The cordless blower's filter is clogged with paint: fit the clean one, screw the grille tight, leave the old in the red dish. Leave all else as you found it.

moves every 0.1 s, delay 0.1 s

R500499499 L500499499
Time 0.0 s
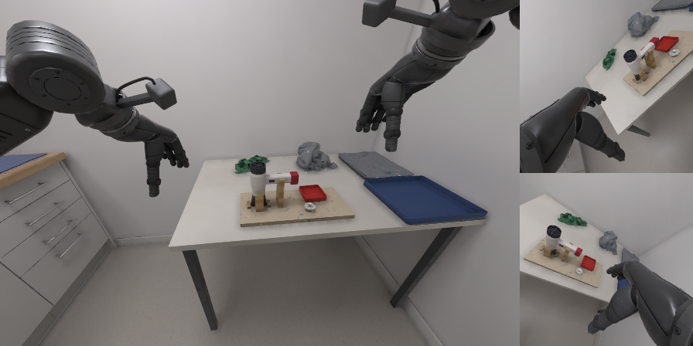C530 R558528331500600500508500600096t515488623i521606624m504606625r487607622l472604602e609518263 L452548328500600500492500400096t515512623i521394624m504394625r487393622l472396602e386536275

B503500500
B511500500
B522499500
B534499500
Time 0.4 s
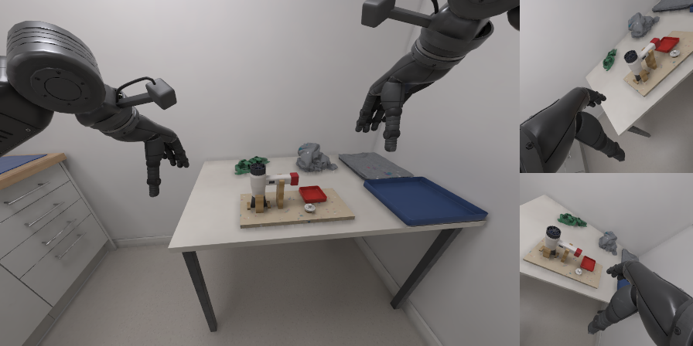C530 R558527332500600500509500600096t515488623i521606624m504606625r487607622l472604602e609518264 L452548328500600500492500400096t515512623i521394624m504394625r487393622l472396602e386536275

B544498500
B552498500
B558498500
B561498500
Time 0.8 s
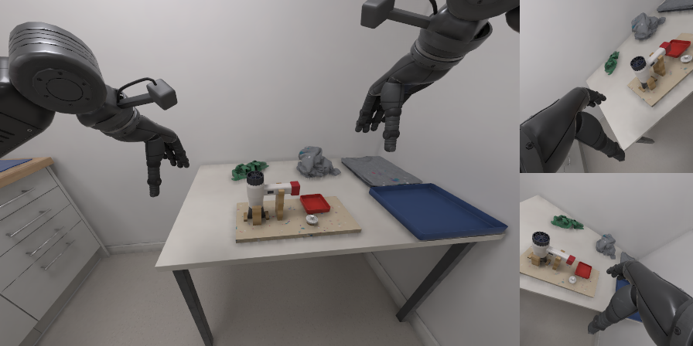C530 R558528332500600500509500600096t515488623i521606624m504606625r487607622l472604602e609518261 L452548328500600500492500400096t515512623i521394624m504394625r487393622l472396602e386536272

B562498500
B561498500
B558498500
B552498500
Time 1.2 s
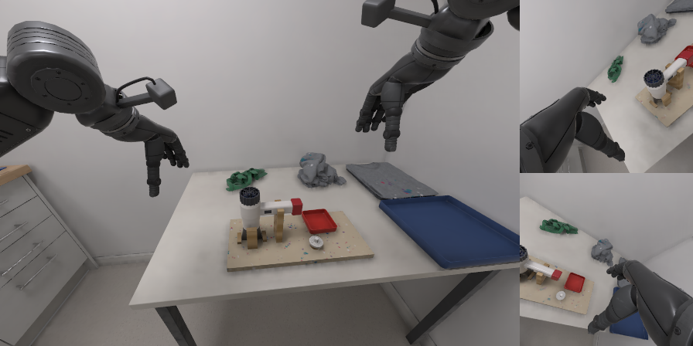C530 R558528331500600499508501600096t515488623i521606624m504606625r487607622l472604602e609518260 L452548328500600500492500400096t515512623i521394624m504394625r487393622l472396602e386536271

B546499500
B536499500
B525499500
R500498496 B514499500
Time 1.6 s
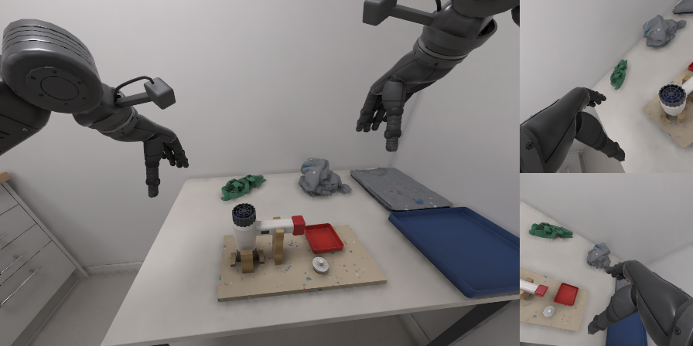C530 R558528331500600499508501600096t515488623i521606624m504606625r487607622l472604602e609518261 L452548327500600499492499400096t515512623i521394624m504394625r487393622l472396602e386536272

hold
hold
hold
hold
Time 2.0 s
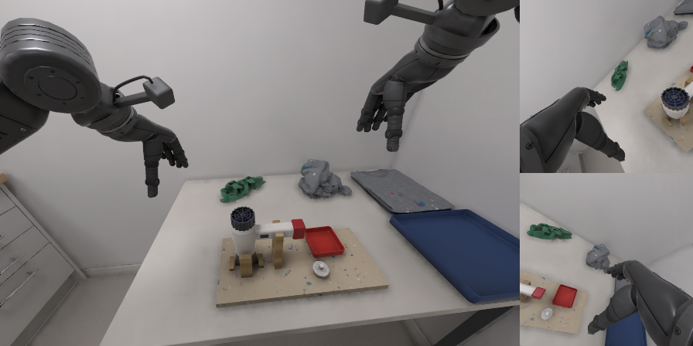C530 R558527331500600500508500600096t515488623i521606624m504606625r487607622l472604602e609518263 L452548327500600500492500400096t515512623i521394624m504394625r487393622l472396602e386536274

hold
hold
hold
hold
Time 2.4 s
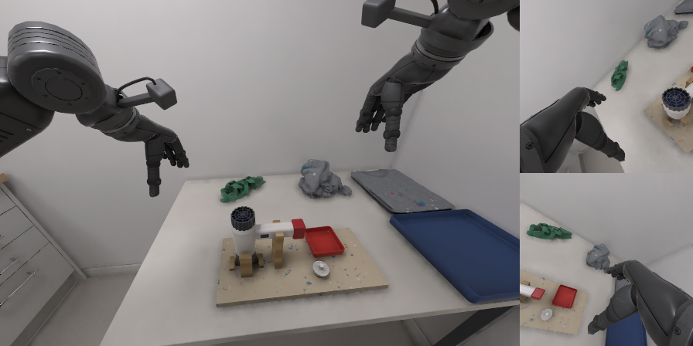C530 R558528331500600499509501600096t515488623i521606624m504606625r487607622l472604602e609518263 L452548328500600500492500400096t515512623i521394624m504394625r487393622l472396602e386536274

hold
hold
hold
hold
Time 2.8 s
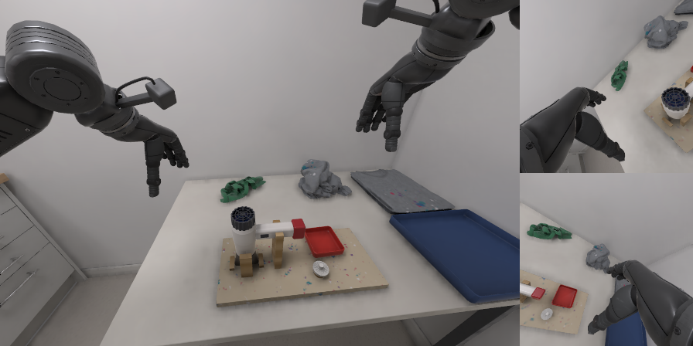C530 R558528331500600500508500600096t515488623i521606624m504606625r487607622l472604602e609518264 L452548328500600500492500400096t515512623i521394624m504394625r487393622l472396602e386536275

Ri501500500r500492501l500499501
Ri502500500m501500500r500462496l502480507
Rm502500500r502437471l505448498
Ri502500500m502500500r502446450l507437471
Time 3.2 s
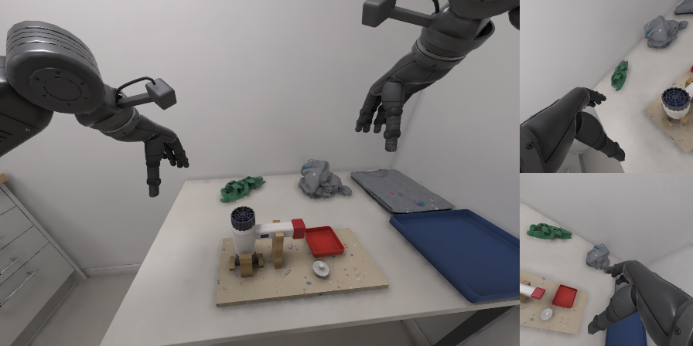C530 R558528331500600500509500600096t515488623i522605624m504606625r487581621l473592607e609518264 L452548328500600500492500400096t515512623i521394624m504394625r487393622l472396602e386536275

Rr502473451l505458452
Rr501495473l502486464
Rl500500482
Rr500501497l500501495
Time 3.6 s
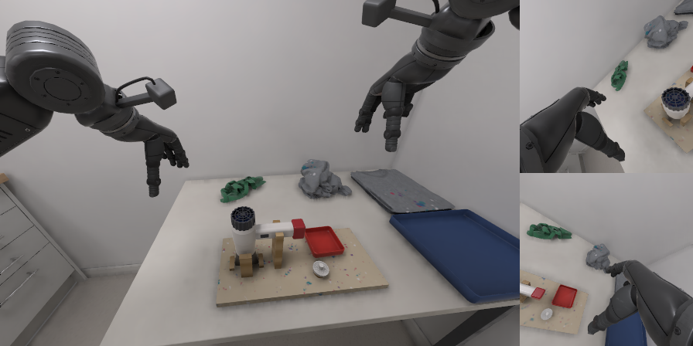C530 R558528331500600500509500600096t515488623i524605624m506606625r490540568l478538564e609518264 L452548328500600500492500400096t515512623i521394624m504394625r487393622l472396602e386536275

Rr500500498
Rr500500499l501501499 Li501500500r500508501l500501501
Rl501500499 Li502500500m501500500r500538496l502520507
Li502500500m502500500r502563471l505552498
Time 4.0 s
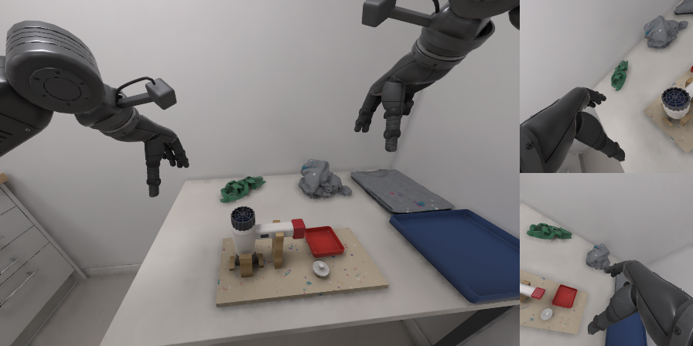C530 R558528331500600500508500600096t515488623i524605624m506606625r490540566l479539560e609518264 L452548328500600500492500400096t515512623i522395624m504394625r487398622l472397603e386536275

Lr502554450l507563471
Lr502527451l505542452
Lr501505473l502513461
Ll500499482
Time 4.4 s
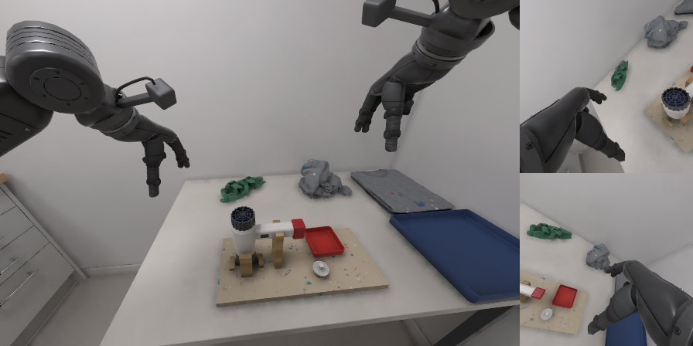C530 R558528331500600500508500600096t515488623i524605624m506606625r490540566l479539560e609518264 L452548328500600500492500400096t515512623i523394624m506394625r489460571l479463570e386536275

Lr501500498
R500502498500498500500t500505501i500492501m500494500 L503500499500508500500t500495501i501504501m500505500r500500498l501500498
R499506496500495500500t500511501i500486501m500489500 L508502498500521500500t500489503i500508503m500506501r500500498l501500498
R498513494500493500500t500511501i500486501m500488500 L515505498500533500500t500499500i500503501m500502500l500500499
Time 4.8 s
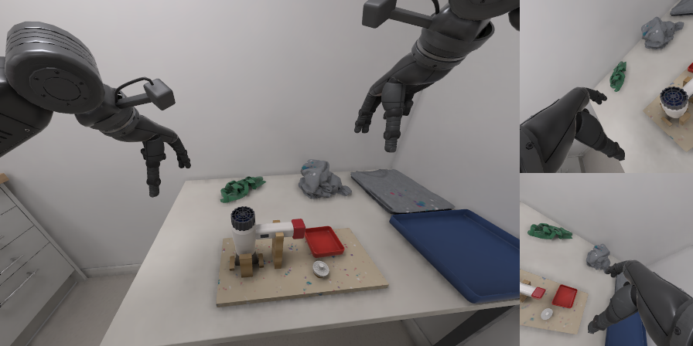C530 R558528331500600500507500600096t515491624i524600625m506603625r490540566l479539560e609518264 L453548328500600500485500401096t515509624i524397625m506396625r490460567l479461560e386536275

R497520492500492500500t500512500i500489500m500488500 L523507498501538500500t499500500m500501500
R496528490500491500500t500512500i500489500m500488500 L531510498500539500500t500502499
R496535488500491500500t500513500i500489500m500488500 L538513498500538500500e512509517
R496539486500491500500t500513500i500490500m500488500 L544515497500538499500e518508520
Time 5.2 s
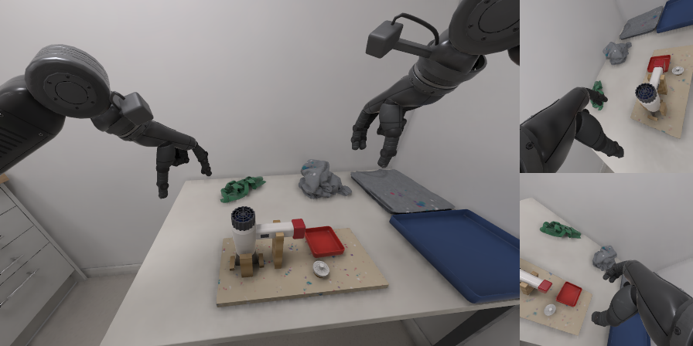C530 R556537328500600500496500600064t515506624i524584626m506587625r490540566l479539560e614523263 L462552328499600500440499420094t515507624i523399626m506398625r490460566l478461559e386541277

R496539486500491501500t500504500i500495500m500495500 L546517497500539499500
R495535487500491501500t500503500i500497500m500495500 L545517497500539499500
R496529489500491501500t500503500 L542518497500538500500
R496522492500491500500t500499500m500499500 L536518497501538500500
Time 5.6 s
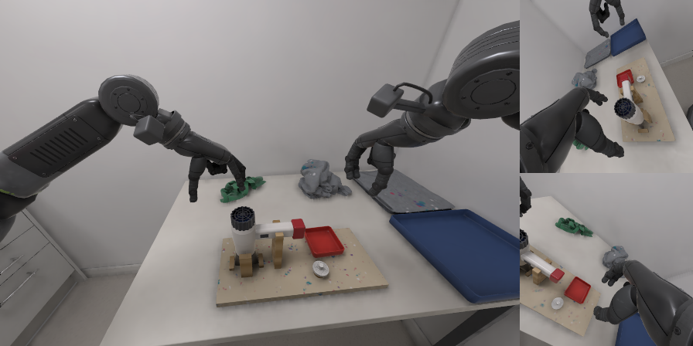C530 R555550324500600500486500599049t515514624i524577626m506579625r490540566l479539560e620531260 L477558327500600499411499454093t515507624i523399626m506399625r490460566l478461559e394545286

R498514494500491500500t500507499i500496499m500496499r500500499l500500499 L528517498500538500500
R498508496500493500500t500502500i500500499m500499500 L519514498500538499500e528512519
Rt500506500i500498500m500497500 L510512498500539499500
Rt500499500i500502500m500501500 L503508499501531499500
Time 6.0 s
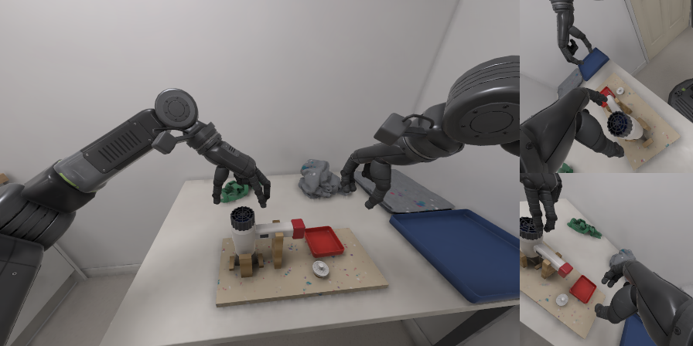C530 R554557322500600500474500597041t515518624i524574625m506575625r490540566l479539559e623536258 L489565327500600499400500504093t515507624i523399626m506399625r490460566l478461559e406550295

Rr500500501 L500504499500518500500
Rl500500501
hold
hold
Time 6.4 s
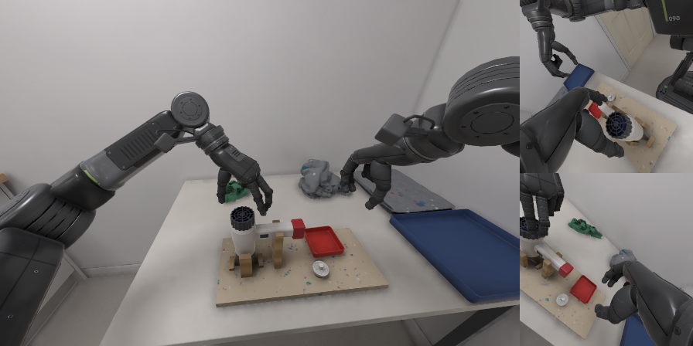C530 R554557322500600500474500596043t515518624i524576625m506576625r490540566l478539560e623536258 L490567326500600500405500532093t515507624i523399626m506399625r490460566l478461559e411552299

hold
hold
R499498498 L498498499
R499498498
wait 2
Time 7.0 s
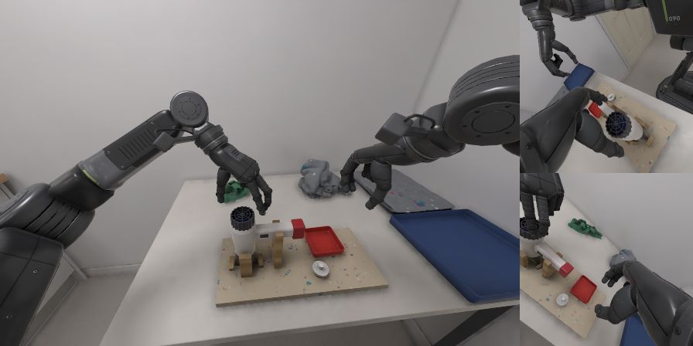C530 R553557321500600500474500596044t515518624i524576625m506576625r490540566l478539560e623536258 L490567326500600500405500532093t515507624i523399626m506399625r490460566l478461559e411552299

hold
L500503499500503500500t500493501i500505500m500505500
L500508499500505500500t500487501i500510500m500511500
L500514499500507500500t500487500i500511500m500512500
L500517499501508500500t500490500i500510500m500512500
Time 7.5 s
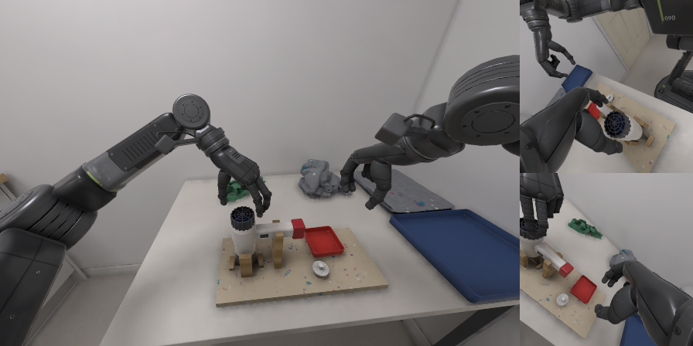C530 R553557321500600500474500596044t515518624i524576625m506576625r490540566l478539560e623536258 L490569326500600500407500536077t515498625i523407626m506406625r490460566l478461559e412553299

L500518499500508500500t500491500i500510500m500512500
L500516499500508500500t500489500i500510500m500512500
L500512499500508500500i500510500m500505500
L500507499500507500500t500503500i500504500
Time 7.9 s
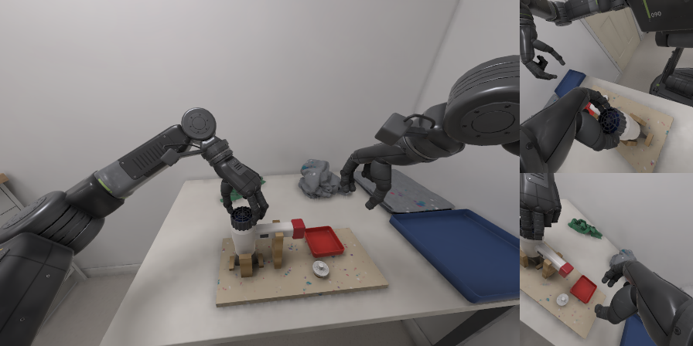C530 R553557321500600500474500596044t515518624i524576625m506576625r490540566l478539560e623536258 L490576327500600500411500545053t515488625i523419626m506420626r490460566l478461559e413557300

L499504499500505500500t500494499i500503499m500505499
Lt501475495i499510498m500513496r500499498l501500498
Lt503457488i499519496m500520494r500500497
L499500499t504455485i498522496m500522493r500500497l501499497
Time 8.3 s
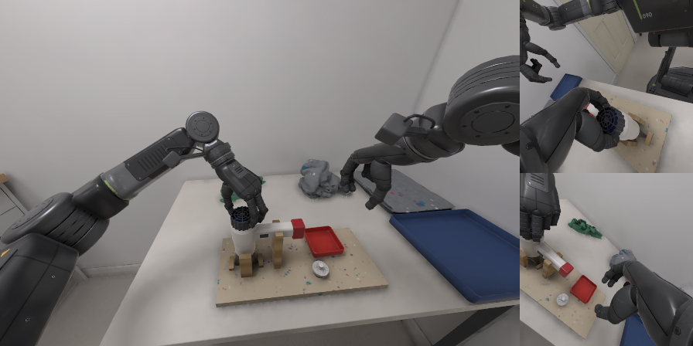C530 R553557321500600500474500596044t515518624i524576625m506576625r490540566l478539560e623536258 L490577327500600500414500550050t516487624i524421625m506421625r490460565l479461558e414558300

Lt503455485i498524495m500524493r500500497
Lt503458486i498522495m500523493r500500497l501500498
Lt502463489i498520496m500521494r500500497l500500498
Lt501469493i498516498m500517496r500500497l500500498
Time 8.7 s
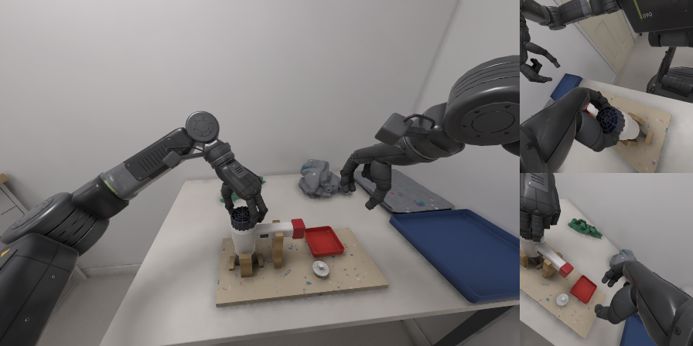C530 R553557321500600500474500596044t515518624i524576625m506576625r490540566l478539560e623536258 L490577327500600500414500550049t516486624i524421625m506421625r490460561l479460556e414558300

Lt501476495i498512498m500514497l500500498
L499500499500499500500t500481497i498510499m501511498r500499497l500499498
L499500499500495500500t500484498i499508499m501510498l500499498e494497497
L499500499500489500500t500485498i499507499m501509498l500499498
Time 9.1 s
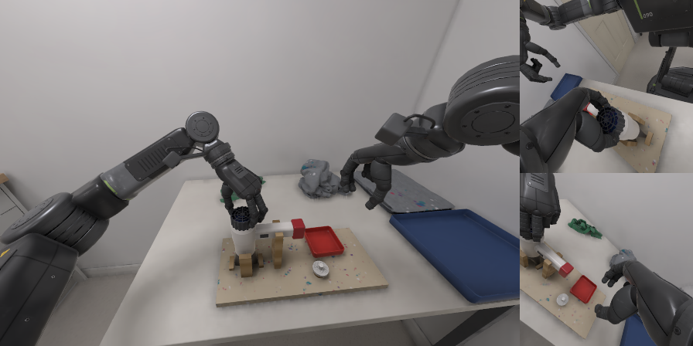C530 R553557321500600500474500596044t515518624i524576625m506576625r490540566l478539560e623536258 L490577327500600500413500550050t515487624i524421625m506421625r490460558l479460553e414558300

L499500499500479500500t501480497i499509499m500511498r499499499
L499500499500470500500t504473495i498512499m499515497l500499499
L499499500501456500500t507468493i498514498m499517496r500498499
L499499500501445500500t509468493
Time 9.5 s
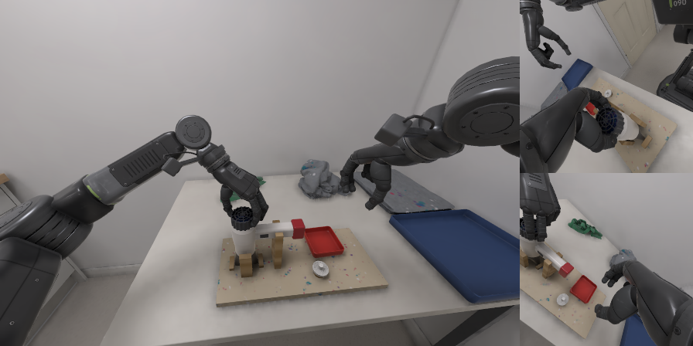C530 R553557322500600500474500596044t515518624i524576625m506576625r490540566l478539560e623536259 L490577327500600499403500522050t510487624i525422625m507421625r490459557l478459551e408558298

L499499500501440500500t509470494e472483481
L499500499500441500500t506472494i497513498m499516496
L499500498500442500500t504473495m500515496
L500500498500443500500t503474495i498512498m500514497
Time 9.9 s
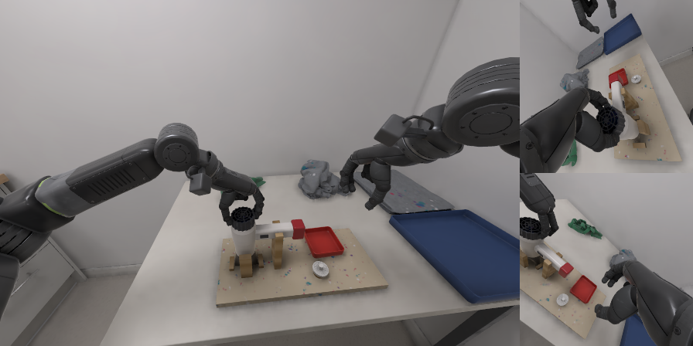C530 R553558322500600500474500596044t515518624i524576625m506576625r490540566l478539560e623536259 L490577327499600500414499449050t516487624i524421625m506422625r490457556l478458551e399553291

L500500498500442500500t503475495e517475507
L500500498500440500500m500513497
L500500498500438500500t502475496
Re500500500 L501500498500437501500e550467516
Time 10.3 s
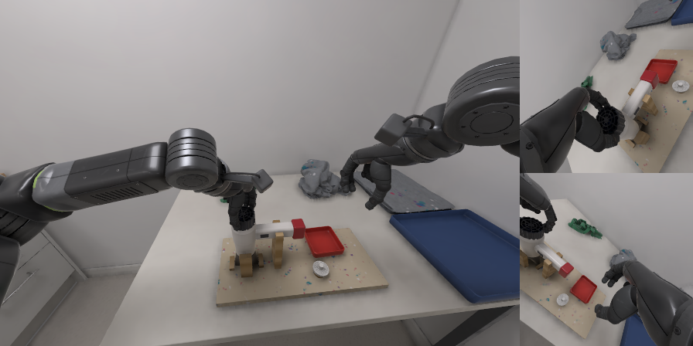C530 R553557322500600500474500596044t515518624i524576625m506576625r490540566l478539560e623536259 L490577327501600499475500403050t516487624i524421625m506422625r490457556l478458551e404543293

L501500498500437501500e555451507
L501500498500437501500t503474495m501514497e557439496
L500500498500437501500e560439488
L500500498500437501500t504472494i498513498e565444482
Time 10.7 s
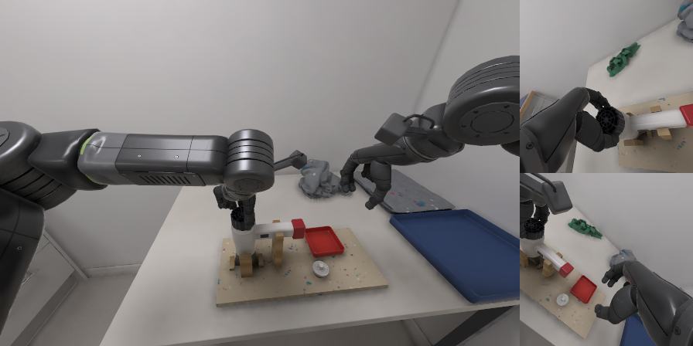C530 R553557322500600500474500596044t515518624i524576625m506576625r490540566l478539560e623536259 L490577327501600500554499416050t515487624i524421625m506422625r490457556l478458551e422527296

L500500498500437501500m500515496e561461484
L500500499500437500500e555478489
L500499499500437500500
L500499499500437500500e537502500
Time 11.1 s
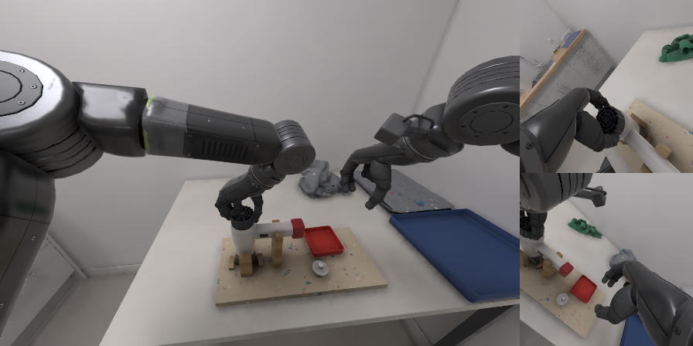C530 R553557322500600500474500596044t515518624i524576625m506576625r490540566l478539560e623536259 L489577327500600500599500483050t516486624i524421625m506422625r490457556l478458551e444511291

L500500499499444500500e528505501
L500500499500455500500e528494491
L500500499500471499500e524491489
hold
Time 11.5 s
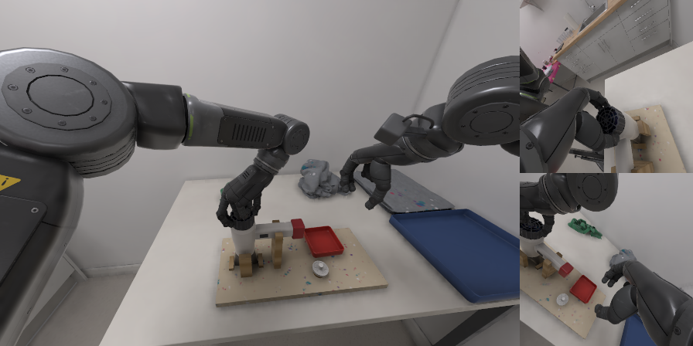C530 R553557322500600500474500596044t515518624i524576625m506576625r490540566l478539560e623536259 L490577326499600500587501549050t516486624i524421625m506422625r490457556l478458551e456511290

L500500500500496499500t502473494
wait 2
L499499499
hold
Lt501473495
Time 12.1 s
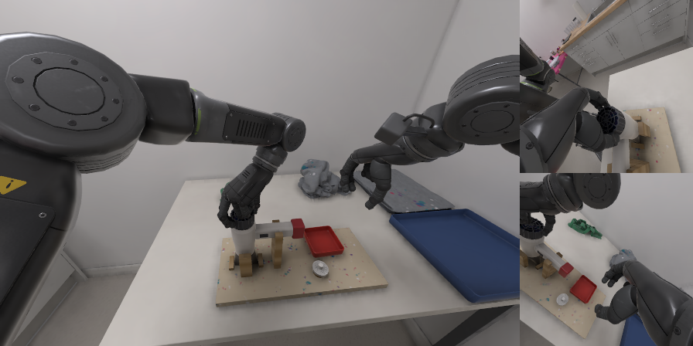C530 R553557322500600500474500596044t515518624i524576625m506576625r490540566l478539560e623536259 L490576327500600500584500555050t516487624i523421625m506422625r490457556l478458551e459509288

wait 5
Lt500475496i499512499m500513497
L499500500t500489499i499505500m500506499
Lt500501500i500499500m500499500
L500500500500501500500
L500500499500503500500t500502500i500498500m500499500e498502502
L499500499500506500500t500502500i500498500m500498500e495503503
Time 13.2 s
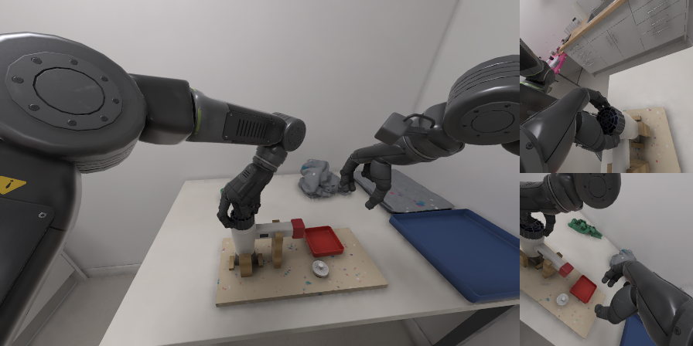C530 R553557321500600500474500596044t515518624i524576625m506576625r490540566l478539560e623536259 L490576327500600500584500554054t516488624i524419625m505420625r490457556l478458551e459509288

L499500499500515500500t500504500i500497500m500497500
L499500499500526500500t500506500i500493500m501492500r500500503l501502502
L499498499501539500500t499505500i500495500r500501504l501503503
L499498498501549499500t499502500m501496500r500502507l500501504
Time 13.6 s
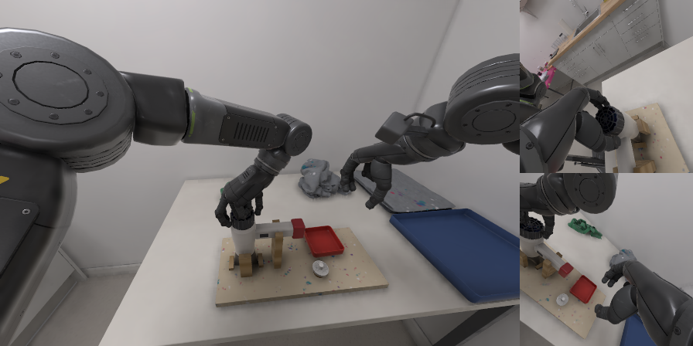C530 R553557321500600500474500596044t515518624i524576625m506576625r490540566l478539560e623536258 L490577326500600499595501532064t516493625i524414626m506414625r490458558l479459552e457508287

L498498499500555499500r499501504l500501503
L498499499500557500500r499500504
L499499499500557500500r500500502l500500502e458499499
L500499499500557500500r500500502l500500502
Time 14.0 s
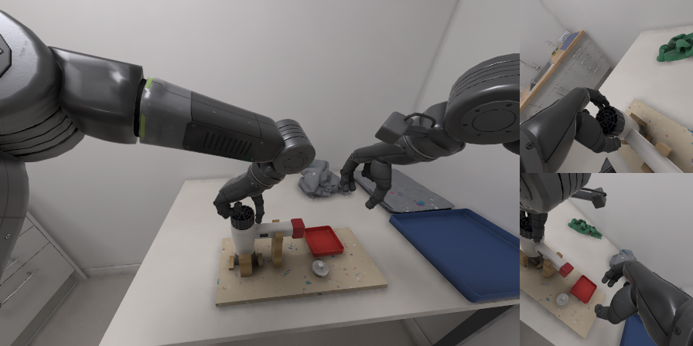C530 R553557321500600500474500596044t515518624i524576625m506576625r490540566l478539560e623536259 L490577327500600500592500461067t515494624i524413625m507412625r490459563l478461556e448503284

L499499500500556500500r500500502
L498499499501556500500l501500502
L499499498501556499500r500501501e445512494
L499499498500556499500l501500502
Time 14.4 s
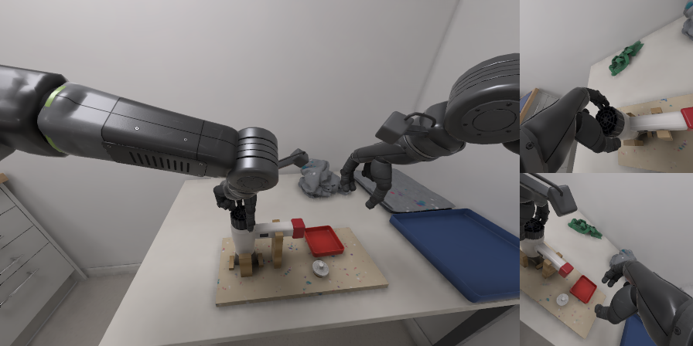C530 R553557321500600500474500596044t515518624i524576625m506576625r490540566l478539560e623536258 L490576327500600500548500412067t515494624i524413625m507412625r490459565l478461558e429505283

L499499499500556500500l500500501
L498500500500557500500e448532496
L498500500500554500500
L498499500500551499500
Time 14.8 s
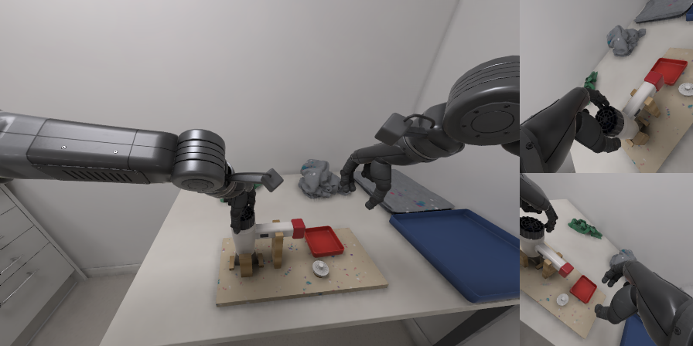C530 R553557322500600500474500596044t515518624i524576625m506576625r490540566l478539560e623536259 L490577327499600500466500406067t515494624i524413625m507412625r490460566l479461559e408515282

L500499499499549499500
L500499500499549499500e483551515
L500500500499550500500e493559523
L498501500500552500500
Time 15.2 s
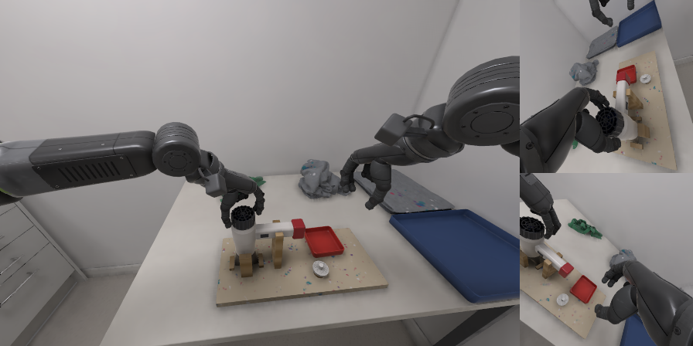C530 R553557322500600500474500596044t515518624i524576625m506576625r490540566l478539560e623536259 L490576327499600500420500440067t515494624i524413625m507412625r490460566l479461559e398529283

L499500500500554500500
L500499499500556499500
L501499499499553500500
L500499499500545500500e531510520
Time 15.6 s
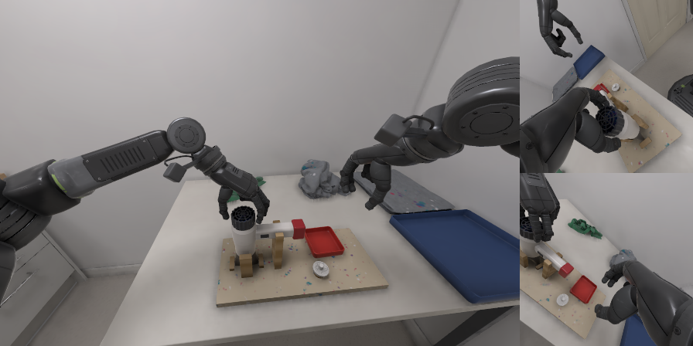C530 R553557322500600500474500596044t515518624i524576625m506576625r490540566l478539560e623536259 L490577327500600500401500515067t515494625i524413625m507412625r490460566l479461559e402545292

L500499499500533500500
L500499498500518500500
hold
hold
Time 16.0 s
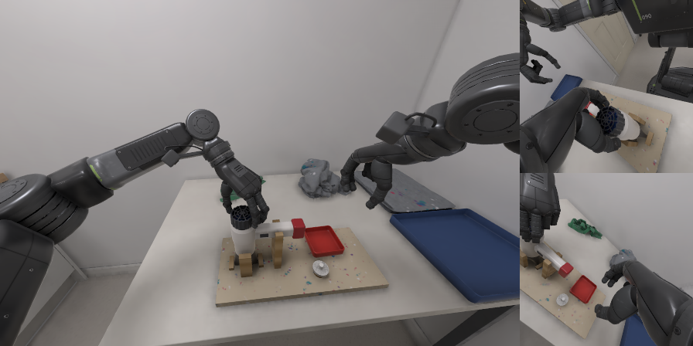C530 R553557321500600500474500596044t515518624i524576625m506576625r490540566l478539560e623536258 L490576326500600500414500551067t515494625i524413625m507412625r490460566l479461559e411547298

hold
L499500500t500499500i500501500m500502500
L499500500500499500500t500493500i500507500m500507500
Lt500488500i500512500m500512500
Lt500496500i500502500m500502500
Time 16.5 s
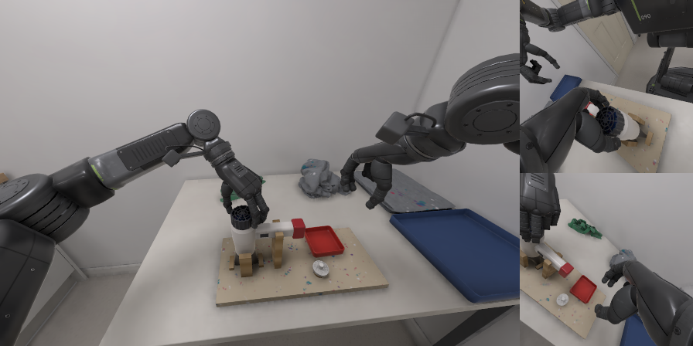C530 R553557321500600500474500596044t515518624i524576625m506576625r490540566l478539560e623536258 L490576326500600500414500551063t515493625i524414625m506414625r490460566l479461559e411548298

Lt501483498i499508499m500508498r500500498l500500499
L499499499500498500500t502466492i498516498m499515496r500500497l501500497
L500498499500488500500t504455485i498523495m499522493
L500498499500476500500r500500497l501499497e481494489
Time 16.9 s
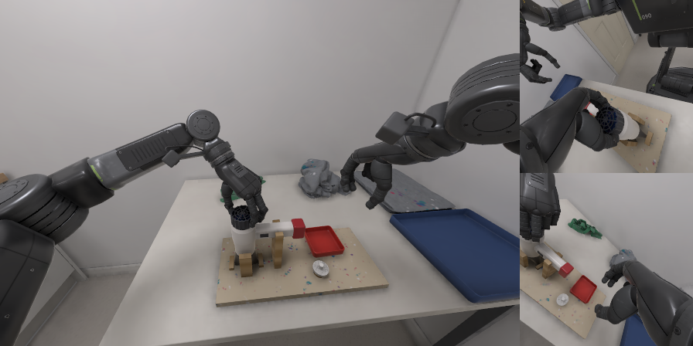C530 R553557321500600500474500596044t515518624i524576625m506576625r490540566l478539560e623536258 L490577326500600500414500550051t515486624i524420625m506420625r490460564l479461558e411548298

L500498499501461500500t504455485i498525495m500524493r500500497
L500498499501450500500t504459487i498522496m500522494l500500498
L500498499501445500500t503465490i498519496m500518495r500500497l500500498e471480476
L499498499500444499500t502472494i498515498m500515497l500500498e480472477
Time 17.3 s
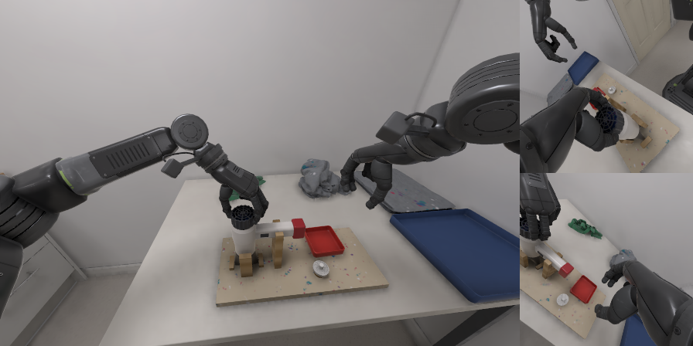C530 R553557321500600500474500596044t515518624i524576625m506576625r490540566l478539560e623536258 L490576326499600500400499508049t515485625i524421625m506421625r490460561l479460555e402544292

L499498499500446499500t501480497i498510499m500510498r500499497l500499498
L500499499500449499500t501486498i499508499m500508499l500499498e499467486
L500499499500449500500t501489498i499507499m500507498r500499498l500499498
L500499499500448500500t501487498r500499498
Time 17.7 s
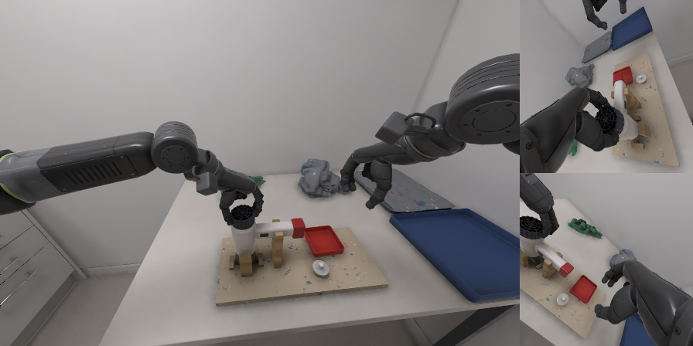C530 R553557321500600500474500596044t515518624i524576625m506576625r490540566l478539560e623536258 L490576327500600500420500441050t515486625i524420626m506420625r490459558l478459552e397534285

L500499499500447500500t502479497i498511499m500511498r500498499
L500498499500444500500t503469493i498517497m500516496e537469507
L499498499500442500500t504462489i498520496m500519495
L499498499500442500500l500499500e553471508
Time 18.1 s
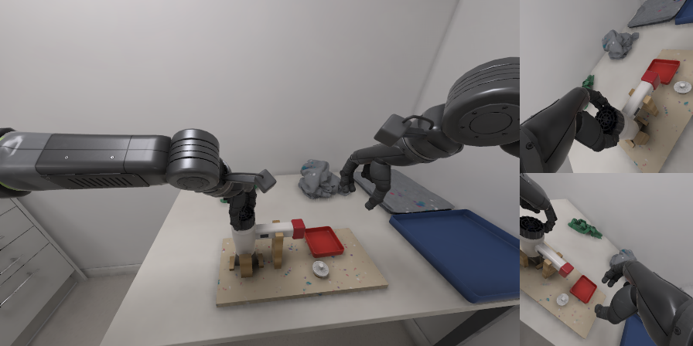C530 R553557322500600500474500596044t515518624i524576625m506576625r490540566l478539560e623536259 L490577327500600500477500403050t515486624i524421625m506420625r490458556l478459551e406522286

L500498499500442501500t503463490e558472506
L500498499500442501500t503466491i497518497m499517496r499499499e559476504
L499498499500443500500t502470493i497516498m499515497
L499499499500443500500t502474494i498513498m500513497e549496506
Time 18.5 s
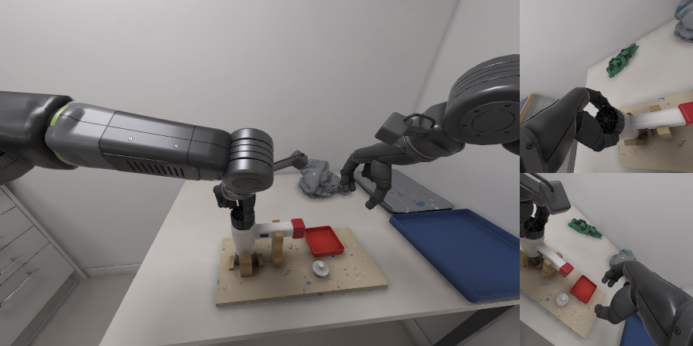C530 R553557321500600500474500596044t515518624i524576625m506576625r490540566l478539560e623536259 L490576327500600500551500414049t515486625i524421625m506421625r490457556l478458551e427511288

L499499499500443500500t501478496i499512499m501511498
L499499499500443500500t501480497i499511499m501510498e542500503
L499499499500443500500t501481497e537501501
L499499499500443500500i498510499
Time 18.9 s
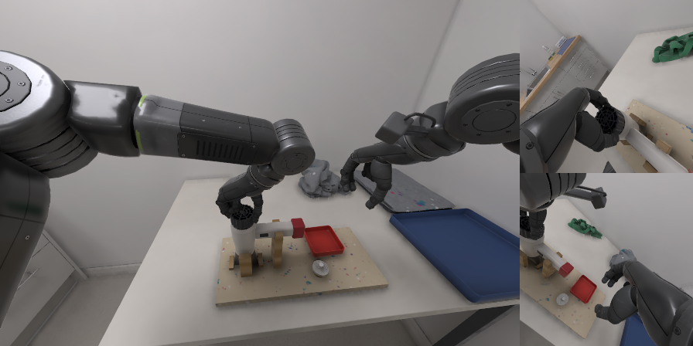C530 R553557321500600500474500596044t515518624i524576625m506576625r490540566l478539560e623536258 L490576326500600500596500473050t515486625i524421626m507421625r490457556l478458551e444510290

L499499499500447500500t502479497e521511506
L499499498500456499500t502475495i498513498m499512497e523498496
L499499498500470499500t502472495i498514498m499513497e525487487
L499499499500485499500t503471494m500514497
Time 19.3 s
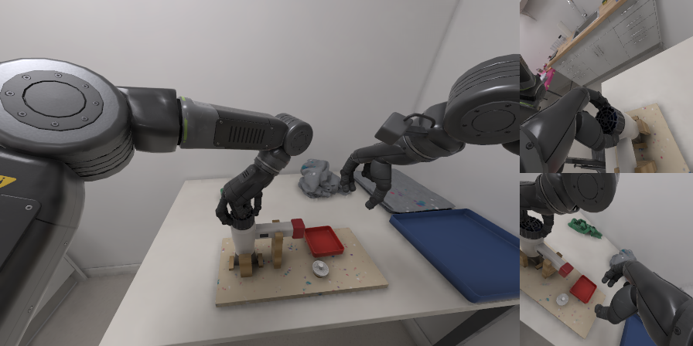C530 R553557321500600500474500596044t515518624i524576625m506576625r490540566l478539560e623536258 L490576326499600500593501536050t515487625i524421626m507421625r490457556l478458551e454512290

L499499499500495499500
L499499499
hold
Lt501478496i498511498m500510498
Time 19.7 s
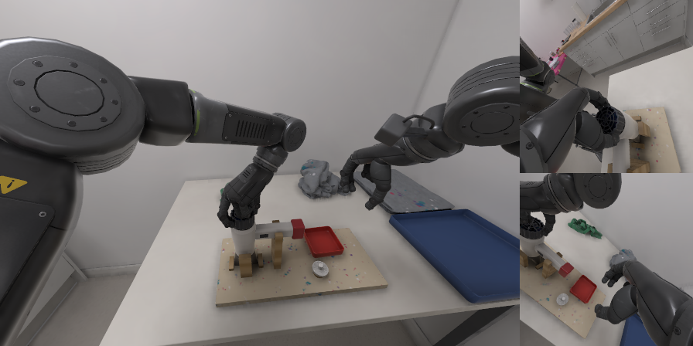C530 R553557321500600500474500596044t515518624i524576625m506576625r490540566l478539560e623536259 L490576327500600500584500554050t516486625i524421626m506421625r490457556l478458551e458509288

Lt500491499i499504499m500504499
Lt500501500i500499500m500499500
Lt500501500i500499500
L499499499500501500500t500502500i500499500m500499500
L499499499500503500500t500502500i500498500m500498500
L499499499500505500500t500505500i500495500m500495500r500501501l500500501e495502501
L499499499501514500500t500506500i500493500m500492500r500502503l501502503e492502503
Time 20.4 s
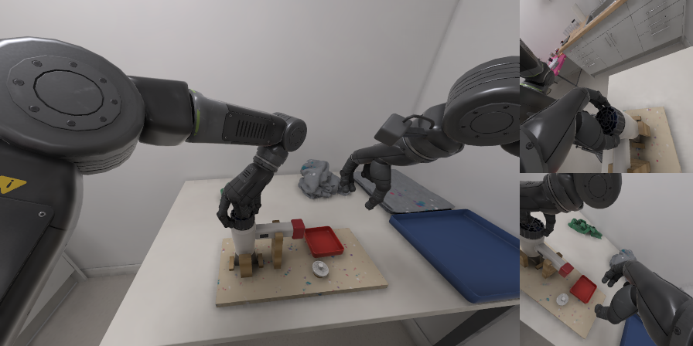C530 R553557322500600500474500596044t515518624i524576625m506576625r490540566l478539560e623536259 L490576327500600499585501552055t516489625i524419625m506419625r490457556l478458551e459509288

L498499499500524500500t499504500i500495500m500495500r500502507l501503504
L499499499500538500500r500500505l500501504
L499499499500548500500r500500503l500500502
L499499498500555500500r500500502l500500502e478484488
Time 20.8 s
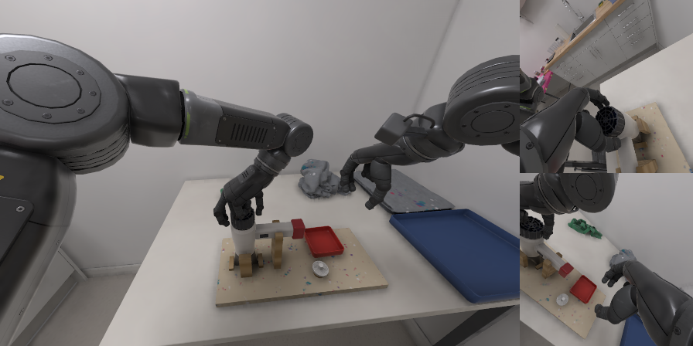C530 R553557321500600500474500596044t515518624i524576625m506576625r490540566l478539560e623536258 L490576327500600500597500526067t515494625i524412625m506412625r490459561l478460555e455508288

L498499499500557500500r500500502
L498499499500557500500r500500502l501500502
L499499499500557499500r500500502e452503500
L499498499500556499500l501500502
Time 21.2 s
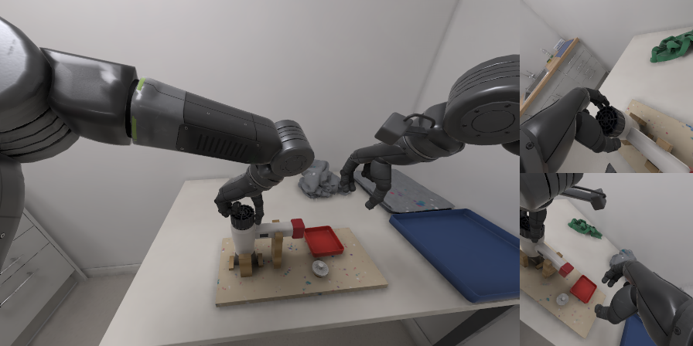C530 R553557321500600500474500596044t515518624i524576625m506576625r490540566l478539560e623536259 L490576327499600500592500461067t515495625i524412625m506412625r490459563l478460557e444503284

L499499499500556499500r500501501
L499499499501556500500r500501501
L499499499500557500500l500501501e444520494
L499499499500557500500
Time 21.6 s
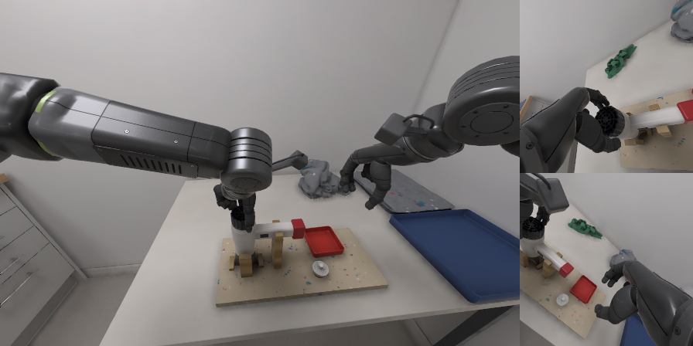C530 R553557322500600500474500596044t515518624i524576625m506576625r490540566l478539560e623536259 L490576327500600500532500405067t515495625i524412625m506412625r490459565l479460559e423508284

L498499499500557499500
L498499499500554499500e456533496
L498499500500551499500
L500499500500549499500
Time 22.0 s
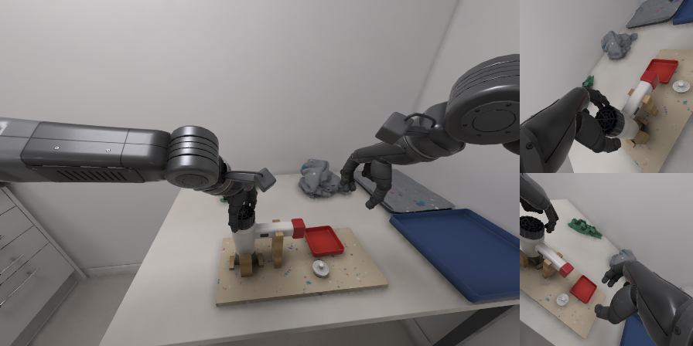C530 R553557321500600500474500596044t515518624i524576625m506576625r490540566l478539560e623536258 L490576326499600500458500409067t515495625i524412625m506412625r490460566l478461560e404519281

L500500500500549499500e484548514
L500500500499550500500e494558523
L498500500499551500500
L499500500499553500500
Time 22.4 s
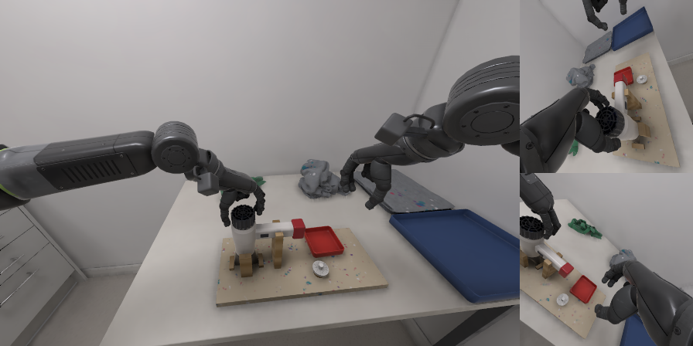C530 R553557322500600500474500596044t515518624i524576625m506576625r490540566l478539560e623536259 L490576327499600500411500454067t515494625i524412626m506412625r490460566l478461560e397535286

L500499499500555500500
L501499498500554500500
L501499498500546499500
L500499499500535499500e527504515
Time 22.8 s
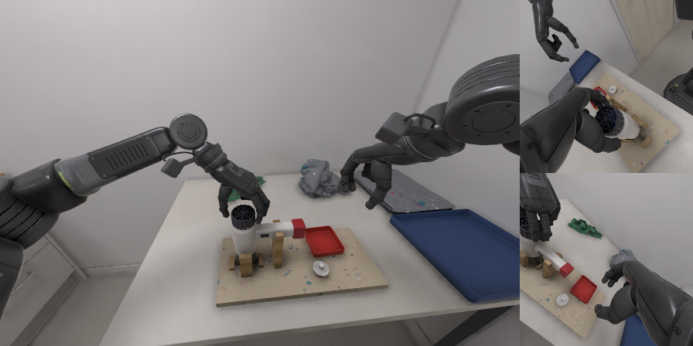C530 R553557321500600500474500596044t515518624i524576625m506576625r490540566l478539560e623536258 L490576327500600500403500523067t515494625i524412625m506412625r490460566l478461560e405546294

L499500499500519500500
L499499499
hold
hold
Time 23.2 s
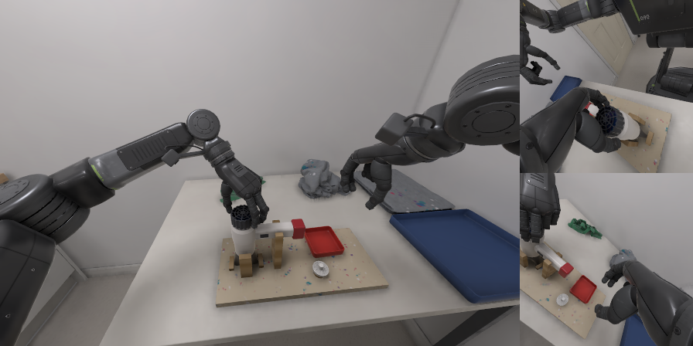C530 R553557321500600500474500596044t515518624i524576625m506576625r490540566l478539560e623536258 L490576326500600500415500553067t515494625i524412626m506412625r490460566l478461560e411548298

Li500501500m500501500
Lt500494500i500506500m500507500
Lt500489500i500512500m500512500
Lt500489500
Lt500497500i499500500m500501500
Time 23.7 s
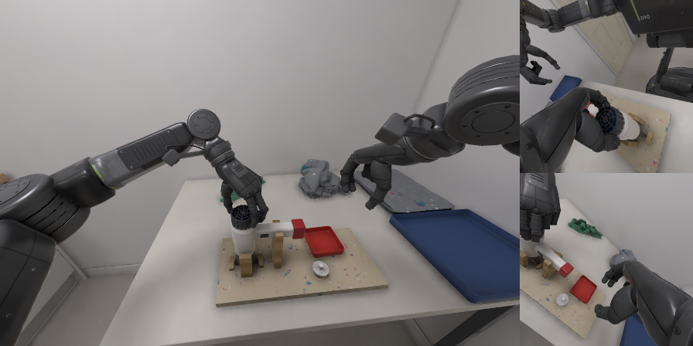C530 R553557321500600500474500596044t515518624i524576625m506576625r490540566l478539560e623536258 L490576327500600500415500552056t515490625i524418626m506418626r490460566l478461560e412548298

L499499499500498500500t500493499i499503499m500504498
L499499499500488500500t502475495i498513498m500513496r500500498l501499498
L499499499500475500500t504459488i498522496m499521494r500500497
L499498499501459500500t505455485i498524495m499523493l501499497
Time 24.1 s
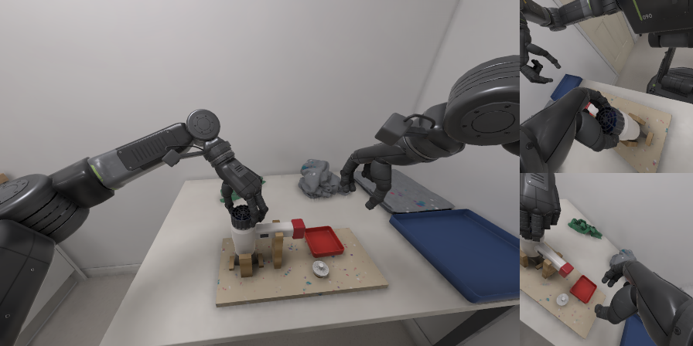C530 R553557321500600500474500596044t515518624i524576625m506576625r490540566l478539560e623536258 L490576326500600500412500548051t515487624i524420625m506420625r490460565l479461559e411548298

L499498499500448500500i498525495m499524493r500500497e467485477
L499498499500444500500t504459487i498524495m500523493r500500497l501500498
L499498499500445499500t503464490i498521497m500520495l500500498e479470476
L499499499501448500500t502471493i498517497m501517496r500500497l500500498
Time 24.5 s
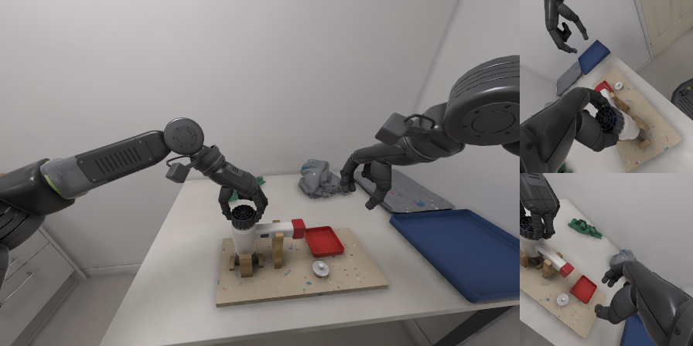C530 R553557321500600500474500596044t515518624i524576625m506576625r490540566l478539560e623536258 L490576327499600499401499488049t515485624i525421625m505421625r490460562l479460556e400543290

L499499499501449500500t502477495i498513498m500513497l500500498
L499499499500448500500t501484498i498510499m500510498r500499497l500499498
L499499499500447500500t501488498i498508499m500508498r500499497l500499498e519467498
L499499499500446501500t501488499m500508499l500499498
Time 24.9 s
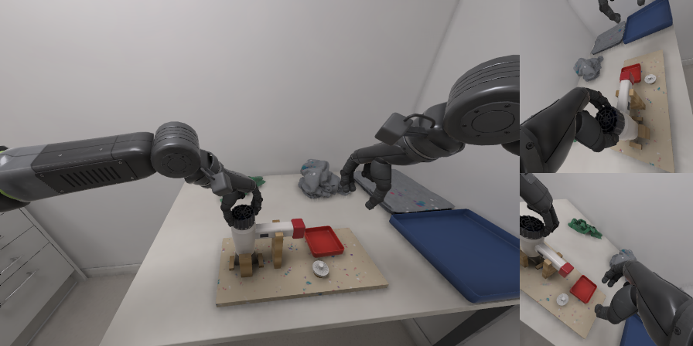C530 R553557321500600500474500596044t515518624i524576625m506576625r490540566l478539560e623536258 L490576327500600500431500427050t515486624i525421625m506421625r490460559l479460554e398532284

L500499498500444501500t501483498i498510499m500510498r500499498l500499498
L500499499500440501500t502474495i498514498m500514497e550468510
L499499499500438501500t503467492i498518497m500517496r500498499
L499499499500438502500t503466492e563470506
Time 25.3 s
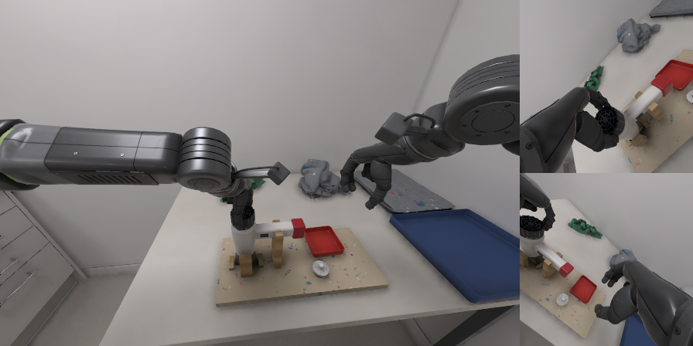C530 R553557321500600500474500596044t515518624i524576625m506576625r490540566l478539560e623536258 L490576327501600499498499400050t514487624i524421625m506421625r490458556l478458551e411519286

L499499498500437501500
L499499498500438501500t503468493i498516497e561481501
L499499499499438501500t503471493i498515497m500515496e557488500
L499499499499438501500t503473495i498514498m500513497
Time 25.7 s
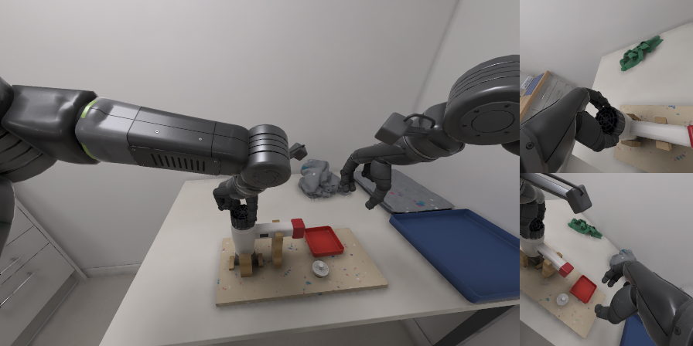C530 R553557321500600500474500596044t515518624i524576625m506576625r490540566l478539560e623536259 L490576327501600501572500431050t515487625i524421625m506422625r490457556l478458551e433510289

L499499499500437500500t503475495i498513498m500512497e541507507
L499499498500439500500t503476495i498512498e535506504
L499498499500449500500t502477496e527504501
L499498499500461499500m500511498
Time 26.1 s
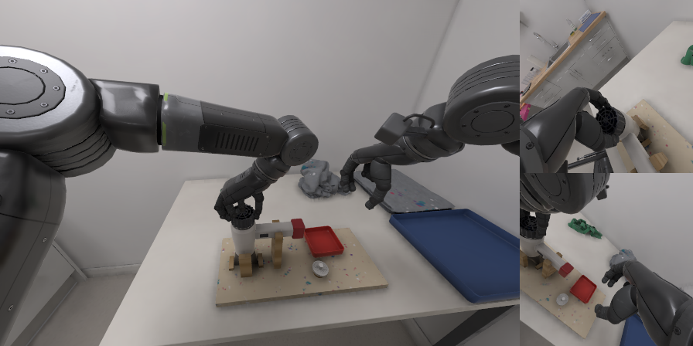C530 R553557322500600500474500596044t515518624i524576625m506576625r490540566l478539560e623536259 L490576327500600500600500507050t515487624i524422625m506422625r490457556l478458551e450510290

L499498499500473499500t502474495m500512497e511504502
L499497499500482499500e511497496
L499497499500489500500t502473495i499513498m500513497e511493492
L499497499501493500500t502472494i499514498
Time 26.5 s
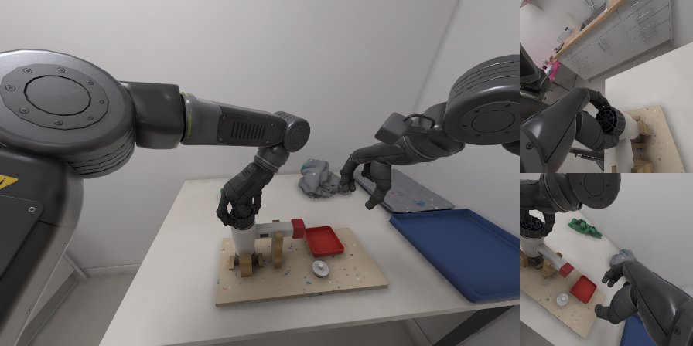C530 R553557321500600500474500596044t515518624i524576625m506576625r490540566l478539560e623536258 L490575326500600500589500545050t515487624i524421625m506422625r490457556l478458551e456511290

L499498499500496500500m500514497e506497497
Li498514498
Lt502473495
hold
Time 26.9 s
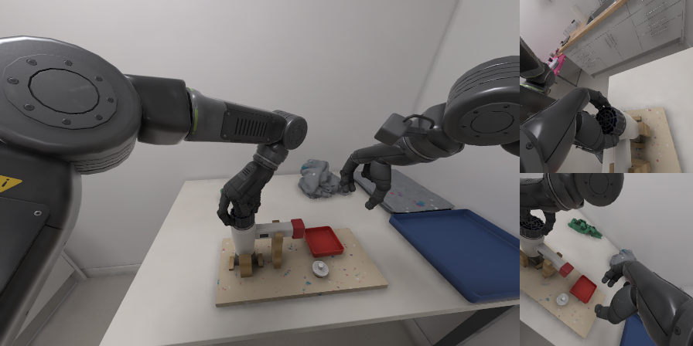C530 R553557322500600500474500596044t515518624i524576625m506576625r490540566l478539560e623536259 L490575327500600500585500553050t515487624i525421625m506422626r490457556l478458551e458509288

hold
Lt502475495i498513498m500512497
Lt502476496i498512498
hold
L498500498
hold
Lt502475495
Lt502473495i498513498
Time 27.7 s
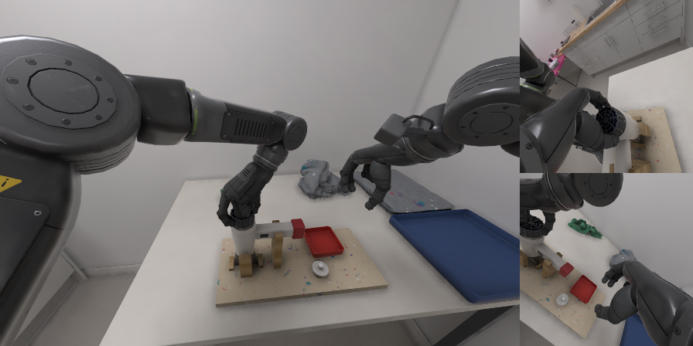C530 R553557322500600500474500596044t515518624i524576625m506576625r490540566l478539560e623536259 L490575326500600500585500553050t515487624i524422625m506422625r490457556l478458551e458509288

hold
L499497499500502500500t502472494i498514498m500513496
L499495499500507500500
R496499499 L499489499500511500500
R489500500500499500500 L499482499500513499500
R480501501 L495476499500513499500
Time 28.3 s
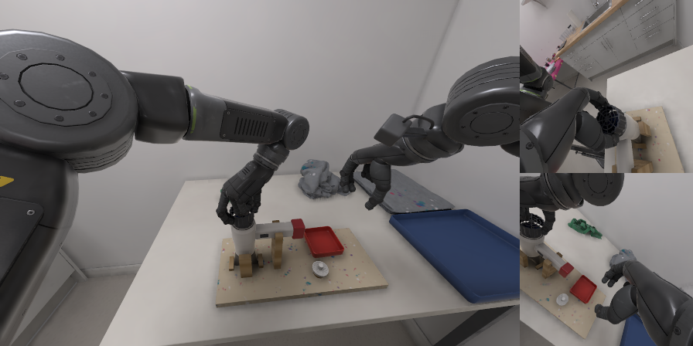C530 R553557322500600500474500596044t515518624i524576625m506576625r490540566l478539560e623536259 L490574326499600500589501546049t515487624i524421625m506423625r490457556l478458551e458508287

R470502502 L485474500500513500500
R460503503500499500500 L471478502500513500500t502474495i499514498m500512497
R449505503500498500500 L454487503500513500500
R443506504500497500500 L443496504500513500500
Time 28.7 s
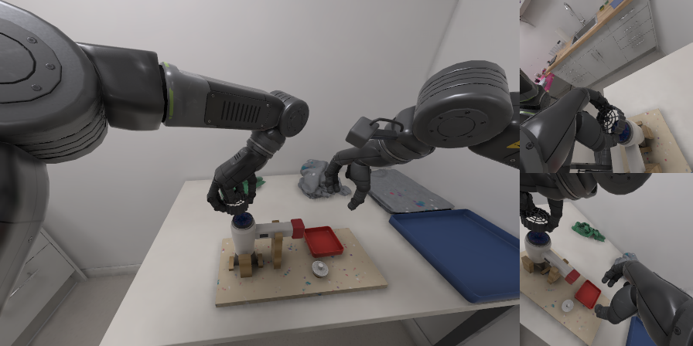C530 R543559322500600500473500596044t515518624i524576625m506576625r490540566l478539560e617534265 L485565327500600500595500530049t515487624i524421625m506423625r490457556l478458551e452503284

R439506505e460486530 L438501505500513500500t501475496m499511498
R438506505501498500500e457487529 L439501505501513500500t501476496i498513498
R438506504501498500500 L440501504501513500500e445504488
R440506503501497500500 L442500504500513500500t502476496m500510497
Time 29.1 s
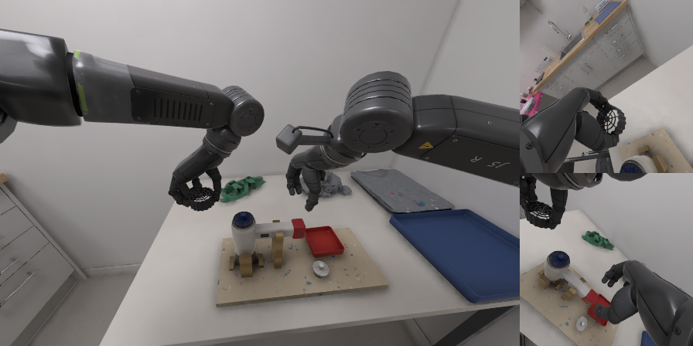C530 R521561324500600500470500595044t515518624i524576625m506576625r490540566l478539560e603529276 L463564329500600500599500513050t515487624i524421625m506423625r490457556l478458551e432501280

R443507504500497500500 L446501504500513501500
R449507504 L454500503500512501500
R458508503 L463500502500512501500
R470508502501499500500 L471499501500513501500t502474495m500511497e468513490
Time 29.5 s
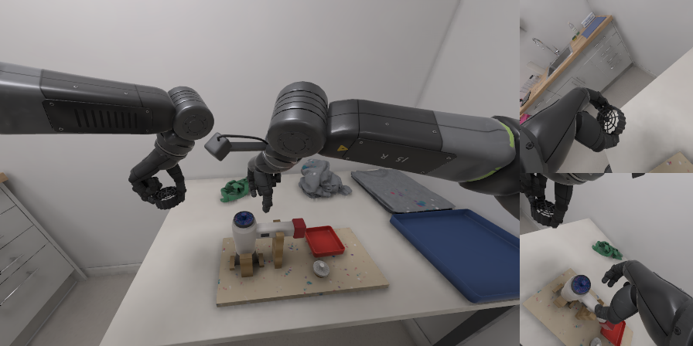C530 R499564326500600499466501594044t515518624i524576625m506576625r490540566l478539560e585527285 L442565330500600500600500495050t515487624i524421625m506423625r490457556l478458551e414503274

R483508500 L480499501501513500500e472514493
R493506499 L489499500501511500500e480511495
R499503499
R501500499500499501500 L500499499
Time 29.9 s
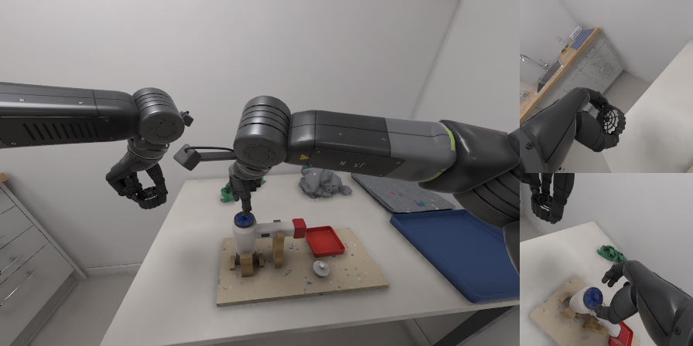C530 R490567327501600500466500594044t515518624i524576625m506576625r490540566l478539560e577527288 L433565331500600500598500479049t515487624i524421625m506423625r490457556l478458551e403508270

R502499499
hold
hold
hold
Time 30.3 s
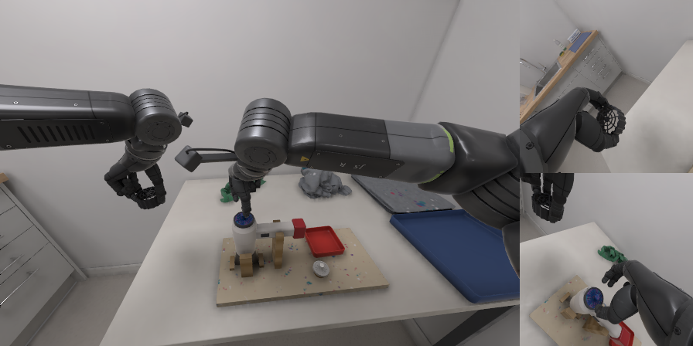C530 R490568327500600500465500594044t515518624i524576625m506576625r490540566l478539560e577528288 L433565331500600500597500477049t515487624i524421625m506423625r490457556l478458551e402508270

L502498498
R502499498
L503498499
hold
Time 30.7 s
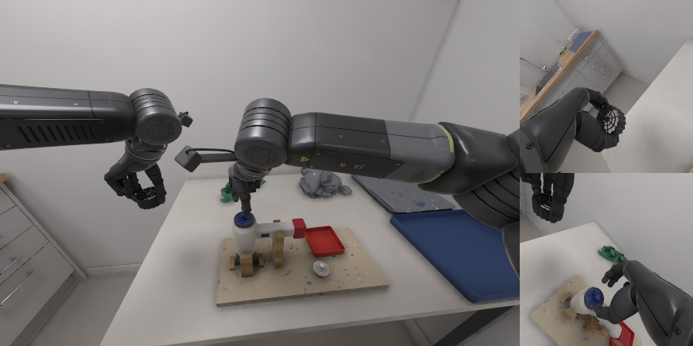C530 R490568326500600500465500594044t515518624i524576625m506576625r490540566l478539560e577528288 L433565331500600500597500477049t515487624i524421625m506423625r490457556l478458551e402508270

hold
hold
R501504499t500502500i500499500m500498500
R501510499t500505500i500496500m500496500
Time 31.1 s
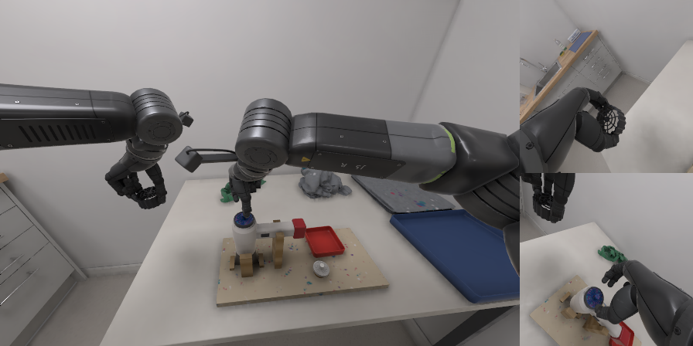C530 R490568326500600500465500594044t515518624i524576625m506576625r490540566l478539560e577528288 L433565331500600500597500477049t515487624i524421625m506423625r490457556l478458551e402508270

R502515499m500496500
R502515500t500504500i500496500m500496500 Lt501474495i499514498
R502512499t500503500i500496500m500496500
R501508499t500503500m500496500
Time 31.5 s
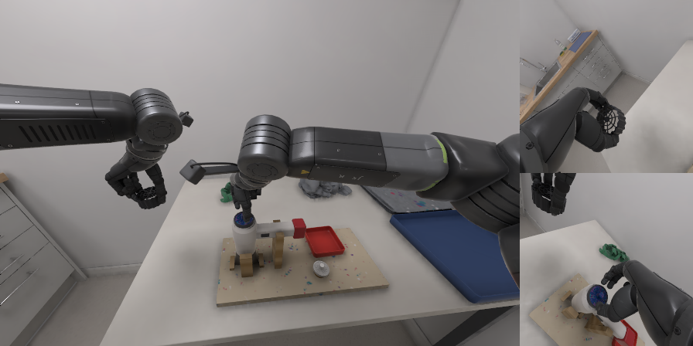C530 R491573327500600500465500594035t515522624i524572625m506572625r490540566l478539560e578530289 L433565331500600500597500477049t515487624i524421625m506423625r490457556l478458551e402508270

R501504499t500503500i500496500m500496500
Rt500503500i500496500m500496500
Rt500503500m500496500
Rt500503500i500496500m500496500
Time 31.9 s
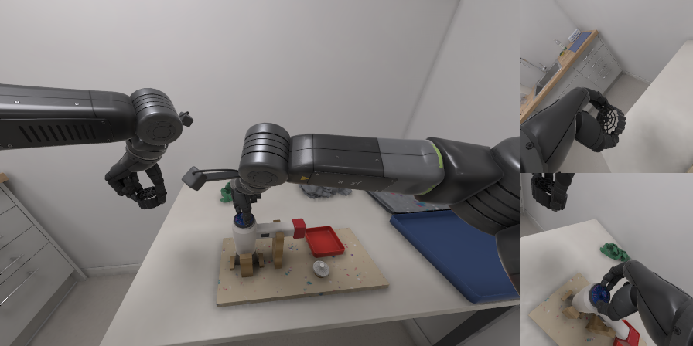C530 R491575327500600500465500594026t515526624i524567625m506566625r490540566l478539560e578531289 L433565331500600500597500477049t514487624i524421625m506423625r490457556l478458551e402508270

Rt500503500i500496500m500496500
Rt500504500m500496500
Ri500496500m500496500
Rt499504500i500496500m500496500
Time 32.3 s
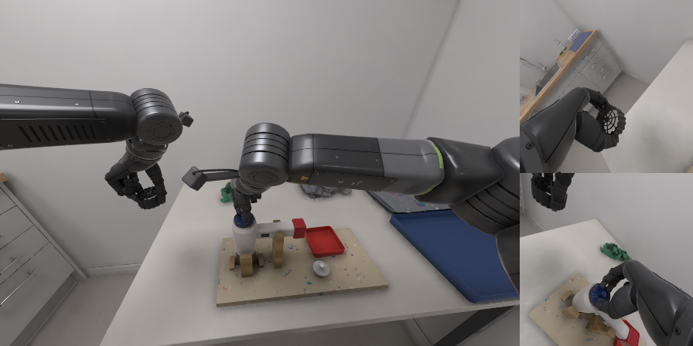C530 R491575327500600500465500594019t516529624i524563625m506562625r490540566l478539560e578531289 L433565331500600500597500477049t514487624i524421625m506423625r490457556l478458551e402508270

Rt499504500i500496500m500496500
Rt500504500i500496500m500496500
Rt500504500i500496500m500496500
Rt500504500i500496500m500496500
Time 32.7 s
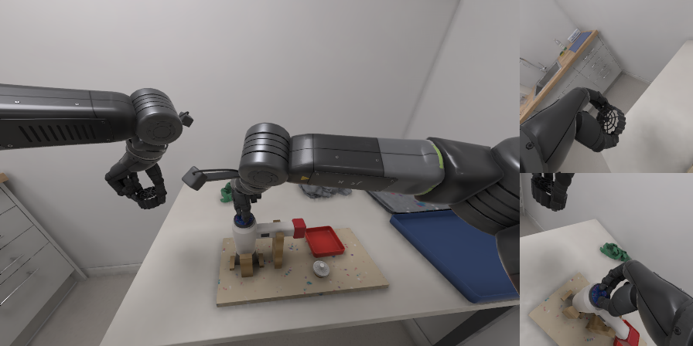C530 R491575327500600500465500594009t515533624i524558625m506557625r490540566l478539560e578531289 L433565331500600500597500477049t514487624i524421625m506423625r490457556l478458551e402508270

Rt500499500i500496500m500496500
Rm501500500
Rt501505498i499499499m500499499r500501499l501500499
Rt501512497i499499499m500498498r500500497l501500497
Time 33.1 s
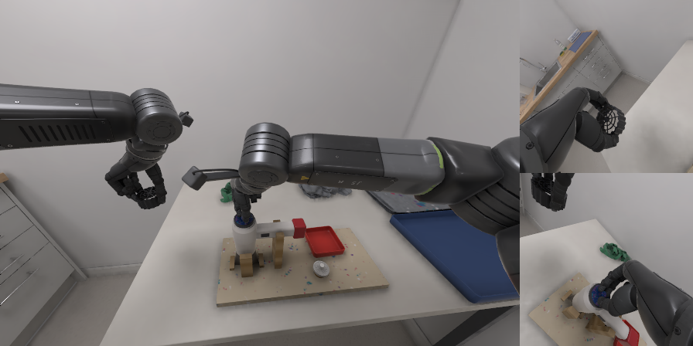C530 R491575327500600500465500594006t515533624i524554625m506554625r490540566l478539560e578531289 L433565331500600500597500477049t514487624i524421625m506423625r490457556l478458551e402508270

Rt501513497i499498499m500496498
Rt501510497i499496498m500496498r500500497l501500497
R500498499r500500497l501500497
R500496499r500500497
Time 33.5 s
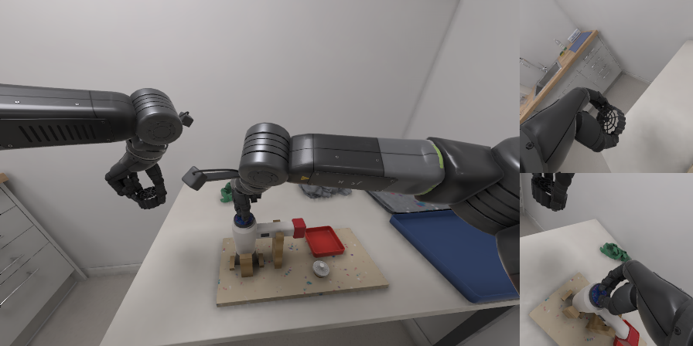C530 R491575327500600500465500594004t515536624i524556625m507554625r490540563l479539557e578531290 L433565331500600500597500477049t514487624i524421625m506423625r490457556l478458551e402508270

R500492499r500500497l500500498
R501488499r500500497l500500498
R504484500
R510483501r500501498l500501498
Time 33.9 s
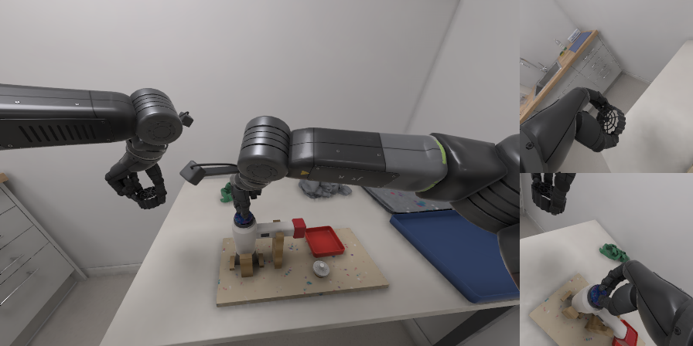C530 R491572327500600500465500594004t515536624i524556625m506554625r490540559l479539554e578530289 L433565331500600500597500477049t514487624i524421625m506423625r490457556l478458551e402508270

R522485504
R535489508
R546494511r500501499l500501499
R553498513e541508485
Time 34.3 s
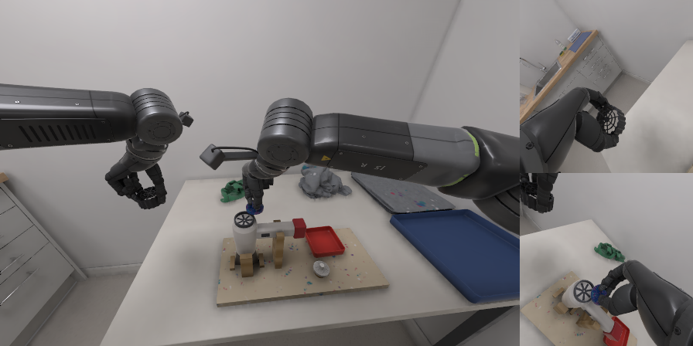C530 R498568329500600500465500594004t515536624i524556625m506554625r490540558l479540552e584529287 L433565331500600500597500477049t514487624i524421625m506423625r490457556l478458551e403508270

R556500514500501500500
R557501514t500508498r499501499l500501499
R557504513 Lt503475495m500510498
R556508513
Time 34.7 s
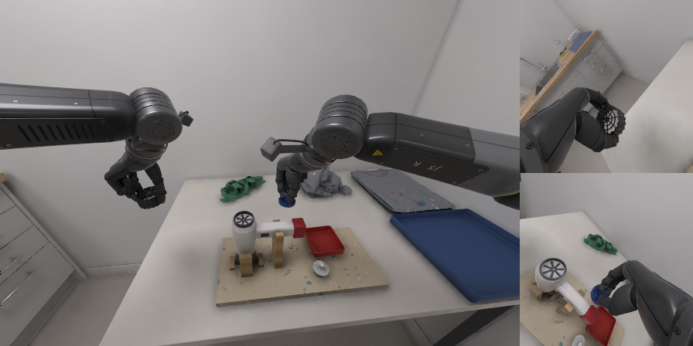C530 R521568335500600500465500594004t515536624i524556625m506554625r490542557l478541551e599533281 L433565331500600500597500477049t514487624i524421625m506423625r490457556l478458551e402508270

R555515513i499496499r500502499
R551523513
R544533511
R535542508e520522486
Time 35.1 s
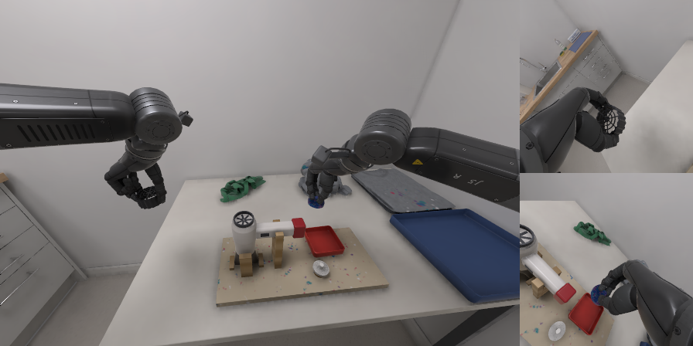C530 R541575341500600500465500594004t515536624i524556625m506554625r490543556l478542551e612540274 L433565331500600500597500477049t515487624i524421625m506423625r490457556l478458551e402508270

R526549506
R517553503
R510554501
R504548500
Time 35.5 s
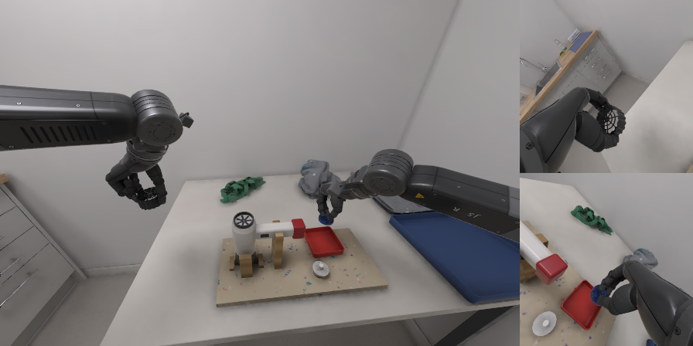C530 R550592343500600500465500594004t515536624i524556625m506554625r490543556l478542551e619550270 L433565331500600500597500477049t515487624i524421625m506423625r490457556l478458551e402509270

R501537500 Lt502476496i499513498
R500527499
R500517499
R499508499
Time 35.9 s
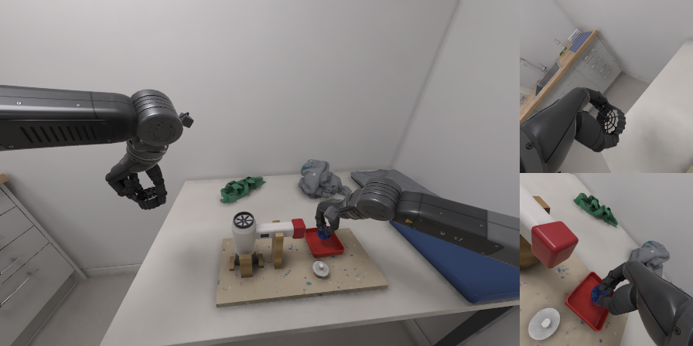C530 R551609344500600500465500594004t515536624i524556625m506554625r490543556l478542551e620557269 L433565331500600500597500477050t515487624i524421625m506423625r490457556l478458551e402508270

hold
R500499499
hold
R500500499
R500506499
R500512499
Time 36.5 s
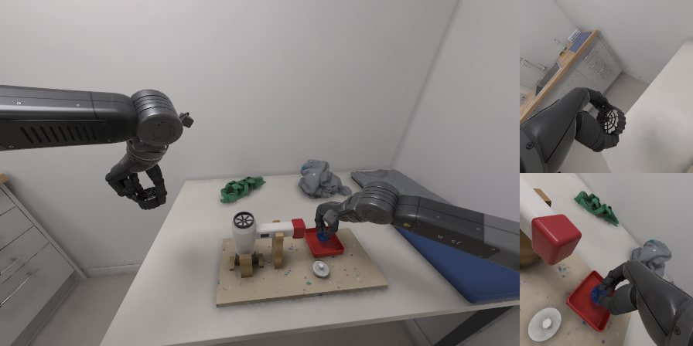C530 R551610344500600500466500594004t515536624i524556625m506554625r490543556l478542551e620558269 L433565331500600500597500477050t515487624i524421625m506423625r490457556l478458551e402508270

R500516499
R500515499
R500512499
R500508499
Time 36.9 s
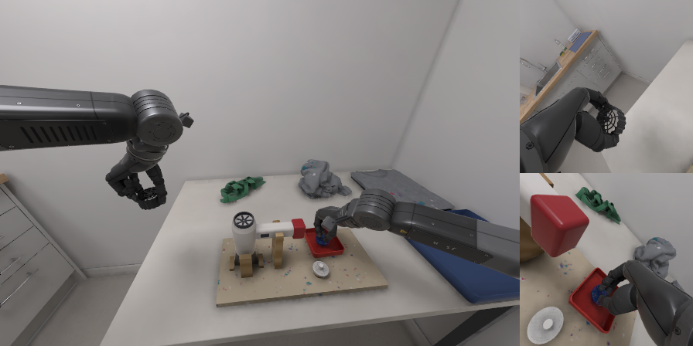C530 R551616344500600500465500594004t515536624i524556625m506554625r490543556l478542551e620561269 L433565331500600500597500477050t515487624i524421625m506423625r490457556l478458551e402508270

hold
hold
R500499499
hold
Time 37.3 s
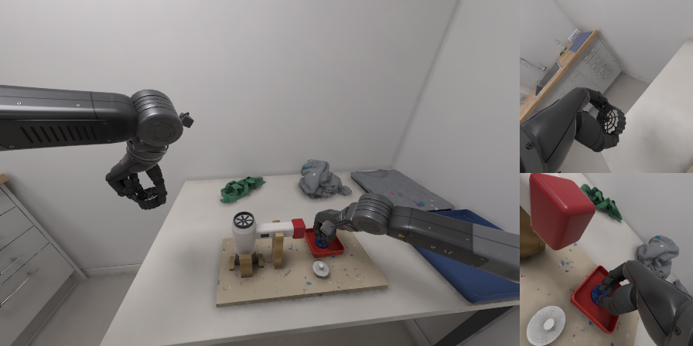C530 R551618344500600500466500594004t515536624i524556625m506554625r490543556l478542551e619562269 L433565331500600500597500477050t515487624i524421625m506423625r490457556l478458551e402508270

hold
Rt500505499i500498500m500497499
Rt500501500i500499500m500499500
Rt500499500i500501500m500501500
Rt500498500i500502500m500502500
Rt500498500i500503500m500503500
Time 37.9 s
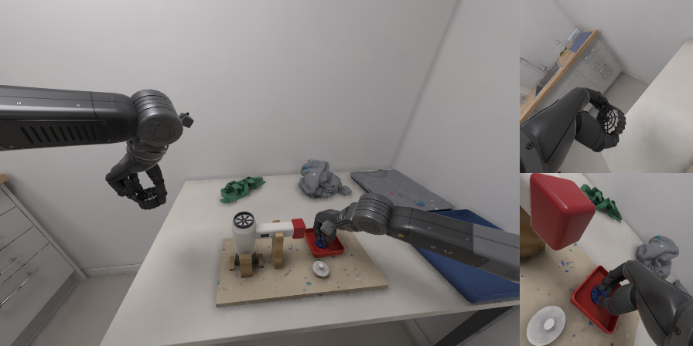C530 R551618344500600500466500594006t515535625i524556625m507555625r490543556l478542551e620562269 L433565331500600500597500477050t515487624i524421625m506423625r490457556l478458551e402508270

R500498499t500497500i500503500m500503500
R500494499t500493500i500508500m500510500r500499502l500499501
R499489499t500487500i500513500m500514500r500498506l501498505e500492501
R499481497t500485500i500515500m500516500r500499504l500499504
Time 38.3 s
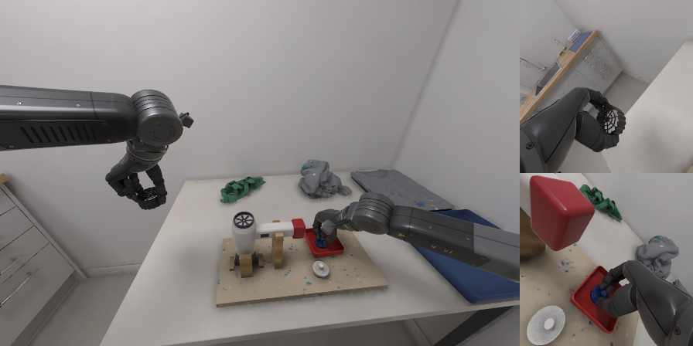C530 R551617344500600500466500594018t515530625i524562625m507562625r490543557l478541551e620562269 L433565331500600500597500477050t515487624i524421625m506423625r490457556l478458551e402508270

R498475493t500490500i500511500m500511500r500498506l501498504
R494475482r500499505l500499504
R489482469l501499504
R486491460
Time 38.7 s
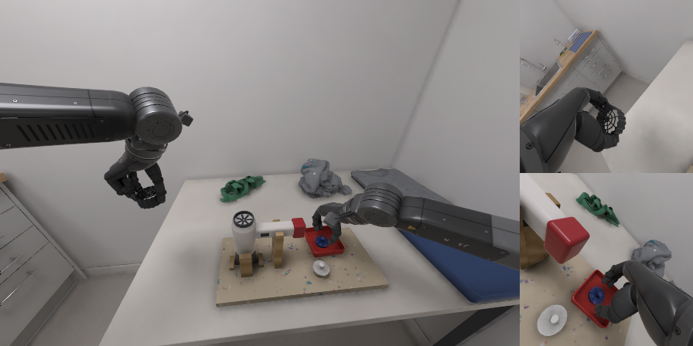C530 R550608339500600500466500594043t515518625i524576626m507576625r490541564l478539557e621557268 L433565331500600500597500477050t515487624i524421625m506423625r490457556l478458551e402508270

R486497459r500500501
R487500464
R489500471l500500501
R493500480
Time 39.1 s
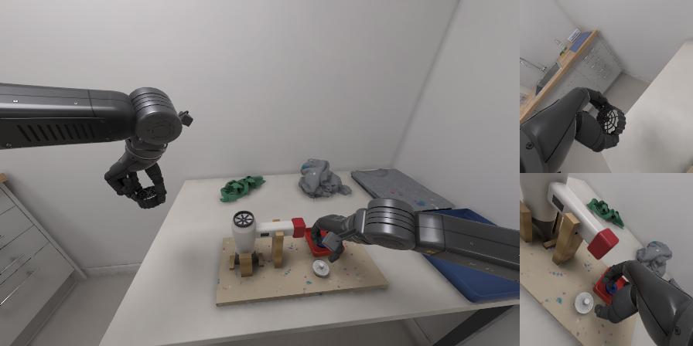C530 R544607325500600501466499594044t515517625i524576626m507576625r490541566l479539559e623556265 L433565331500600500597500477050t515487624i524421625m506423625r490457556l478458551e402508270

R495500486
R498500492
hold
R500499499
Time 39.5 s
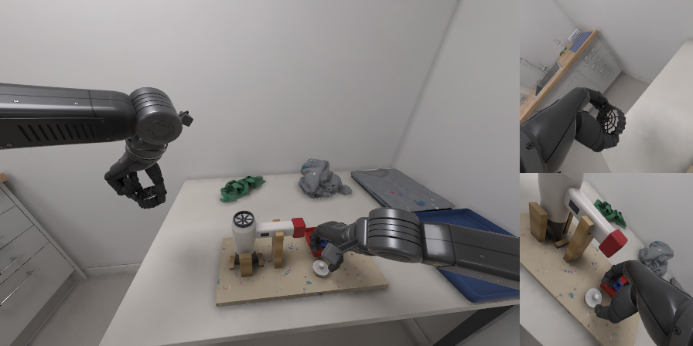C530 R543608320500600500466500594044t515517625i524576626m507576625r490541566l479539560e624557264 L433565331500600500597500477050t515487624i524421625m506423625r490457556l478458551e402508270

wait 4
R499499500
hold
hold
hold
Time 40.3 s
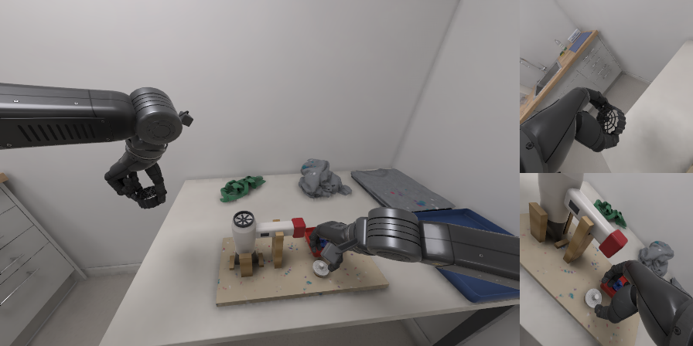C530 R543608320500600500466500594044t515517625i524576626m507576625r490541566l479539560e624557264 L433565331500600500597500477050t515487624i524421625m506423625r490457556l478458551e402508270

R500504499t500503500i500497500m500497500
R500510499t500506500i500495500m500495500
R500516499i500495500
R500517499t500505500i500494500m500495500
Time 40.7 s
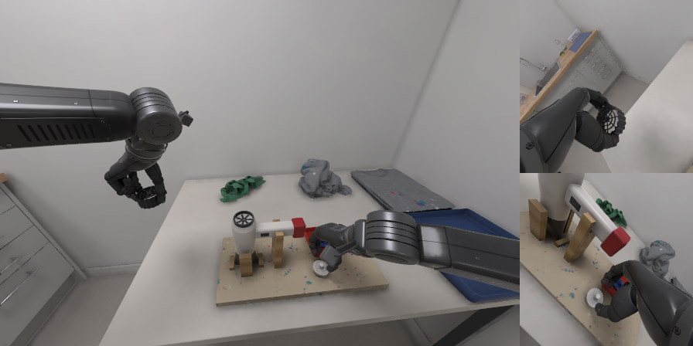C530 R543610320500600500466500594036t515521625i524572626m507573625r490541566l479539560e624558264 L433565331500600500597500477050t515487624i524421625m506423625r490457556l478458551e402508270

R500514499t500505500i500494500m500495500e500503500
R500509499i500494500m500495500
Rt500505500i500494500m500495500
R500501499500499500500t500505500i500494500m500495500
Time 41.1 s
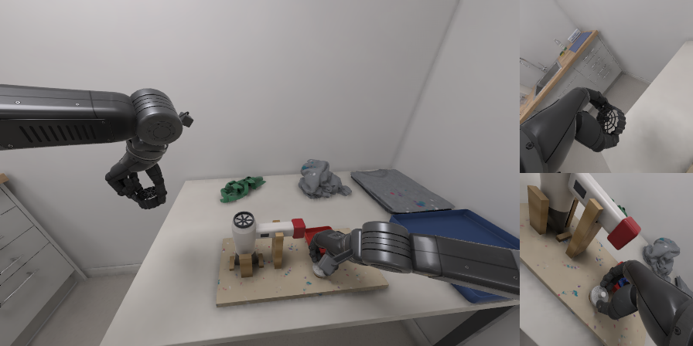C530 R543616320500600500466500594025t515526625i524565626m507567625r490541566l479539560e623560265 L433565331500600500597500477050t515487624i524421625m506423625r490457556l478458551e402508270

Rt500505500i500494500m500495500
R500499499500500500500t500505500i500494500m500495500
Rt500505500i500494500m500495500
Rt500505500i500494500m500495500
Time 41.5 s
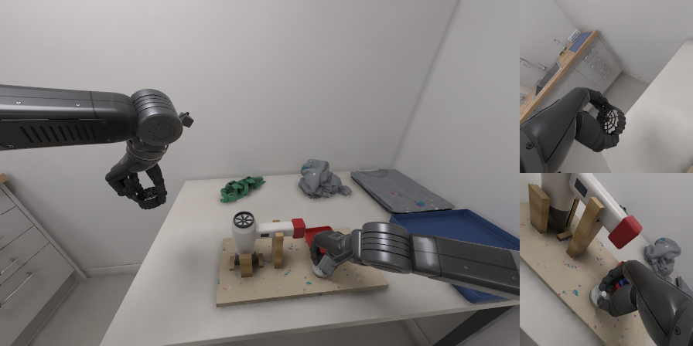C530 R543616320500600500465500594012t515532625i524558626m507561625r490541566l479539560e624560265 L433565331500600500597500477050t515487624i524421625m506423625r490457556l478458551e402508270

Rt500505500i500494500m500495500
Rt500506500i499495500m500495500
Rt500502499i499497499m500499499
Rt501507497i499496498m499498498l500501499
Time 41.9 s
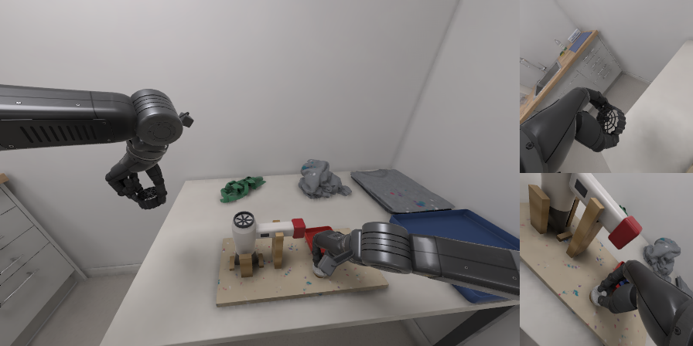C530 R543616320500600500465500594005t515535625i524554627m507556626r490541566l479539560e623560265 L433565331500600500597500477050t515487624i524421625m506423625r490457556l478458551e402508270

Rt501511496i498494497m499496497r500500497l501500497
Ri499498498
Rt502509497i500500499m500497499r500500497l501500497
R500496499r500500497l501500497
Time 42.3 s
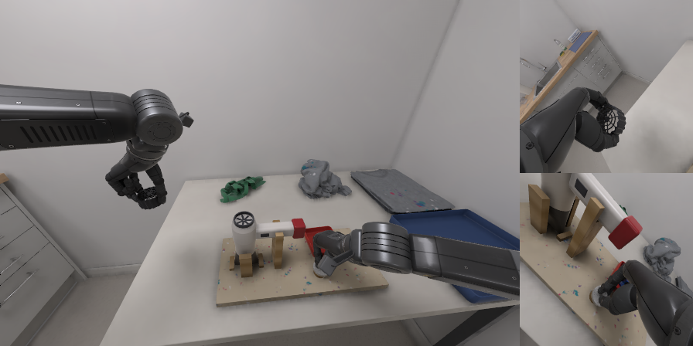C530 R543616320500600500465500594002t513535624i523550625m506556625r490541563l479539557e623560265 L433565331500600500597500477050t515487624i524421625m506423625r490457556l478458551e402508270

R500492499
R500484499r500500497l500500498
R500476499
R500465499
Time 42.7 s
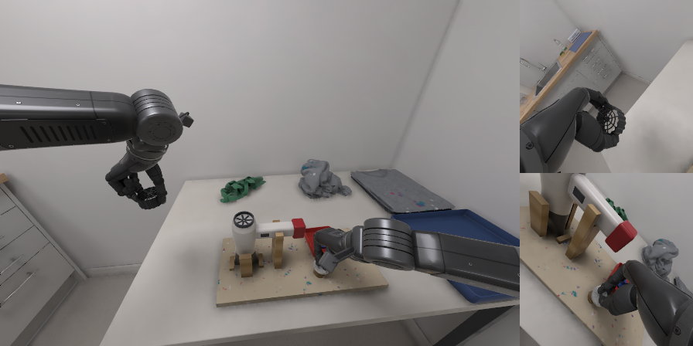C530 R543612320500600500465500594002t514536624i524550625m506556625r490540560l479539554e624559264 L433565331500600500597500477050t515487624i524421625m506423625r490457556l478458551e402508270

R500455500t503509498r500501498l500501499
R500448500
R499444499
R495441499r499501499l500501499
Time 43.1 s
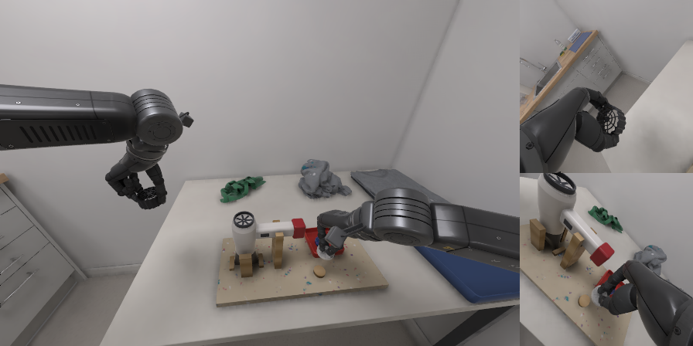C530 R543596321500600500465500594003t514535625i524550626m506556625r490541558l479540553e624552264 L433565331500600500597500477050t515487624i524421625m506423625r490457556l478458551e402508270

R488441500e488470508
R477447502e479469515 Le499501500
R465455504e470469523
R454467506
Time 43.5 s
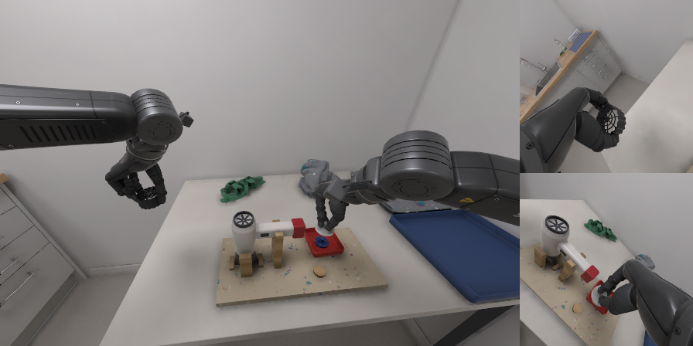C530 R537574321500600500465500594002t514536625i524550626m506556625r490542557l478541552e619541266 L433565331500600500597500477050t515487624i524421625m506423625r490457556l478458551e402508270

R447479506
R443489506
R441494507
R443497507
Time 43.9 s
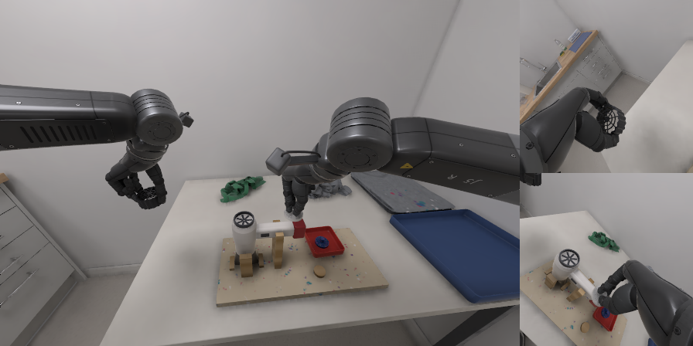C530 R517567323500600499465501594002t514536625i524550626m506556625r490542557l478541552e603533278 L433565331500600500597500477050t515487624i524421625m506423625r490457556l478458551e402509270

R446499506
R453501505t503511497i499499499m500496498r500501499
R461502504t503512496i499499499l500501499e464494511
R473505503i499499499
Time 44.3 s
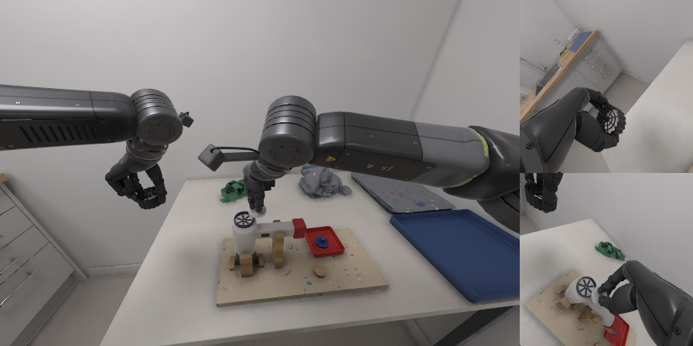C530 R497567326501600499465501594002t514536625i523550626m506556625r490542557l478541552e584529287 L433565331500600500597500477050t515487624i524421625m506423625r490457556l478458551e402509270

R485506501
R494506500i500498498
R499503499r500501499
hold
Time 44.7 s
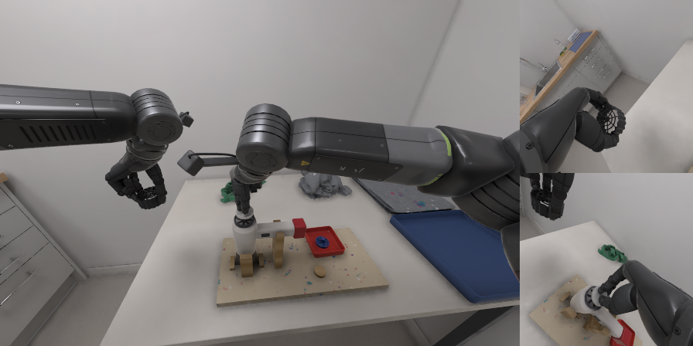C530 R491569327500600500465501594002t514536624i523550626m506556625r490543557l478542551e577529289 L433565331500600500597500477050t515487624i524421625m506423625r490457556l478458551e402508270

hold
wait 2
R502499499
hold
hold
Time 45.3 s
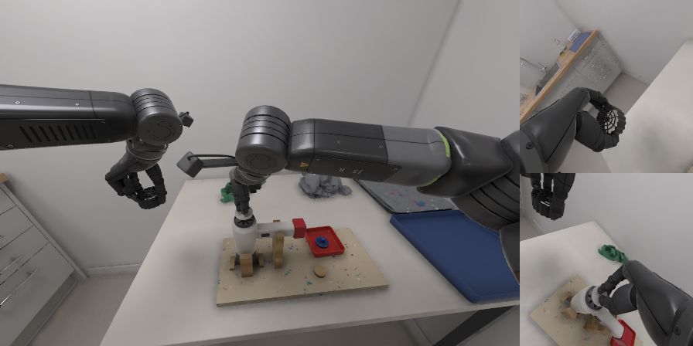C530 R490570327500600500465500594002t514536624i524550625m506556625r490543556l478542551e577529289 L433565331500600500597500477050t515487624i524421625m506423625r490457556l478458551e402508270

hold
R501499498
R501500497
R500502497
R500504498
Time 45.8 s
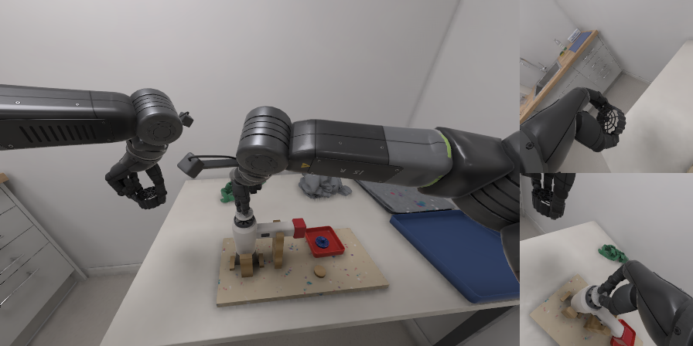C530 R491570326500600500465500594002t514536624i524550625m506556625r490543556l478542551e578529289 L433565331500600500597500477050t515487624i524421625m506423625r490457556l478458551e402508270

R500505498
R501505498
R501505498
R501505499
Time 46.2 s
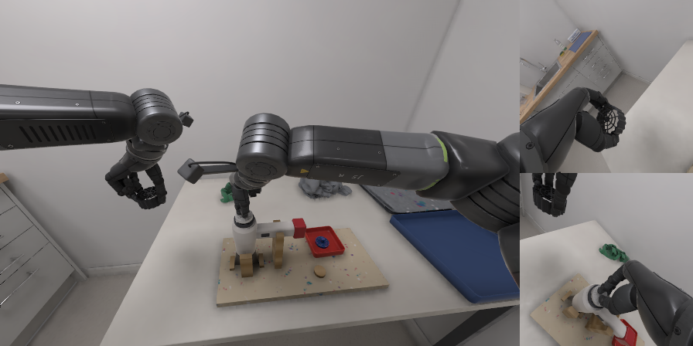C530 R490572326500600500465500594002t514536624i524550625m506556625r490543556l478542551e577530289 L433565331500600500597500477050t515487624i524421625m506423625r490457556l478458551e402508270

R501505499
R501504499t504511497i499499499m500495498
R501504499
hold
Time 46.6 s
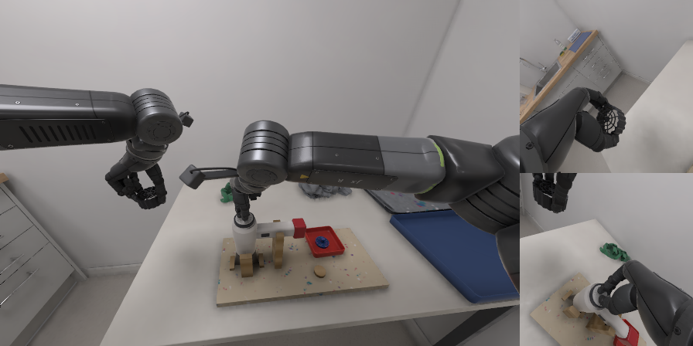C530 R490574326500600500465500594002t514536624i524550626m506556625r490543556l478542551e578531289 L433565331500600500597500477050t515487624i524421625m506423625r490457556l478458551e402508270

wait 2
R501500499t502506499i500499500m500498499
Rt500499500i500501500m500499500
Rm500501500
Rt500498500i500502501m500502500
Rt500498500i500504501m500503500
R501498498t500498500i501507502m500503500
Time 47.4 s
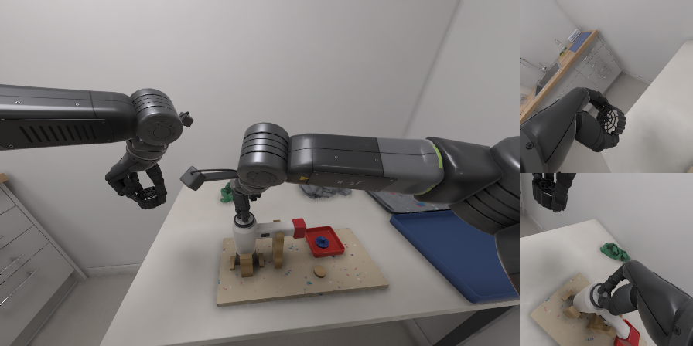C530 R490575326500600500465500594005t514534625i523550626m507557625r490543556l478542551e578531290 L433565331500600500597500477050t515487624i524421625m506423625r490457556l478458551e402509270

R501494498t501492500i500514501m500508500r500498503l501498502
R502487499t501487499i501522499m500513500r500499503l500499503 L502498498
R505478499t501492499i499516498m500510500r500498506l501498506 L507499498500496500500
R511473498i500508498m500504500r500499504 L513499497500492500500
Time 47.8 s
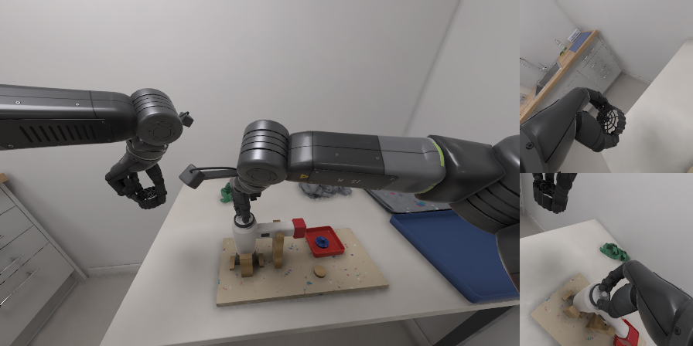C530 R490573326500600500465500594022t515527625i524562627m507565625r490542558l478540553e578530289 L433565331500600500597500477050t515487624i524421625m506423625r490457556l478458551e402508270

R527476496t500501500i500501500l500500503 L523500497500490500500
R543482496500501500500r500500502l500500502 L531499496500490500500
R554489495500502500500i500499500r500500502l500500502 L542500495500489500500e536492517
R557492494500503500500r500500502 L548500494500489500500e542492517
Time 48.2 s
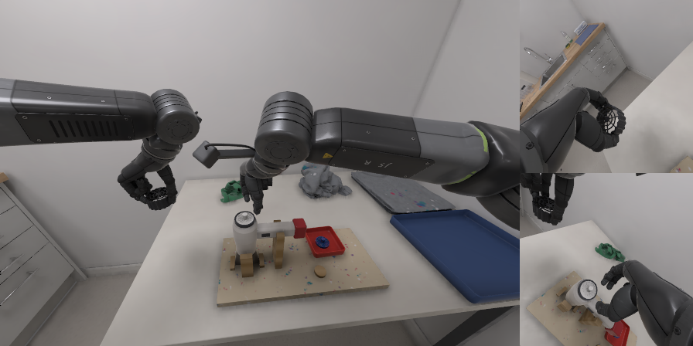C530 R499565325500600500465500594032t515523624i524571625m507570625r490541562l478540557e586528286 L441566330500600500599500489050t515487624i524421625m506423625r490457556l478458551e410507274

R558494494500503500500r500500502 L553501494500489500500e546494517
R558494494 L553501494500490500500e547497517
R558494494500502500500 L554501494500490500500e550498515
R557494494500502500500r500499501 L553501493500490500500e554495508
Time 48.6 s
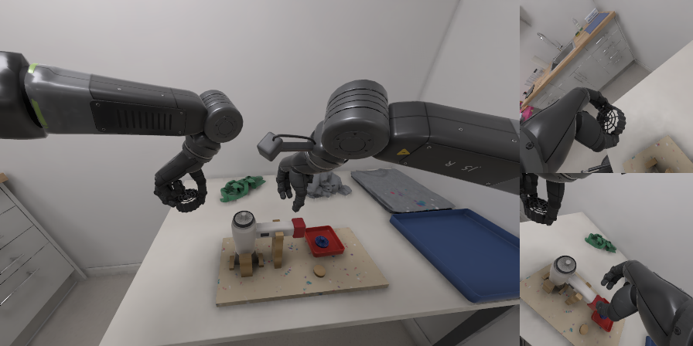C530 R521562324500600500469500595031t515524624i523570625m507569625r490541565l478539559e603530277 L459566329500600500600500504050t515487624i524421625m506423625r490457556l478458551e426504281

R555494494500503500500 L552502493500489499500e554497505
R551494494 L548501494500489499500
R543495495500502499500 L540500496500489499500
R534496497 L530501497500490500500
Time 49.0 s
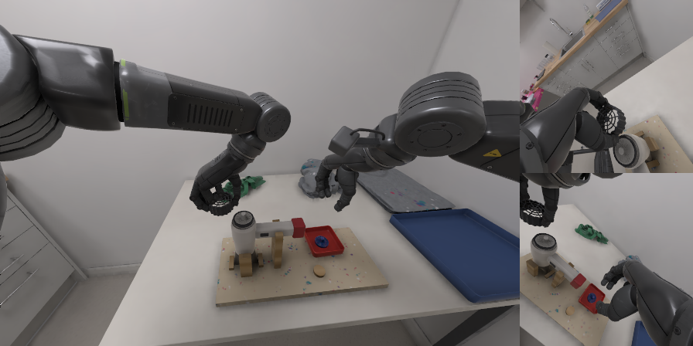C530 R542560322499600501472499596031t515524624i523570625m507569625r490540566l478539559e617535265 L479567327500600500598500518050t515487624i524421625m506423625r490457556l478458551e445503284

R523497498499501499500 L520500497500490500500
R514497498 L513500497500490499500
R506498498 L506499498500493499500
hold
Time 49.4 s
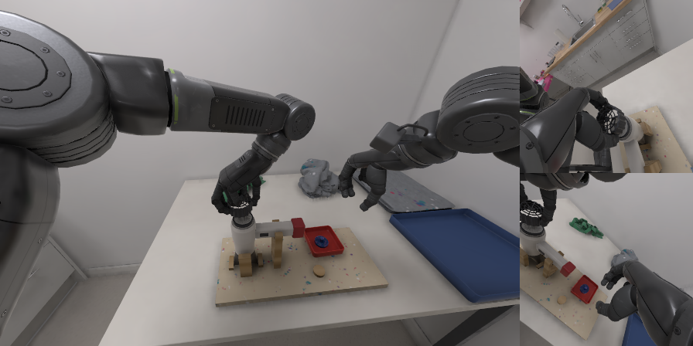C530 R553560321500600500473500596031t515524624i523570625m507569625r490540566l478539559e623538259 L489567326499600500595501531050t515487624i524421625m506423625r490457556l478458551e454506286

hold
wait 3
R498499499
R497499499 L498499500t501475496i498514498m501510498
hold
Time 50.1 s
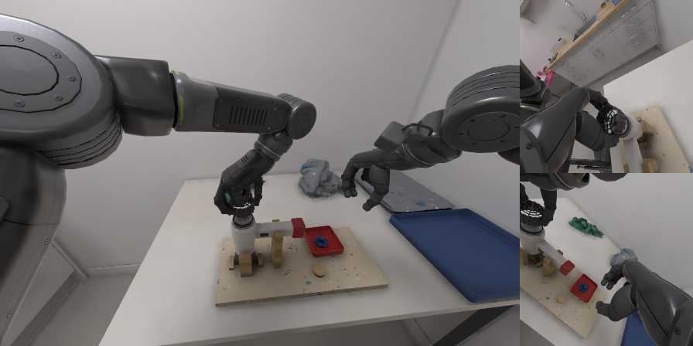C530 R554560321500600500473500596031t515524624i523570625m507569625r490540566l478539559e623538259 L490567326500600500594500534050t515487624i524421625m506423625r490457556l478458551e455507286

hold
hold
L499501498500494500500
L499504498500489500500
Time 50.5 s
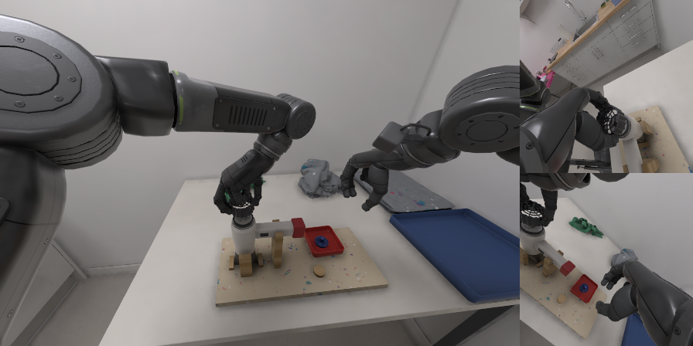C530 R553560321500600500473500596031t515524624i523570625m507569625r490540566l478539559e623538259 L490567326500600500594500534050t514487624i524421625m507422626r490457556l478458551e455507286

L499510497500485500500e505505504
L499513497500485500500t503475496e509501500
L500512497500485500500e516496494
L500508498500486500500e519494490
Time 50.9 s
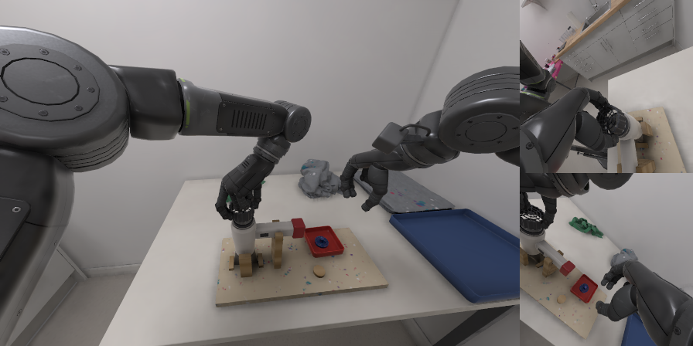C530 R553560321500600500473500596031t515524624i523570625m507569625r490540566l478539559e623538259 L490571326500600500587500549050t514487625i524421625m507422626r490457556l478458551e457508287

L500505498501490500500e515496492
L499505499e507499496
L498504499
L498503499
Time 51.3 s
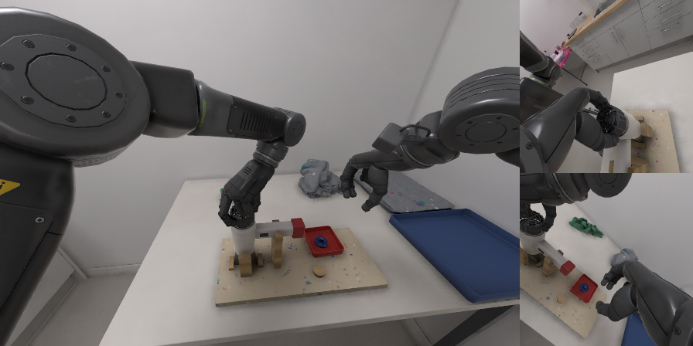C530 R553560321500600500473500596031t515524624i523570625m507569625r490540566l478539559e623538259 L490574325500600500580500560050t515487625i524421625m507422626r490457556l478458551e462506285

L498504499
L498505499
hold
Lt504475496m499511498
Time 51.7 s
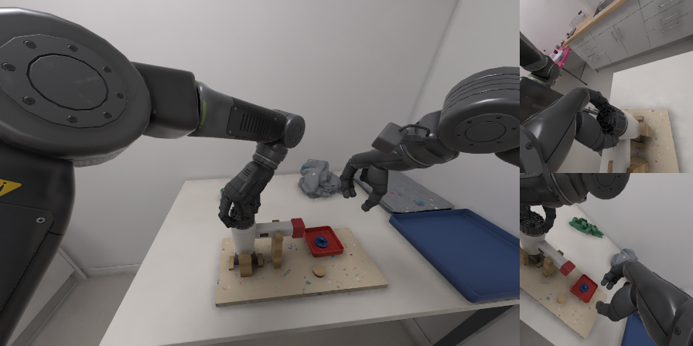C530 R553560321500600500473500596031t515524624i523570625m507569625r490540566l478539559e623538259 L490575326500600501580500561050t514487625i524421625m507422626r490457556l478458551e462506285

hold
Lt504472495
hold
L499502499500502500500
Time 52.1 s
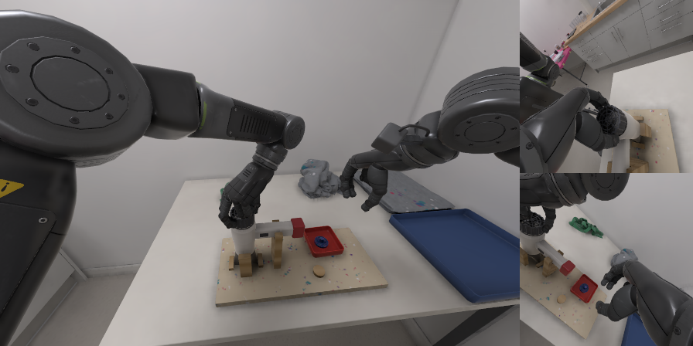C530 R553560321500600500473500596031t515524624i523570625m507569625r490540566l478539559e623538259 L490575326500600500580500561049t515487625i524422625m506424625r490457556l478458551e462507285

L499501499500506500500
L499501499500514500500e494501502
L498501499500522499500e486502506
L498501499500534499500
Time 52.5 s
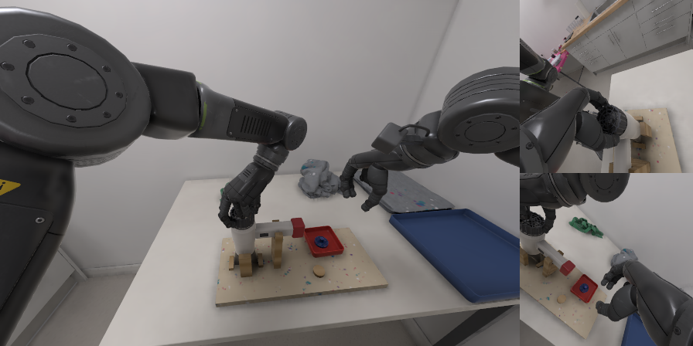C530 R553560321500600500473500596031t515524624i523570625m507569625r490540566l478539559e623538259 L490575325499600500584501554049t516487625i523422625m506424626r490457556l478458551e462506285

L497501499500546499500
L498501499500554500500
L498501500500557500500t501472494e469491495
L498501500500558500500e459497500
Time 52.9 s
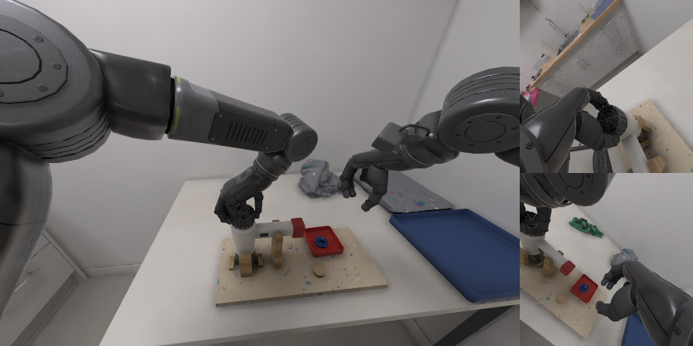C530 R553560322500600500473500596031t515524624i523570625m507569625r490540566l478539559e623538259 L489575325500600500600500503049t517487625i523422625m506424625r490457556l478458551e454503284

L498502500500559499500e449507506
L499502500500559499500t500474495
L499501500500558499500t499475495m500509498
L500501500500558500500t499476496
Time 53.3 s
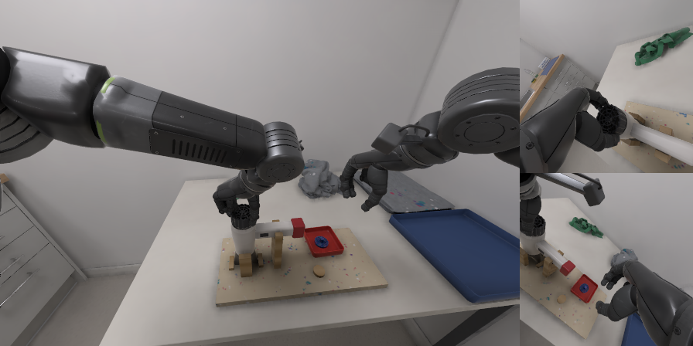C530 R553560322500600500473500596031t515524624i523570625m507569625r490540566l478539559e623538259 L489576326500600500575500433049t516487625i523421625m506423626r490457556l478458551e437504284

L500501500500558500500
L500501499500559499500t501477496i499513498
L500501499499559499500e443532496
L500501499499557499500
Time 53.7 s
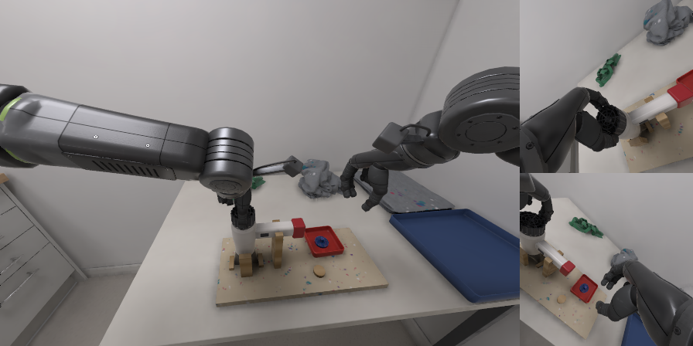C530 R553560321500600500473500596031t515524624i523570625m507569625r490540566l478539559e623538259 L489576327499600500508500400049t514486625i524421625m506422626r490457556l478458551e416510283

L500501498500555500500e459534497
L500501498500554499500t502476495i499514497m500511497
L501501498500552499500e478541508
L501501498500552499500t503475495i499516497m500513497e487555518
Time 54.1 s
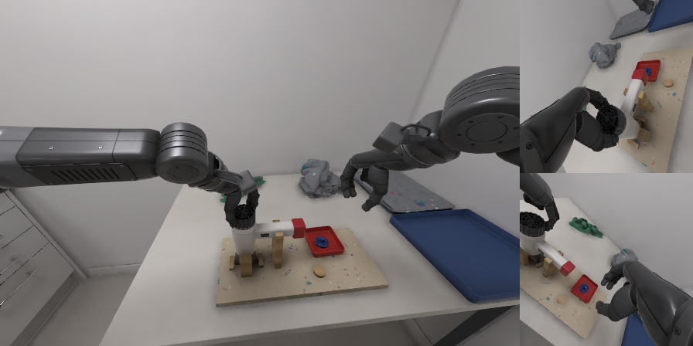C530 R553560321500600500473500596031t515524624i523570625m507569625r490540566l478539559e624538259 L490576327499600500439499420049t514486624i524420625m506422626r490457556l478458551e400523281

Re500500500 L501501498500553500500t504473494e499557524
L500501498499556500500t504472494i499516498m500514497
L500501498499558500500t504472494
L500501497499557499500
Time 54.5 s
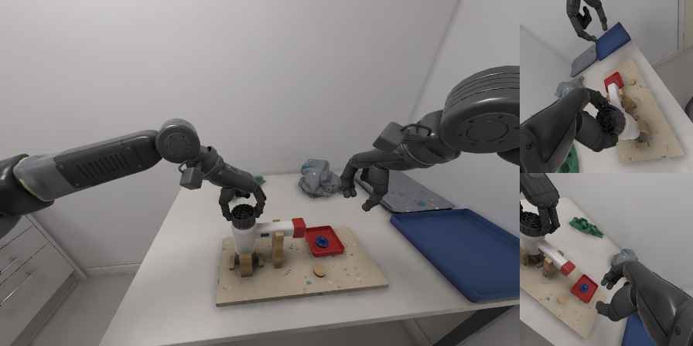C530 R553560321500600500473500596031t515524624i523570625m507569625r490540566l478539559e624537258 L490576327499600501405499469049t513486624i524421625m506422625r490457556l478458551e399541289

L500501497499549499500t504473494m500513497
L500501497499538500500t504474495e528507516
L500501497500523500500t504475495i498515497m500512497
hold
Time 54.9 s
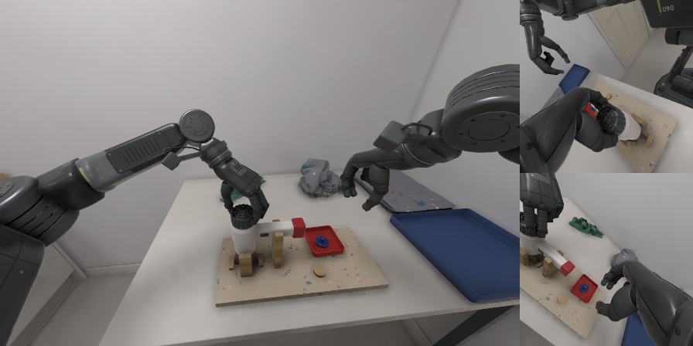C530 R553559321500600500473500596031t515524624i523570625m507569625r490540566l478539559e623537258 L490576326500600500407500536049t513486624i524421625m506422625r490457556l478458551e409547297

R499499499 Lt504476496i499513498m500510498
hold
hold
L499499499500500500500
hold
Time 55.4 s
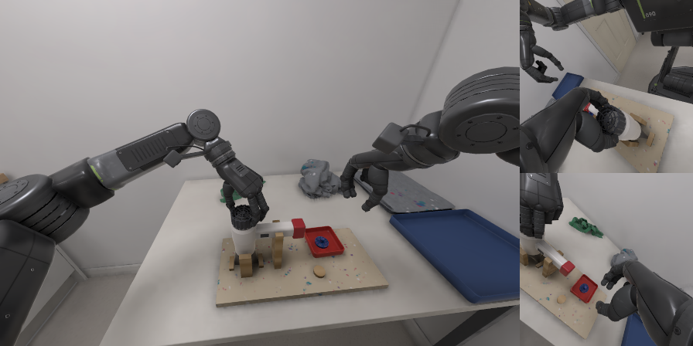C530 R553560321500600500473500596031t515524624i523570625m507569625r490540566l478539559e623537259 L491576327500600500413500549050t514487624i524422625m506423625r490457556l478458551e411548298

hold
hold
L499499499
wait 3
L499500498t503483498i499509499m500507499
L498501498t501495500i500503500m500502500
Lt500501500i500499500m500499500
L498501498499499500500t500501500i500499500m500499500
L499501498499497500500t500502500i500498500m500498500
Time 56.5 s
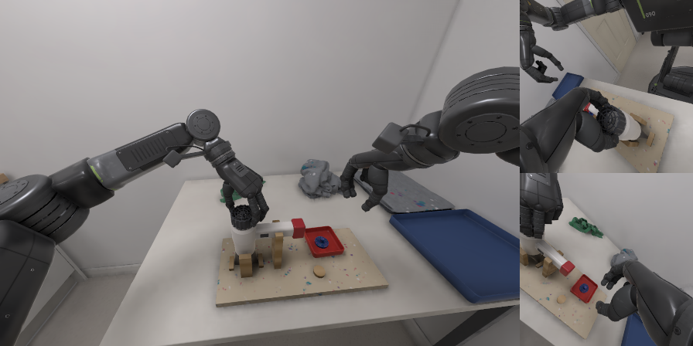C530 R553560321500600500473500596031t515524624i523570625m507569625r490540566l478539559e623537259 L491576327500600501413500549052t514488624i524420625m506422626r490457556l478458551e411548298

L499500499500494500500t501502500i500498500m500498500
L499499499500485500500t501505500i500494500m500493500r500501502l500501501
L499499499500475500500t501505500i500494500m500492500r500502504l500501504
L499499499500460500500r500501503l500501503e473491483
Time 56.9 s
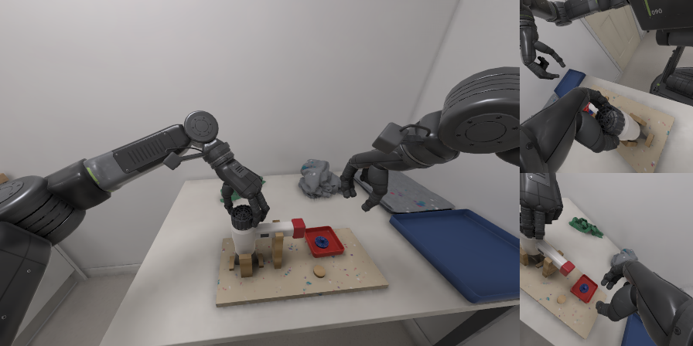C530 R553560321500600500473500596031t515524624i523570625m507569625r490540566l478539559e623537259 L491577326500600500409500541058t514491624i524417625m506418626r490457556l478459551e409548297

L499499499501451500500t500501500r500501506l501501505
L499498499501447500500
L500498498501447499500l500500503e483471479
L501498499500448499500r500500502l500500502
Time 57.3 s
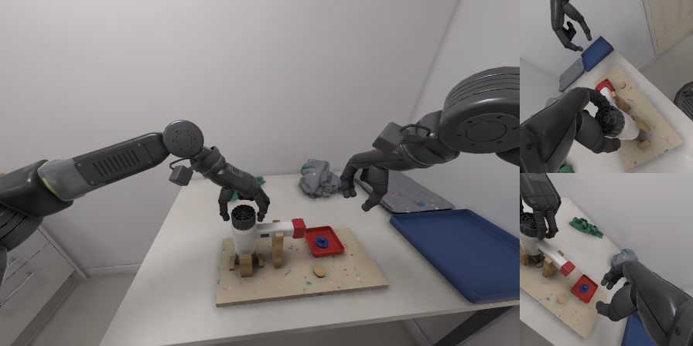C530 R553560321500600500473500596031t515524624i523570625m507569625r490540566l478539559e624537259 L490577327499600500400499491067t515495624i524413625m506412626r490459561l478460556e399543290

L501498499500449499500r500500502
L500500499500448500500e511469495
L500499499500447500500l501500501
L500498499500445500500r500501501
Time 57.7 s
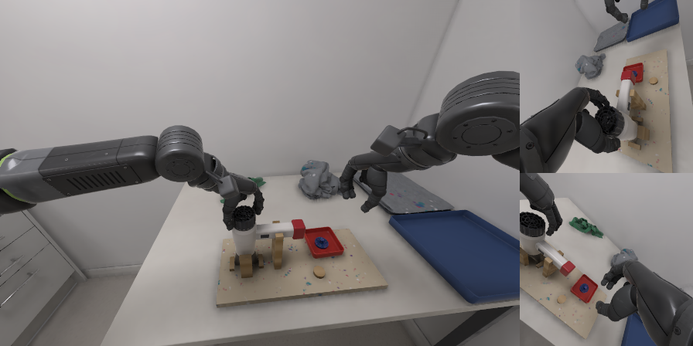C530 R553560322500600500473500596031t515524624i523570625m507569625r490540566l478539559e624538259 L491577327500600500435499424066t514494624i524413625m506412626r490459565l478460558e399532286

L501498499500444500500l500501501e542468508
L500498499501442500500
L500499499500442501500e554471508
L500499499500441501500e559473506
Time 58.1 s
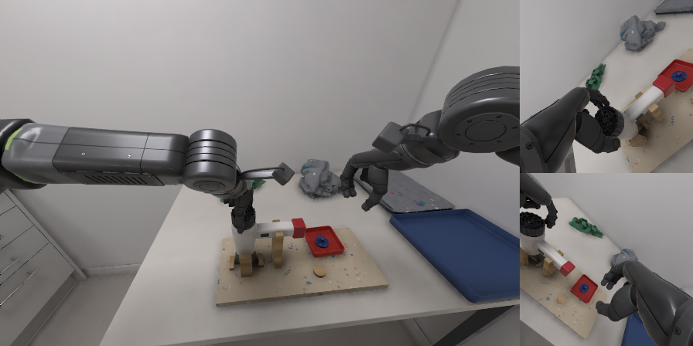C530 R553560322500600500473500596031t515524624i523570625m507569625r490540566l478539559e623537259 L491576327501600500502500400066t514494624i524413625m506412626r490460566l478461560e413519287

L500499499500442501500
L500499498500442501500e556483501
L499500498499443500500e552489500
L499499499499442500500
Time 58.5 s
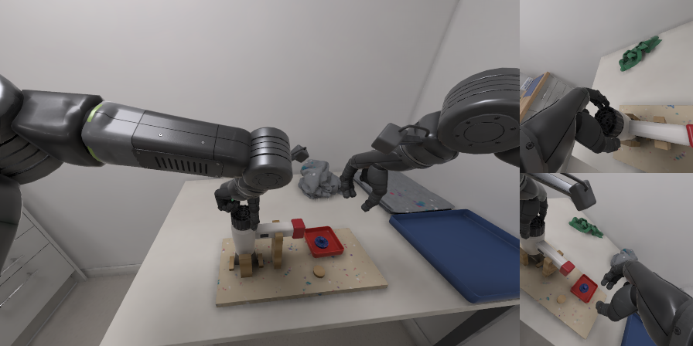C530 R553560322500600500473500596031t515524624i523570625m507569625r490540566l478539559e623538259 L490577327500600501564500423066t514494624i524413625m506412626r490460566l478461560e433512290

L499499498499443500500e540504504
L499499499499443500500e538502501
L499499499500443500500
L499499499500447500500e526504501
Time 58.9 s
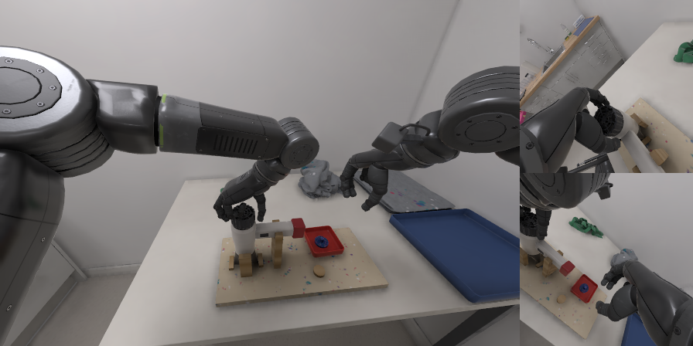C530 R553560321500600500473500596031t515524624i523570625m507569625r490540566l478539559e623537259 L490576326500600500600500499066t514494624i524413625m506412626r490460566l478461560e449510290

L499501498500456501500e530495491
L499498499500470500500e531487484
L500497499501485500500
L499498499500495499500
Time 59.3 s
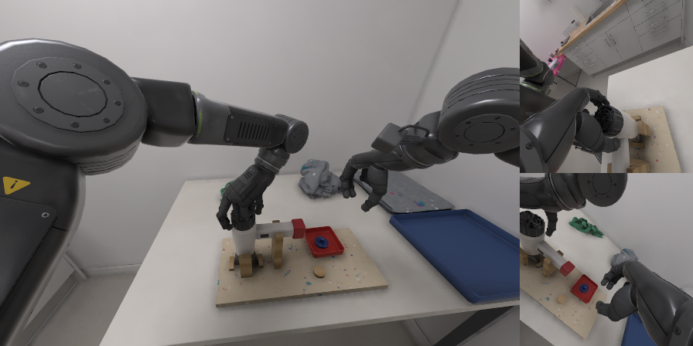C530 R553560322500600500473500596031t515524624i523570625m507569625r490540566l478539559e623537259 L490577326499600500583501556066t514494624i524413625m506412626r490460566l478461560e461509287

hold
hold
L498499498t501498500i500502500m500502500
L498499497t501492500i500508500m500508500
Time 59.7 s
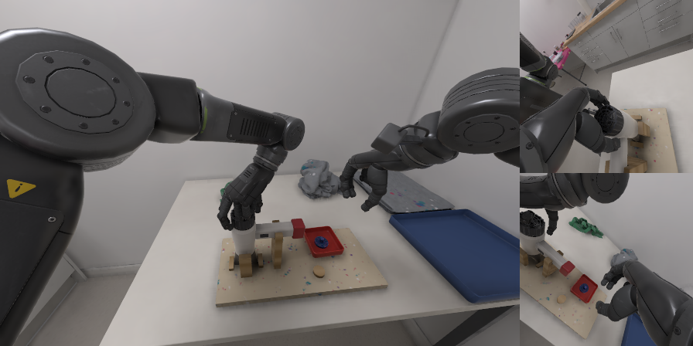C530 R553560322500600500473500596031t515524624i523570625m507569625r490540566l478539559e623537259 L490577327500600500580500560066t514494624i524413625m506412626r490460566l478461560e462508287

L498499497i500507500m500509500
Lt501488500i499506500m500506499r500500499l501500499
Lt501473495i499513498m500512497r500500497l501499497
L498499499500502500500t503457487i498521496m500519494
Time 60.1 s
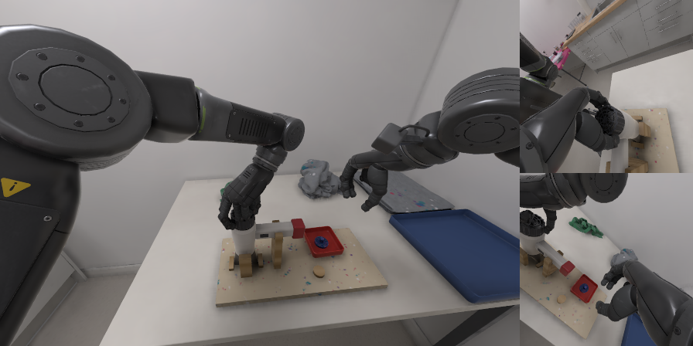C530 R553560322500600500473500596031t515524624i523570625m507569625r490540566l478539559e623538259 L490577326500600500580500559053t515488624i524419625m506420626r490460566l478461559e461508286

L498499499500511500500t504455485i498523496m500520494r500500497l501500497
L498499498500524500500t504454484i498525495m499523493r500500497l500500498e489500503
L498499498500539500500t504457486i498524495m499522494r500500497l500500498e479501505
L498499499500550500500t503463489i498521496m500518495r500500497l500500498
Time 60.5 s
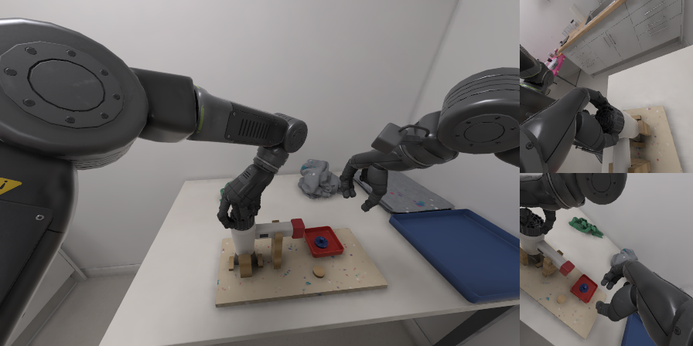C530 R553560322500600500473500596031t515524624i523570625m507569625r490540566l478539559e623537259 L490577326500600500588500548049t515485624i524420625m506421625r490460562l479461556e460507286

L498499499500557500500t502469492i498517497m500514496r500500497l500499498
L499499499500559500500t502476495i498512498m500510498l500499498
L499500499500559500500t501482497i499509499m500507499r500499498l500499498
L499500499500557500500t501485498i499508499m500506499l500499498e455500499
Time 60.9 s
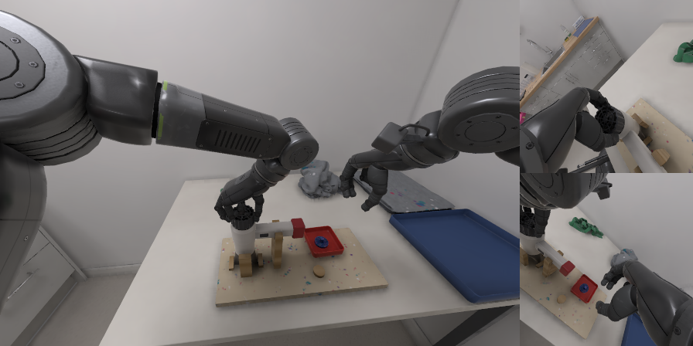C530 R553560321500600500473500596031t515524624i523570625m507569625r490540566l478539559e623537259 L490576326500600500599500489050t515486625i524421625m506421625r491460559l479460554e449504285

L499499499500558499500t500486498m500505499r499499499
L499499499500558499500t500481497i499510499m500508498r499499499l500499499
L499499499500558499500t501473494i499514498m500512497e444512495
L499499499500557500500t502466491i499518497m500515496r500498499
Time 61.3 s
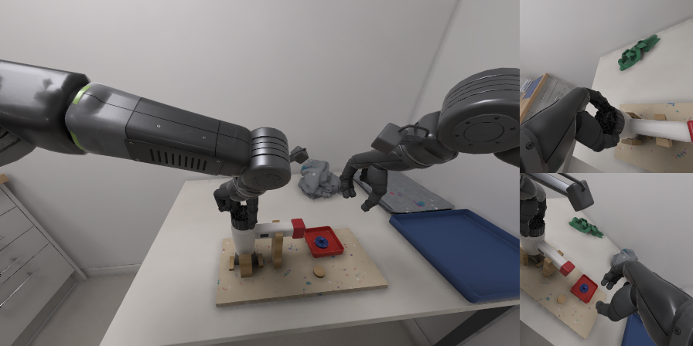C530 R553560322500600500473500596031t515524624i523570625m507569625r490540566l478539559e623538259 L490577326500600500563500422051t516487624i524420625m506421625r490459557l478459551e431505284

L499499498500558500500t502465491e443524494
L499499498500558499500t502465491i498519497m500516496
L499499499500555499500t502467492
L499499499500552499500t502470493i498518497m500515497e464533498
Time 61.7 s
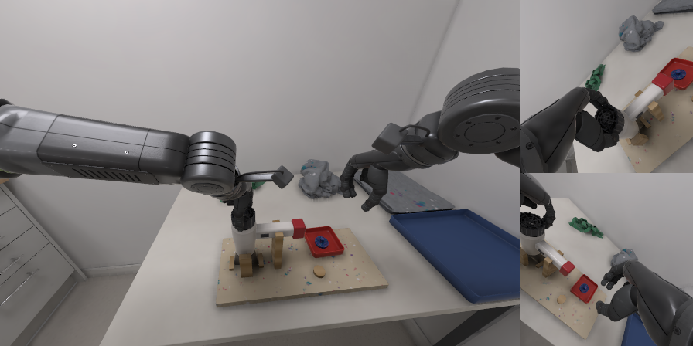C530 R553560322500600500473500596031t515524624i523570625m507569625r490540566l478539559e623538259 L490577326499600500481500402049t515485624i524420625m506421625r490457556l478458551e410514282

L499499499500550500500t502473494i499516497m500513497
L500499498500549500500t502475495i499515498m500512497e481543510
L500499499499549500500t502476495i499514498e489556520
L499500499499552499500t502477496m500511498e500564526
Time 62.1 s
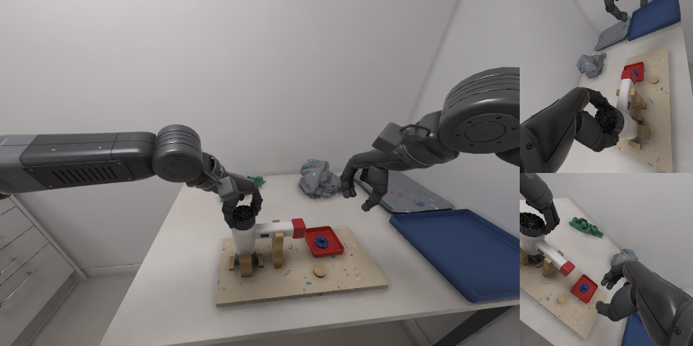C530 R553560322500600500473500596031t515524624i523570625m507569625r490540566l478539559e623538259 L490577326499600501424500435050t515486624i524420625m506421625r490457556l478458551e398527282

L499500499499555499500t502478496
L499500498499557500500t501477496
L500499498500555500500t502476495i498515498m500512497
L500499498500547499500t502473494i498516497m500514496
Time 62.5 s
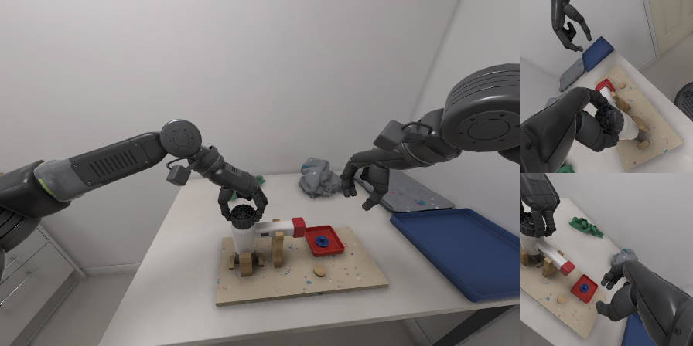C530 R553559321500600500473500596031t515524624i523570625m507569625r490540566l478539559e623537258 L490576326499600500400499500050t515485624i524420625m506420626r490457556l478458551e401545291

L500499498500535499500t503471493i498517497
L499499498500519500500t503470493m500515496
Lt503469493i499517497
hold
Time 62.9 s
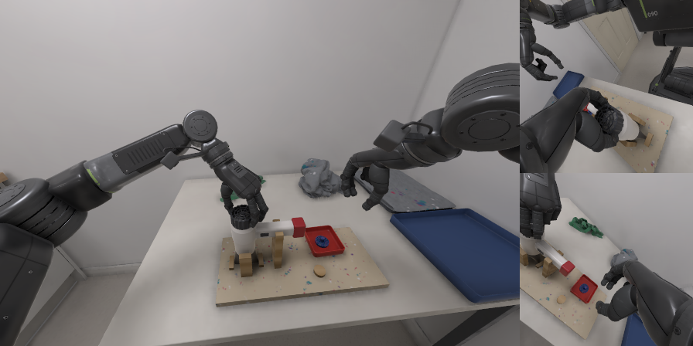C530 R553559321500600500473500596031t515524624i523570625m507569625r490540566l478539559e623537258 L490576326500600500412500548050t514486624i523420625m505421625r490457556l478458551e410549297

Lt503470493
Lt503473495i499515498m500512497
Lt501488498i499507499m500506499
Lt500501500i500499500m500499500
L500499499500499500500
Lt500501500i500498500m500498500
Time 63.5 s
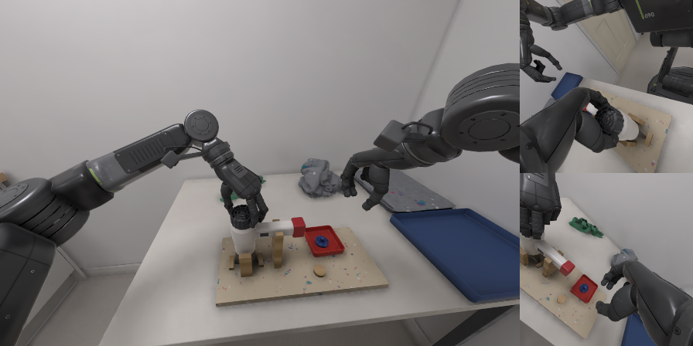C530 R553559321500600500473500596031t515524624i523570625m507569625r490540566l478539559e623537258 L490576326500600500413500549053t514488624i524420625m505420625r490457556l478458551e411549298

L499499499500498500500t500501500i500498500m500498500
L499499499500496500500t500503500i500496500m500496500
L499499499500488500500t501508500i500493500m500493500r500501502l501502502
L500499499500478500500t501506500i500495500m501495500r500502506l500501503e483495490
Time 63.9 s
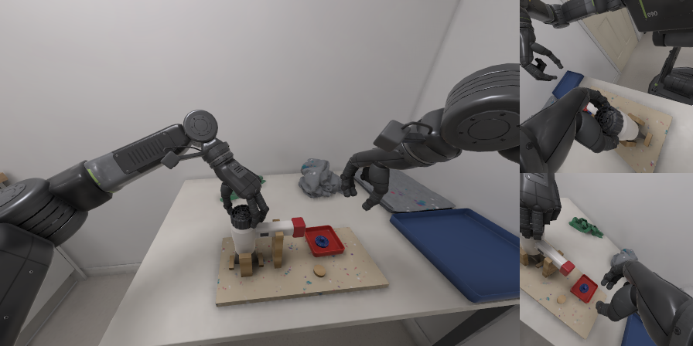C530 R553559321500600500473500596031t515524624i523570625m507569625r490540566l478539559e623537258 L490576326499600500411500545058t514490624i524416625m505417625r490457556l478458551e410549297

L499499499500464500500t501503500r500502506l501502506
L499499499501452500500r500501503l500501505
L499499499501445499500r500500502l500500502e472484478
L500499499501445499500t500499500r500500502l500500502
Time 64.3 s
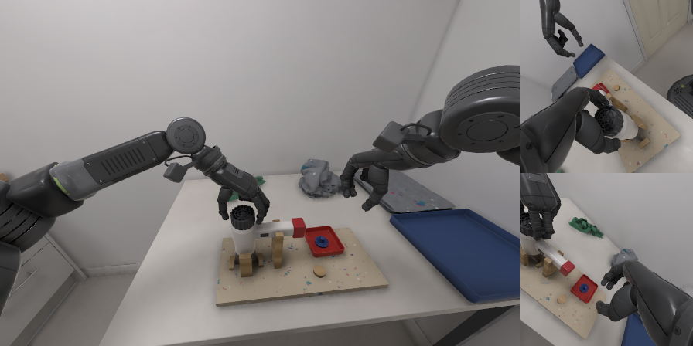C530 R553559321500600500473500596031t515524624i523570625m507569625r490540566l478539559e623537259 L490577326499600500400499496067t515495624i524412625m506413625r490460562l479461557e402547292

L500498499500447499500
L501499499500447499500r500500502l501501502e499474491
L501499499500447499500r500500502
L501499499500446500500l500500501
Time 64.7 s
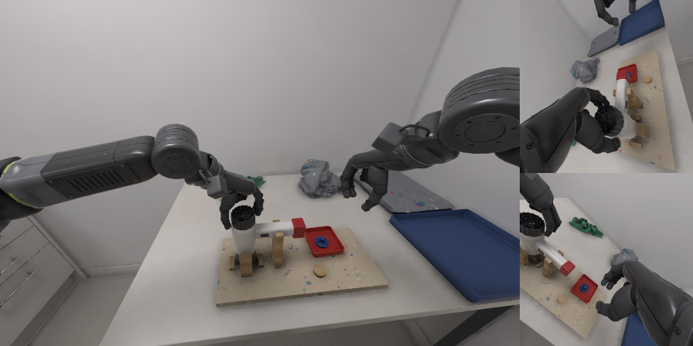C530 R553560322500600500473500596031t515524624i523570625m507569625r490540566l478539559e624537259 L490577326500600500427500431066t515494624i524412625m506413625r490460564l479461559e397538287

L500498499500444500500e531469508
L500498499500443500500
L500499499500442500500e549470512
L500500499500441501500
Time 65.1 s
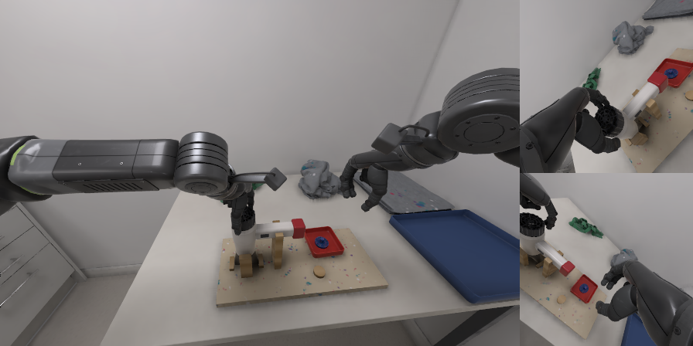C530 R553560322500600500473500596031t515524624i523570625m507569625r490540566l478539559e623538259 L490577326501600500492500400066t515494624i524412625m506413625r490460566l478461560e407528289

L500499499500441501500e557477510
L500499498500441501500e559470501
L499499498499441501500e560463491
L499498498499441501500e558470490
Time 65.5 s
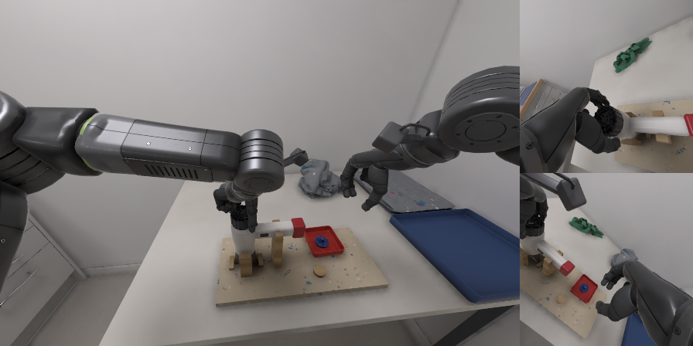C530 R553560321500600500473500596031t515524624i523570625m507569625r490540566l478539559e623537259 L490577326501600500564500423066t515494624i524412625m506413625r490460566l478461560e427517292

L499498499500441500500
L499499499500442500500e543498500
L499500500500445500500e537501500
L499498500500452500500
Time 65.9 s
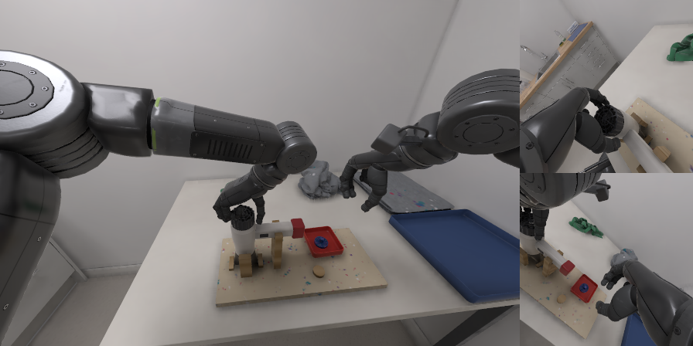C530 R553560322500600500473500596031t515524624i523570625m507569625r490540566l478539559e623538259 L490577326500600500600500491066t515494624i524412625m506413625r490460566l478461560e445511290

L499498498500459500500
L498500498499463500500e519501498
L498500498499466500500e532488486
L500499499500470500500e538483478
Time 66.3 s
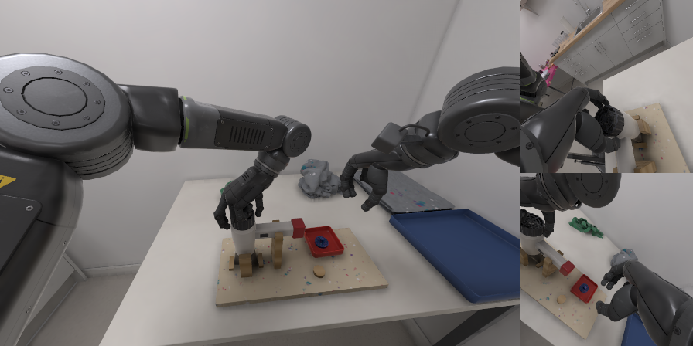C530 R553560321500600500473500596031t515524624i523570625m507569625r490540566l478539559e623537259 L490577326500600499589500545066t515494624i524412625m506413625r490460566l478461560e454512290

L500497499501481500500e527489485
hold
L498499500500498499500
hold
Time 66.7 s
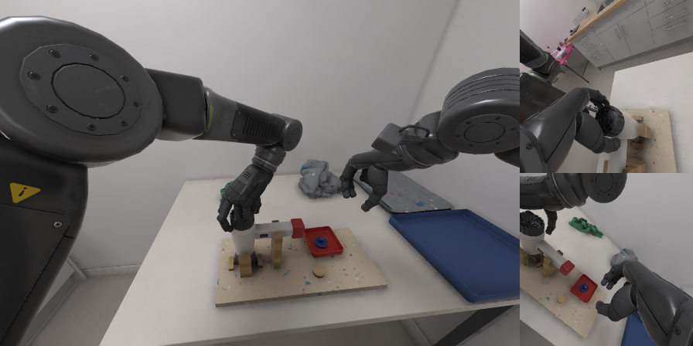C530 R553560322500600500473500596031t515524624i523570625m507569625r490540566l478539559e623538259 L490577326499600500577500564066t515494624i524412625m506413625r490460566l478461560e464507285

hold
Lt500493500i500506500m500506500
Lt500488500i500511500m500511500
Lt500494500i500502500m500503500
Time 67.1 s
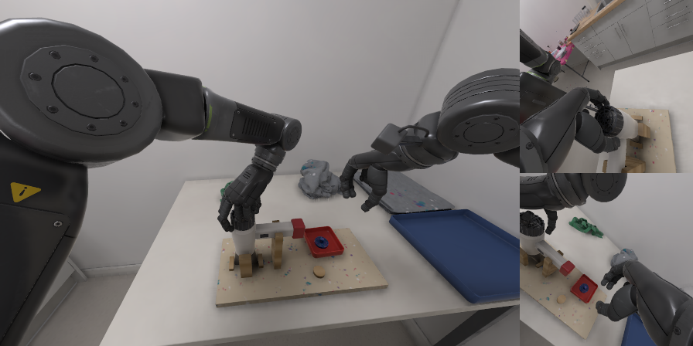C530 R553560322500600500473500596031t515524624i523570625m507569625r490540566l478539559e623538259 L490577326500600500576500565060t515491624i524415625m506416625r490460566l478461560e464507285

Lt501480497i499509499m500509498r500500498l501500498
Lt503464491i498516497m499516495r500500497
L498499499500502500500t504455485i498523496m499522493l501500497
L498499498500511500500r500500497e497500501
L498499498500524500500t505455484i498524495m500523493r500500497l501500497e488500503
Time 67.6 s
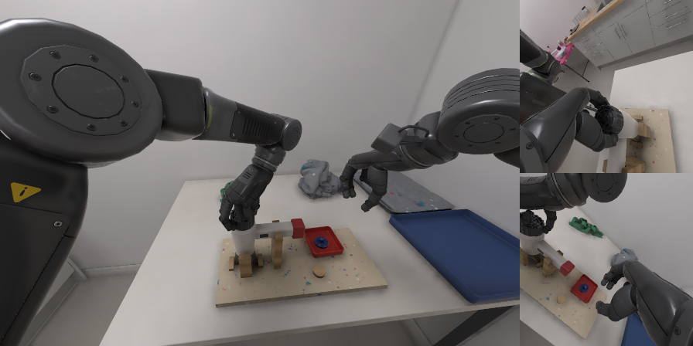C530 R553560322500600500473500596031t515524624i523570625m507569625r490540566l478539559e623538259 L490577326500600500577500564050t514485624i524420625m506420625r490460563l479461557e464507285

L498499498500539500500t504459487i498523496m500521494e476502508
L498499499500551500500t503464490i498519497m500518496r500500497l500500498e470499506
L498499499500557500500t502469493i499516498m500515497l500500498
L499499499500558500500t502475495i499512499m500512498r500499497l500500498
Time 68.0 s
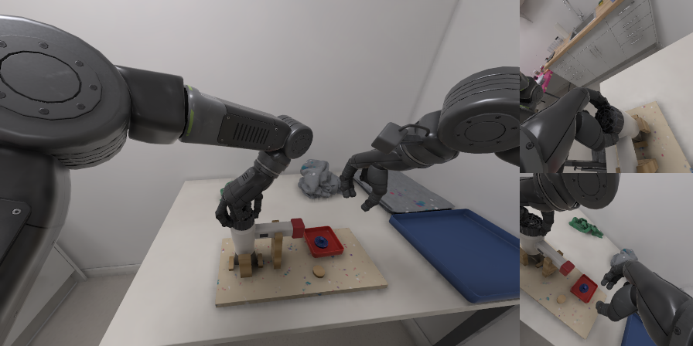C530 R553560322500600500473500596031t515524624i523570625m507569625r490540566l478539559e623537259 L490577326500600500597500524049t515485624i524420625m506421625r490460560l479461554e456507286

L499500499500558500500t501480497i499510499m500510498l500499498e465493495
L499500499500558500500t501483497i499508499m500508498e456500499
L499500499500558500500t501484498r499499499l500499499
L499499499500558499500t501478496i499511499m500510498l500499499
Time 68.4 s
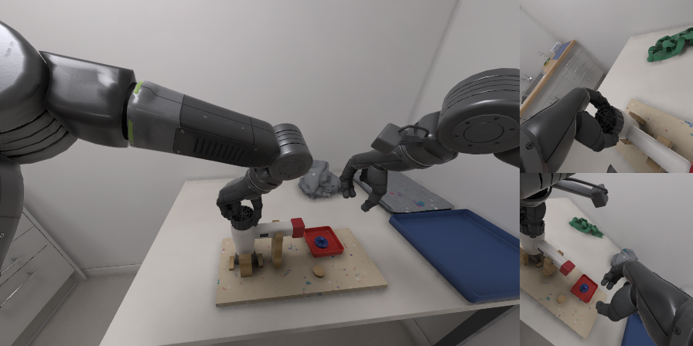C530 R553560322500600500473500596031t515524624i523570625m507569625r490540566l478539559e623538259 L490577326500600499586500449050t515486624i524420625m506420625r491459557l479460552e443504285

L499499499500558499500t502470493i499515498m500514497r499499499e446508494
L500499499500557499500t503465491i499517497m500516496r500499499l500499499
L500499499500557500500t503464491r500498499
L500500499500558499500t503465491m500516496e444529495
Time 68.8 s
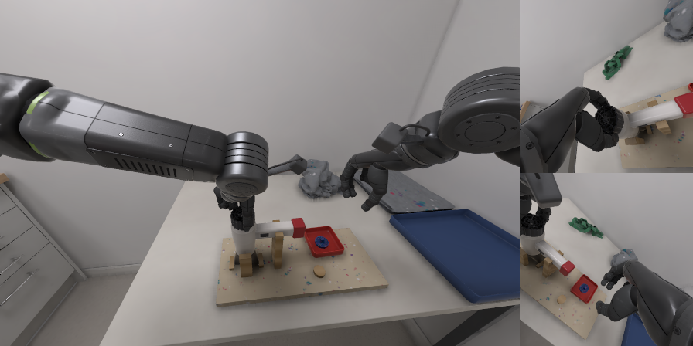C530 R553560322500600500473500596031t515524624i523570625m507569625r490540566l478539559e623538259 L490577326500600500526500404050t515486624i524420625m506421625r490458556l478459551e423507283

L499500499500556499500t503467491
L499499499500554499500t502470493i498514498m500514497
L499499499500552500500t502472494m500513497
L500499499500550500500t502474494i499513498e477539507
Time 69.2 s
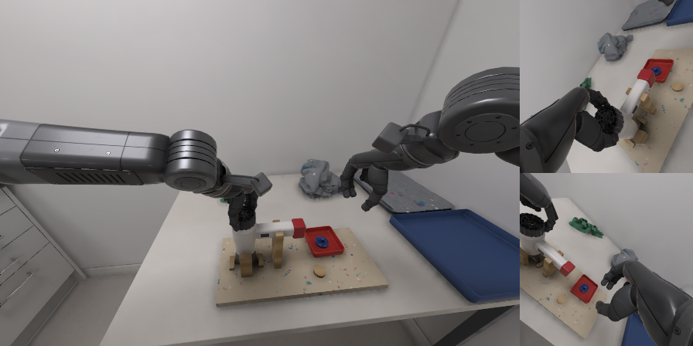C530 R553560322500600500473500596031t515524624i523570625m507569625r490540566l478539559e624538259 L490577326500600500454499411050t515485624i524420625m506421625r490457556l478458551e403519281

L500499499500549500500t502475495m501512497e485552516
Re500500500 L500499499500551499500t502476495e495561523
L499500499500551499500i499512498e505556524
L499499498500546499500
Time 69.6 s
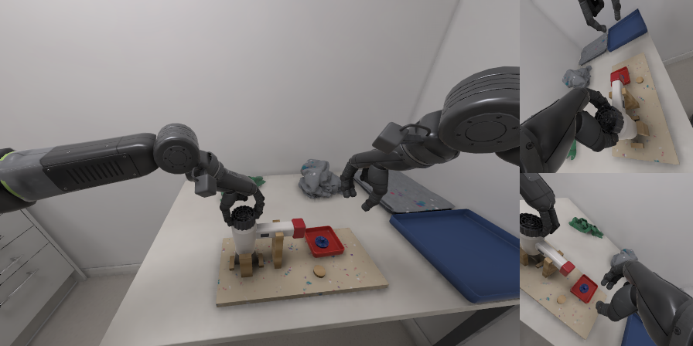C530 R553560321500600500473500596031t515524624i523570625m507569625r490540566l478539559e624537259 L490577326499600499409499459050t514485624i524420625m506420625r490457556l478458551e397537286

L500499498501539500500t502474494i498513498m500513497
L500499498501531500500t501471494i498516498m500514497
L500499497500525499500t500469492i499517497m500516496
L499499497500519499500t499468492i499518497
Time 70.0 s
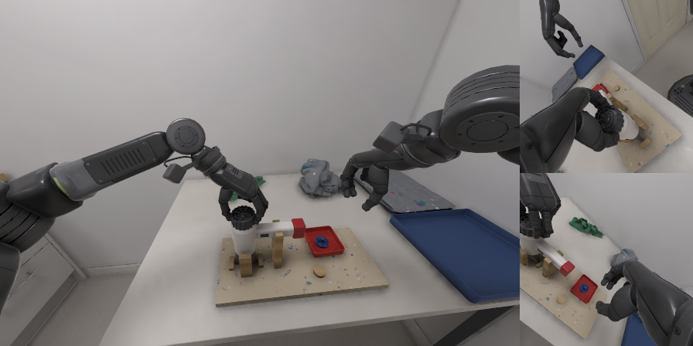C530 R553560321500600500473500596031t515524624i523570625m507569625r490540566l478539559e623537258 L490577326500600500401500511050t517485624i523419625m506421625r490457556l478458551e402547293

L500499497500515500500t498468492
L500499497500512500500t498469492i499516497m501514496
L501499497500509500500t495469493i500516498m501513497
L500499497500506500500t493470493i500515498m501512497
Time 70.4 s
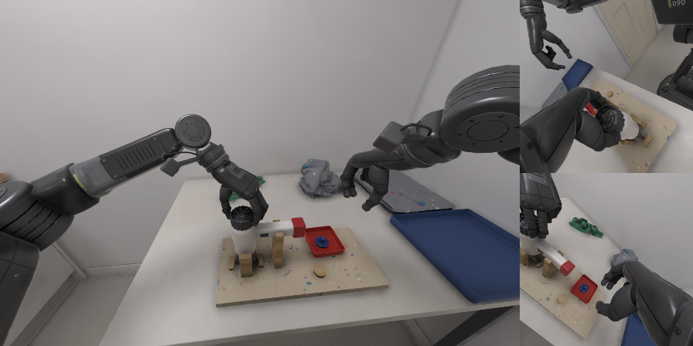C530 R553559321500600500473500596031t515524624i523570625m507569625r490540566l478539559e623537258 L490577326500600500405500530049t520486624i522420625m505422625r490457556l478458551e406549295

Lt491471493m501511497
Lt491472493i500514498
Lt490473493
L500499499500500500500t489473494m503510498
hold
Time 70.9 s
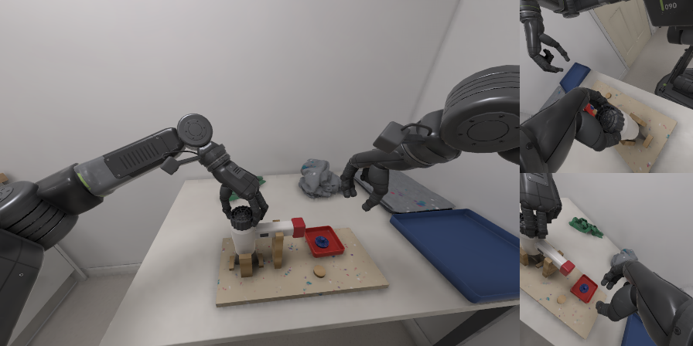C530 R553559321500600500473500596031t515524624i523570625m507569625r490540566l478539559e623537258 L490577326501600500406501534049t520485624i523420625m504422625r490457556l478458551e407550296

Lt488474493i500513498
Lm502511497
hold
L499499498t493487498i499507500m501506499
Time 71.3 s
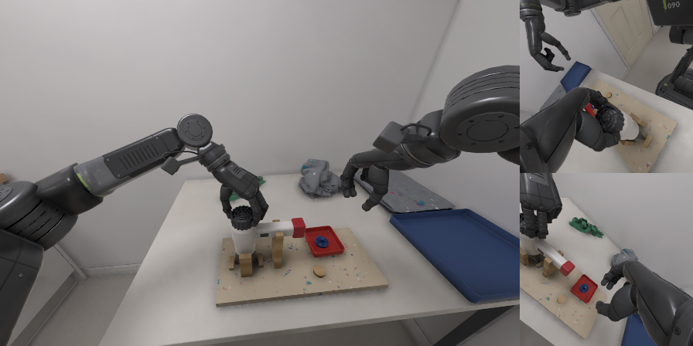C530 R553559321500600500473500596031t515524624i523570625m507569625r490540566l478539559e623537258 L490577326500600500405501532049t519485624i524420625m505421625r490457556l478458551e407550296

L500499497500501500500t501500500i499500500m500501500
Lt501501500i500499500m500499500
L500500497500500501500t501501500i500499500m500499500
L499500498500499500500t500501500i500498500m500498500
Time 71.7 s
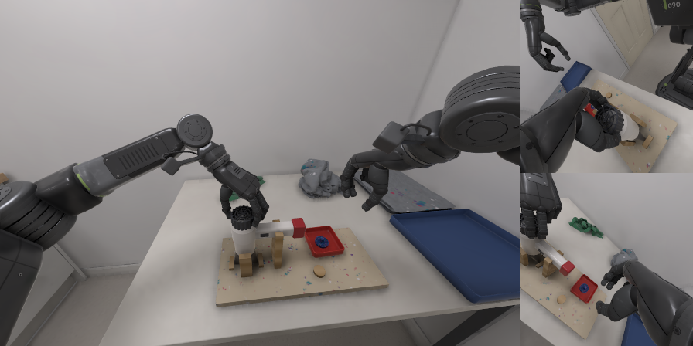C530 R553560321500600500473500596031t515524624i523570625m507569625r490540566l478539559e623537258 L490577326500600500405500532053t519488624i524418625m504420626r490457556l478458551e407549296

Lt500502500i500497500m500498500
L499497499t499509500i500492500m501491500r500502504l500501503
L500493499t497513500i500487500m502486499r500501503
L500486499t497515500i500485500m502485500r500502507l501502506
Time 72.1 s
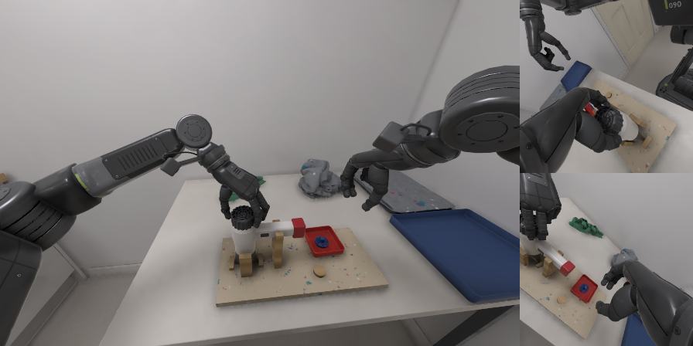C530 R553560321500600500473500596031t515524624i523570625m507569625r490540566l478539559e623537259 L490577326500600500405500531064t519493624i524413626m505414626r490458558l478459552e406550296

L500479499500499500500i500491500r500501504l500501504
L496472500500497500500t498505500i500497500m500496500r500500504l500500503
L490465500501493500500t499501500r500500502l500500502
L480465501501490500500r500500502e489482490
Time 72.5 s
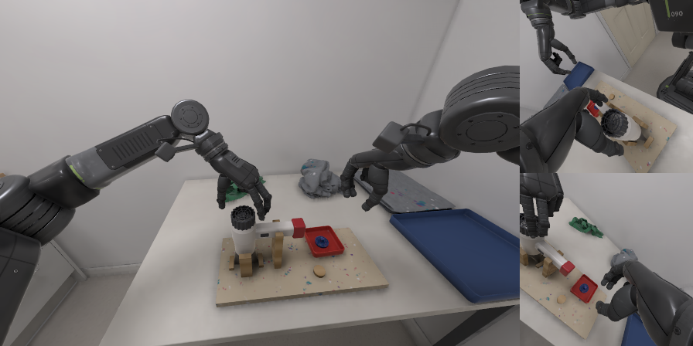C530 R553560321500600500473500596031t515524624i523570625m507569625r490540566l478539559e623537258 L489569326500600500404500529089t515505624i524401626m506402626r490459563l478460557e407547296

L470471502500489500500e482486486
L465481503500490500500r500500502l501500501
L467488503500492500500r500501501
L475492502500494501500r500501501
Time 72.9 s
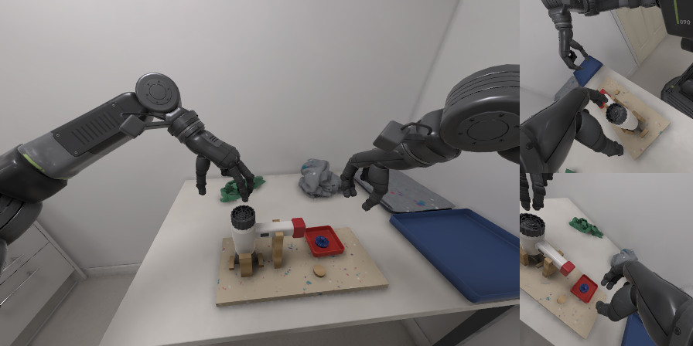C530 R553559321500600500473500596031t515524624i523570625m507569625r490540566l478539559e623537259 L478559327500600500401500515088t515505624i524401626m506402625r490459565l478460559e401542291

L484494501500496501500
L491496501500497500500l500501501
L496498500500499500500
hold
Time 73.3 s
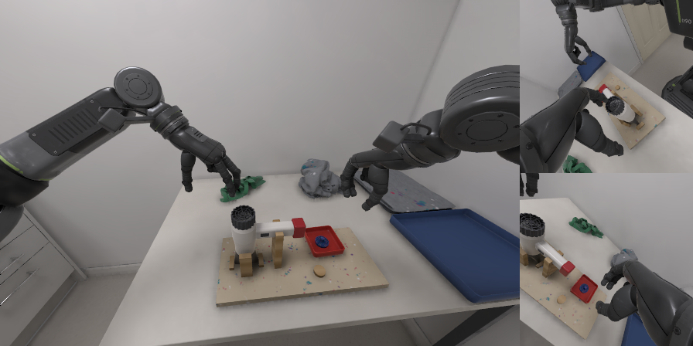C530 R553559321500600500473500596031t515524624i523570625m507569625r490540566l478539559e623537259 L472557328500600500400500510088t515505624i524401626m506402625r490460566l479461559e397542288

hold
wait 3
L501499498
hold
hold
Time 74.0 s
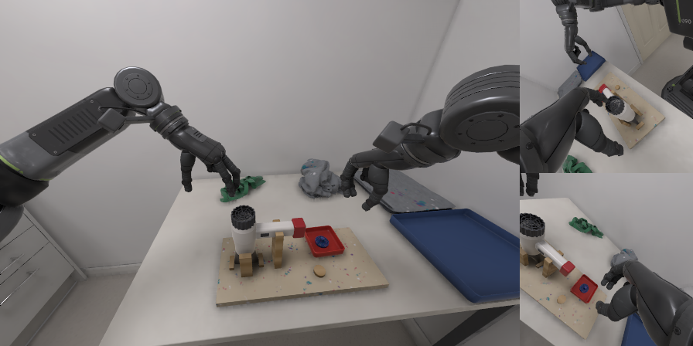C530 R553559321500600500473500596031t515524624i523570625m507569625r490540566l478539559e624537259 L473557328500600500401500510088t515505624i524401626m506402625r490460566l479461560e397542288

hold
hold
hold
hold
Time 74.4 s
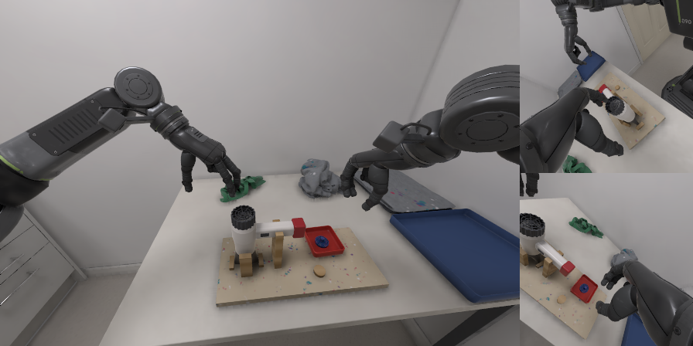C530 R553559321500600500473500596031t515524624i523570625m507569625r490540566l478539559e623537259 L473557328500600500401500510088t515505624i524401626m506402625r490460566l479461560e397542288

hold
hold
hold
hold
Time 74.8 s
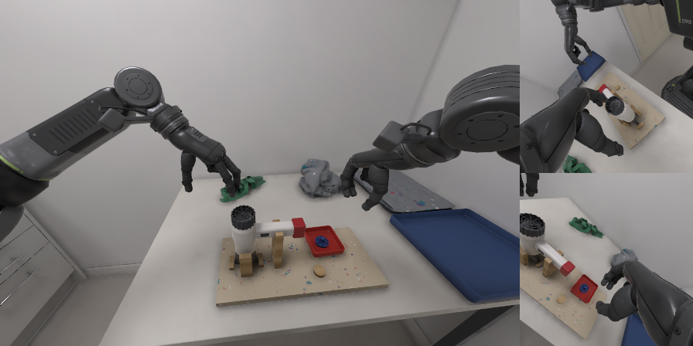C530 R553559321500600500473500596031t515524624i523570625m507569625r490540566l478539559e623537259 L473557328500600500401500510088t515505624i524401626m506402625r490460566l479461560e397542288

done
